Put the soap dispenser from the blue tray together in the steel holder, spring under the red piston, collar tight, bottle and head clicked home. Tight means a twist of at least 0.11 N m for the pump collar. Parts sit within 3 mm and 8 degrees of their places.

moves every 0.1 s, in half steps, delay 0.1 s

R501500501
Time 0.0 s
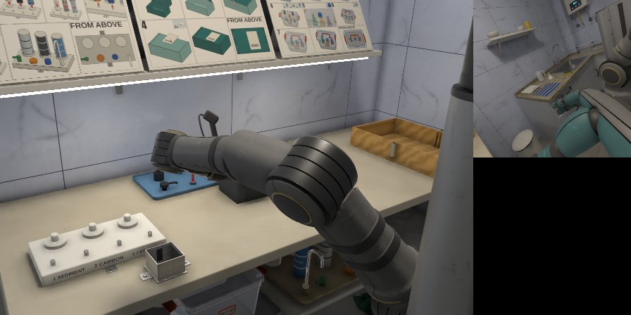C522 R521586450555537574579504439081t513490603i518589604m503590605e524556373

B502498500
B509493501
B518486503
B528479505
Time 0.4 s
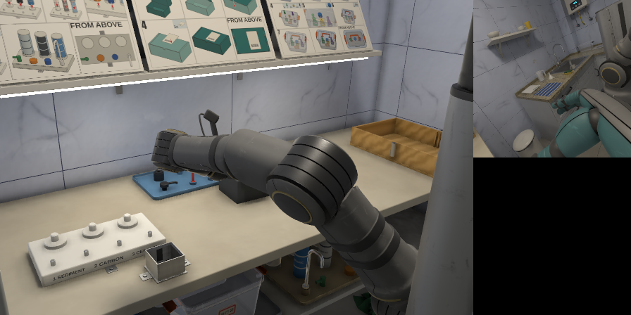C522 R522586452555537575579505439081t513490603i518589604m503590605e524556374

B536473506
B543468506
B548463507
B552460508
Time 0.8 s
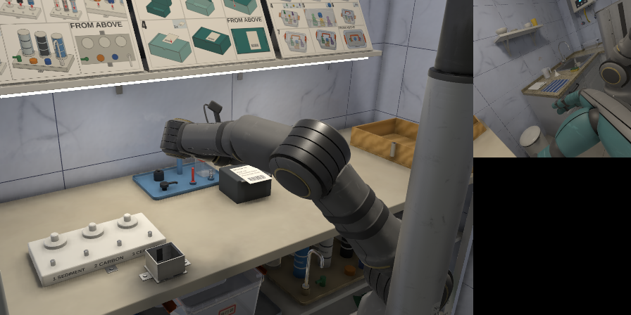C522 R523586471554537575580504440081t513490603i518589604m503590605e526556391

B554459508
B555459508
B554460508
B551461508
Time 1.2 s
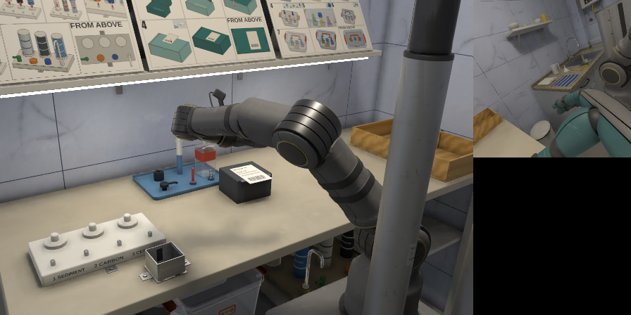C522 R523586498552537577582504442081t513490603i518589604m503590605e529556417

B546465507
B540470506
B533475505
B524481504
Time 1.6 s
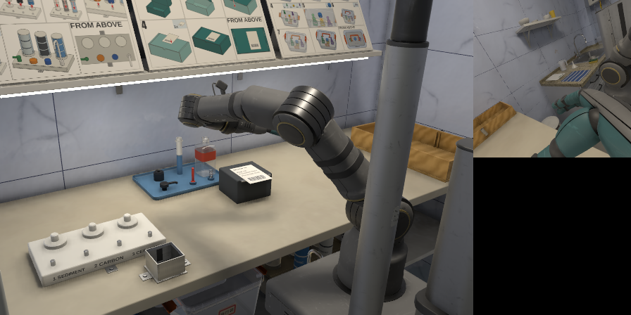C522 R523586521551538578583504444081t513490603i518589604m503590605e531556441

B515488502
hold
hold
hold
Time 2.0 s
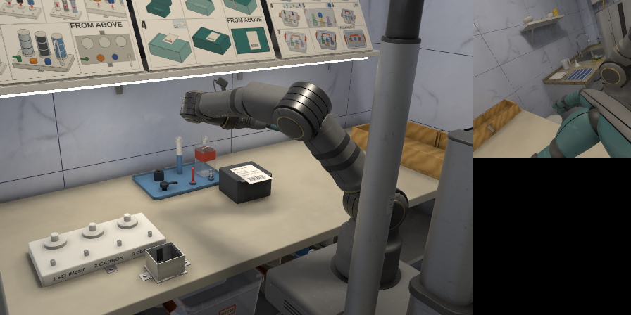C522 R523586527550538578583504444081t513490603i518589604m503590605e531556450

hold
hold
R501498501
R501488501e500488500
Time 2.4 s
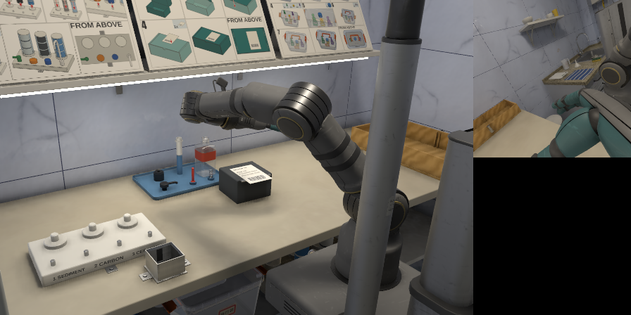C522 R523586527550537578583504444081t513490603i518589604m503590605e531556449

R501472501e500472500
R501452501e500456500
R501440501e501446501
R501434501e501444501
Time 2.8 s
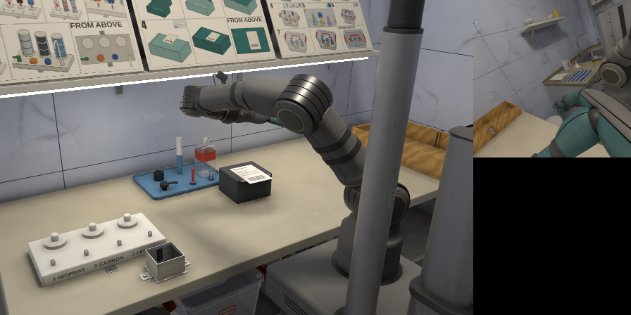C522 R523581526550537578583504444081t513490603i518589604m503590605e531552449

R501440501e501444501
R501454504e497448500
hold
hold
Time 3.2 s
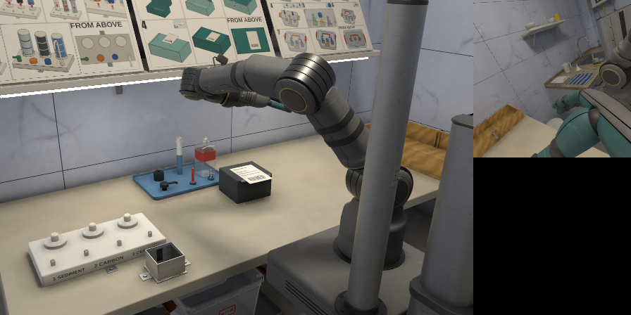C522 R523571527550537578583504444081t513490603i518589604m503590605e531541449

hold
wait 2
Ri499500500m500493500
Ri497500500m500474495
Ri496500500m501455478
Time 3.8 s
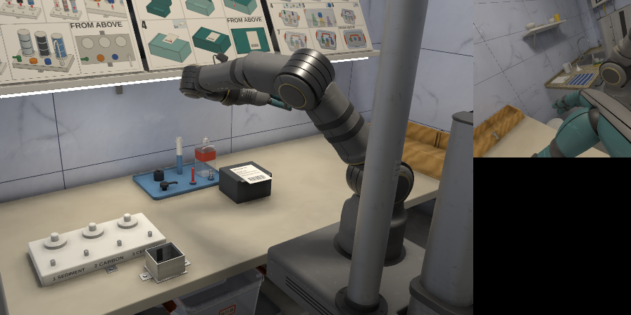C522 R523571527550537578583504444081t513490603i518589604m503588605e531541449

Ri496500500m502457461
Rm501475464
Rm500492482
Rm500498494
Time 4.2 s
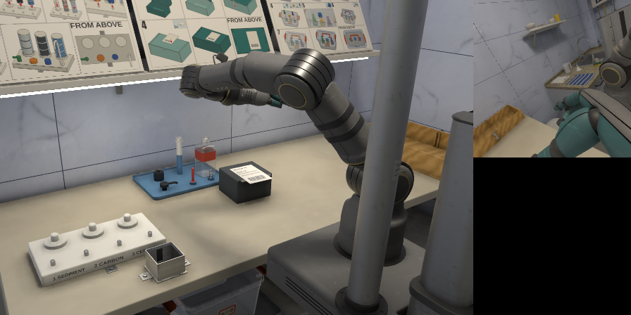C522 R523571527550537578583504444061t513490603i513588604m505538570e531541449

Rm500499497
R500500503500498500500t500503501i500497501
R496504513497492500500t500508501i500491501
R489508528494482497500t500511501i500488501
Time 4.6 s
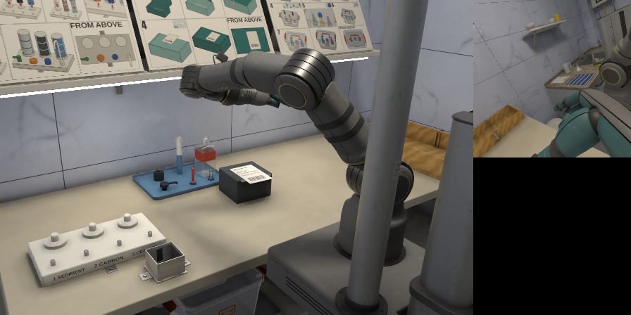C522 R523571527550537578583504445059t513490603i513587605m505537563e531541449

R480516551489464494500t500512501i500490500
R470524572484444493500t500511500
R463532587479424490500t500511500i500494499
R458536597476412490500t500510500i500491500e538468504
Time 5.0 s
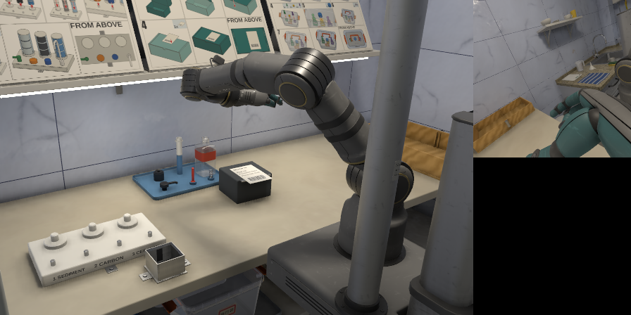C522 R520573534538540583591500459039t513503605i513574606m505536563e532541450

R458538600475406489500t500504500i500496500m500500499e548464509
R460536596475408489500t501519497i501481497m500500498e549466516
R464532580479420490500t500501500i500497500m500500499e545472520
R471526562482436493500t500503499i500495499e535478519
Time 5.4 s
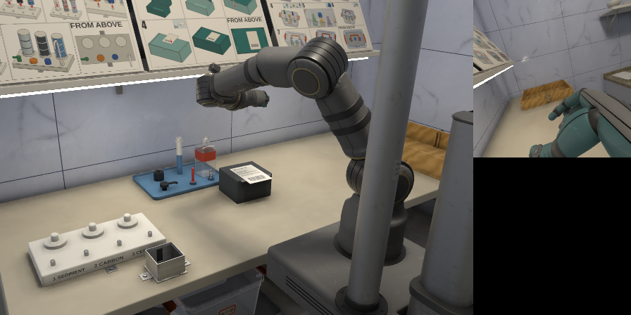C522 R512580550497551586599491509023t513515605i513564605m505536562e538536452

R481516538490460496500t499495501i499506501m500500501
hold
Rt500498500
hold
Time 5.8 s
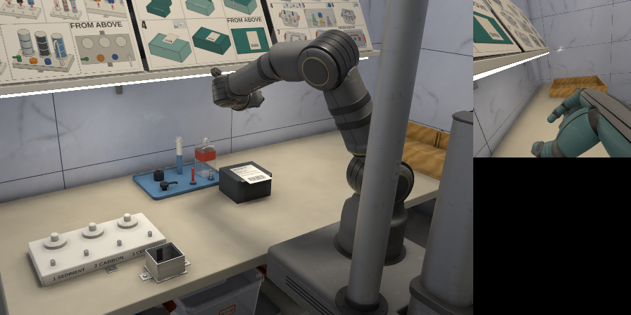C522 R507583557476558578592489536022t513515605i513563605m505536562e542533454

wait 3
R503500503
R503498506
hold
hold
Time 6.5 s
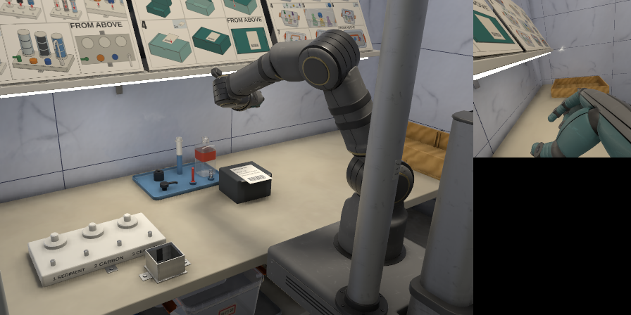C522 R507583558475558578592489537023t513515604i513564606m505536562e542533454

R501500501
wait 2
R500500503497498500500
R494506517496486499500
R487514532492472497500
R476528558486454494500
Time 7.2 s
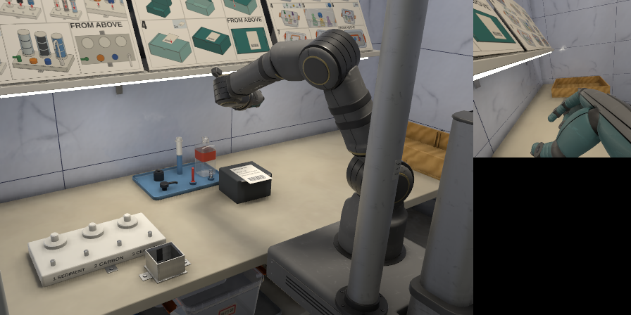C522 R507584558474559577591489539023t513515604i513564606m505536562e543533455

R466538576482438493500
R457548590479426490500
R454552593479422490500
R457550585480428491500
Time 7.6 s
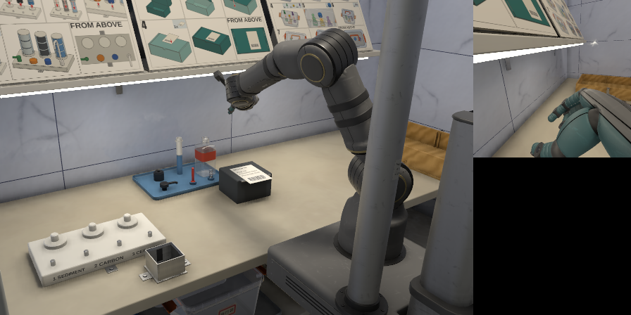C522 R501590569456567560575491566023t513515604i513564606m505536562e542533461

R461544575483436494500
R464538566486442494500
R467534555487448496500
R470530544492456497500
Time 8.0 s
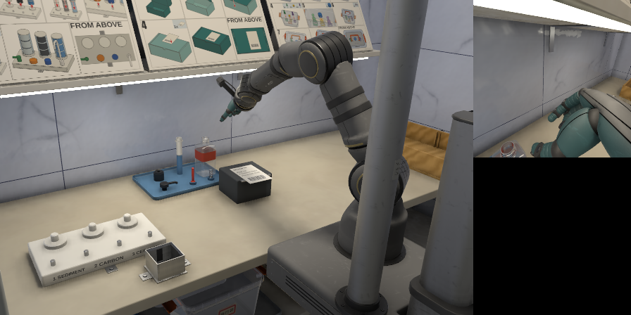C522 R493599581442575532544496589023t513515604i513564606m505536562e545536478

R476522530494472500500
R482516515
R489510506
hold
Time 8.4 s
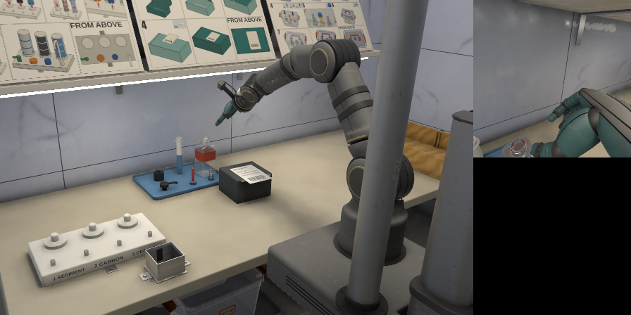C522 R489603586438577517527500596023t513515604i513564606m505536562e552540491

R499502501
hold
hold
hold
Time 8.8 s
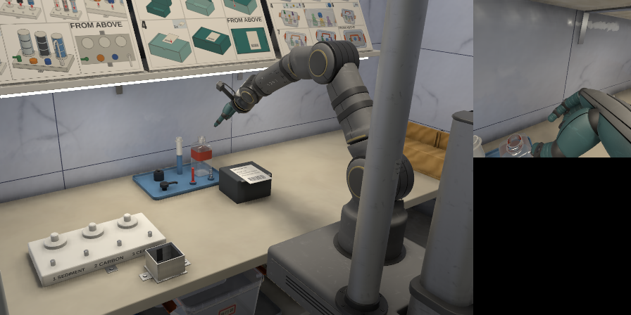C522 R488604586438577517526500597023t513515604i513564606m505536562e552540492

R499500501
R490502504
R477506508
R462516512e484526524
R450528515e476536530
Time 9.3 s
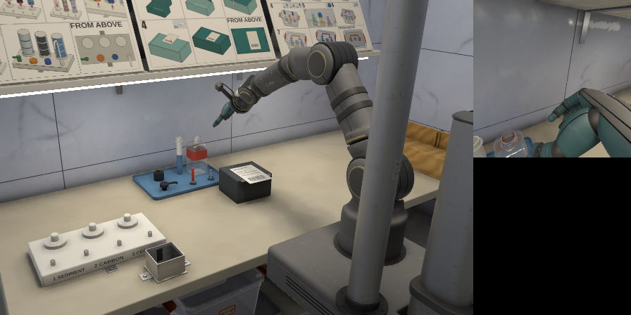C522 R487604587438577517526500597023t513515604i513564606m505536562e551541492

R449538517e469542528
R452544514e462544521
R459546512e463542517
R465544510e466538514
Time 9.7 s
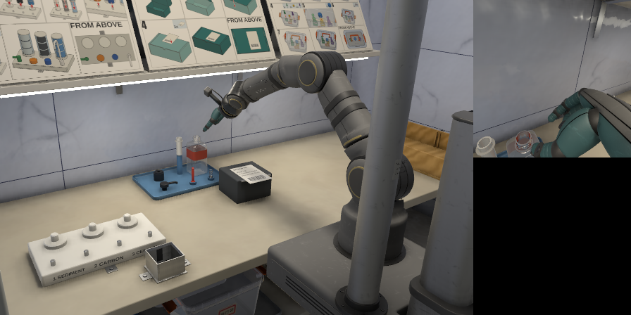C522 R478610589438577517526500597023t513515604i513564606m505536562e547547497

R469538508e470534513
R473532507t500503500i500496499e476530510
R480526506t500505500i500494499e480526508
R486518506i500494500e486520506
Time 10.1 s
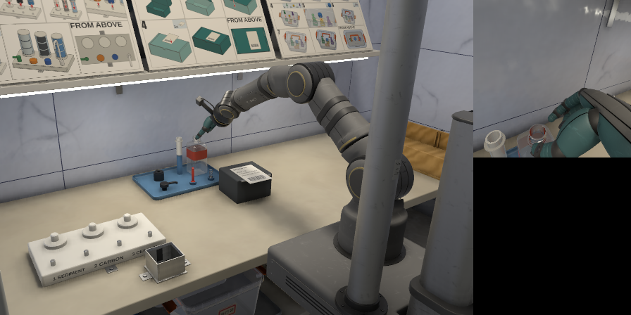C522 R473617591438577517526500597022t513515604i513563605m505536562e542553499

R493510504t500504500e491512503
Rt500504500i500496500e496506501
Ri500495500
Rt500501500i500495500
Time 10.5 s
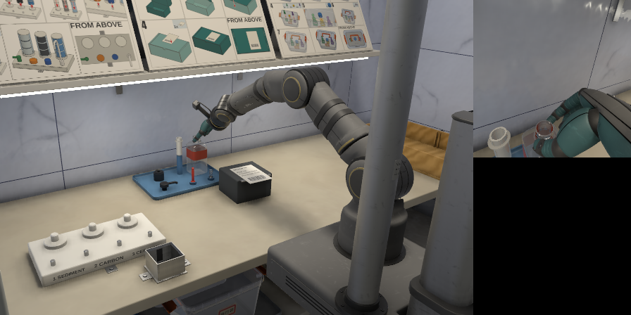C522 R471619591438577517526500597014t513521604i513557605m505536562e540556500

Rt500502499i501496499
Rt500507499i501493498m500500498
Rt501511497i502491497m500500497
Ri501491497
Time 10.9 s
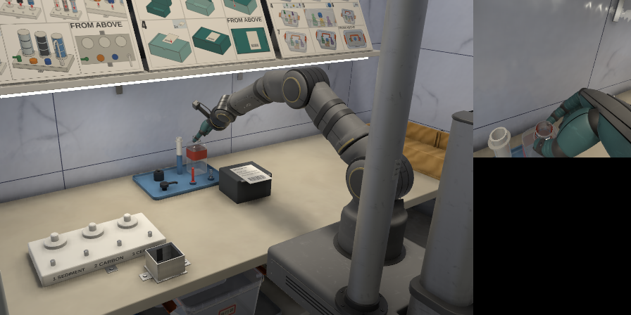C522 R471619591438577517526500597013t513520604i513555605m505536562e540556500

R501498499t501512497i501490497m500500497
hold
Rm500500497
hold
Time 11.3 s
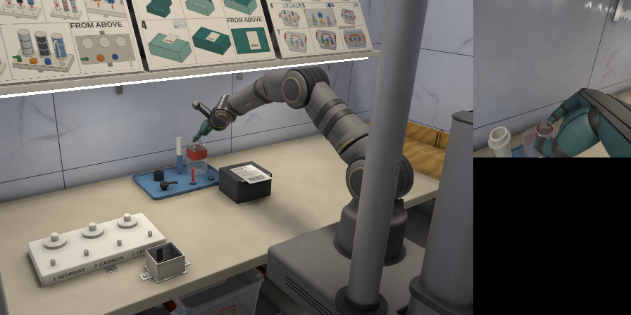C522 R471619591438577517526500597012t513522604i513555605m505536558e540556500

hold
R500494500m500500498
R500488500
R500478500
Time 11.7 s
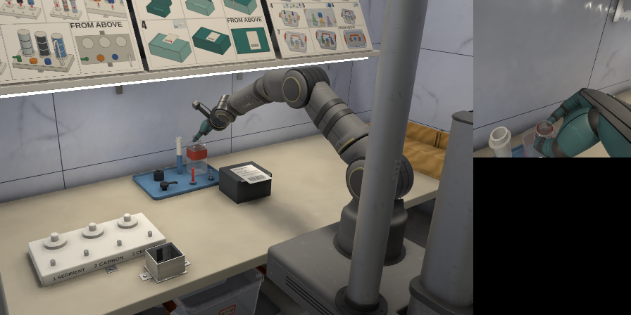C522 R471619591438577517526500597012t513522604i513555605m505536555e540556500

R504470499m500501498
R518458487500498500500
R534446472499496501500
R544434445500488500500
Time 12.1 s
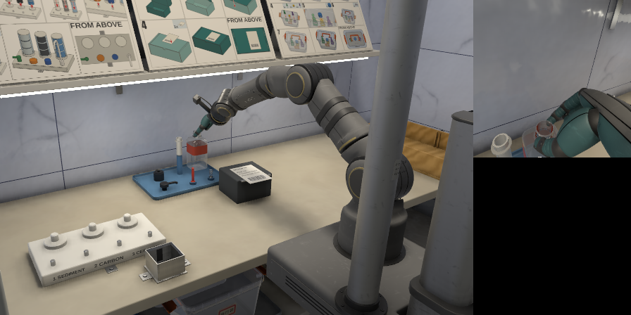C522 R472614590438577517526500597012t513522604i513555605m505537553e542554499

R547430423500482500500
R537438401500472500500
R525448388499464499500
R509462378499456499500
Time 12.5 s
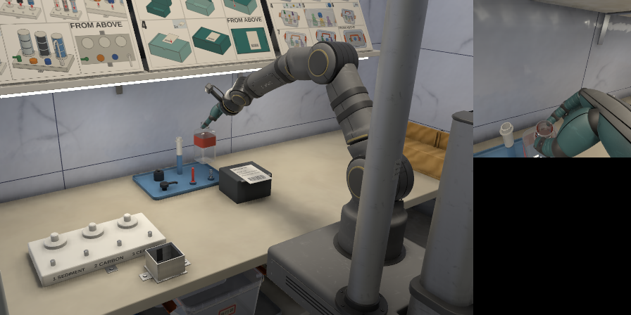C522 R479602575436576508513500599012t513522604i513555605m505537553e555538490

R498470376499452499500
R489478373499450499500e593480492
R482482374500448500500
R478484373499448501500
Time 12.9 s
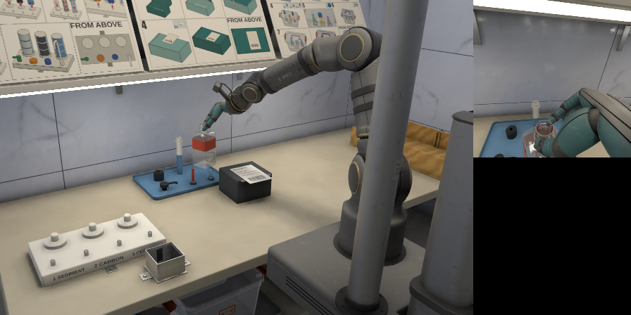C522 R479599556437577493489500599012t513522604i513555605m505537553e566533486

R475484373499446501500
R474484374499446501500
R474484374499446501500
R474486374500448503500
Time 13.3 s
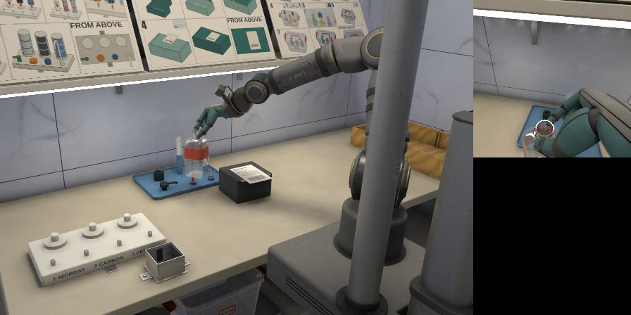C522 R474597531443577472457500590012t513522604i513555605m505537553e581535490

R474488374500448503500
R474490374499448501500e527540544
R474490374499448501500e515542547
R475492373499448501500e503542548
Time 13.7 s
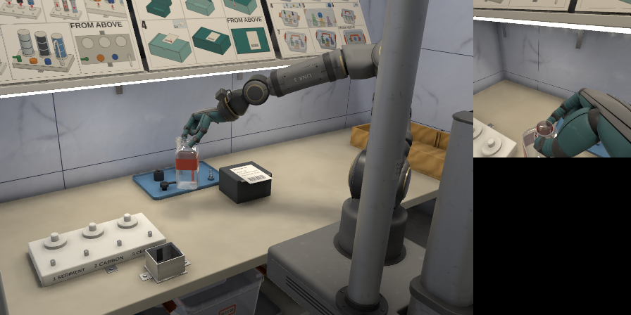C522 R471595512451577459435500576012t513522604i513555605m505537553e586539494

R477492374499448501500e491540548
R478494373499448501500e480540545
R481498373499448499500e469538542
R481502373499452499500e460530534
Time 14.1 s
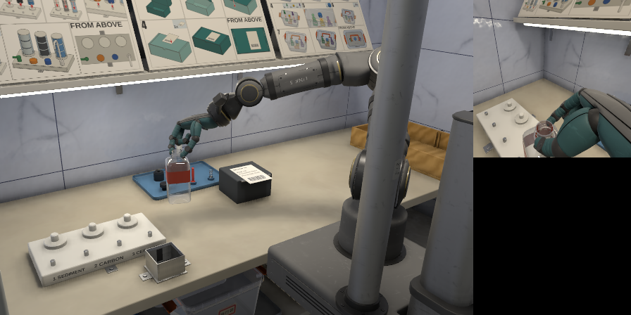C522 R467594491465577446416500554012t513522604i513555605m505537553e585545502

R482506371500458500500e450526529
R484518375499466501500
R487530381499474501500
R491542408499484501500
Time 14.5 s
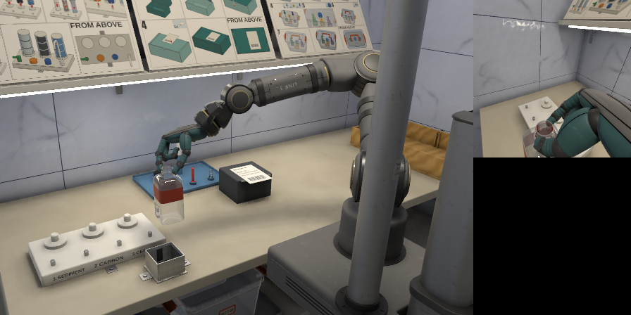C522 R465597467480577439405500531012t513522604i513555605m505537553e575550507

R495548438500490500500
R499544467
R500534489
hold
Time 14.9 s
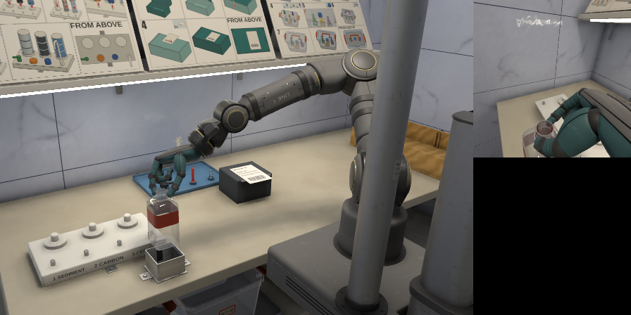C522 R464604458483577438404500527012t513522604i513555605m505537553e570548505

R501508501
R501502501
hold
hold
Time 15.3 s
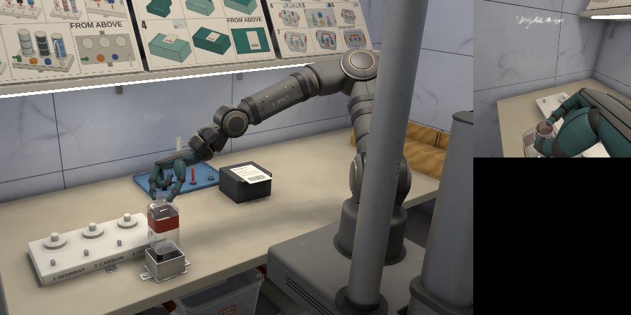C522 R464605458483577438404500527012t513522604i513555605m505537553e569548505

R501504501499500501500
R503510503496500501500
R503514503
R503516503
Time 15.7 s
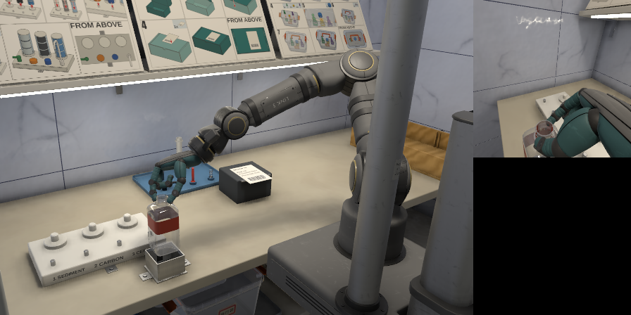C522 R464606458482576437404500527012t513522604i513555605m505537553e569548506

R501520501
R501526501
R501532501
R501540501
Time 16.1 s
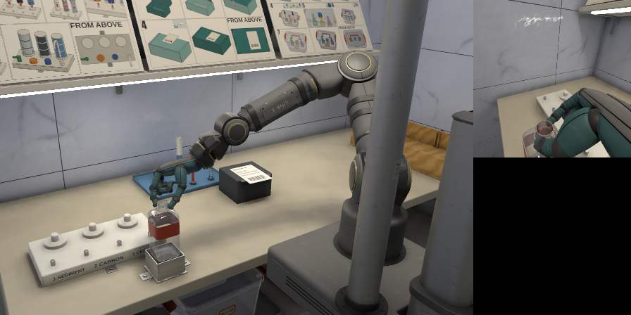C522 R464610458482575437404500527012t513522604i513555605m505537553e569549506

R501540501
R501538501
R501528501
R500520503
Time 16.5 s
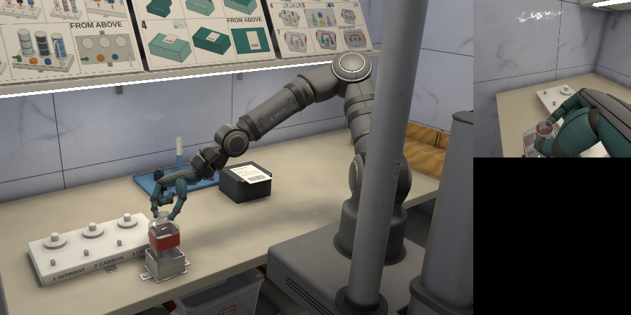C522 R464617458482575437404500527012t513522604i513555605m505537553e566549506

R499510501
hold
R501502501
R501500501
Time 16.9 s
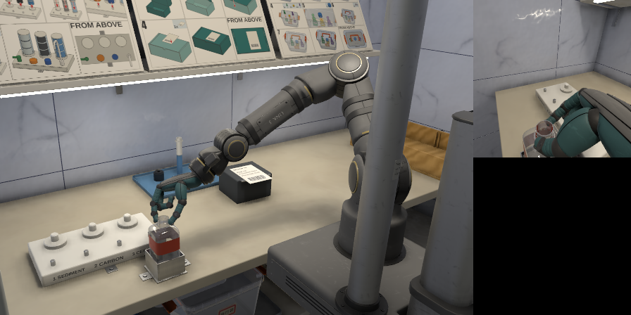C522 R464619458482575437404500527012t513522604i513555605m505537553e564549506

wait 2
R500504500
R501508501
R501514501
R501516501
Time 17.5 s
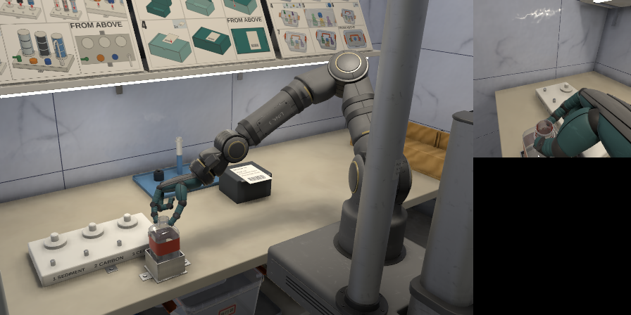C522 R464620459482575437404500527012t514522604i513555605m505537553e564549506

R500520500500498500500
R501524501t498510498
R500526500
R503526500
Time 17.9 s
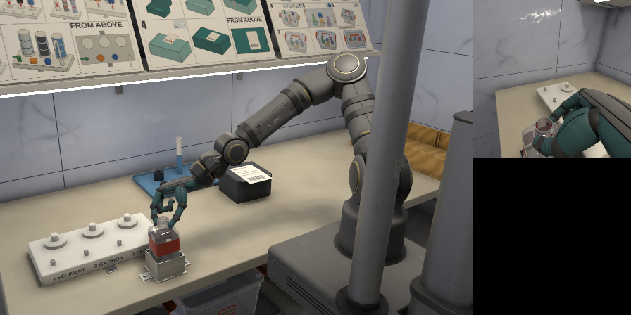C522 R464621459481575436404498526012t515521604i514555605m505537553e563550506

R503528497
R503530497
hold
R503528497
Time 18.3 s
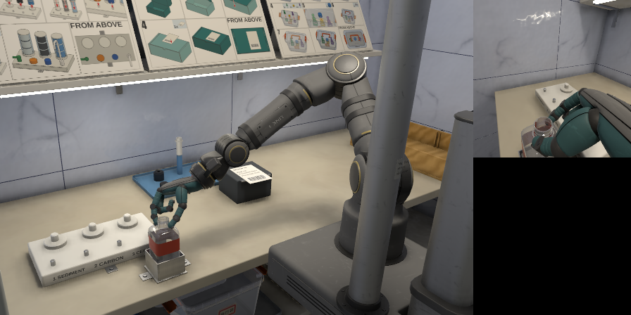C522 R464621459480575436404497526013t516521604i515554604m505537553e563550506

R503520497
R503510497
R503502497
R503494497
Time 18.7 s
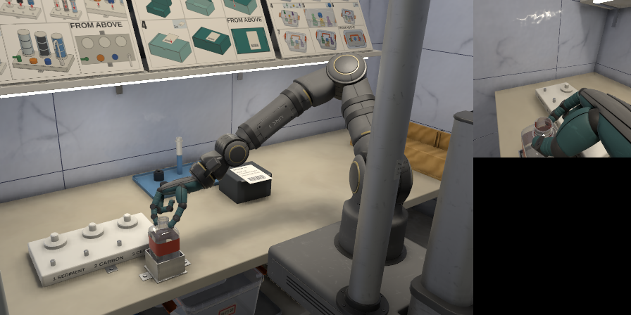C522 R464621459481575436404498526012t516521604i514555604m505537553e563551506

R501490499
R501488499
Rt501510497i502489497
hold
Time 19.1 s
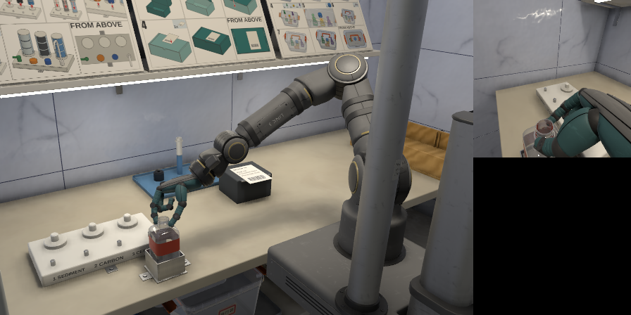C522 R464620458482575437403499526012t513522604i513556605m505537553e564551506

hold
R501498501t502508499i501491498
R501500501t500503500i500497500
R503500503t500499500i500501500
R501498504t500499500i500501500
R503494509t500498500i500502500
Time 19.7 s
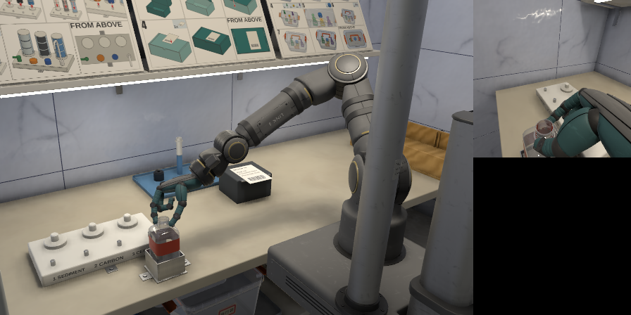C522 R464620459482575437404499526014t513520605i513557605m505537553e564550506

R504488516500502500500t500498500i500502500e516504504
R508486537499504501500t500495500i500505500m500500501e530514513
R510484558499506501500i500505500m500499505e544528524
R512486586497512503500i500504500m500499506
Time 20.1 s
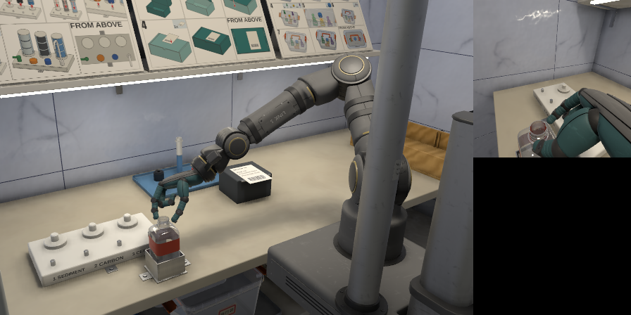C522 R465618462481575437404499528019t513517605i513561605m505537554e566551507

R515486609497520506500t500501500i500499500m500499506
R518488620494530508500m500500504
R518490626493536510500m500500503
R518492626491542511500
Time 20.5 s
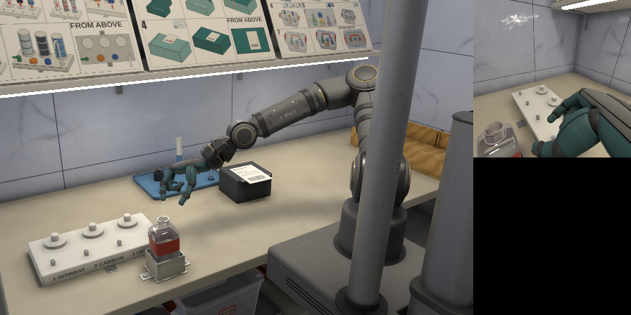C522 R467616479471573438408497539019t513517605i513561605m505536561e577558512

R518494626490544513500
R516494625491546514500
R516494625491546514500
R516494625493546513500
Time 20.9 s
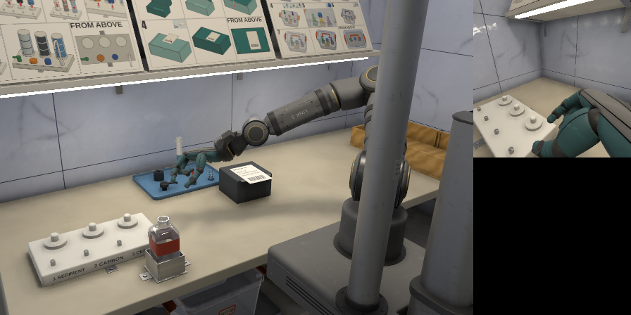C522 R469615500451567444421493561019t513517605i513561605m505536562e585557511

R516494625491546511500
R515494623490544513500e494476486
R513494622490546513500e487482490
R512496623491546514500e479484493
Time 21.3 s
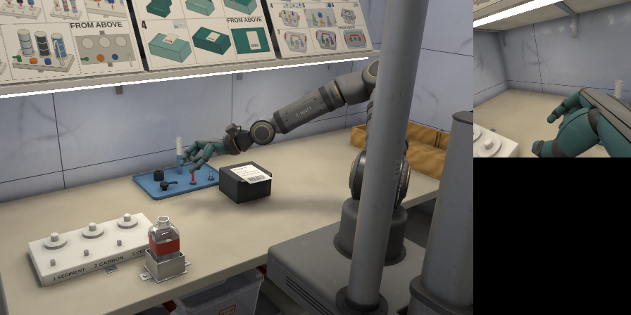C522 R471613521434560455440492579019t513517605i513561605m505536562e586553507

R511496625493546513500
R511496625493546513500
R509496623491546511500
R509498623491546511500e441482491
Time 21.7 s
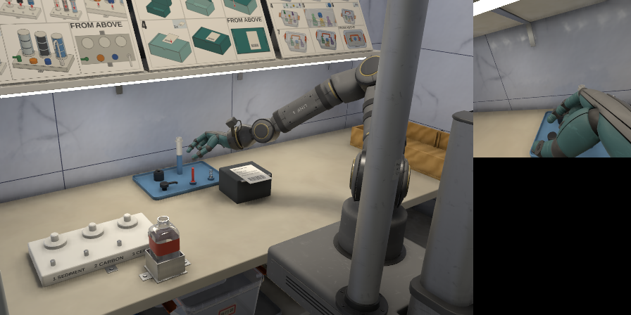C522 R472613542420553472463493593019t513517605i513561605m505536562e582551507

R508498622491546511500e428484490
R505498622491546514500e419488490
R501498620493544513500e414498492
R498500620493538510500e417510498
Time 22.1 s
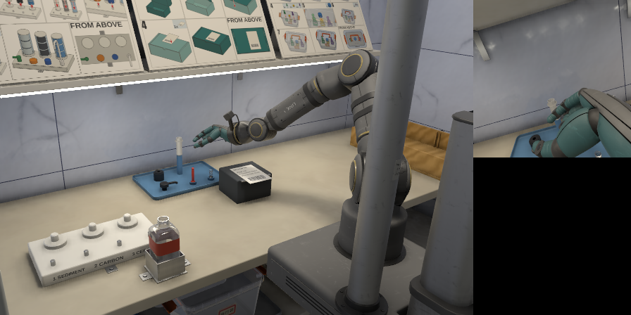C522 R473612563411545491488497599019t513517605i513561605m505536562e572549506

R492502615494532508500e421524505
R485506599496524507500e431532509
R478508575499516504500e439534510
R474512545499510501500e452528505
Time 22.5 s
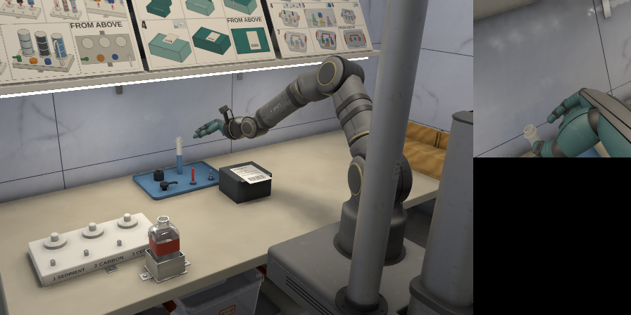C522 R471612582409541506506500600019t513517605i513561605m505536562e560552506

R476512521e465520501
R484508507e476510498
hold
hold
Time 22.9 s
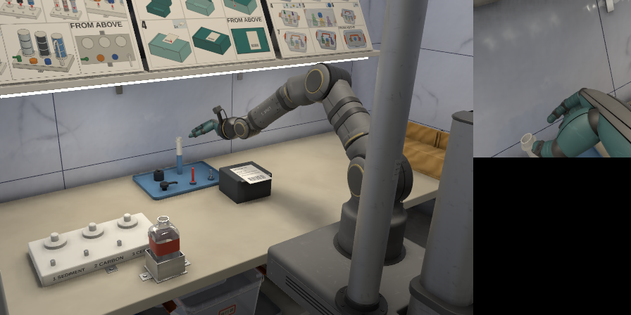C522 R467614587409541508509500600019t513517605i513561605m505536562e553556507

hold
R494504500
R484506501
R472512503
R462516504e462524498
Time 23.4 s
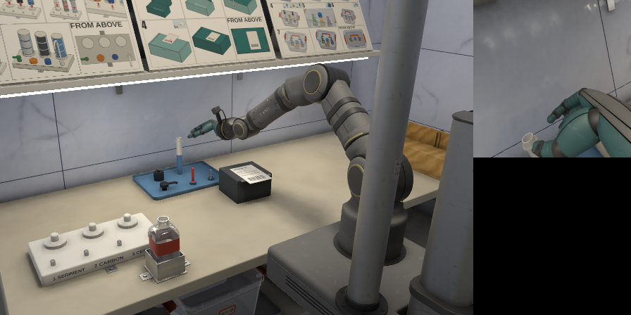C522 R467615587409541508509500600019t513517605i513561605m505536562e552556507

R459518504e455526494
R462518504t500503500i500497500e455526491
R472514503t500505500i500495500e466522494
R480510503i500495500e477516497
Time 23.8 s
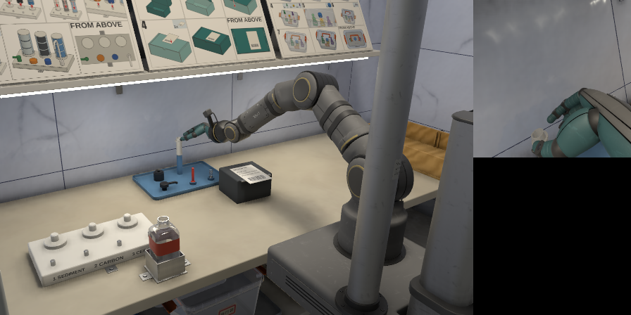C522 R460617587409541508509500600018t513518605i513560605m505536562e546560507

R489504503t500505500i500495500e487510499
R494502500t500504500i500495500
Rt500504500i500494500
Rt500504500i500494500
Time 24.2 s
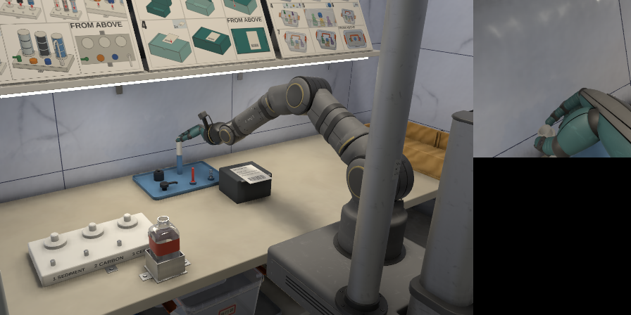C522 R457619587409541508509500600009t513524605i513554606m505536562e543563506

Rt500502499i500497499
Rt500506498i501494498m500500499
R501496501t500509497i501492497m500500497
R501488501
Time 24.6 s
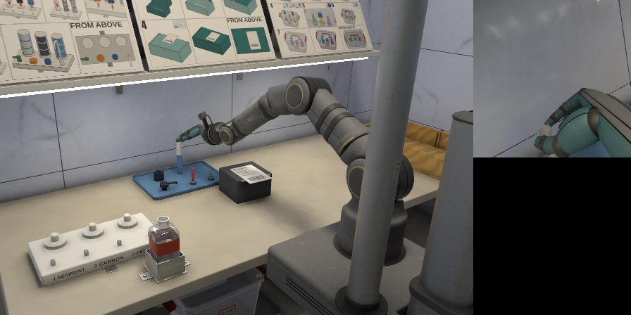C522 R457619587409541508509500600007t513524604i513552606m505536562e543563506

R501478501t501509498m500500497e499488493
R500466500i501492497m500500497e500482489
R500454500e500476486
R500440500e504472484
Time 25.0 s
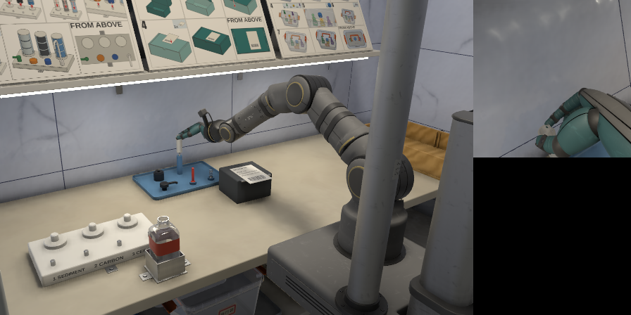C522 R457616587409541508509500600006t513525604i513552605m505536558e543561505

R503434500i501492498m500500497e509468483
R503430500e511470486
R503440497e510472485
R501454493t501508498m500501498e507476484
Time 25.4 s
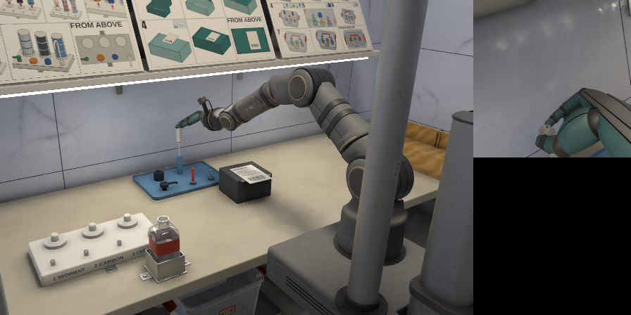C522 R457606587409541508509500600006t513525604i513552605m505537555e544556503

R503468477500498500500e500472477
R502478456500496500500e499462465
R502480428500492500500e505450453
R503476404500486500500
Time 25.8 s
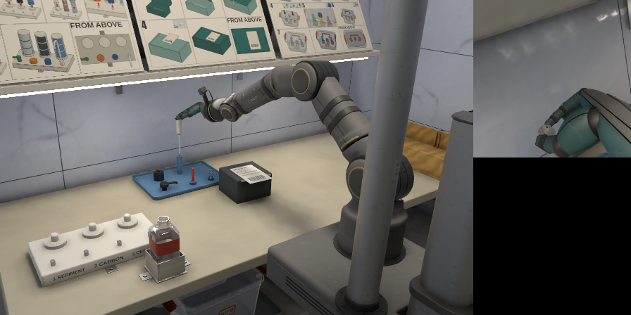C522 R457600584409541507508500600007t513525604i513552605m505538553e544551499

R506470387500476500500
R508468380500466500500
R508468377500458500500
R506468376500454500500
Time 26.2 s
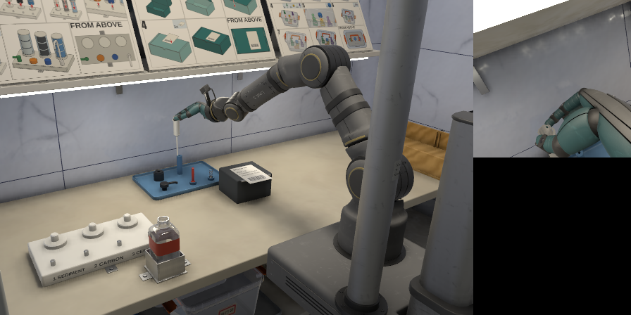C522 R458595567409540498497500600007t513525604i513552605m505538553e549541491

R506468376500450500500
R506468376499448499500
R508468374499448499500
R508470374499448499500
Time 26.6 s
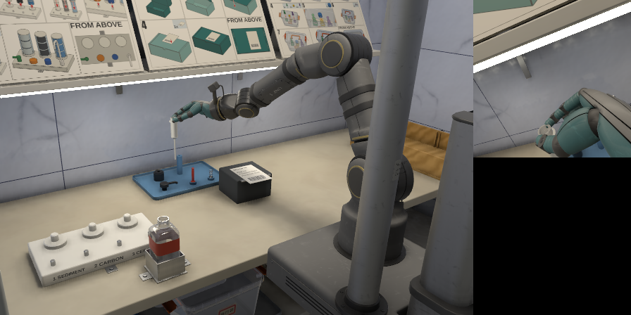C522 R459590546412540474471499596007t513525604i513552605m505538553e558535485

R506470376500448500500
R506470376500448500500
R505470377500448500500
R506472376499448499500
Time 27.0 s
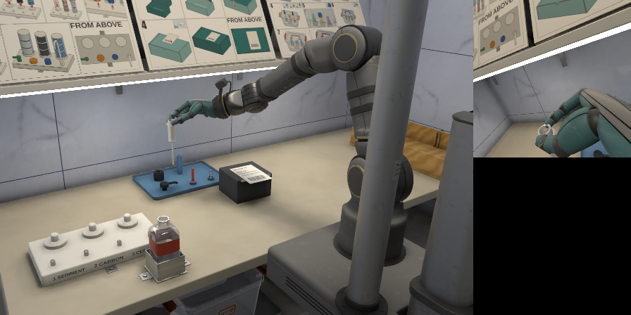C522 R461585524423541450445499584007t513525604i513552605m505538553e561531479

R506472376499450499500
R505474374499450499500
R502474374499450501500
R502476374499448501500
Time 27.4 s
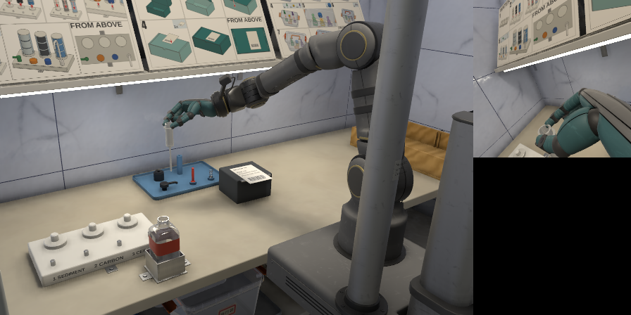C522 R462580502441541431424500565007t513525604i513552605m505538553e563528472

R504478376500450500500
R504484373500454500500
R504494373500460500500
R504508376500468500500
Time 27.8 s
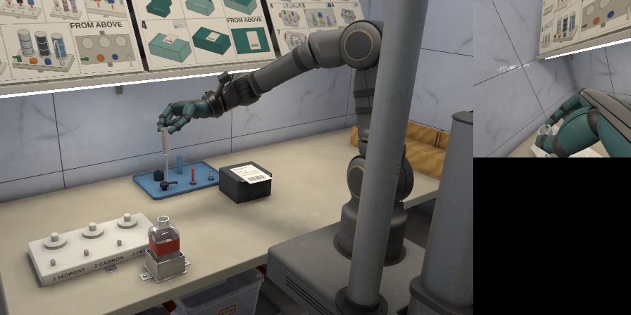C522 R463577481462541417409500541007t513525604i513552605m505538553e563528469

R503522393500478500500
R503538421500486500500
R503542452
R503538477
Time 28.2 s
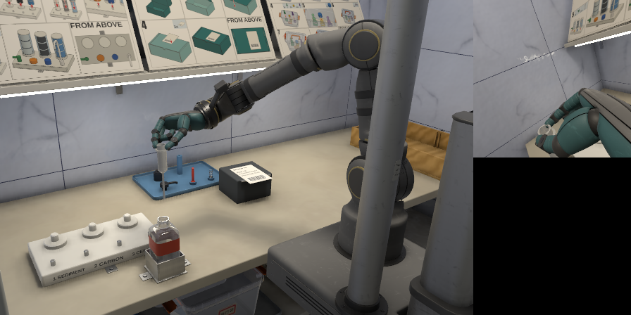C522 R464581460476541412404500526007t513525604i513552605m505538553e563527466

R501526493
hold
hold
hold
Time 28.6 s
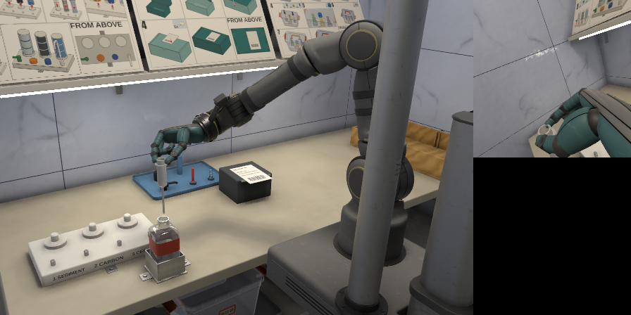C522 R464585459476541412403500526007t513525604i513552605m505538553e562527467

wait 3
R500498503
hold
hold
R501508504499500501500
R501518504496500501500
R501534504
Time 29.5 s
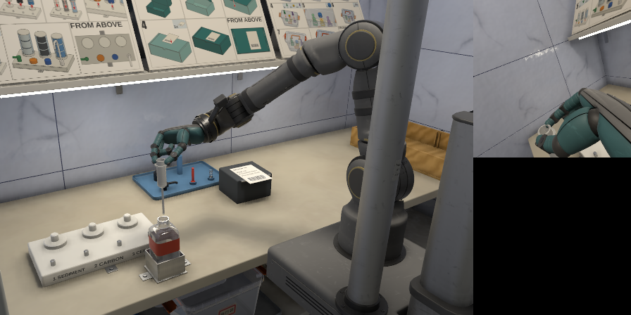C522 R464586459476541412403500526007t513525604i513552605m505538553e561528467

R501548501
R501562501
R501570501
R501566501
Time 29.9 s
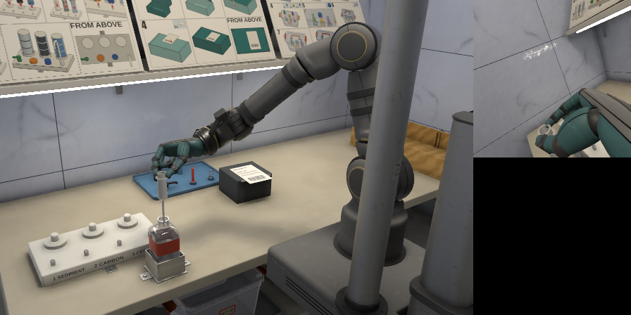C522 R464594459476539411403500526007t513525604i513552605m505538553e559529472

R501560501
R501548501
R501540501e486516534
R501538501
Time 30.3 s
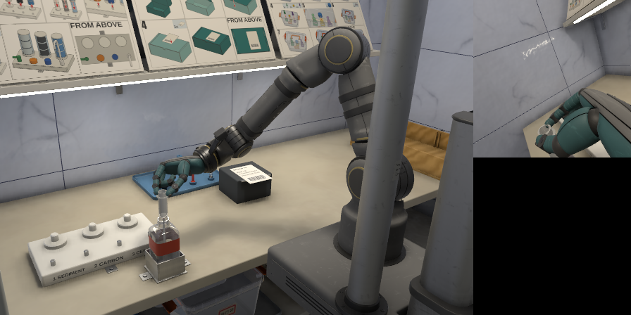C522 R464604459476539411403500526007t513525604i513552605m505538553e554532478

R500540503
R500546500
R500546500
R501540501
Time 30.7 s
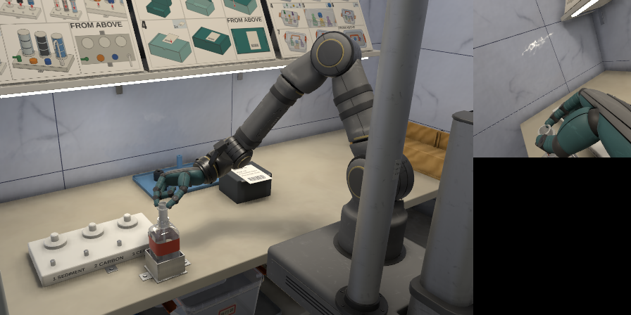C522 R464611459476539411403500526007t513525604i513552605m505538553e552536484

R501530501
R501518501
hold
hold
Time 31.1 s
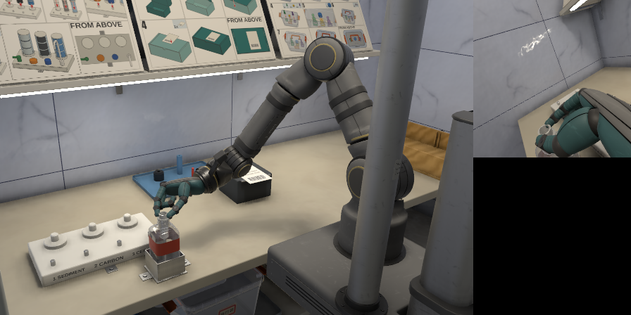C522 R464616459476539411403500526007t513525604i513552605m505538553e549539487

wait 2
R500498503t500504499i501495499
R501498504t499500500i500499500
Rt500499500i500501500
R503496506t500498500i500502500
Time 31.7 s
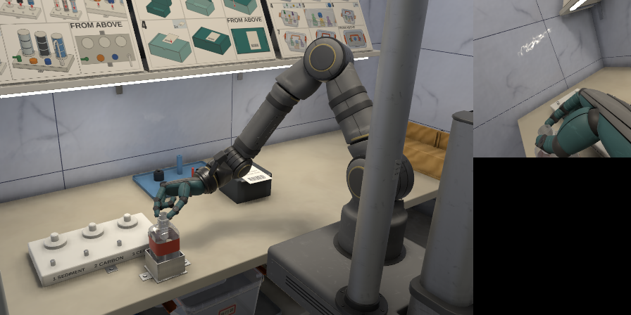C522 R464616459476539411403500526008t513525604i513553606m505538553e549539488

R504494510t501498500i500502500
R506492517t501497500i500503500
R508494531500502500500t500494500i500507500m500500502
R511496545501504499500m500499506
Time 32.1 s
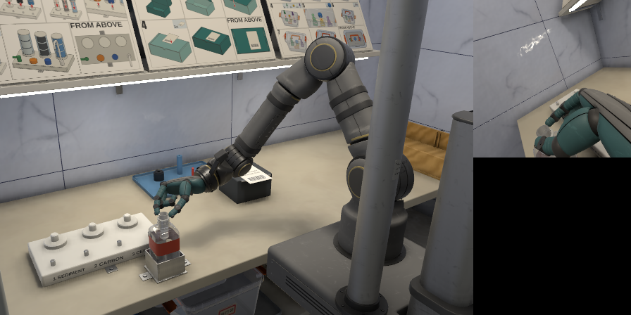C522 R465615460476539411403500526011t513522604i513555606m505538553e550539487

R515498564503510494500m500498506
R521500578504516493500t500502500i500498500m500499506
R524500586506522489500m500500504
R525502591507528487500
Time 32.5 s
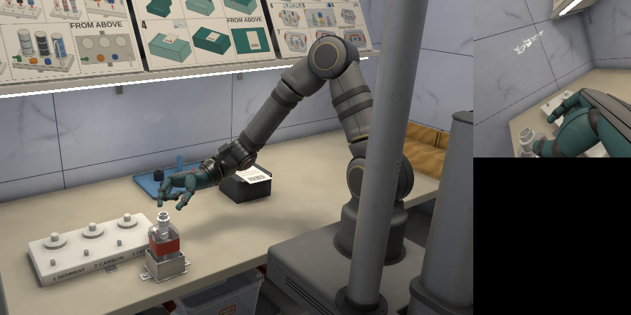C522 R467615469473541413405502530017t513518604i513561606m505536559e552538488

R526502592509534483500
R526504592509540483500
R526504592510542482500
R525504591511542480500
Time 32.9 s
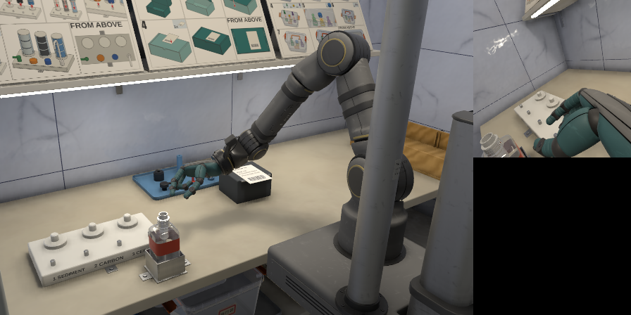C522 R470616485461547421412508547014t513521605i513558606m505536562e556535485

R523504592510542479500
R523506592510542479500
R523506592510542479500
R523506592511544480500
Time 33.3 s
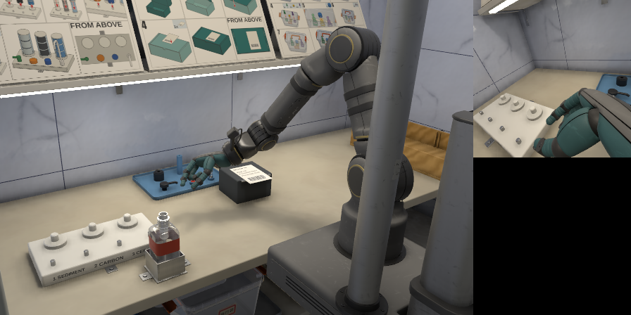C522 R474617500450557435427514567014t513521605i513558606m505536562e560532481

R522506591511544480500
R522506591511544480500
R522508591510542479500
R522508591510542479500
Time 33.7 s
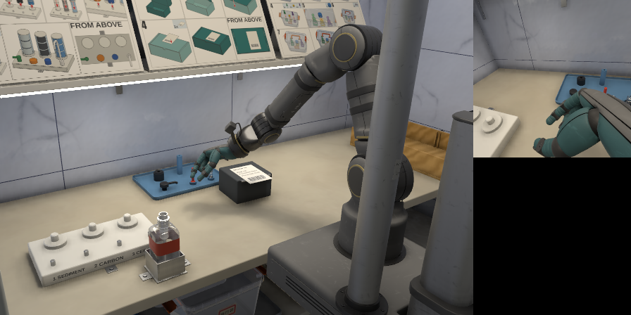C522 R477619516443567452448516584014t513521605i513558606m505536562e561531479

R522508591511542480500
R519508591511542480500
R519510588510542482500
R519510588509542480500e453510493
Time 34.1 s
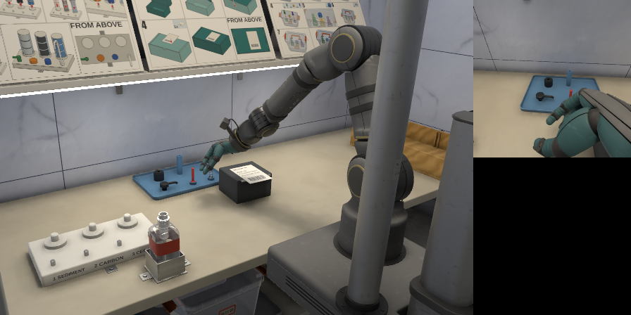C522 R481620532442576470472516595014t513521605i513558606m505536562e560531480

R516510585509542480500e422514473
R514508585510540482500e397522456
R514510585511540480500e386538450
R516510588511542480500e376556448
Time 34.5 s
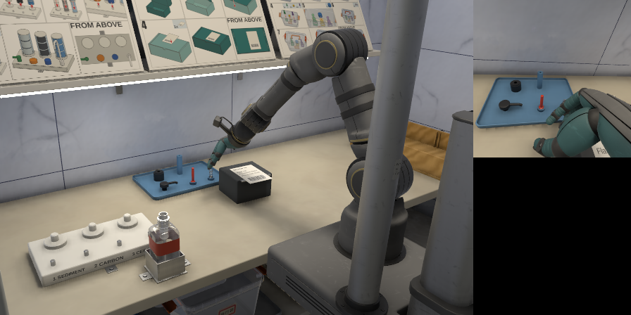C522 R484623546446583487496513599014t513521605i513558606m505536562e550534478

R515510589511540480500e377572455
R514510591513538482500
R511514588511532483500
R509522583509526486500
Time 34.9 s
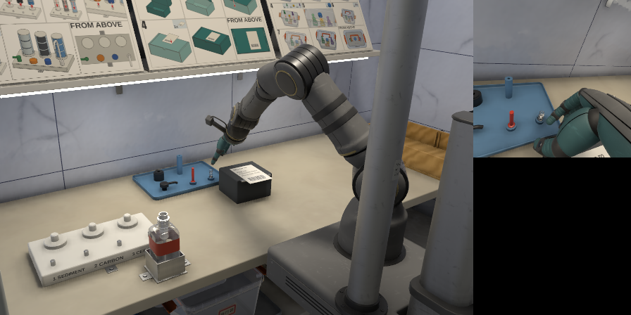C522 R487626564455589505522505597014t513521605i513558606m505536562e526548471

R507526569506520492500
R504528552503514494500
R500526534503508497500
R496524518
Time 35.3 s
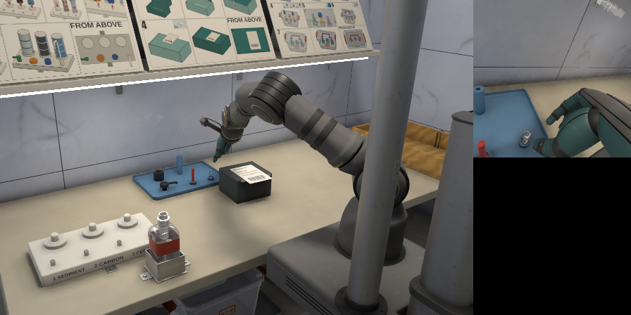C522 R488629574461591512533501595014t513521605i513558606m505536562e520557473

R494518508
hold
hold
hold
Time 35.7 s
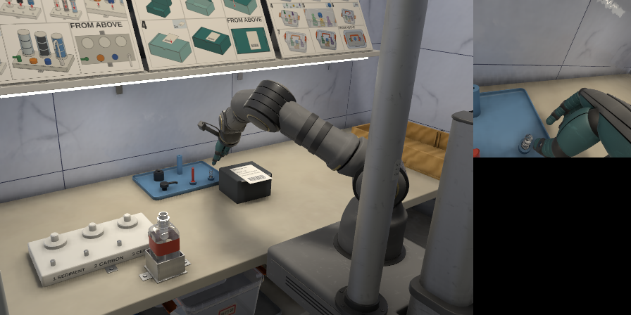C522 R487632577462591514534500594014t513521605i513558606m505536562e518561475

hold
hold
R503500500
hold
hold
R501500499
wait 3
R499506501
R494514503
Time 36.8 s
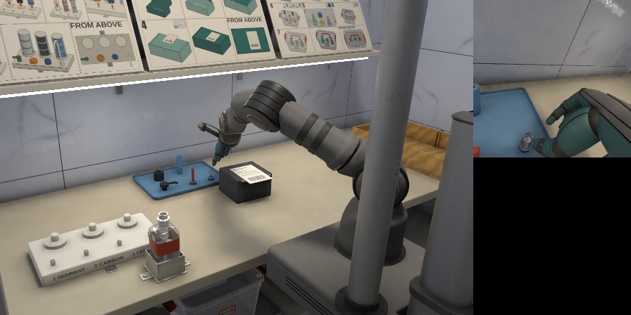C522 R487633576461591514534500594014t513521605i513558606m505536562e518561475

R490528504
R486538506
R484540507
R484538507t500502500i500495500
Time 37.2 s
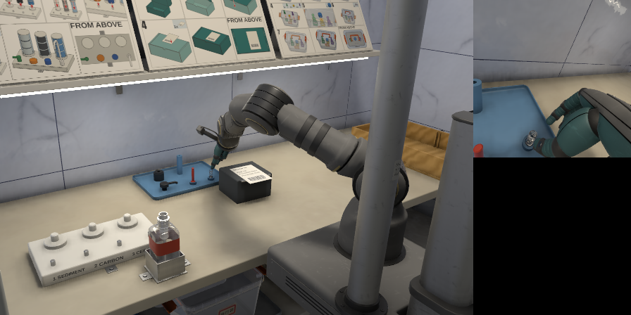C522 R485636577462591514534500594014t513521605i513558606m505536562e517563476

R489530506t500505500i500493500
R491522503i500493499
R494512503t500505500i501492499
Rt500504500i501494500
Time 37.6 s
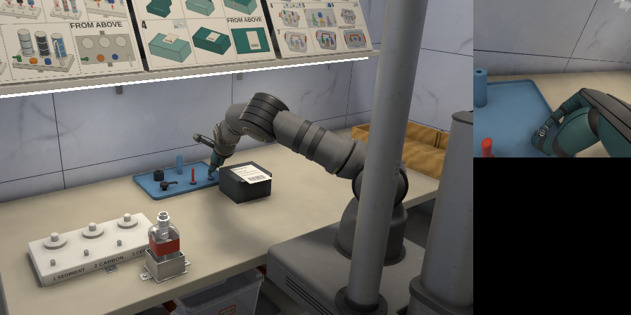C522 R483642577462591514534500594007t513524605i513552606m505536562e516568477

Rt500504500m500500501
Rt500502499i500498499
Rt500506498i501494497m500500498
Ri501493497
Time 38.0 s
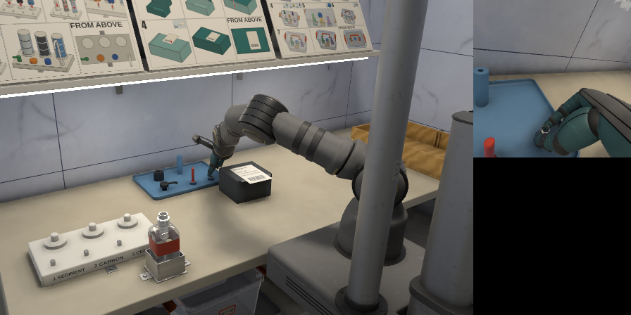C522 R483643578461591514534500594003t513527605i514548606m505536562e516569478

Rt500508498i501493498m500500497
R503500500m500500497e510486510
Re517476517
Rm500500497e524470524
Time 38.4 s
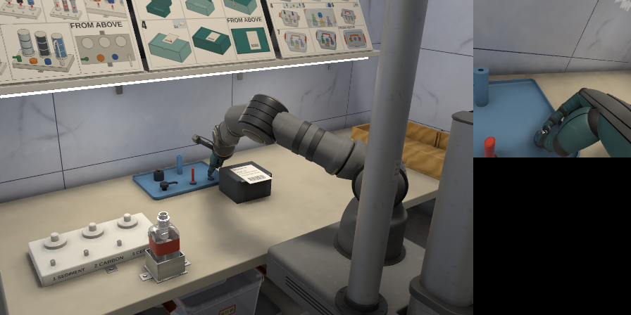C522 R483643578462591514534500594002t513527604i514548605m505536559e516568478

Re524472524
Re524476524
Rt501506498m500500498e522478523
Re522480523
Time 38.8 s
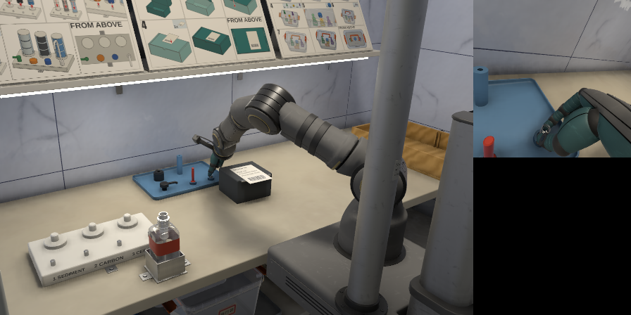C522 R483643578461591514534500594002t513528604i513548606m506536557e520563482

Re522482523
R501496501e521484521
R501492501e515488513
R500486500e511488506
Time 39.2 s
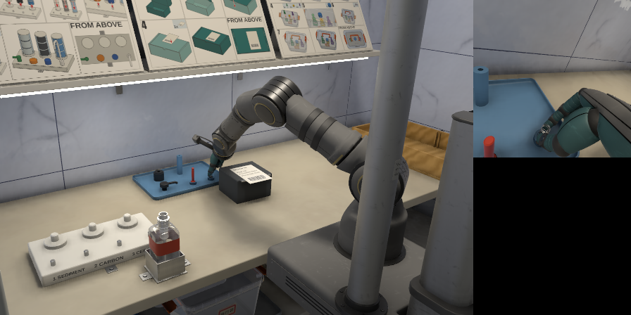C522 R483643578461591514534500594002t513527604i513548606m506537555e524560485

R500480500
R500470494
R494452477
R489434452500498500500
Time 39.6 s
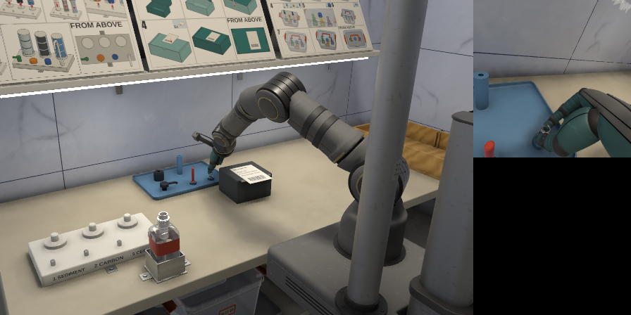C522 R483639577461591514534500594002t513527604i513548606m506537555e526557485

R482424422500494500500
R479426399500490500500
R478432384500484500500
R478440375499480499500
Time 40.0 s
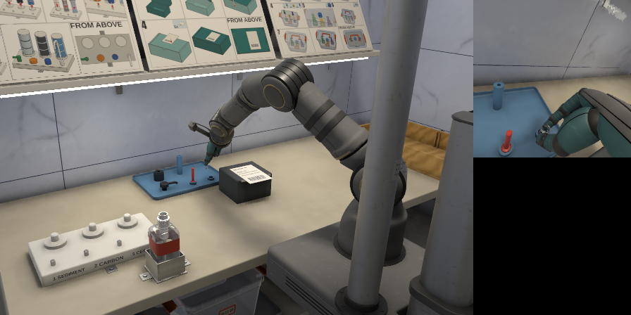C522 R480629567461591513531500595002t513527604i513548606m506537555e528549476

R478446370499478499500
R477450368499478499500
R475454367500478500500
R475456367500476500500
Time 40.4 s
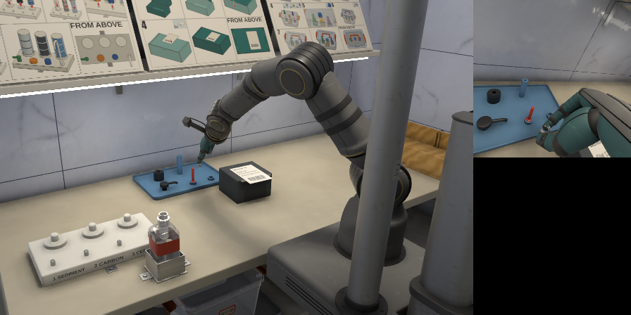C522 R476619545460591509520500598002t513527604i513548606m506537555e534539462

R475458367499476499500
R474458368499476499500e572462465
R474456368499476499500
R473454370499476501500
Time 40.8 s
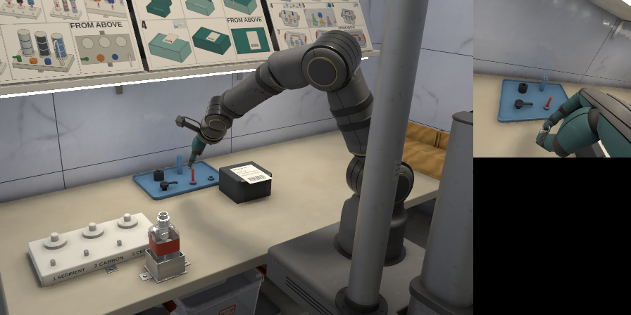C522 R472612523459591503507500600002t513527604i513548606m506537555e545532451

R473450370499476501500
R472448373499478501500
R474446374499478499500
R475446373499478499500
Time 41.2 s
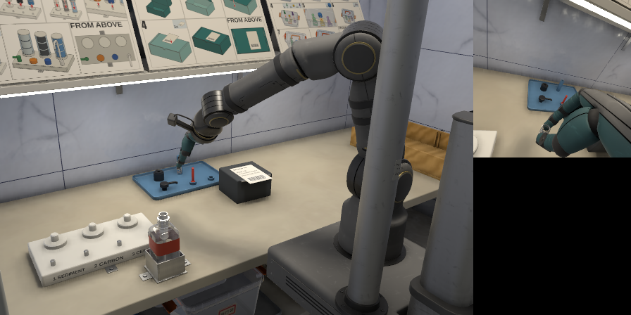C522 R467604500459591497493500600002t513527604i513548606m506537555e556528451

R478450370500476500500
R487458367500478500500
R494476366500482500500t500506499i501492497m500501499
R504498373499486499500
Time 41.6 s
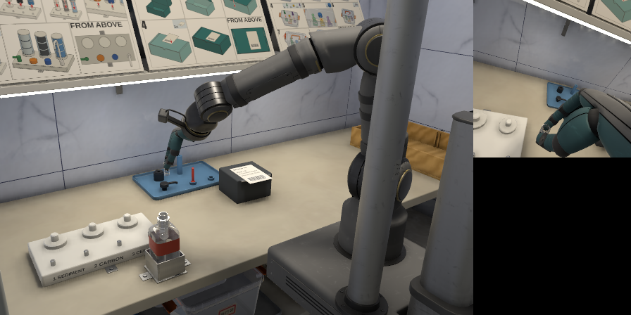C522 R463596478460591492480500598002t513527604i513548606m506537555e563526454

R509524398
R512538429
R510540465
R506530486
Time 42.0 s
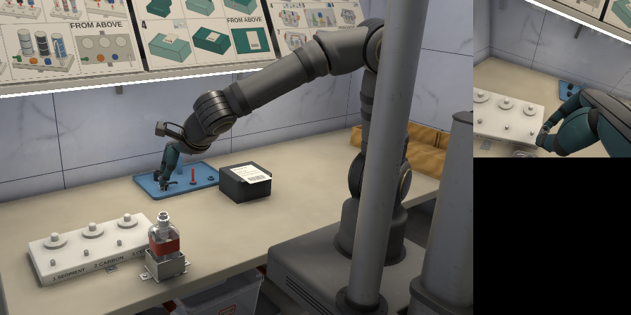C522 R464598460461591490475500597003t513526605i514547605m506538554e563526452

R503518500
hold
hold
hold
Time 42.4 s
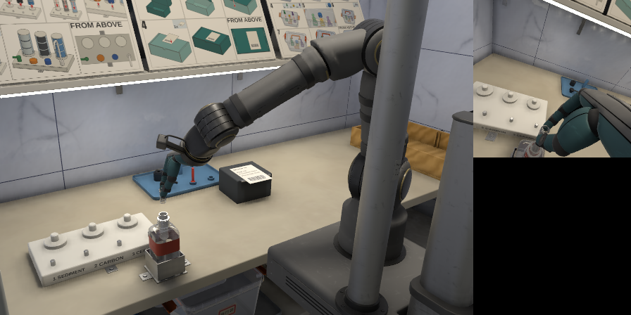C522 R465602458461591490474500597003t513526605i514547605m506538554e562526450

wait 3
R500498503
hold
hold
R500506506494500503500
R500516508491500503500
R501526507491500503500
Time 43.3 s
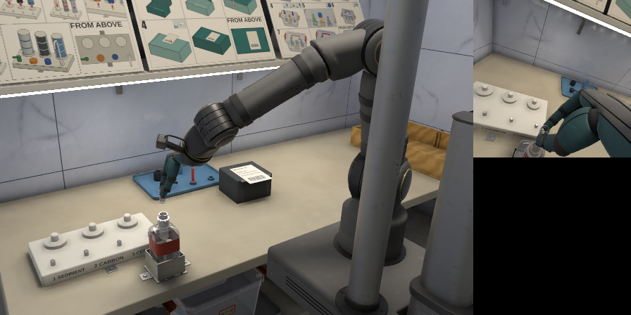C522 R465602458461591489474501597003t513526605i514547605m506538554e562526450

R503530506
R501528504t501508498i501494498
R500522503
R500518503
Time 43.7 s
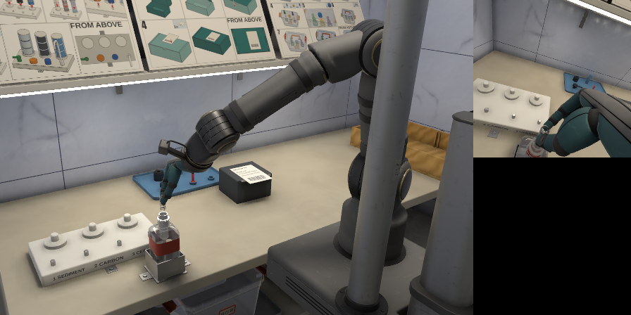C522 R465606458460590486474504597003t513526605i514547605m506538554e561527449

R501514501
R501514501
R501516501
R500516503
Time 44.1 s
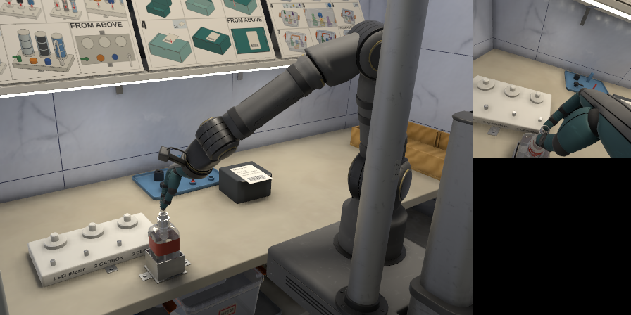C522 R465609458460590486474504597003t513527605i513547605m506538554e560527448

R500516503
hold
hold
hold
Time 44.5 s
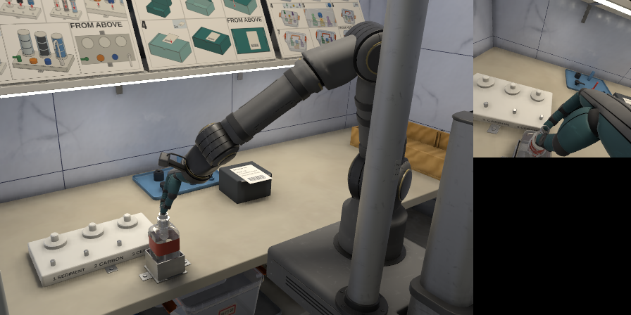C522 R464612459460590486474504597003t513527605i513547605m506538554e559528446

hold
Rt501504499i501497499
R501498501t499500500i500499500
R503496503t500499500i500501500
R503494503t500498500i500501500
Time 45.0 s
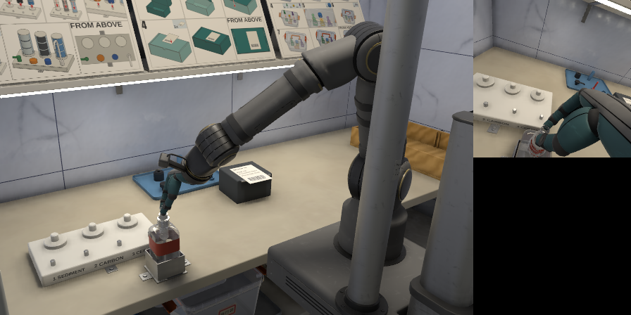C522 R464612459460590486474504597004t513526605i514548606m506538554e559528446

R504488504t500498500i499502500
R506484509t500497500i499503500
R508484528500502500500t500494500i499508500m500500502
R511488557500504500500t500497500
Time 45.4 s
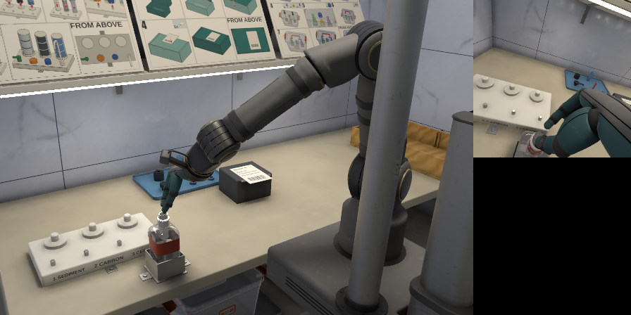C522 R465610459460590486474504597008t513523605i513551606m506538554e560527447

R515494589500508500500m500498504
R518500612500510500500t500503500i500500499m500499504
R518504626501514501500i500499500m500500502
R519506630501518501500m500500502
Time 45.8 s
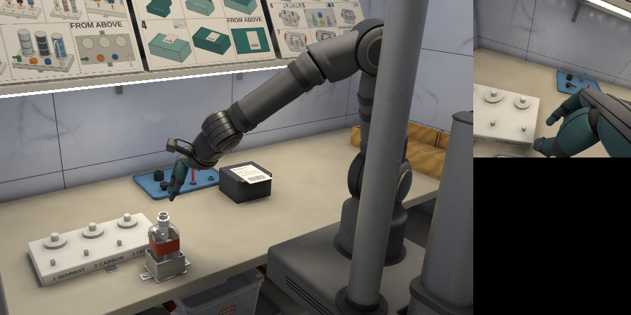C522 R467609473459590487479504598012t513522605i513556605m506536559e562526452

R518508632501520501500m500500503e479504493
R518510632501520501500
R515510632503520500500
R516512633503520500500m500500501
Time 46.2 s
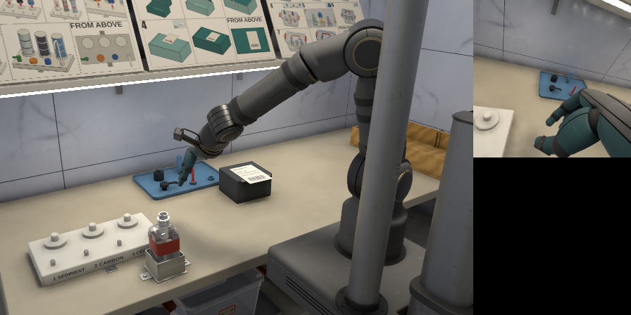C522 R470611495458590492489503599010t513523605i513556606m506536561e559527452

R516512633503522500500
R515514632501522501500
R513516630501522501500
R513518630501520501500
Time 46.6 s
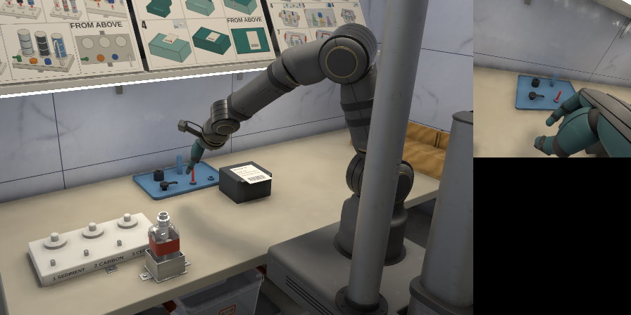C522 R472613517457590499501502600010t513523605i513556606m506536562e550530452

R513518630503520500500
R513520630503520500500
R513522630503520500500
R512524629501520501500
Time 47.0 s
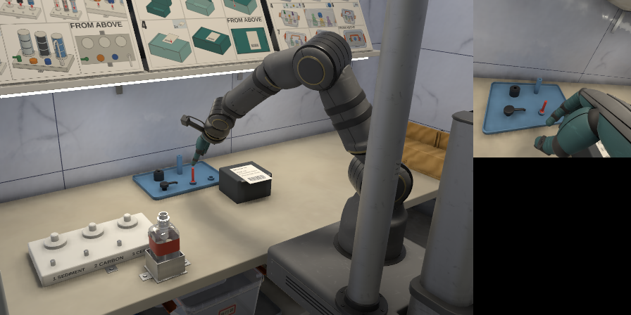C522 R474616538457590505513501599010t513523605i513556606m506536562e540534459

R511526627501518501500
R508530622501516501500
R502534602501512501500
R497536579501508501500
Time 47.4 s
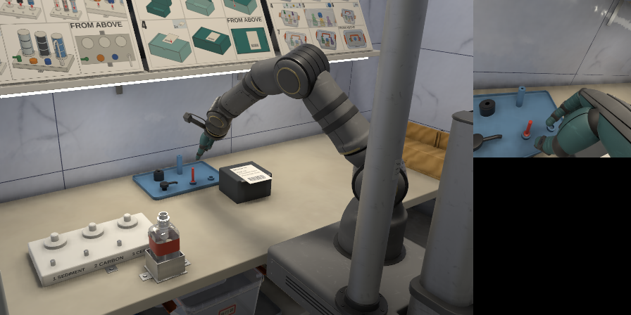C522 R475621559458590509523501597010t513523605i513556606m506536562e533542471

R493532547
R493526524501502501500
R494516508
hold
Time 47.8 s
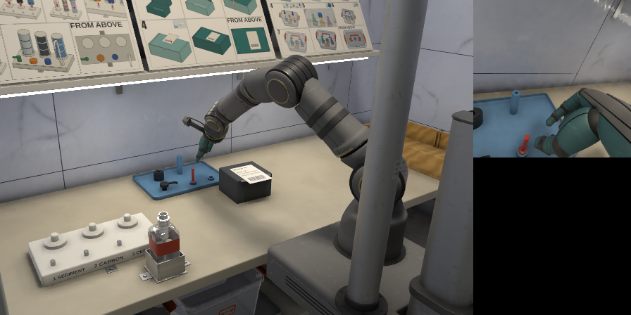C522 R474627567458590511525500597010t513523605i513556606m506536562e529548479

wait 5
R501498499
hold
hold
hold
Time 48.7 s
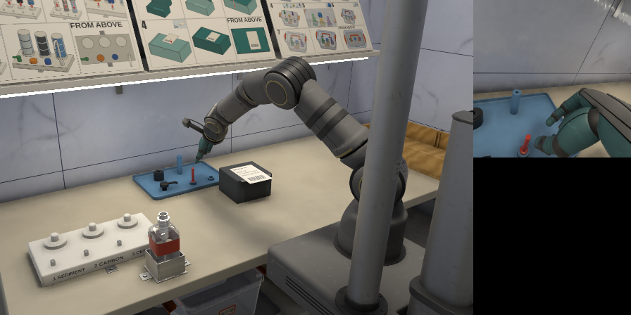C522 R474627567458590511526500597010t513523605i513556606m506536562e528549479

R499508501
R494516503
R487528504
R483536506
R482540507
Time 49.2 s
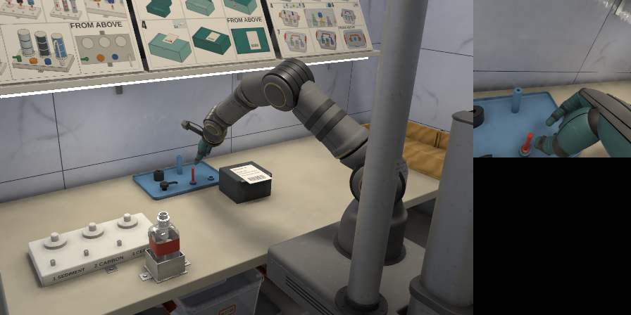C522 R473629568458590511526500597010t513523605i513556606m506536562e527551479

R483538506t500504500i500496500
R486530506t500506500i501494500
R490522504t500506500i501494500
Rt500506500i501494500
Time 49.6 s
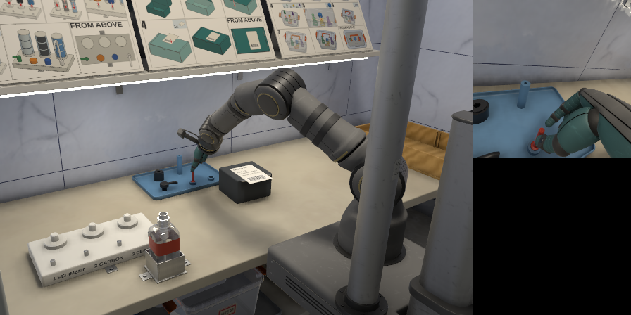C522 R470636568458590511526500597006t513526605i513553606m506536562e524556481

Rt500506500i501494500
Rt500506500i501494500
Rt500504498i500496498
Rt501508497i501492497m500500498
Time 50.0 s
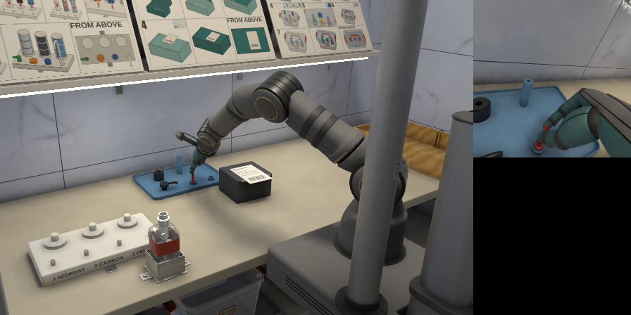C522 R469637569458590511526500597000t513531606i514548607m506536562e523557481

Rm500500497
R501498501t500510497i501491497
R501492501m500500497
R501484501
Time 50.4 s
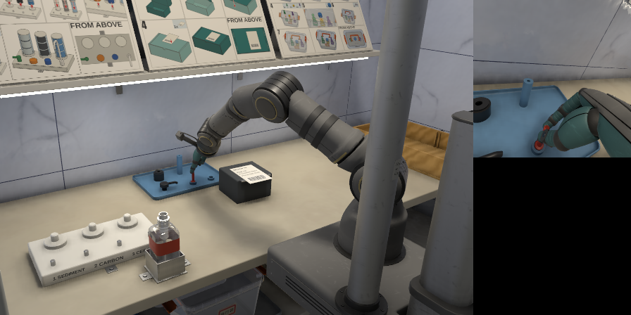C522 R469637569458590511526500597000t513531605i514547606m506536559e523557481

R501478501
R500464492t502509497m500500497
R497448475
R495434449500498500500
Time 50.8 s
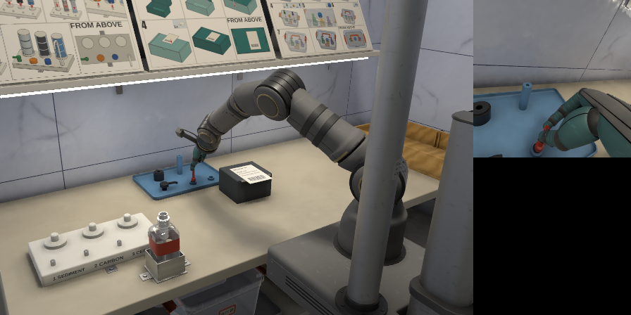C522 R469634569458590511526500597000t512532605i513547606m506536557e524555481

R493426422500494500500
R494428402500492500500m500501499
R492434390500488500500
R494442383499486499500
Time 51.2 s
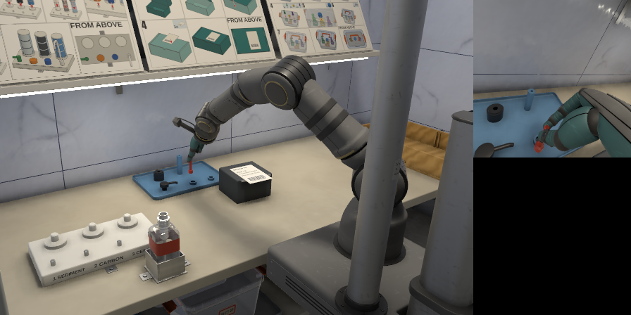C522 R468621555457590510523500597000t513532605i513548606m506537555e529544468

R494448380499484499500e556446434
R494454377499484499500
R492458376500484500500
R494460374500484500500
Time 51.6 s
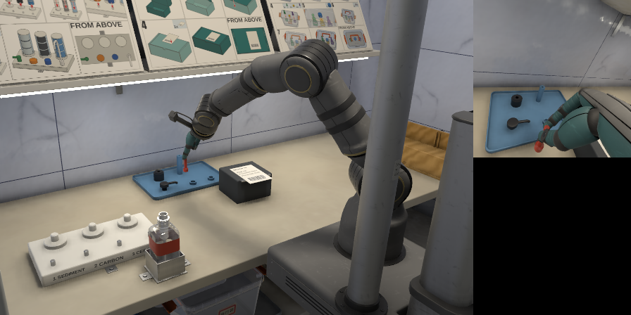C522 R467613538457590507515500599000t513532605i513548606m506537554e536537460

R494460374500482500500
R492462376497482500500
R491460377499482499500
R489458378499484499500
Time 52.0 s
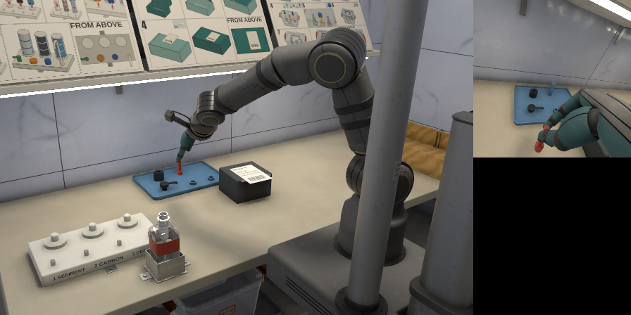C522 R465607516456590503505499600000t513532605i513548606m506537554e547531452

R489454378500484500500
R491452380499484501500
R491450380500482500500
R494452380499482499500
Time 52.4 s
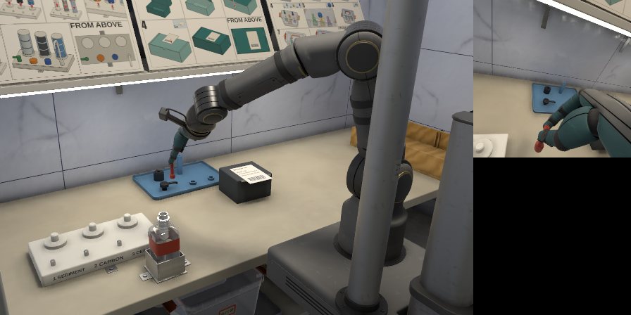C522 R463599495456590499496500600000t513532605i513548606m506537554e557528452

R497454377499484499500
R501468376499486499500
R508488377500488500500
R512514393
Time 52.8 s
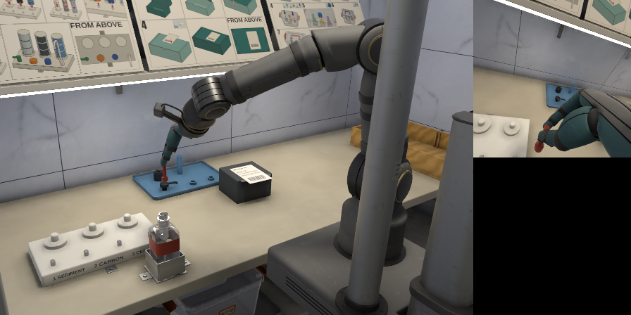C522 R463592475457590494486500599000t513532605i513548606m506537554e563526454

R515534418
R512540449
R507536476
R503526492
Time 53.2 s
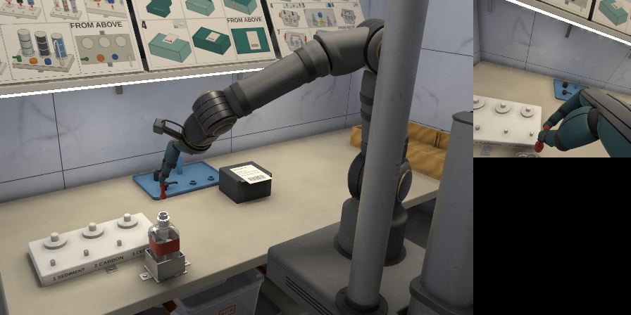C522 R464596459457590493483499599000t513532605i513548606m506537554e563526452

hold
hold
hold
hold
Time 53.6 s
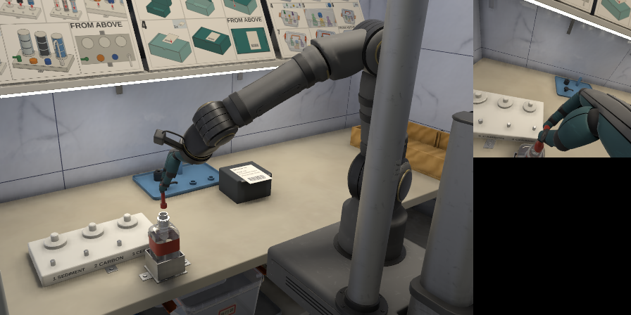C522 R465599458457590493483500599000t513532605i513548606m506537554e562527450

hold
hold
R501500504
hold
hold
R500498503
R500498503
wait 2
R500508503504500504500
R501514501508500509500
R501520501
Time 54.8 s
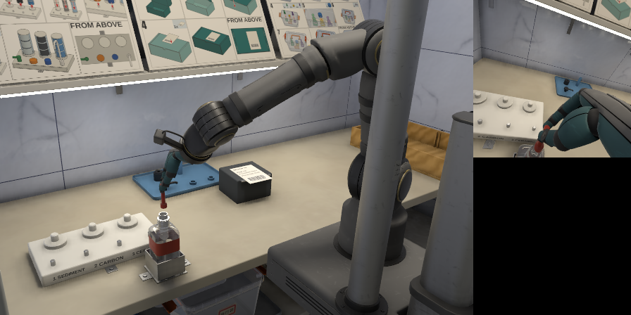C522 R465599458456590493483499599000t513532605i513548606m506537554e562527450

R501518501
R501516501
R501512501
R501512501
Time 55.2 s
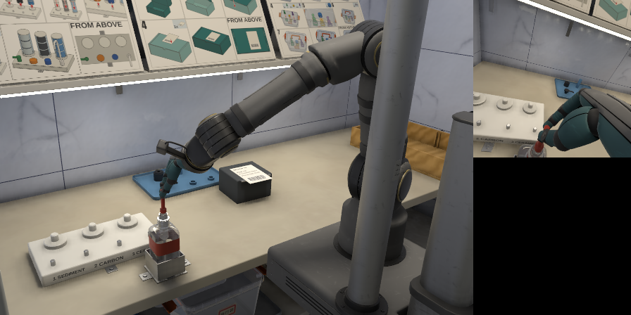C522 R465603458454589496483495598000t513532605i513548606m506537554e561527449

R500514503
R500518503t501508498i502490497
R500522503
R501522501
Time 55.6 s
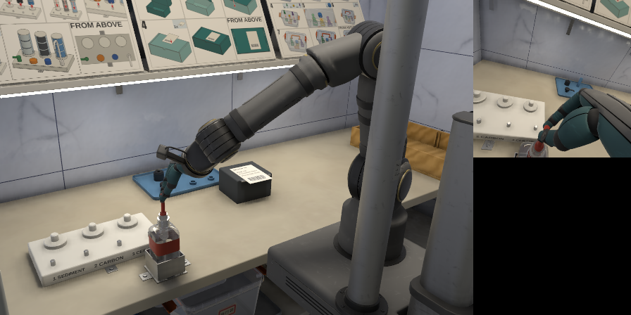C522 R465605458454588496483495598000t513532605i513547606m506537554e560527448

R501520501
hold
hold
hold
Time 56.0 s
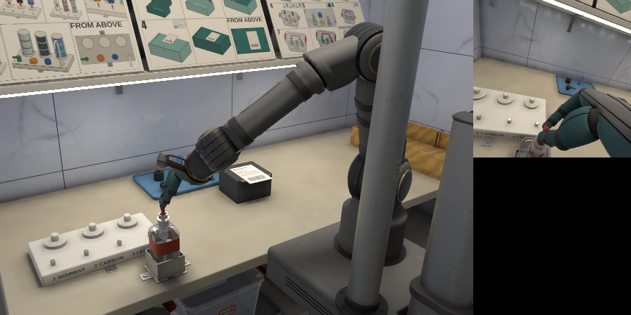C522 R465609458454589496483495598000t513531605i514547606m506537554e559528446

Rt501509497i501492497
Rt501504499i500499499m499499503
Rt500489502i500513502m499499519
Rt500473502i501528502m498519543
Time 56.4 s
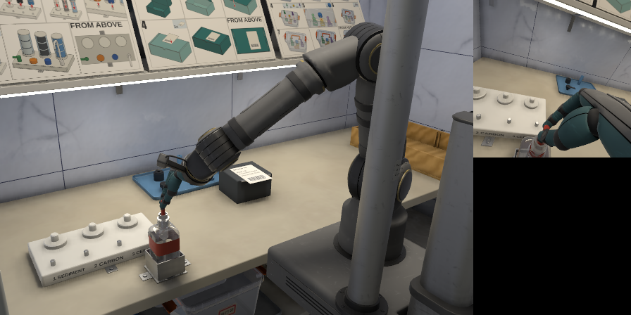C522 R465609458454589496483495598000t513530606i514550606m505535560e559528446

Rt500466500i505536499m498546546
Rt500472497i505528497m501547530
Rt500480496i505515497m502532509
Ri502507498m502516500
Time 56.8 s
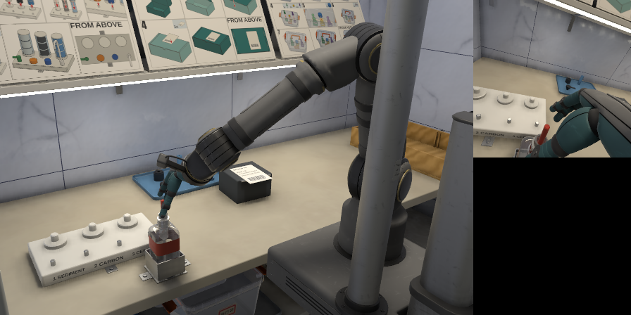C522 R465609458454589496483495598070t513498606i518584606m504577606e559528446

Rm501510499
hold
Rt500503501i500497501m500496500
R503492503t500509501i500491501m500489500
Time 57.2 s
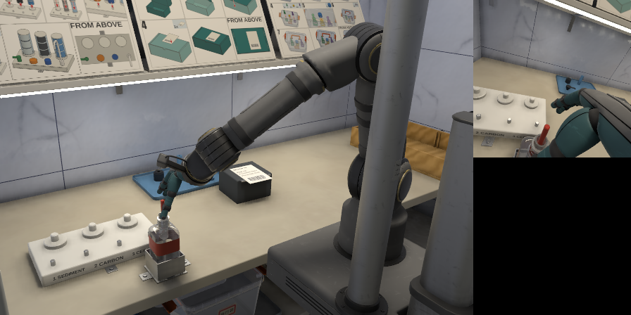C522 R465609458454589496483495598081t513490603i520588605m506589605e559528446

R506482506t500511501i500488501m500487500
R503464514500500503500t500512500i500490500m500488500
R497448531500502503500t500509499i501492499m500495500
R481448564499506504500t500504499i501497499m500496500
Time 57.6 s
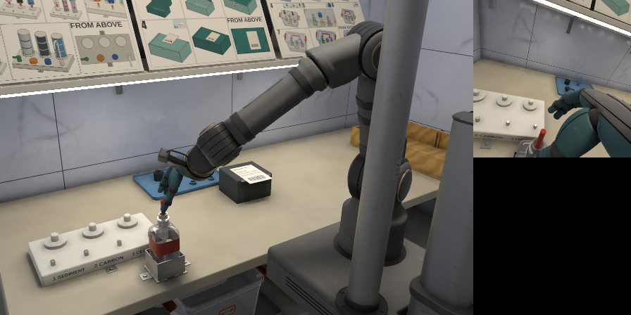C522 R465605459453588496483495598059t513503605i519575606m506574605e560527448

R471458596499510504500t500505500i500496500m500495500
R470480620500514506500t500505500i500496500
R474498630500516508500t500504500i500498500m500499500
R482510636500516508500t500508500i500496500m500498500
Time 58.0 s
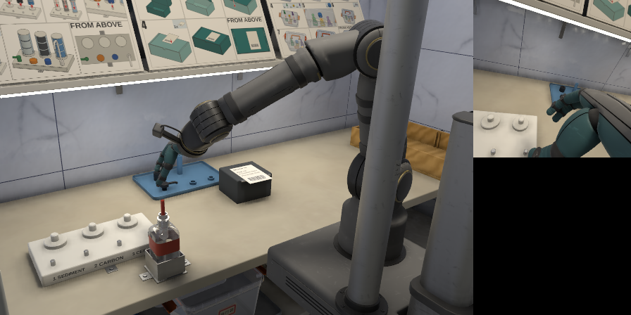C522 R460599474451587499489495599048t513509604i520570605m506570605e560527450

R489520637500518508500t500501500i500499500m500499500e456512487
R496526636499518510500t500505500i500497500m500496500e449516486
R501530634499518510500t500498500i500499500m500499500
R503534634500518511500i500500501
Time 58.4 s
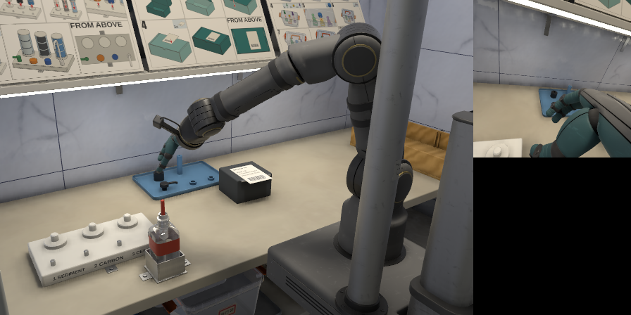C522 R458603496447585503499496600042t513513604i520568605m506567605e553529449

R503536634501518510500i500501500
R503540632500518508500
R503542632499520510500
R503546632499520510500
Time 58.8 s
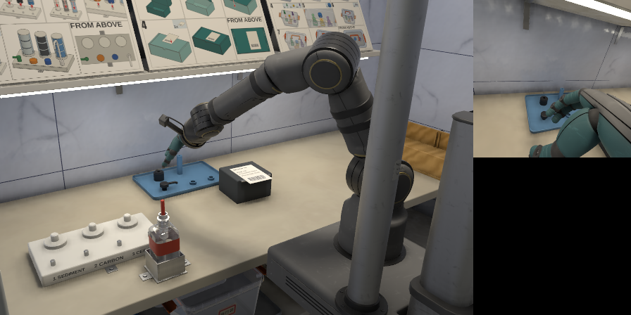C522 R458609518443582509510496599044t513511604i520568605m506568605e542533449

R501548629499518510500
R498550629500518508500
R496552627500518508500
R492554626501518510500
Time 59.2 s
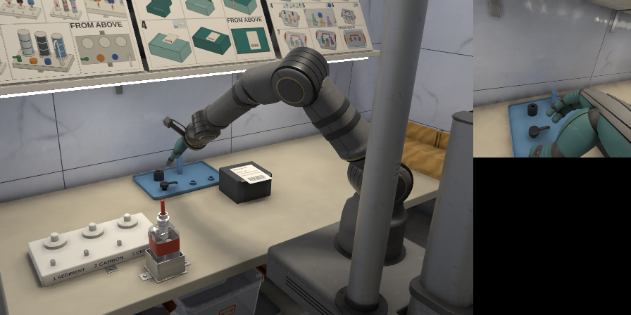C522 R458617540440579515521498598044t513511604i520568605m506568605e530541456

R488556624500518511500
R481560620500516508500
R475562614499514507500
R471558593500510506500
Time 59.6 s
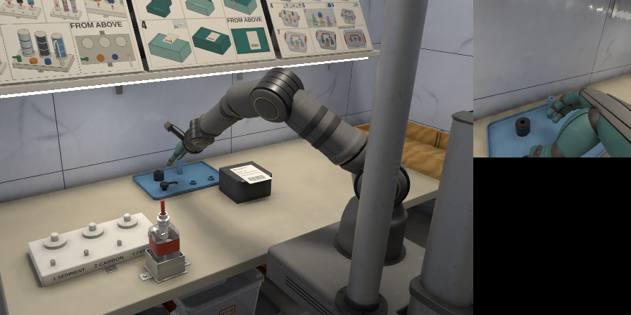C522 R455626561438576521530499595044t513511604i520568605m506568605e521553469

R470552569
R474538539500504503500
R480526520
R489514508
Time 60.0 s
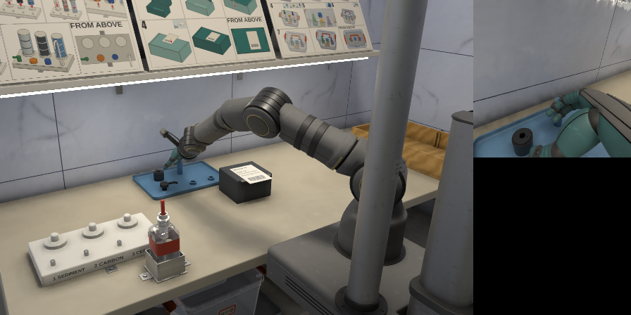C522 R451635572437575523534500594044t513511604i520568605m506568605e518566481

hold
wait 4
R501498499
hold
hold
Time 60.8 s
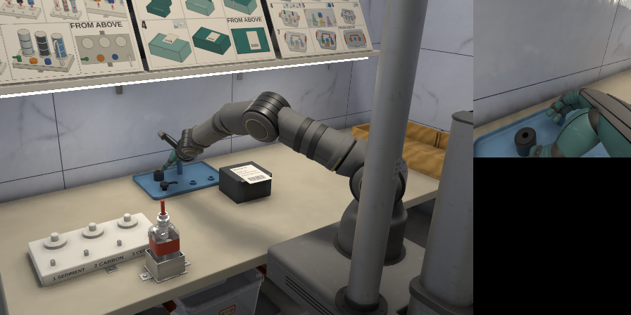C522 R450636572437574523534500594044t513511604i520568605m506568605e518569483

hold
R494508503
R486518506
R476530510
R472534511
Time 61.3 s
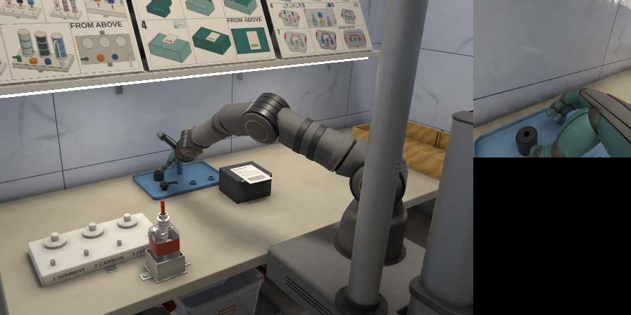C522 R449637573437574523534500594044t513511604i520568605m506568605e518570483

R472534511
R474530511t500503500i500497500m500497500
R482524510t500505500i500495500m500495500
R487518507i500495500m500495500
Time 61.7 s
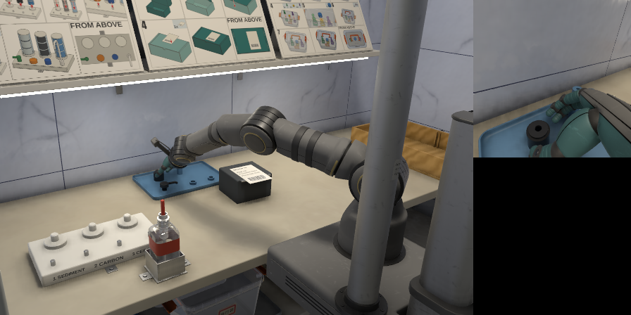C522 R444643574437575523534500594044t513511604i520568605m506567605e517579487

R493510504t500504500i500495500m500495500
Rt500504500i500495500m500495500
Ri500495500m500495500
Rt500503500i500495500m500495500
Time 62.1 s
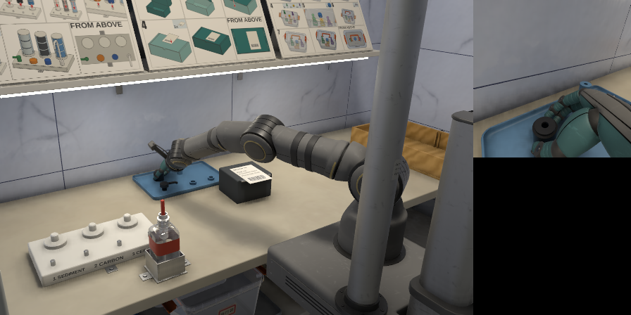C522 R442645575437574523534500594032t513516604i520561605m506561605e517583489

Rt500499500i500495500m499500500
Rt500503500i500499500m500499500
R501496501t500509499i499498499m500497499
R501492501t501514497i499496498m500494498
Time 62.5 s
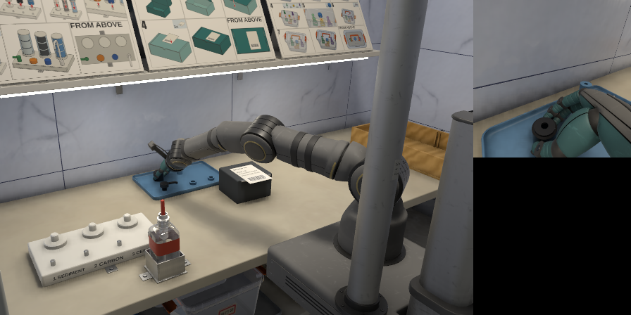C522 R442645575437574523534500594030t513516605i520558606m505559605e517583489

R500484500t500510498i499496499m500495498
R500474500t500510498i500494499m500494498
R503460494
R506446483500498500500
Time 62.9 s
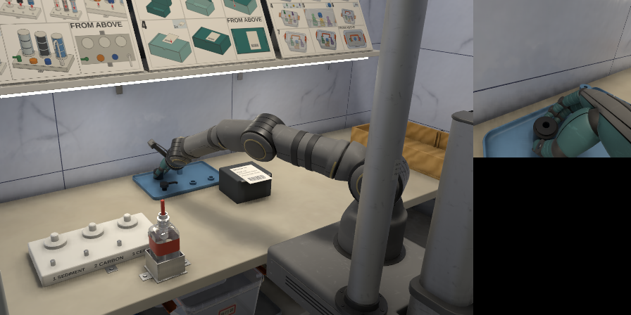C522 R442643575437574523534500594027t513518604i520558605m505558605e518582489

R510434465500494500500t501511498m500494498e507416470
R513424445500488500500
R516420428500480500500t501512498i499494499m499493498
R517422415500470500500t501513497
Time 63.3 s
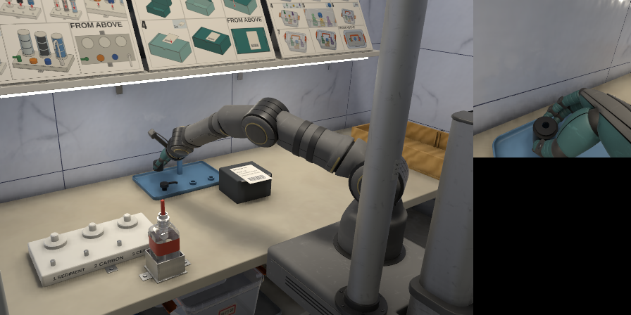C522 R443633570437574521532500595027t513518604i521558605m506558605e518570485

R520426410500462500500t501514497i498493499m500492498
R522432405500456500500m500493498
R523438404499452499500i499493498
R522442403499450499500
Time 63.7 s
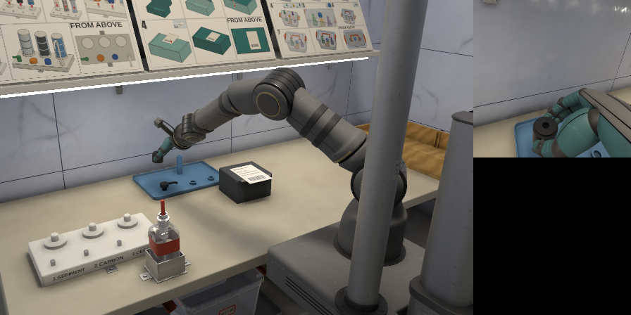C522 R445621556433574509513499599027t513518604i520557606m505558605e524552475

R522446403497450500500
R522448400499448501500
R519450403500450500500
R518454410500454500500
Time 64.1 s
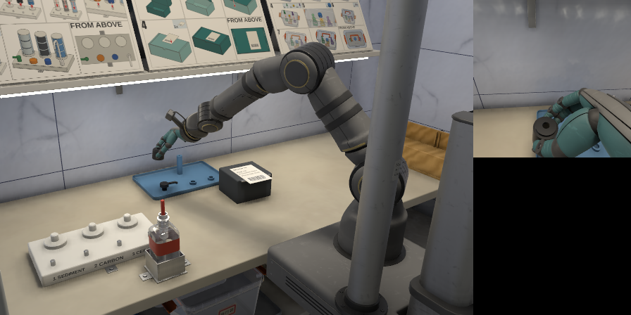C522 R449612539434574490485500599027t513518604i520557605m505558605e538539475

R516456417500458500500
R516456419500458500500
R515454418500456500500
R515448412499454501500
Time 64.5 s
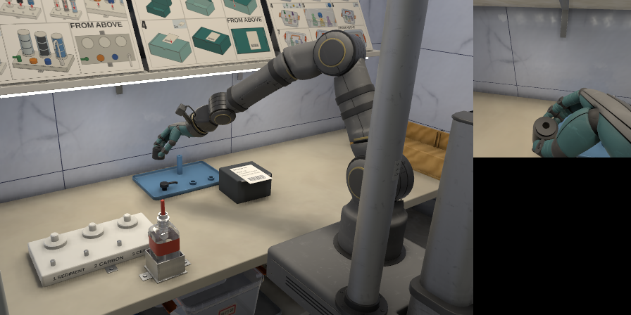C522 R452606523439575474461501592027t513518604i520557605m505558605e555534483

R515440410500452503500
R518436407499450504500
R519432405500450503500
R519432405497448503500
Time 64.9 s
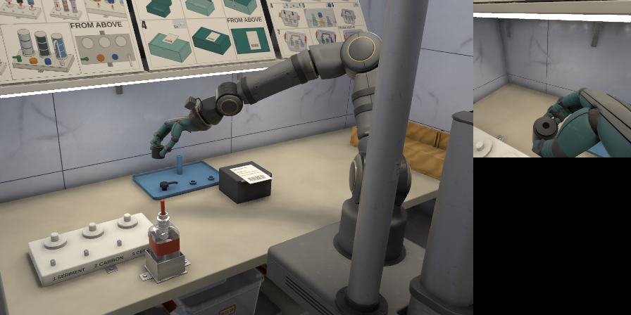C522 R455598507448575459438500578027t513518604i520557605m505558605e570539495

R519432405499448501500
R518434407499448501500
R519434405499450501500
R518440401497452500500
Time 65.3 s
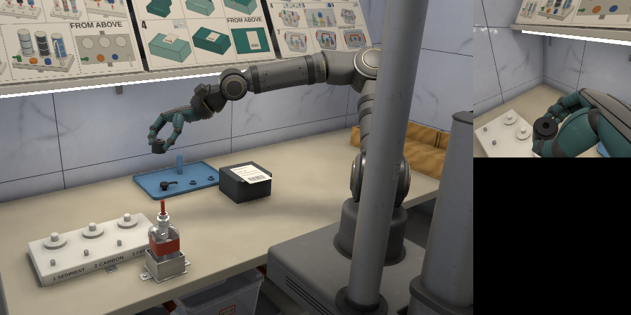C522 R458588490462575446418500557027t513518604i520557605m505558605e577548505

R519448397497456500500
R519466394497464500500
R519488394499472501500
R519512408499482501500
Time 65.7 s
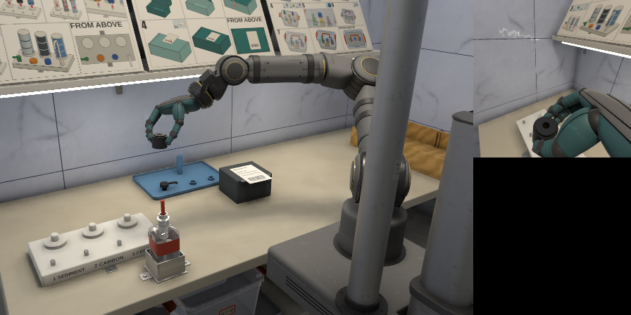C522 R461579472477575437406500534027t513518604i520557605m505558605e575552509

R513530431499488501500e493496499
R507536459e496500501
R504534482e496504504
R503524494
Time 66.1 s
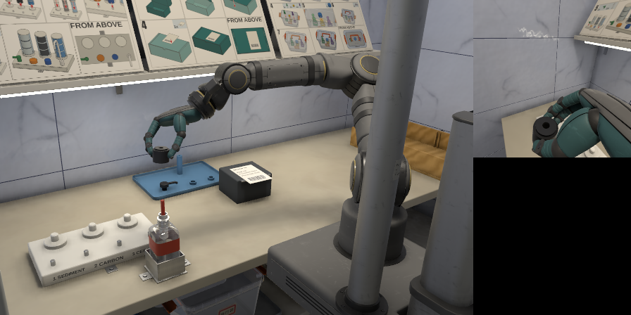C522 R464582459482574435403500526027t513518604i520557605m505558605e573551508

hold
R500506503
hold
hold
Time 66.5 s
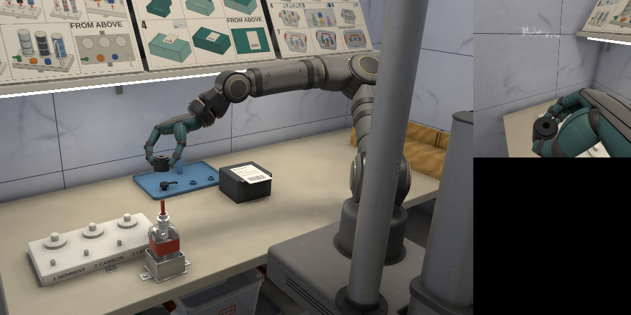C522 R464586458482574435403500526027t513518604i520557605m505558605e573552508

hold
R501498501
Re504476479
Re509454460
Re509440443
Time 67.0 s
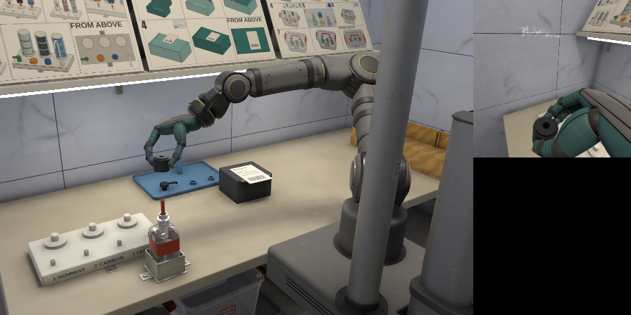C522 R464586458483574435403500526027t513518604i520557605m505558605e573551508

Re506440441
Re503446441
Re502452442
Re499456442
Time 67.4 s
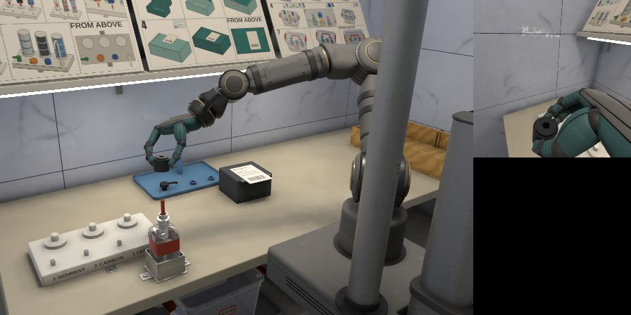C522 R464586458483574435403500526027t513518604i520557605m505558605e575541498

Re498460441
R500498500500500500500e495462438
Re493464436
Rt502514497e489466432
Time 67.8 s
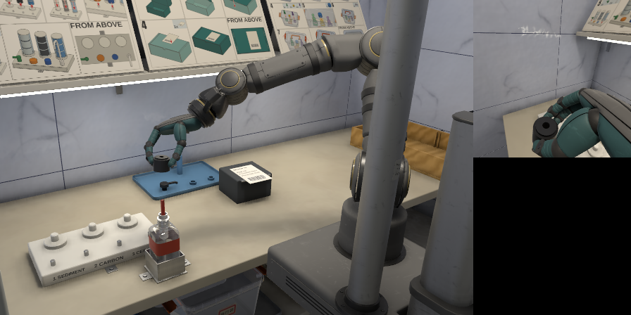C522 R464586458483574435403500526027t513518604i520557605m505558605e574534489

Re486468426
Re484472418
Re481476418
hold
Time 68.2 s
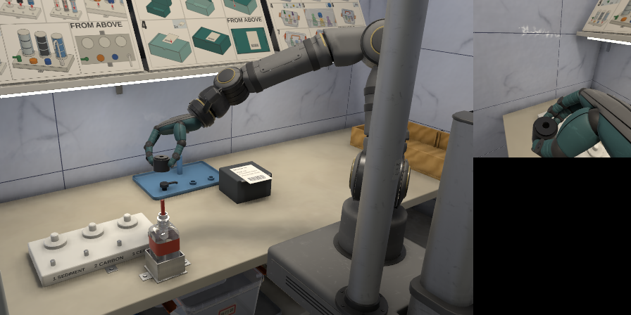C522 R464586458483575436403500526027t514518605i520557605m505558605e573529477

hold
hold
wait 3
R500502503
R500508503
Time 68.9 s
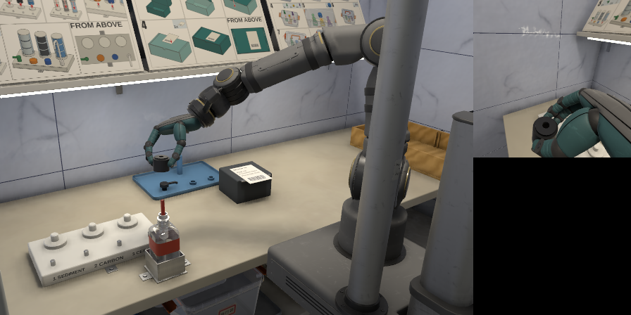C522 R464586458483574435403500526027t514518605i520557605m505558605e571527470

R500518500501500499500
R500528500e487500496
R499536499503500500500e482498484
R500536500503500500500e478496474
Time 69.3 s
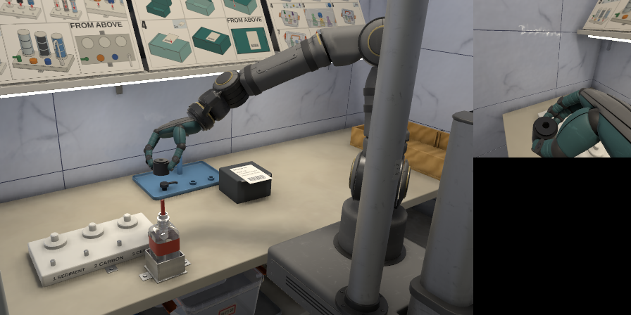C522 R464588458483575436403500526027t514518605i520557605m505558605e570527470

R500532500504500499500e478496469
R501526501e480498472
R501522501504500499500e482498476
R503518503e486500480
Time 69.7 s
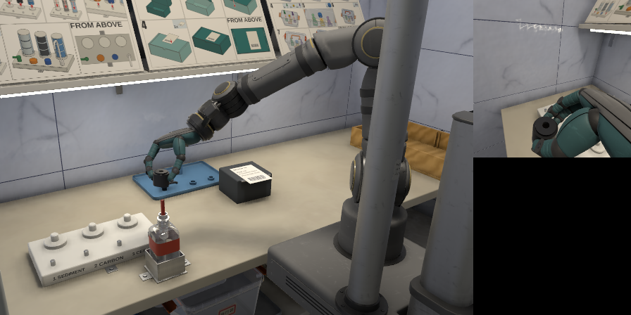C522 R464594458484576437403500526027t514518605i520557605m505558605e566526466

R500514503504500499500e489500483
R501510504504500499500e492500483
Rt500514497e494500483
R501498504506500500500
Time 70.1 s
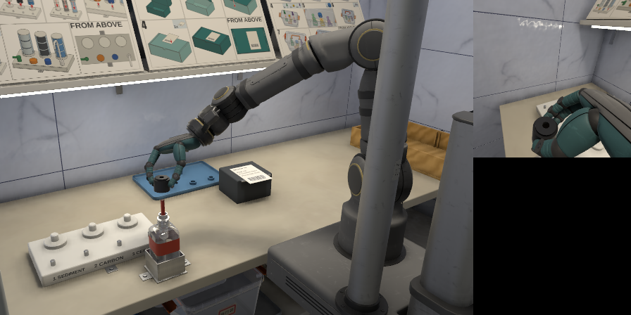C522 R464597458484577439403500525027t514518605i520557605m505558605e564526463

R501492504
R501486504504500499500
R500482503504500499500
R500480503
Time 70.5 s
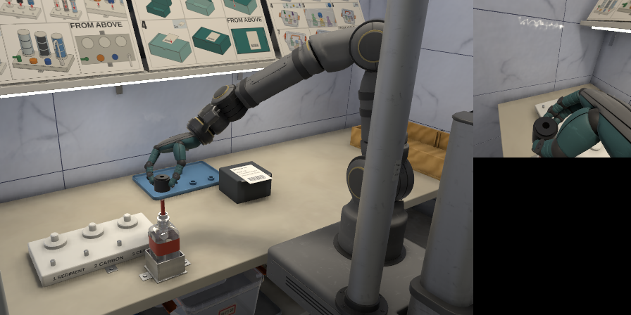C522 R464596458484579441403500525027t513518605i520557605m505558605e564526460

R500478503
R501478504503500500500
R501480504
R500482503
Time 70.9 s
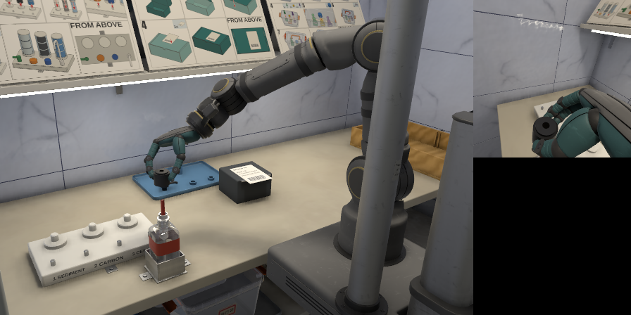C522 R464593459485580442403500525027t513518605i520557605m505558605e565526459

R501486501501500499500
R501490501e506498503
R501494501e504498504
R501496501500500500500e503498506
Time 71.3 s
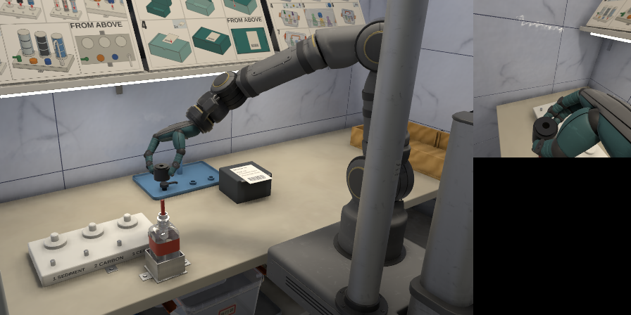C522 R464590459485581443403500526027t513518605i520557605m505558605e566526457

Re501500504
hold
hold
hold
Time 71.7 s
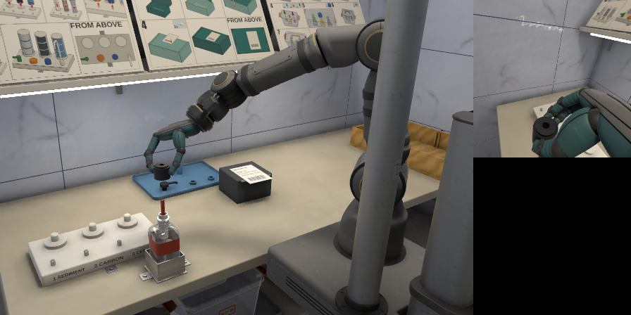C522 R464590459485581443403500525027t513518605i520557605m505558605e566526458

R499506501
R499514501501500499500
R500522503
R500526503
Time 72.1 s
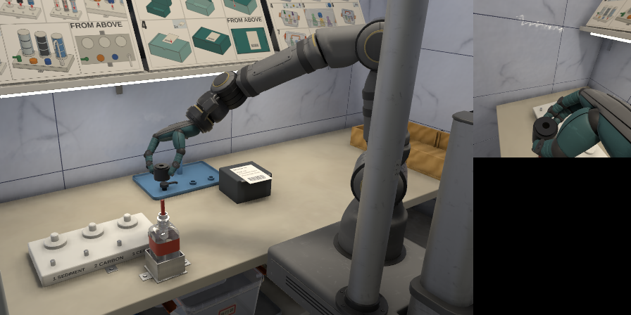C522 R464591459485581443403500526027t513518605i520557605m505558605e566526458

R500540503
R501554501
R500562503
R501560501
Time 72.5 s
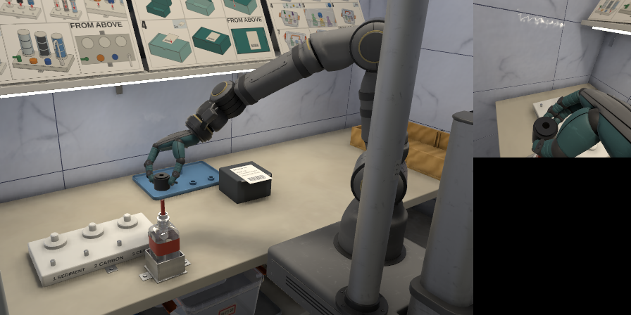C522 R464599459486581444403500526027t513518605i520557605m505558605e562526459

R500552503
R501540501
R501530501
R501520501
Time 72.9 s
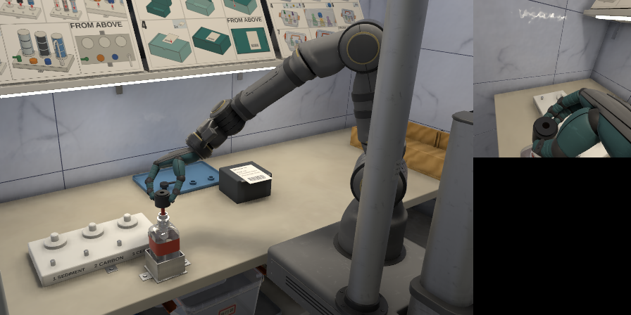C522 R464606459486581444403501526027t513518605i520557605m505558605e559527461

R501514501
R501510501
R501508501
R500508503
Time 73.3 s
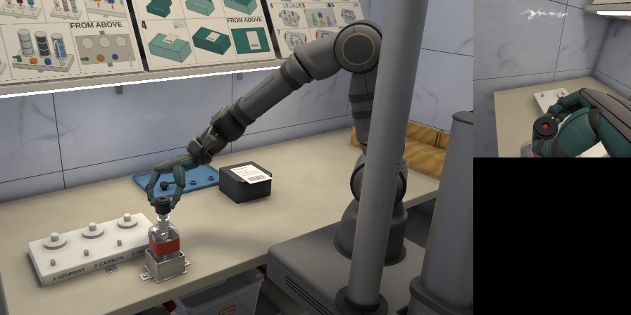C522 R464610459485581444403500526027t513518605i520557605m505558605e557527461

hold
hold
R501500501
hold
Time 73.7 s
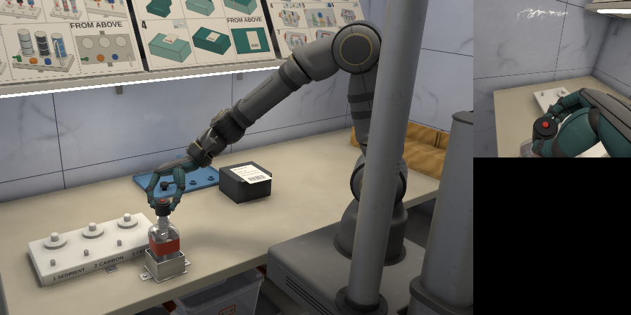C522 R464611459486581444403500526027t513518605i520557605m505558605e557528462

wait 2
R501506501
R501512501
R501516499
R503516497
R503512497
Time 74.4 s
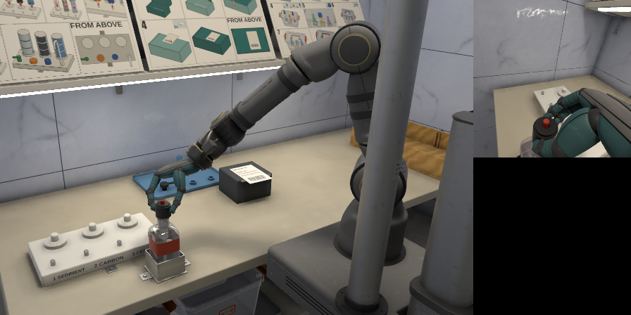C522 R464612459486581444403501526027t513518605i520557605m505558605e556528462

R503508500
R504504501
R506502500
R506502497
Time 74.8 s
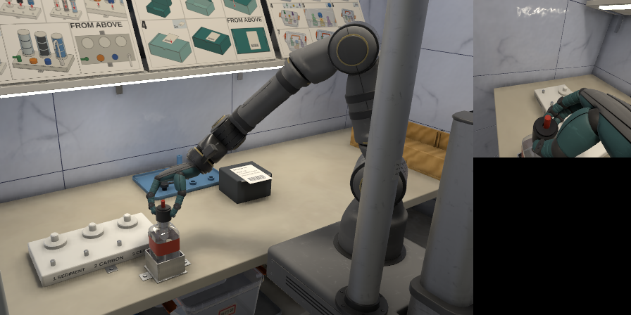C522 R464614458485581444403500526026t513518605i520557605m505558605e555528462

R503502497
R500502497
R497502497
R496502499
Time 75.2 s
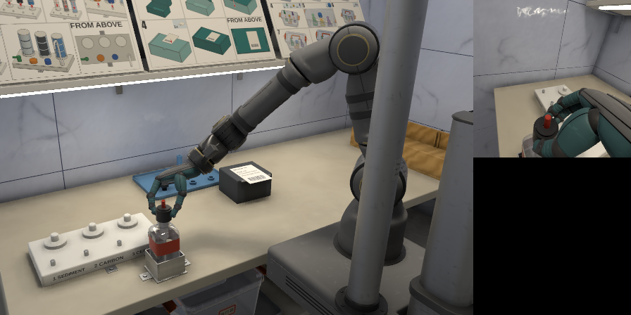C522 R464614458485581444403500526026t513519604i520557605m505558605e555528462

R494502500
R496500504
R499498507
R500498508
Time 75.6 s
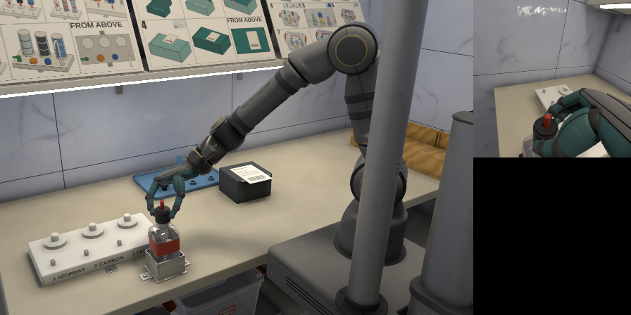C522 R464614458486581444403501526027t513518605i520557605m505558605e554528462

R503498509
hold
R506498506
R506498503
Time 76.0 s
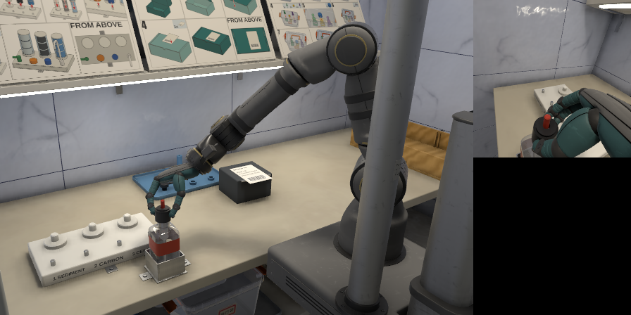C522 R464614459486581444403501526026t513518605i520557605m505558605e554528462

R507498501
R507500499
R506500497
R503502497500506500500
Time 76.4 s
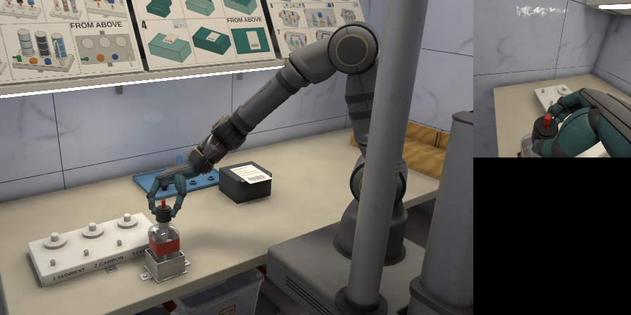C522 R464614459485581444403500526026t513519605i520557605m505558605e555528462

R499504499500512500500
R500506500500524500500
R503506500500534500500t500511497i499495499m500495498
R504502499499542501500t500504500i500498500m500498500
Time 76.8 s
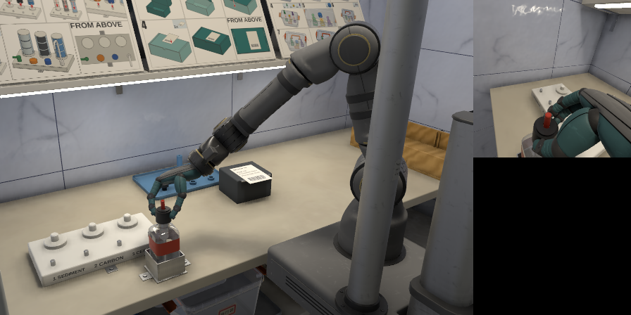C522 R464615458482581445405500531026t513519605i520557605m505558605e556528462

R504502499500548500500t500499500i500501500m500501500
R506500500499546499500t500499500i500501500m500501500
Rt501499500i500502500m500502500
R504498501500512497500t501498500i500503500m500503500
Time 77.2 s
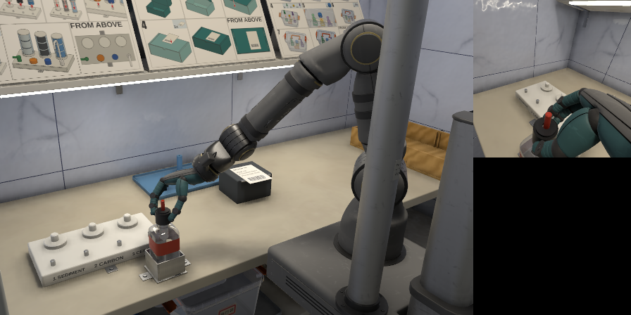C522 R464615458468581451416500554030t512516605i521559605m505559606e560527459

R499498501507488496500t501495500i500506500m500507500
R497496500513470493500t500495500i499508500m500507500
R494498500518456490500i499505500
R492498500526428492500
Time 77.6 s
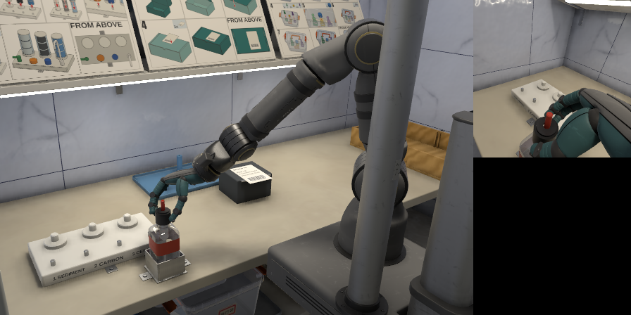C522 R464615458470583453415500553040t513513605i520565606m505566606e560527459

R493498499531396492500e448516518
R494498500537372495500
R499500499541360499500
R501500499540356509500
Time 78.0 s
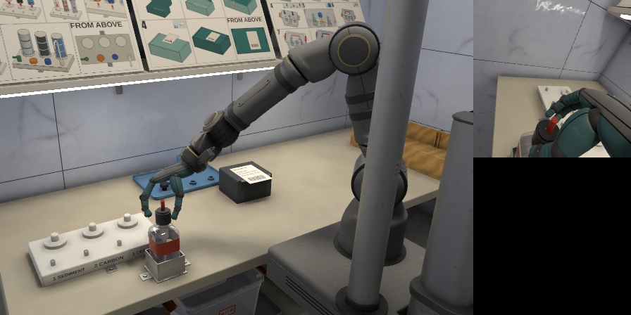C522 R463615457497591459400499505043t513511605i520567606m505568606e553529461

R501498496537356517500
R503498494530356524500
R504498496524358527500
R504498496513356524500
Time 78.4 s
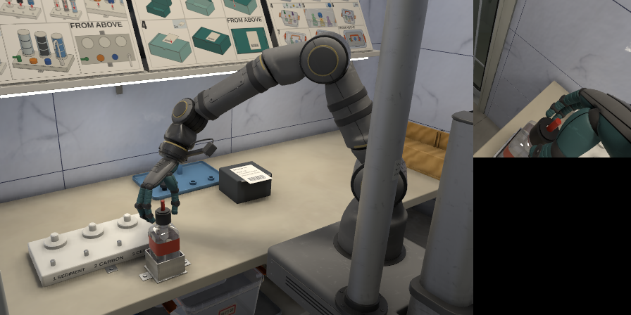C522 R464615457513598487429500430043t513511605i520567606m505568606e542534466

R504498499506360514500t500504500i500498500m500497500
R503498500500376506500t500506500i500495500m500494500
R501498501500402500500t500506500e436560498
R503498503499438499500t500505500i500494500m500494500
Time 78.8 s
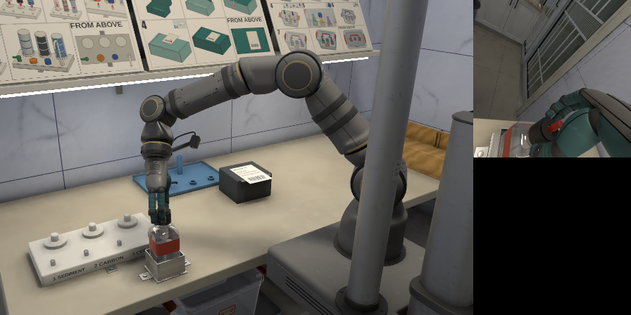C522 R464615457507600501502500400038t513514605i520565606m505565606e530544470

R504498501500468500500t499505500i500494500m500494500
Rt499500500i500494500m500494500
hold
Rt500506498i500498499m500497498
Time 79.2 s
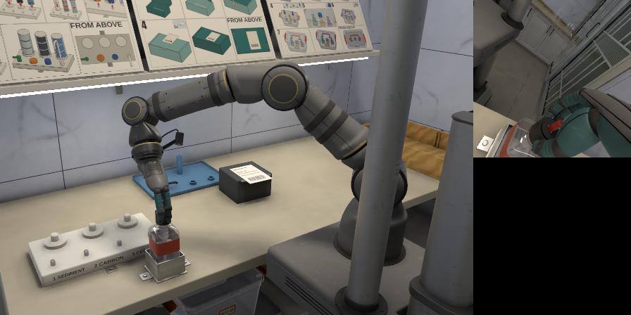C522 R464615457506600502529500404029t513517605i520558606m505558606e525548469

Rt501513497i500497498m500496497
R500500503500512500500t501517496i500495498m500494497
R500498500500536500500t501515497i499494499
R500498500500570500500
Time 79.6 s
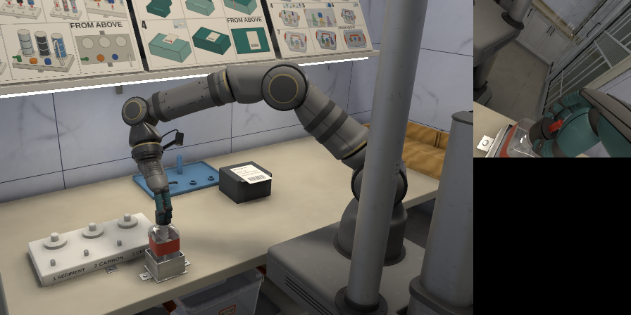C522 R464615457506600502528500404027t513519604i520558605m505558605e525548469

R500498500500606500500
R500498503499634501500
R500498503499648501500
R501498504499652501500
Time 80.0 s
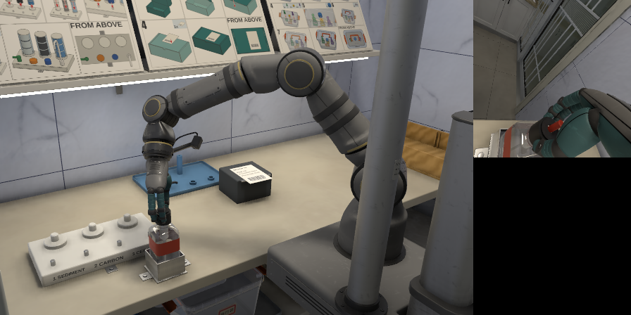C522 R464615457507600499477501403026t513518605i520557605m505557605e535540468

R501500504500654500500
R503500506500642500500
R503498503499616501500
R501498504500590503500
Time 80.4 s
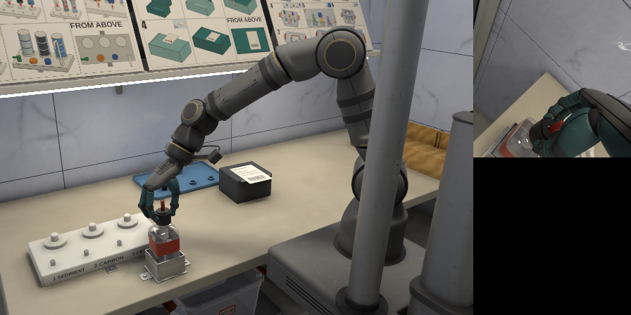C522 R464615457504600494411501455026t512519605i520557605m505558605e551530461

R503500503501574501500
R503500503500568500500
R501500501500566500500
R501498501499564501500
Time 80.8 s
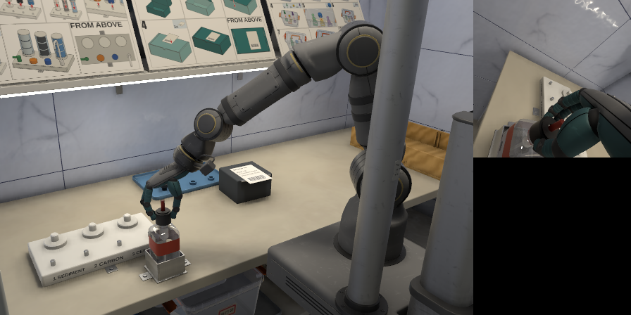C522 R464615458501600494400501501026t513520604i520559606m505559605e557527457

R501500501499564501500e500500463
R500498503499566501500
R500500503500570500500
R501500504503594500500t503513497i499493498
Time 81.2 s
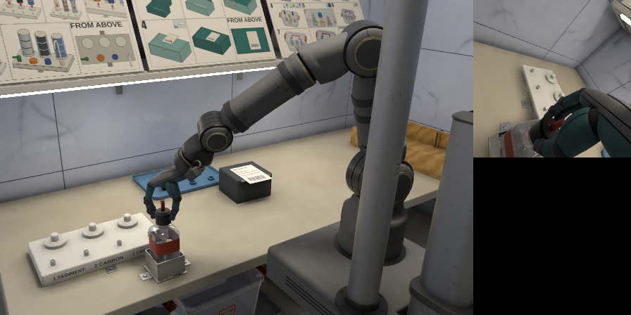C522 R464615457498600493407501537026t512520604i520559606m505559605e557527451

R501500504503622500500
R501498504503644500500
R503498503503654500500
R503498500503656500500
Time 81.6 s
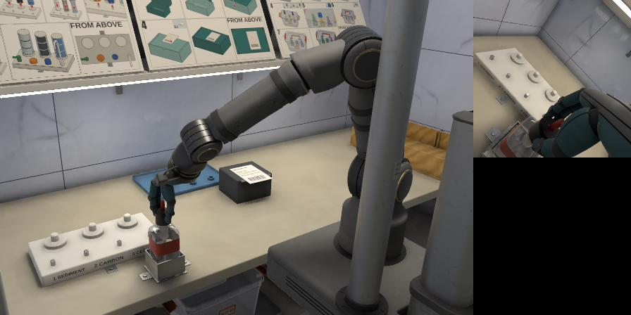C522 R464615458495600495445501584026t514519605i520558605m505558605e552530441

R503500500501656499500
R503500500500656500500
R503502500499652499500t501511498i500496499m500496499
R503502500499632499500t501504500i500499500m500499500
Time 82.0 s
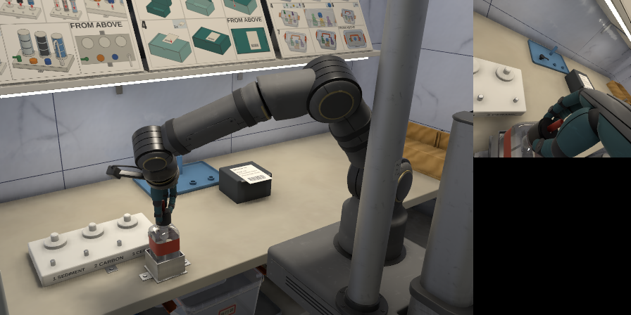C522 R464615458493600502531500595026t513519605i520557605m505557605e537543430

R503502500499604499500t501499500i500501500m500501500
R503500500499566499500t501499500i500502500
R503498500497530497500t501499500i500502500m500502500
R501500501497486497500t501498500i500503500m500503500
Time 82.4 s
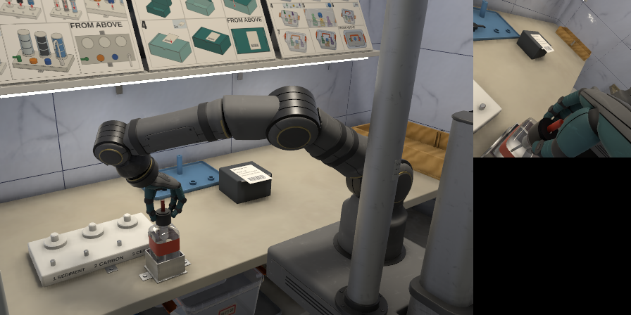C522 R464615458495600507583500555030t513516605i520559605m505559605e523555433

R501502501499448499500t501495500i500506500m500506500
R501502501500408500500t500494499i500507500m500507500
R501498501500376500500t500496500e588424478
R501498504500356500500t499499500
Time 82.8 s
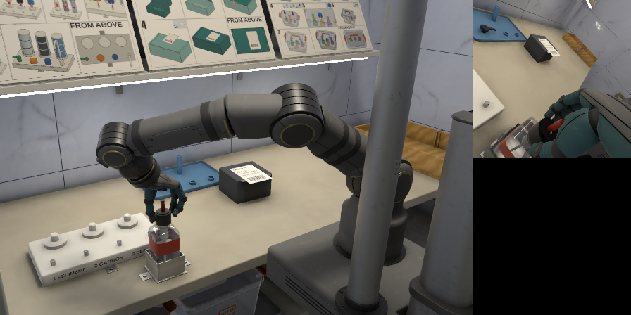C522 R464616458495600505569500572039t513512605i520564605m505564606e527551431

R501498504500348500500
R500500503500346500500
R499500501500344500500
R500500500500344500500
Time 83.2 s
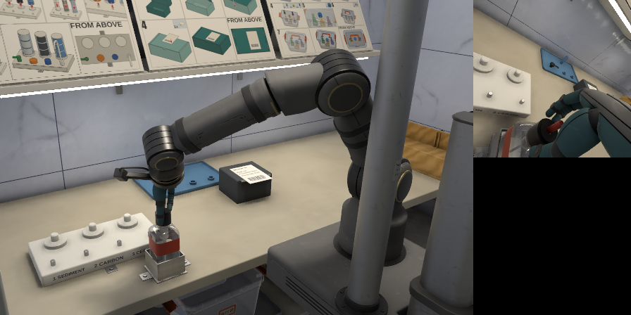C522 R464615458493600499492500600043t513511605i520567605m505567606e544537433

R501500499500350500500
R501500499500374500500
R500498500499400501500
R497498503499420501500
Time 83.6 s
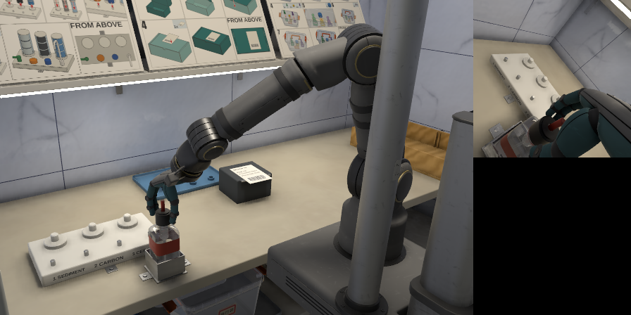C522 R464616457497600494420501559043t513511605i520567605m505567606e556528447

R499496504500430503500
R497498506501432501500
R499496504501432501500e493502544
R497496503500430500500
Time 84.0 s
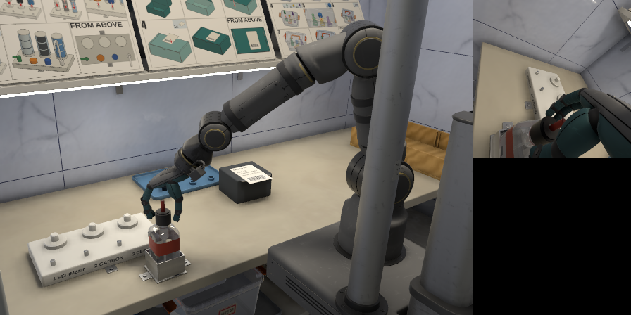C522 R464616457499600493402501520043t513511605i520567605m505567606e557527454

R499496501499428501500
R499496501499420501500
R499498499499398501500
R497498500499374501500
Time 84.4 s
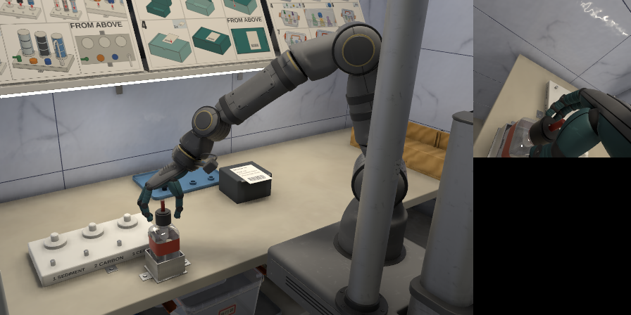C522 R464616458503600494402501480043t513511605i520567605m505567606e555528460

R499498499497356503500
R500498500496348501500
R501498501497346500500
R503500503500350500500t500504500i500497500m500496500
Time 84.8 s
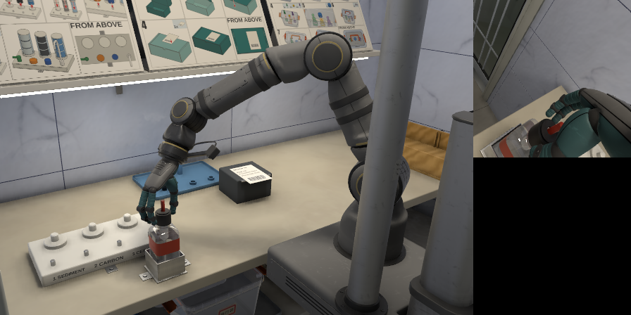C522 R464615457506600496443500418043t513511605i520567605m505567606e543535470

R504500504500372500500t500506500i500495500m500495500
R504500504500402500500i500495500m500495500
R504498501500440500500t500505500i500495500m500494500
Rt500505500i500495500m500494500
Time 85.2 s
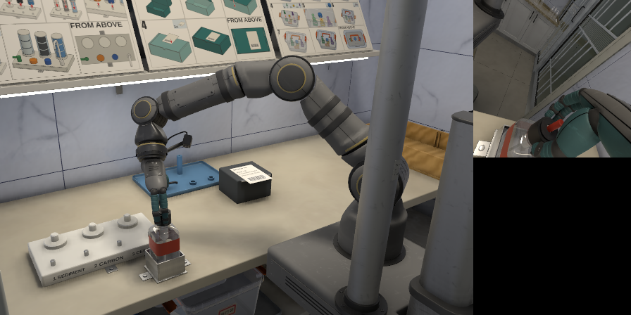C522 R464615457506600501517500401034t513516605i520563605m505563606e528547475

R503498500t500505500i500495500m500494500
Rt500500499i500495500
Rt500504499i500499500m500498499
Rt500510498i499498499m500496498
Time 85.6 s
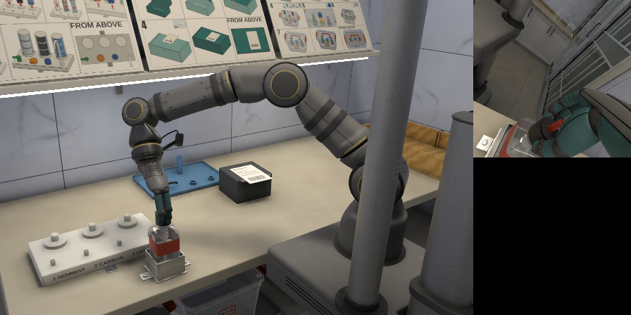C522 R464615457506600502529500404028t513517605i520558606m505557606e526550474

R503500503500516500500t501516497i499496499m500495498
R501500501500542500500t501517496i499494498m500493497
R501498501500578500500
R500498503500612500500
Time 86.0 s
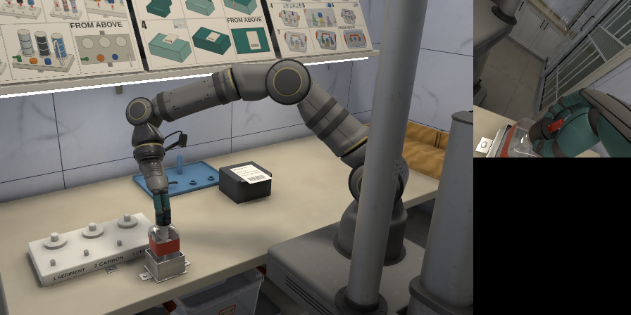C522 R464616457506600501517500401026t513519605i520558605m505557605e527548475

R500498503500638500500
R501498504500650500500
R501498504500654500500
R501500504499654501500
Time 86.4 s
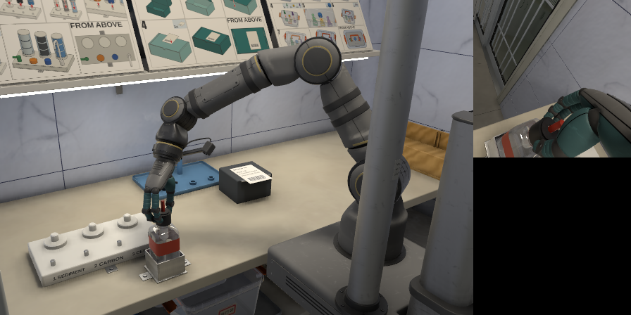C522 R464616457506600497444501417026t512518605i520557605m505557605e541536472

R501498504499638501500
R503498503500610503500
R503498503501586501500
R503500503501574501500e521490456
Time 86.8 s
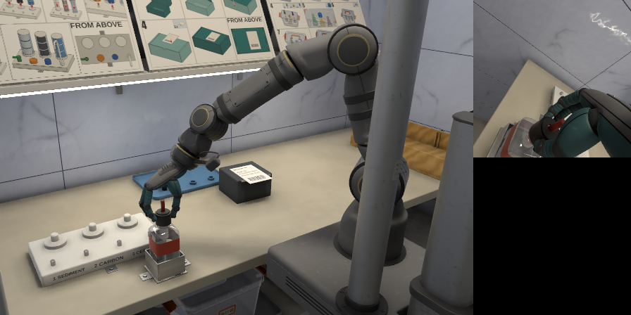C522 R464616458502600493402501479026t512519604i520558605m505558605e554529462

R501500501500570500500
R501498501499570501500
R501498501499570501500e505500456
R501498501499570501500
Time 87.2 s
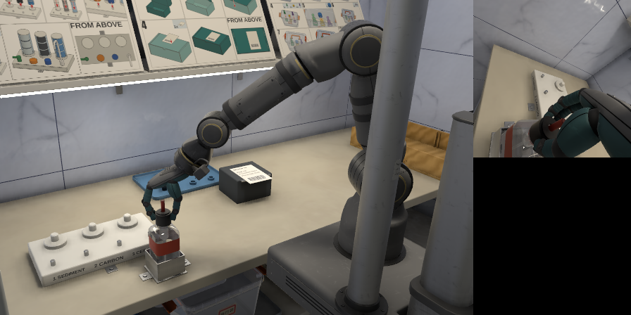C522 R464616458499600493402501519026t512520604i520559605m505558605e557527455

R501498501500570500500
R500498503500590500500t503514497i499493499
R501498504503616500500
R501498504503640500500
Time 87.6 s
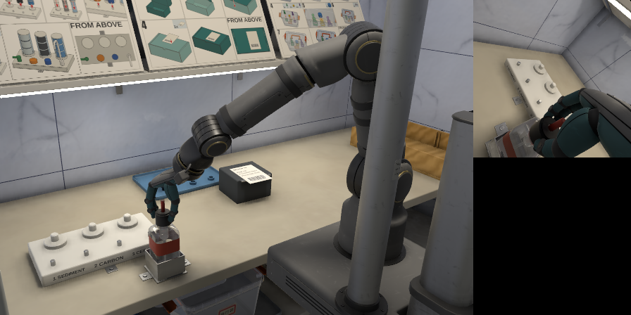C522 R464616458497600493419502559026t513520604i520559605m505559605e556528449

R501498501504652501500
R503498500503656500500
R503500500503656500500
R503502500500656500500
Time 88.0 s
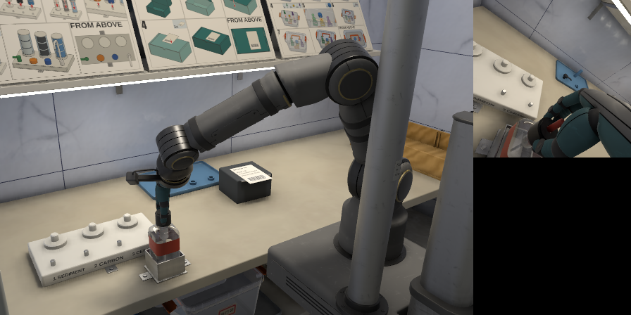C522 R464616458492600499492500600026t513519605i520557605m505557605e546535435

R501502499499654499500t502514497i499496499m500494499
R501502499499638499500t501506499i500498500m500497500
R501502499497614497500t501500500i500501500m500500499
R503500500497576497500t501499500m500501499
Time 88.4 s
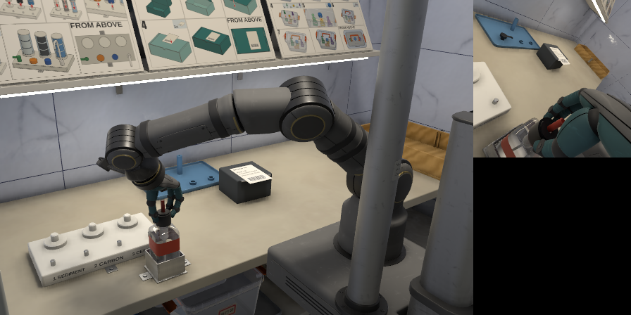C522 R464616458494600506569500573027t512518605i520558605m505558606e529549430

Rt501498500i500501500m500501499
R503500500499500499500t501498500i500502500m500502500
R501502501499464499500t501496500i500504500m500504500
R503502503499426499500t501494500i500508500m500507500
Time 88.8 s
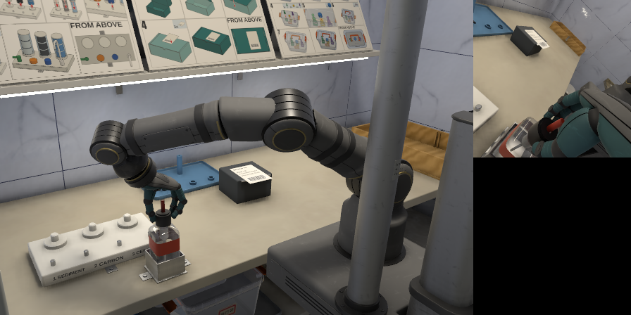C522 R464616458496600506582500557032t512516605i520560605m505560605e523555433

R501500504499394499500t500496500m500506500e572436474
R501498504500372500500m500504500
R501498504500362500500
R500498503500358500500
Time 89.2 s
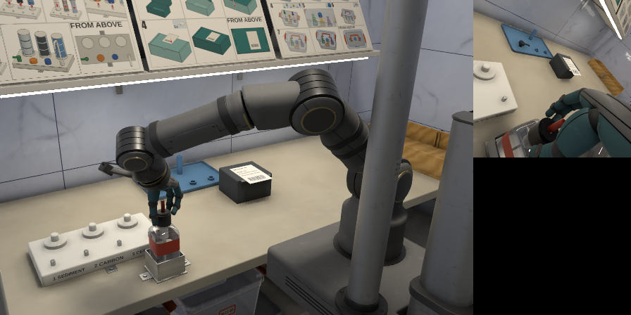C522 R464616458493600502527500596043t513511605i520567605m506567605e537543430

R501500501500358500500
R500500500500358500500
R500500500500358500500
R500500500499370501500
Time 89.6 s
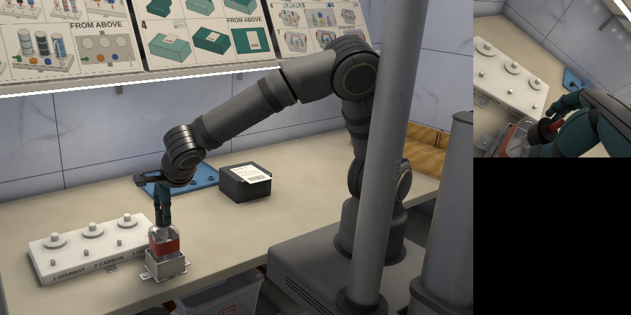C522 R464616458494600497457500590043t513511605i520567605m506567605e548533437

R500500500499386501500
R500500500499400501500
R499498501499412501500
R499496504499422501500
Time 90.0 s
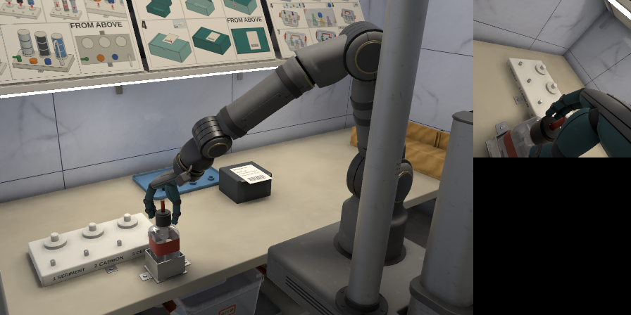C522 R464616457498600493411501545043t513511605i520567605m506567605e556528449

R497496506501428501500
R499496504501430501500e494502548
R499498501501426501500
R499496501499412501500
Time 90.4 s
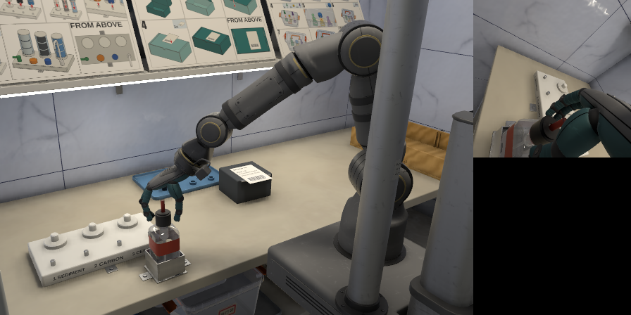C522 R464616458501600494400501506043t513511605i520567605m506567605e556527456

R497496500499398501500
R496494499497384503500e452528568
R497496500496372501500
R500498500497362500500
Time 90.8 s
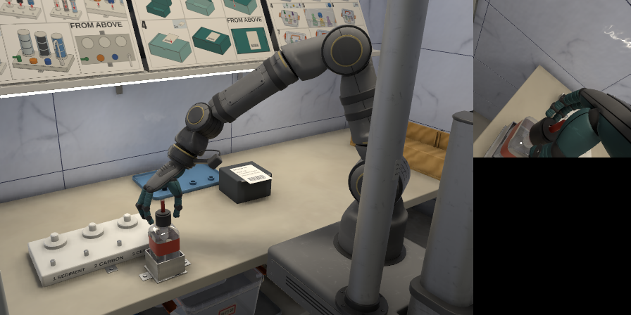C522 R464616457504600495413501450043t513511605i520567605m506567605e552530465

R501498501497358500500
R501500501499358501500
R503500503500360500500t500503500i500498500m500499500
R504502504500378500500t500506500i500495500m500495500
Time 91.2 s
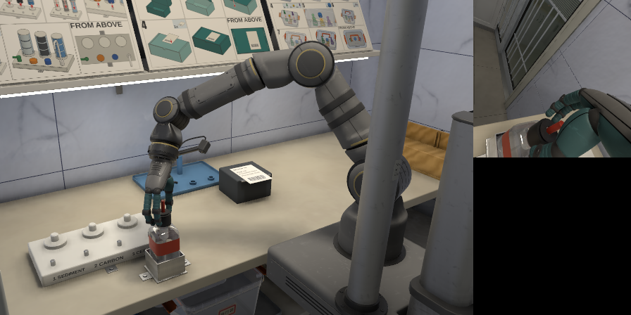C522 R464616457506600498477500403043t513511605i520567605m506567605e538539476

R504500501501400499500i500495500
R504500501500436497500t500505500i500495500m500495500
Rt500505500i500495500m500495500
R501498501500488500500t500502500i500495500m500495500
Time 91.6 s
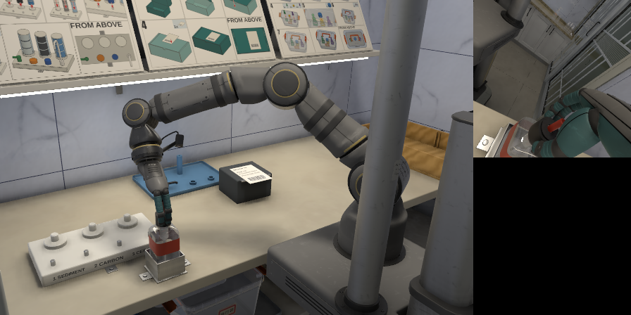C522 R464616457507600502531500405032t513517605i520561605m505561605e526551477

R501498501t500500499i500495500m500495500
Rt500502499i500499500m500499500
Rt500508498i499498499m500498499
R501498501500510500500t500515497i499495498m500496498
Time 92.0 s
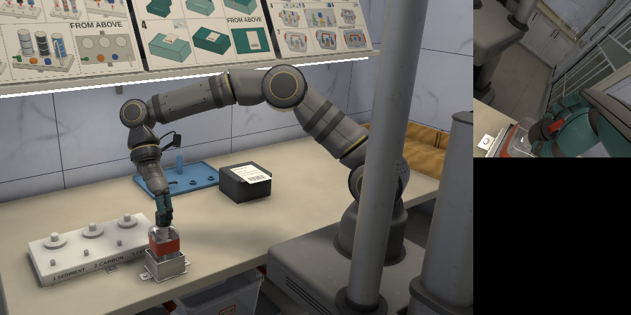C522 R464616457506600503534500406029t513517604i520558606m506559606e525552477

R501498501500532500500t501523494i499490497m499491496
R501498501500562500500t502528491i498487496m499488495e540458500
R501498501500596500500
R500498500499620501500m500488496
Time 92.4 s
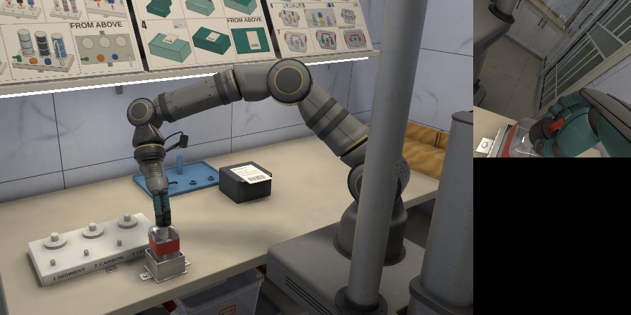C522 R464616457507600501513500401025t513520604i520557605m505558604e528549478

R500498503499636501500
R500498503499642501500m500489496
R500500503500644500500
R501500504500638500500
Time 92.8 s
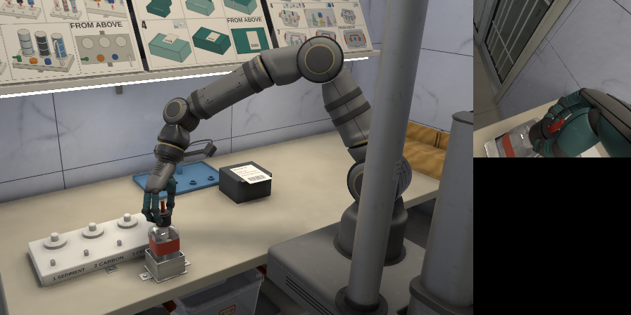C522 R464616457506600496441500420025t513519605i520557605m505557605e542536474

R501500504500628500500
R503500506500616500500
R501500504500602500500
R501500504500586503500e523488444
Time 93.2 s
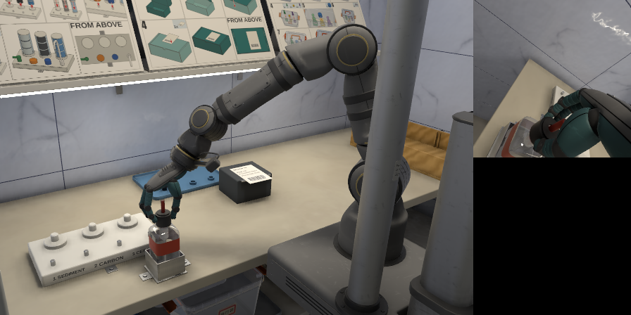C522 R464616458503600494402501480025t512520604i520558605m505558605e554529463

R501498501500576503500
R501498501500570503500
R501500501499574501500e502500451
R501500504500580500500
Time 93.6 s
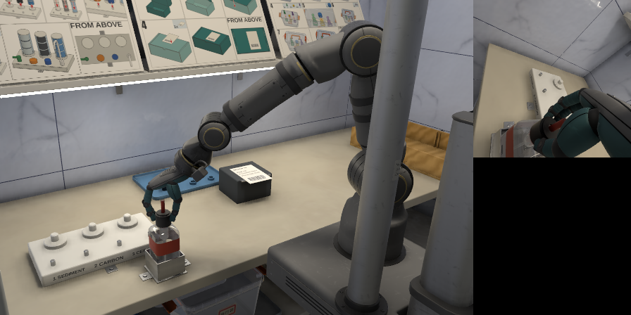C522 R464616457499600493403501524025t512520604i520558605m505558605e557527455

R501498504501586501500
R501498504503598500500
R501498504503614500500
R501498504503630500500
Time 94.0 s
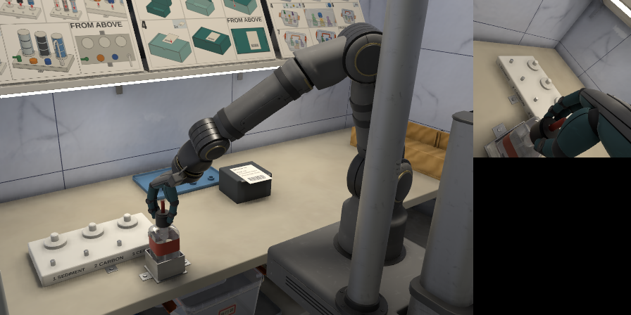C522 R464616457496600494426501567025t512521604i520558605m505558605e555528447

R503500503503640500500
R503500503503644500500
R504500501501644499500
R504500501500644500500
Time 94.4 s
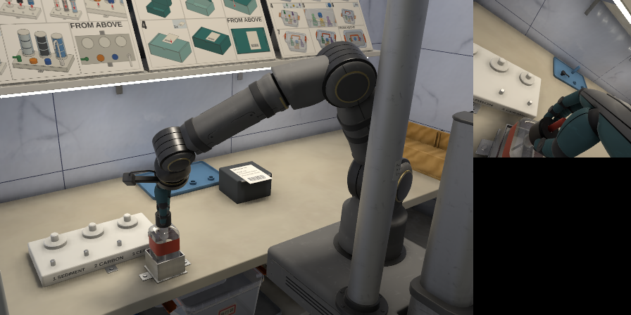C522 R464616458493600500496500600025t512520604i520557605m505558605e545535435

R504502501500644500500
R503502500499634499500
R503502500499614499500
R503502500497584497500
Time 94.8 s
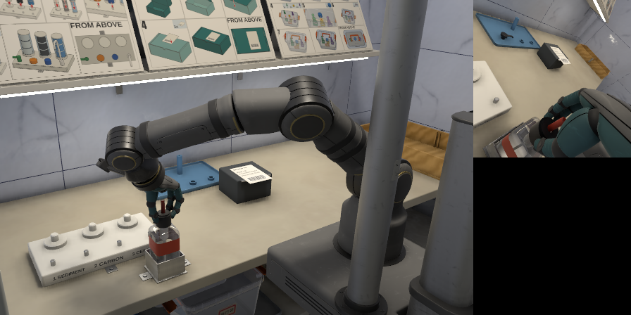C522 R464616458494600505569500572025t513520604i520557605m505558605e529549431

R504500501499550499500
hold
Rt508526491m499486494
hold
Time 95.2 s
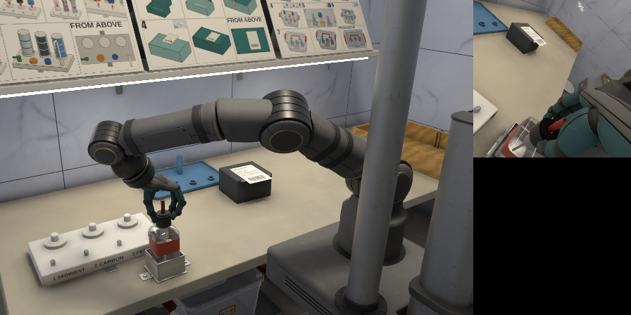C522 R464616458496600507587500550024t508521604i520556605m506558605e522556434

hold
Rt506516496i499493498m500492497
R504498499t501503500i500499500m500499500
R504496499t500499500i500501500m500501500
R503492500t500499500i499502500m500502500
R503480500t500499500i499502500m500502500
R501468504t500499500i500502500m500503500
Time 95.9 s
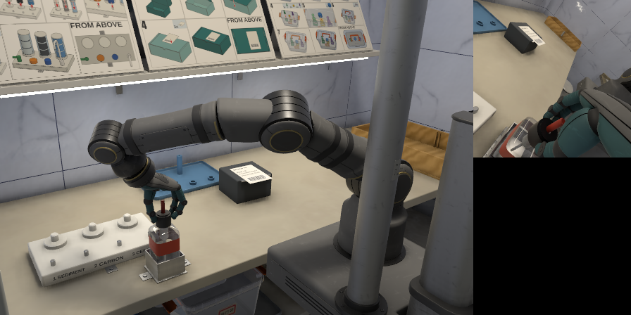C522 R464615457496600507587500549030t509517604i520559605m506560605e522556434

R500460517499498499500t501493499i500508500m500507500
R498458535500494500500t503492500i500510500m500507500
R494466565500486500500t503494500i500507500
R492476592500476503500t503501500i500499500m500499500
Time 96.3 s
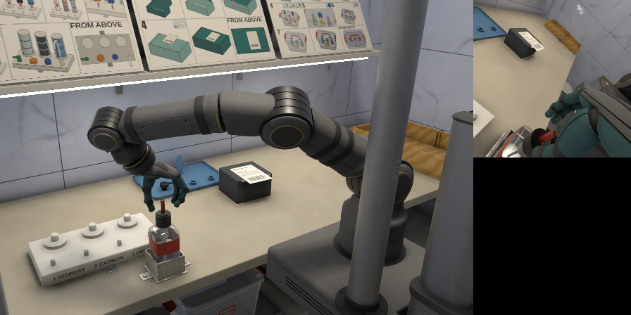C522 R464609460496600506586500551043t510511604i520567605m506567605e522555436

R489490609501468504500i500497500e507482518
R489498617501460504500t501503500
R488506616503456506500
R489510617503452506500
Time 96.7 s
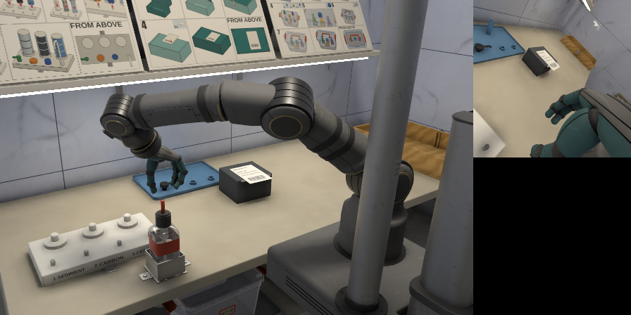C522 R462608478493600506575501566039t512513604i520565605m506565605e523552439

R489514617503452506500
R489516617503452506500
R488518616503452506500
R488522616503452506500
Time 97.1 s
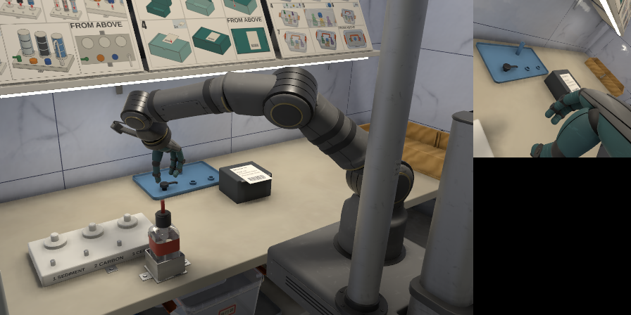C522 R460610497489599504555502584039t512514604i520565605m506565605e525548444

R488524616503452506500
R488526616503452506500
R488528616503452506500
R488528616503452506500
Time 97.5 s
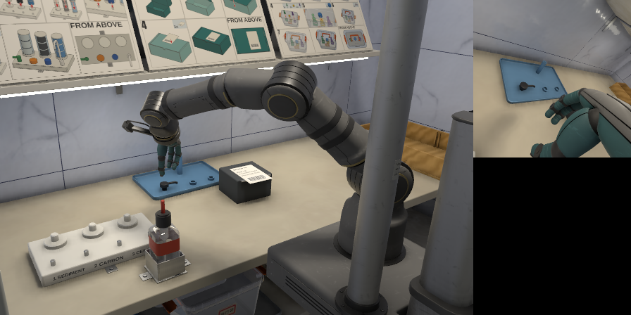C522 R457614516486599502530502595039t512514604i520565605m506565605e525547451

R488530613501452507500
R488532613503452509500
R488536613503452509500
R487538612501454507500
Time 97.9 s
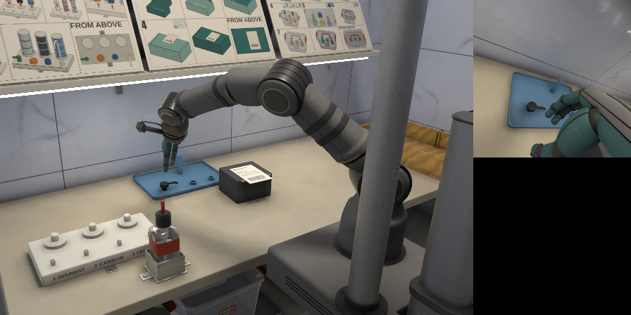C522 R455619534483598499503502600039t512514604i520565605m506565605e524548461

R484542609503460506500
R485544602503466506500
R487544583501474504500
R490542561500482506500
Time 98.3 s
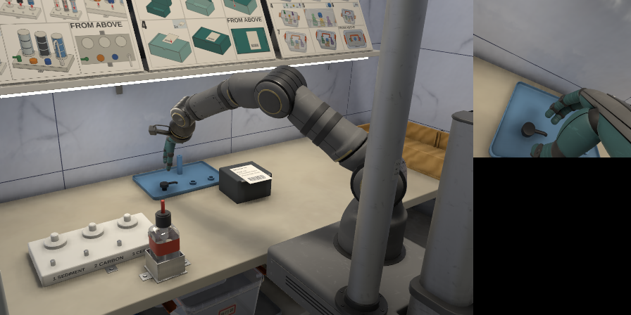C522 R452626552481598496480500598039t512514604i520565605m506565605e524553477

R491536534
R494530514
R497518503
hold
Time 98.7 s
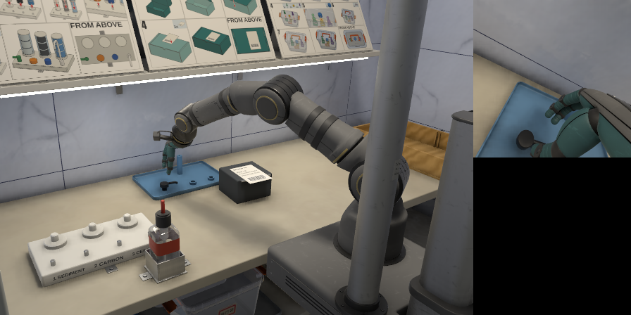C522 R451632557480598495474500597039t512514604i520565605m506565605e524559485

R500502500500500500500
hold
hold
hold
R500508500
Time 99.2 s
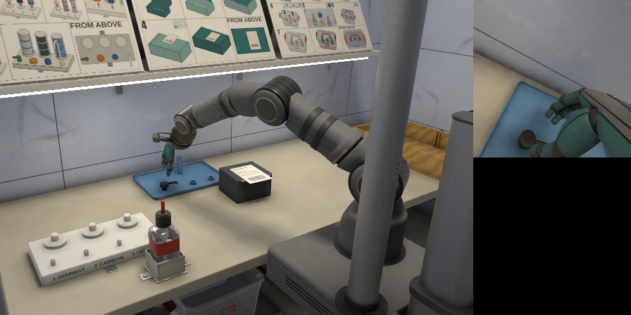C522 R451633557480598495474500597039t512514604i520565605m506565605e523560485

R499516501
R494532500
R493540499
R492544497
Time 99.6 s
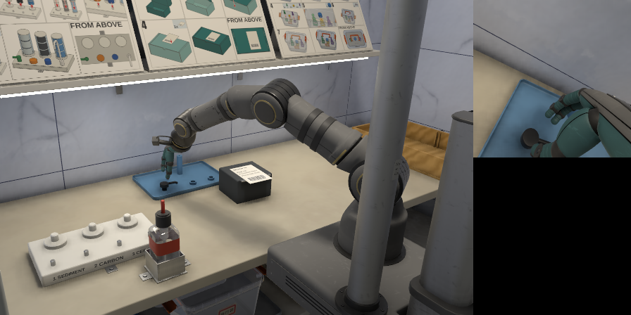C522 R450636557480598495474500597039t512514604i520565605m506565605e523562485

R493540499t500502500i500497500m500497500
R494532500t500504500i500495500m500495500
R497524500m500495500
Rt500504500i500495500m500495500
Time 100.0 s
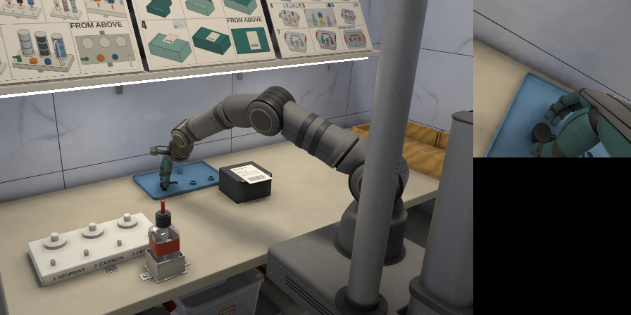C522 R449643557480598495474500597032t512516604i520561605m506561605e520567486

Rt500504500i500495500m500495500
Rt500504500i500495500m500495500
Rt500504500i500495500m500495500
Rt500504500i500495500m500495500
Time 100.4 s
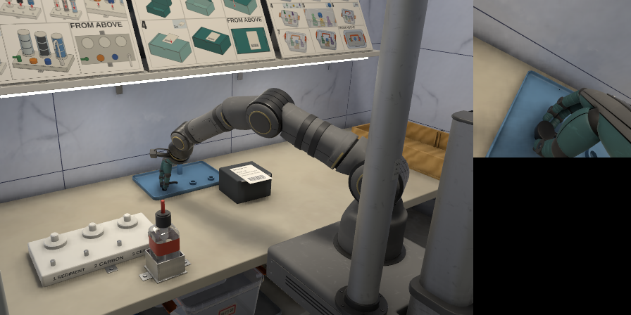C522 R448644557480598495474500597023t513520604i520556605m506556606e520567486

Rt500499500i500497500m500499500
R501496501t501506498i499498499m500497498
R501492501t501513497i499496498m499495497
R501484501t502518495i499494498m499493497
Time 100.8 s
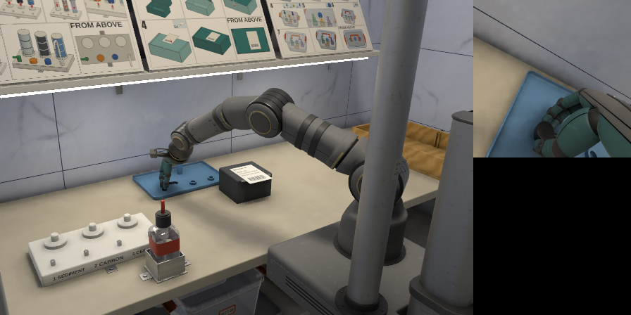C522 R448644557480598495474500597021t513520604i520554605m506554605e520567486

R501474501t501516496i499493498
R504460490i499492498m500492497
R506442472
R510426448
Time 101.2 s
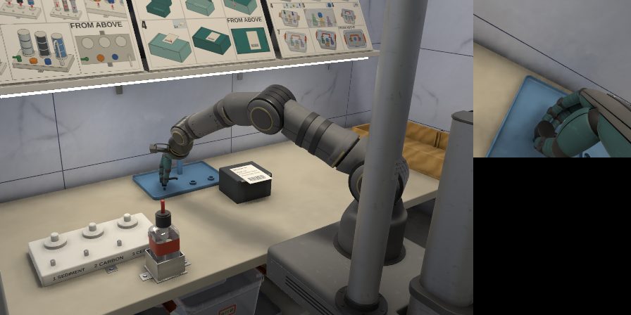C522 R449639556480598495474500597019t513522604i520554605m505554605e521565485

R513412425
R516408408
R518410395
R519416388
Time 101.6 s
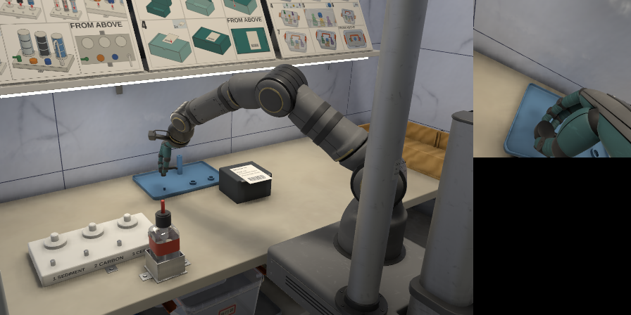C522 R451625544479598495474500597019t513522604i520554605m505554605e524553476

R521422384
R522428383
R522432380
R521436379
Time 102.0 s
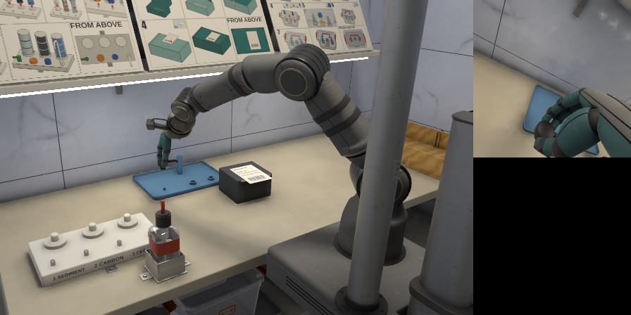C522 R454613525479598495474500597019t513522604i520554605m505554605e532540462

R521438376
R521438376
R521436376
R521436379
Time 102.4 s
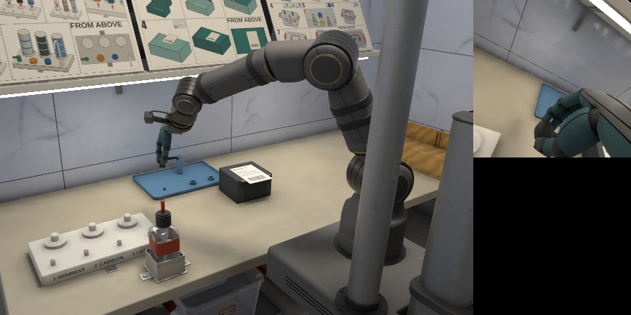C522 R457602504479598495474500597019t513522604i520554605m505554605e543533453

R521434379
R521434379
R521434379
R521446376
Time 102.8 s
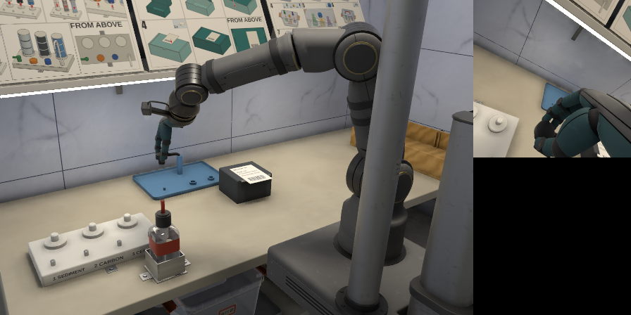C522 R460592483480598495474500597019t513522604i520554605m505554605e554528450

R521466373
R519494386
R515522412
R510538445
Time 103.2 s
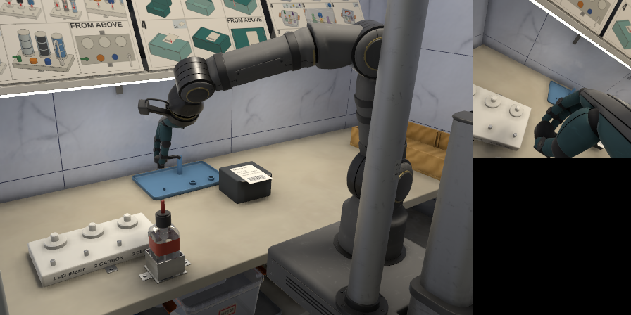C522 R463587463479598495474500597019t513522604i520554605m505554605e559527450

R506538475
R503526492
hold
hold
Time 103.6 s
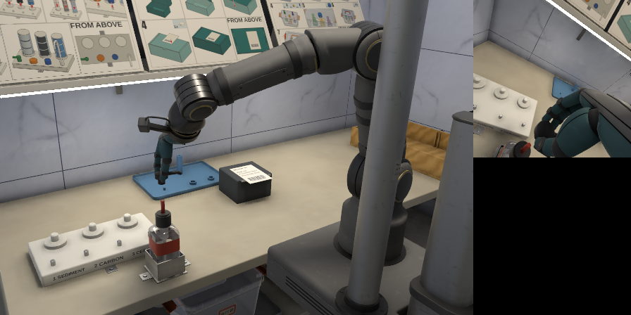C522 R464592458480598495474500597019t513522604i520554605m505554605e558527448

Rt500515496m500493498
hold
hold
hold
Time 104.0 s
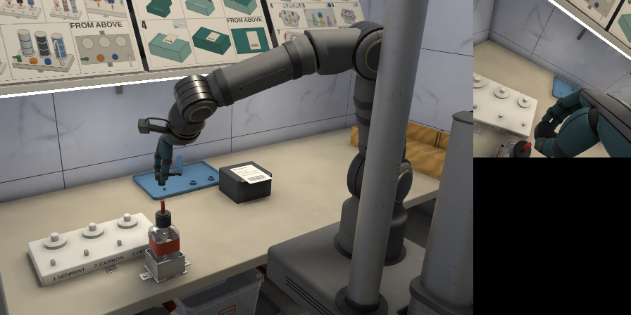C522 R464593458480598495474500597019t512522604i520554605m506554605e558527448

hold
hold
R501500504
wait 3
R500504503501500496500
R499510501501500493500
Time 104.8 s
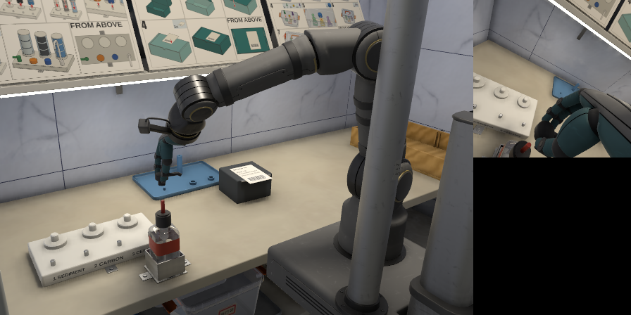C522 R464593458480598495474500597019t512522604i520554605m506554606e558527448

R499524501501500493500
R499532501t502515496
R500536503
R500534503
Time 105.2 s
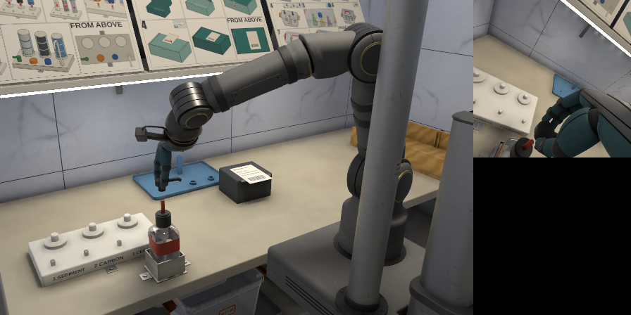C522 R464597458483599496474500597019t512522604i521554605m506554606e556528447

R503526503
R503520503
R503514503
R500510503
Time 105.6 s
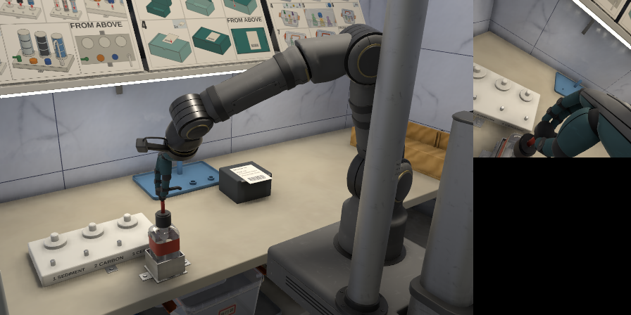C522 R464601458483599496474500597019t512522604i521554605m506554605e555529446

R500510503
R500512503
hold
hold
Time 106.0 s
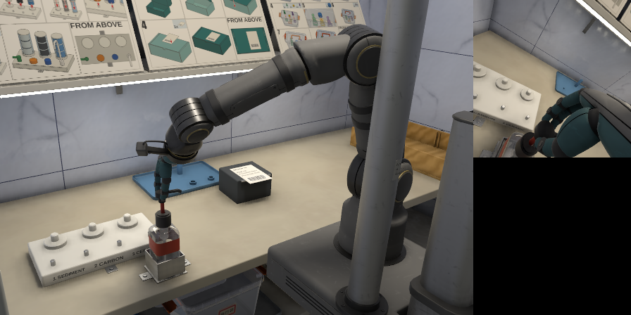C522 R464603458483598496474500597019t513522604i521554605m506554605e554529445

hold
R501512501t502518495i498490497m499491497
R501518501t503524492i497487496m499488495
R501524501t503525491
R500526503t503527490i498486495m499488495
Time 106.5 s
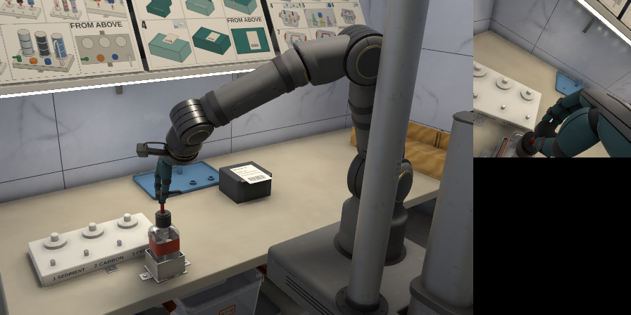C522 R464604458483598495474500597019t513522604i520553605m505553605e554529445

R501528504t502527490
R500528503m499487494
R500530503i498487495
R500530503
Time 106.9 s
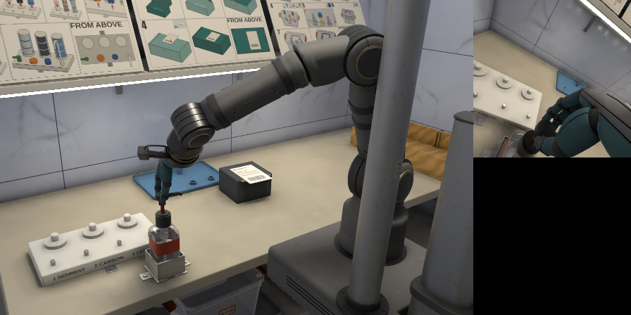C522 R464605458482598495474500597018t514522604i521553605m505552604e554529445

hold
R501522501
R500516503
R501508501
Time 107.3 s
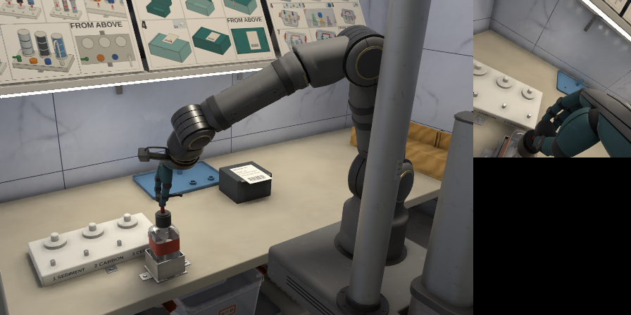C522 R464606458482598495474500597018t515522604i521553605m504552604e553529444

R500498503
R501488501
R499480501
R499476501
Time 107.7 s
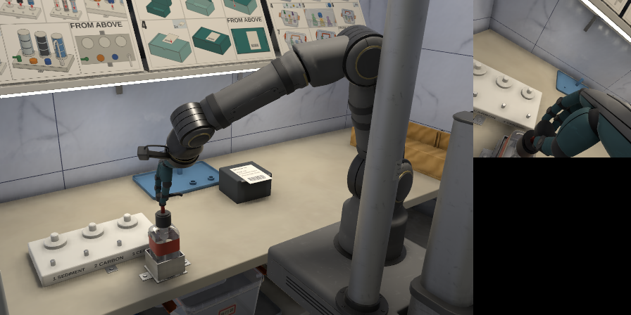C522 R464605458483598495474500597018t514522604i521553605m504552604e554529445

R500476503
R503484503
R501490501
hold
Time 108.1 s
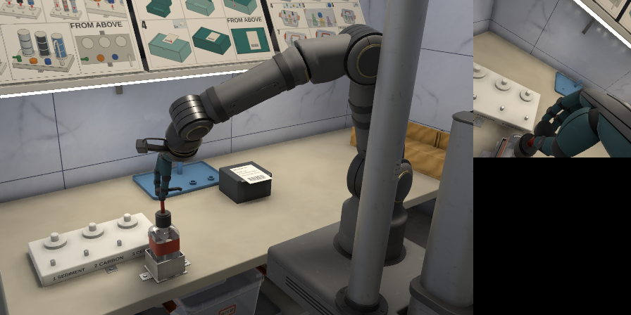C522 R464601458483599496474500597018t514522604i521553605m504552604e555529446

R497500500503500494500
R496506499507500490500
R494512497509500486500
R494518497509500486500e473516470
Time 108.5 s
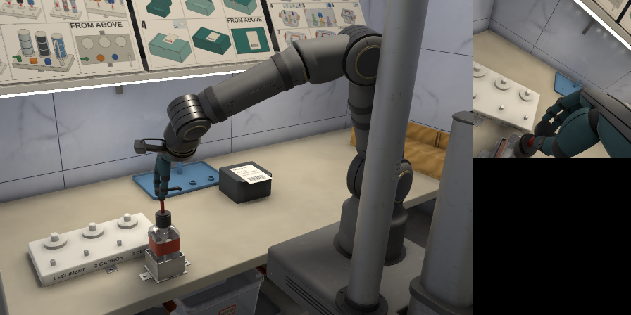C522 R464602458486599497474499597018t514522604i521553605m504552605e553529445

R497516500504500493500
R503512503499500501500
hold
hold
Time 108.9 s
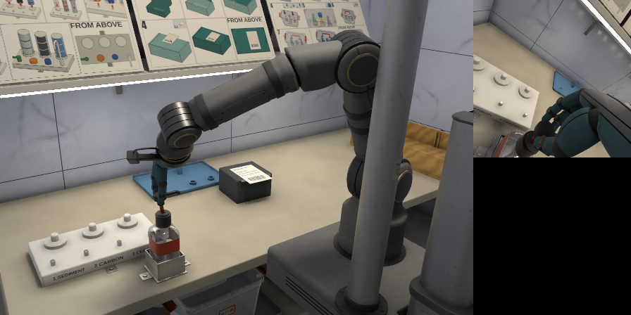C522 R463604457491600500474497597018t514522604i521553605m504552605e550531441

hold
hold
R501498501t501514496i498493498m500493497
Rt501500500i500499500m500499500
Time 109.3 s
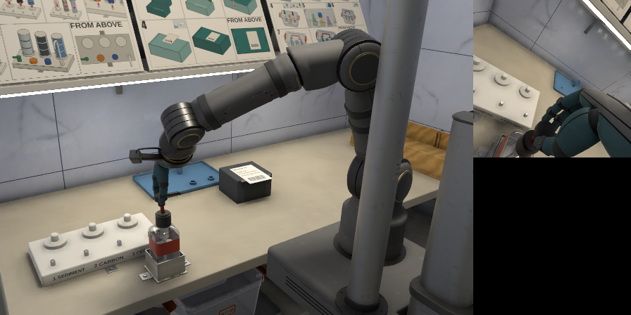C522 R464605458489599499474498597018t514522604i521553605m504552605e551531442

R501496501t500499500i500501500m500501500
R501494504t500499500i501502500m500502500
R501488504t500499500i500502500m500502500
R503480503t500498500i500503500m500503500
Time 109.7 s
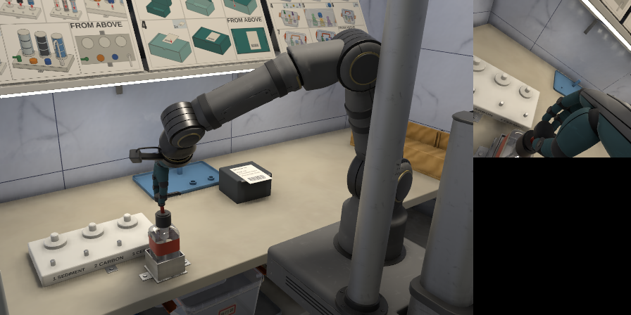C522 R464604458489599499474498597023t514519605i521555605m504554605e551531442

R506464503t499493500i500508500m500509500
R510446501t499489500i500514500m501515500
R520430503499500504500t499485500i499517500m501518500
R531422503497500508500t499483500i499518500m501519500
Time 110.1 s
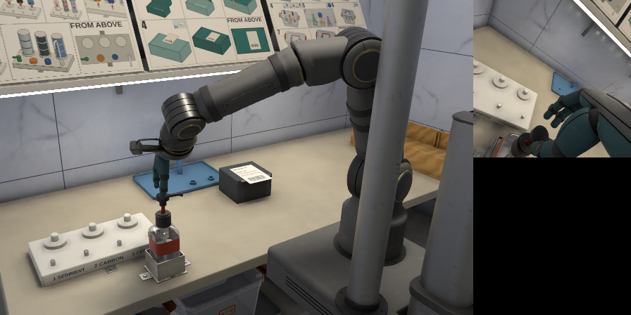C522 R464598458489599499474498597042t513511605i521566605m504566605e555529445

R548424503494500514500t500482499i499518500m501518500
R557430503491500517500t500486498i500514499m500515500
R557444503491500517500m500509500
R545456503494500514500t500496499
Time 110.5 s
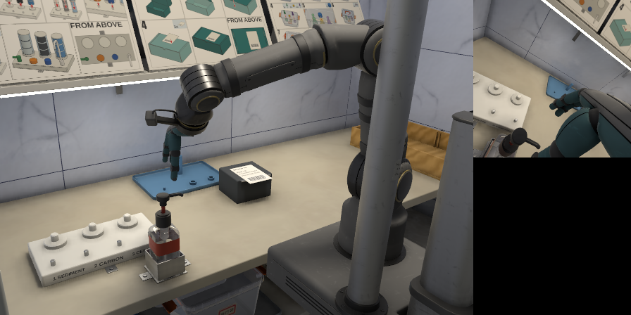C522 R470587458483598496474499597080t513493604i520587605m505585606e563526452

R530472502497500508500
R514486503499500504500
R504496501
hold
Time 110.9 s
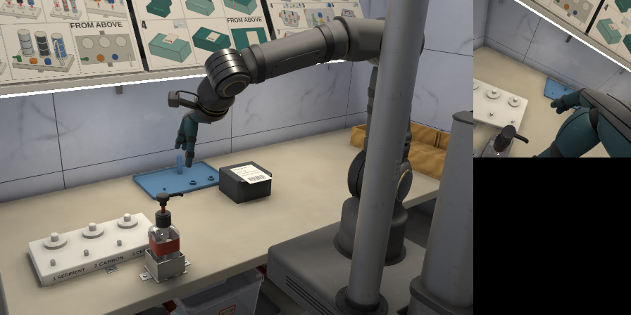C522 R476581458476597494474500597081t513489603i520588605m505589605e571525459

hold
hold
hold
hold
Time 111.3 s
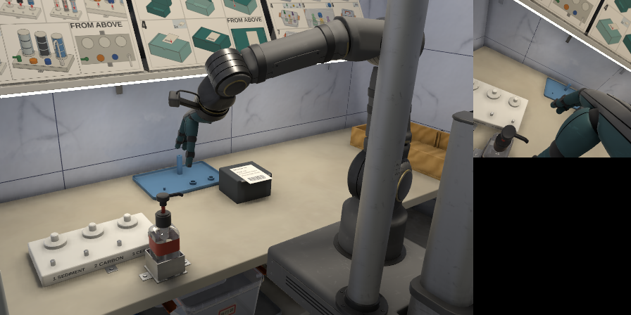C522 R476581458476597494474500597081t513489603i520588605m505589605e571525459

hold
hold
hold
hold
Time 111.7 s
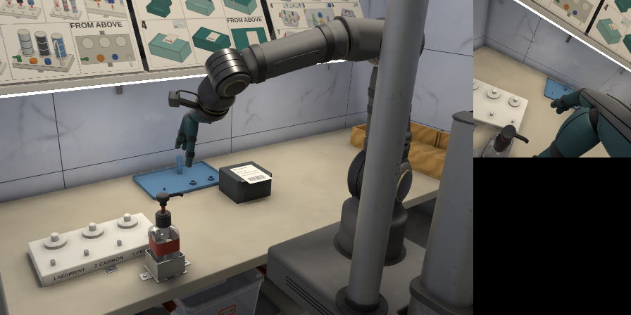C522 R476581458476597494474500597081t513489603i520588605m505589605e571525459

done
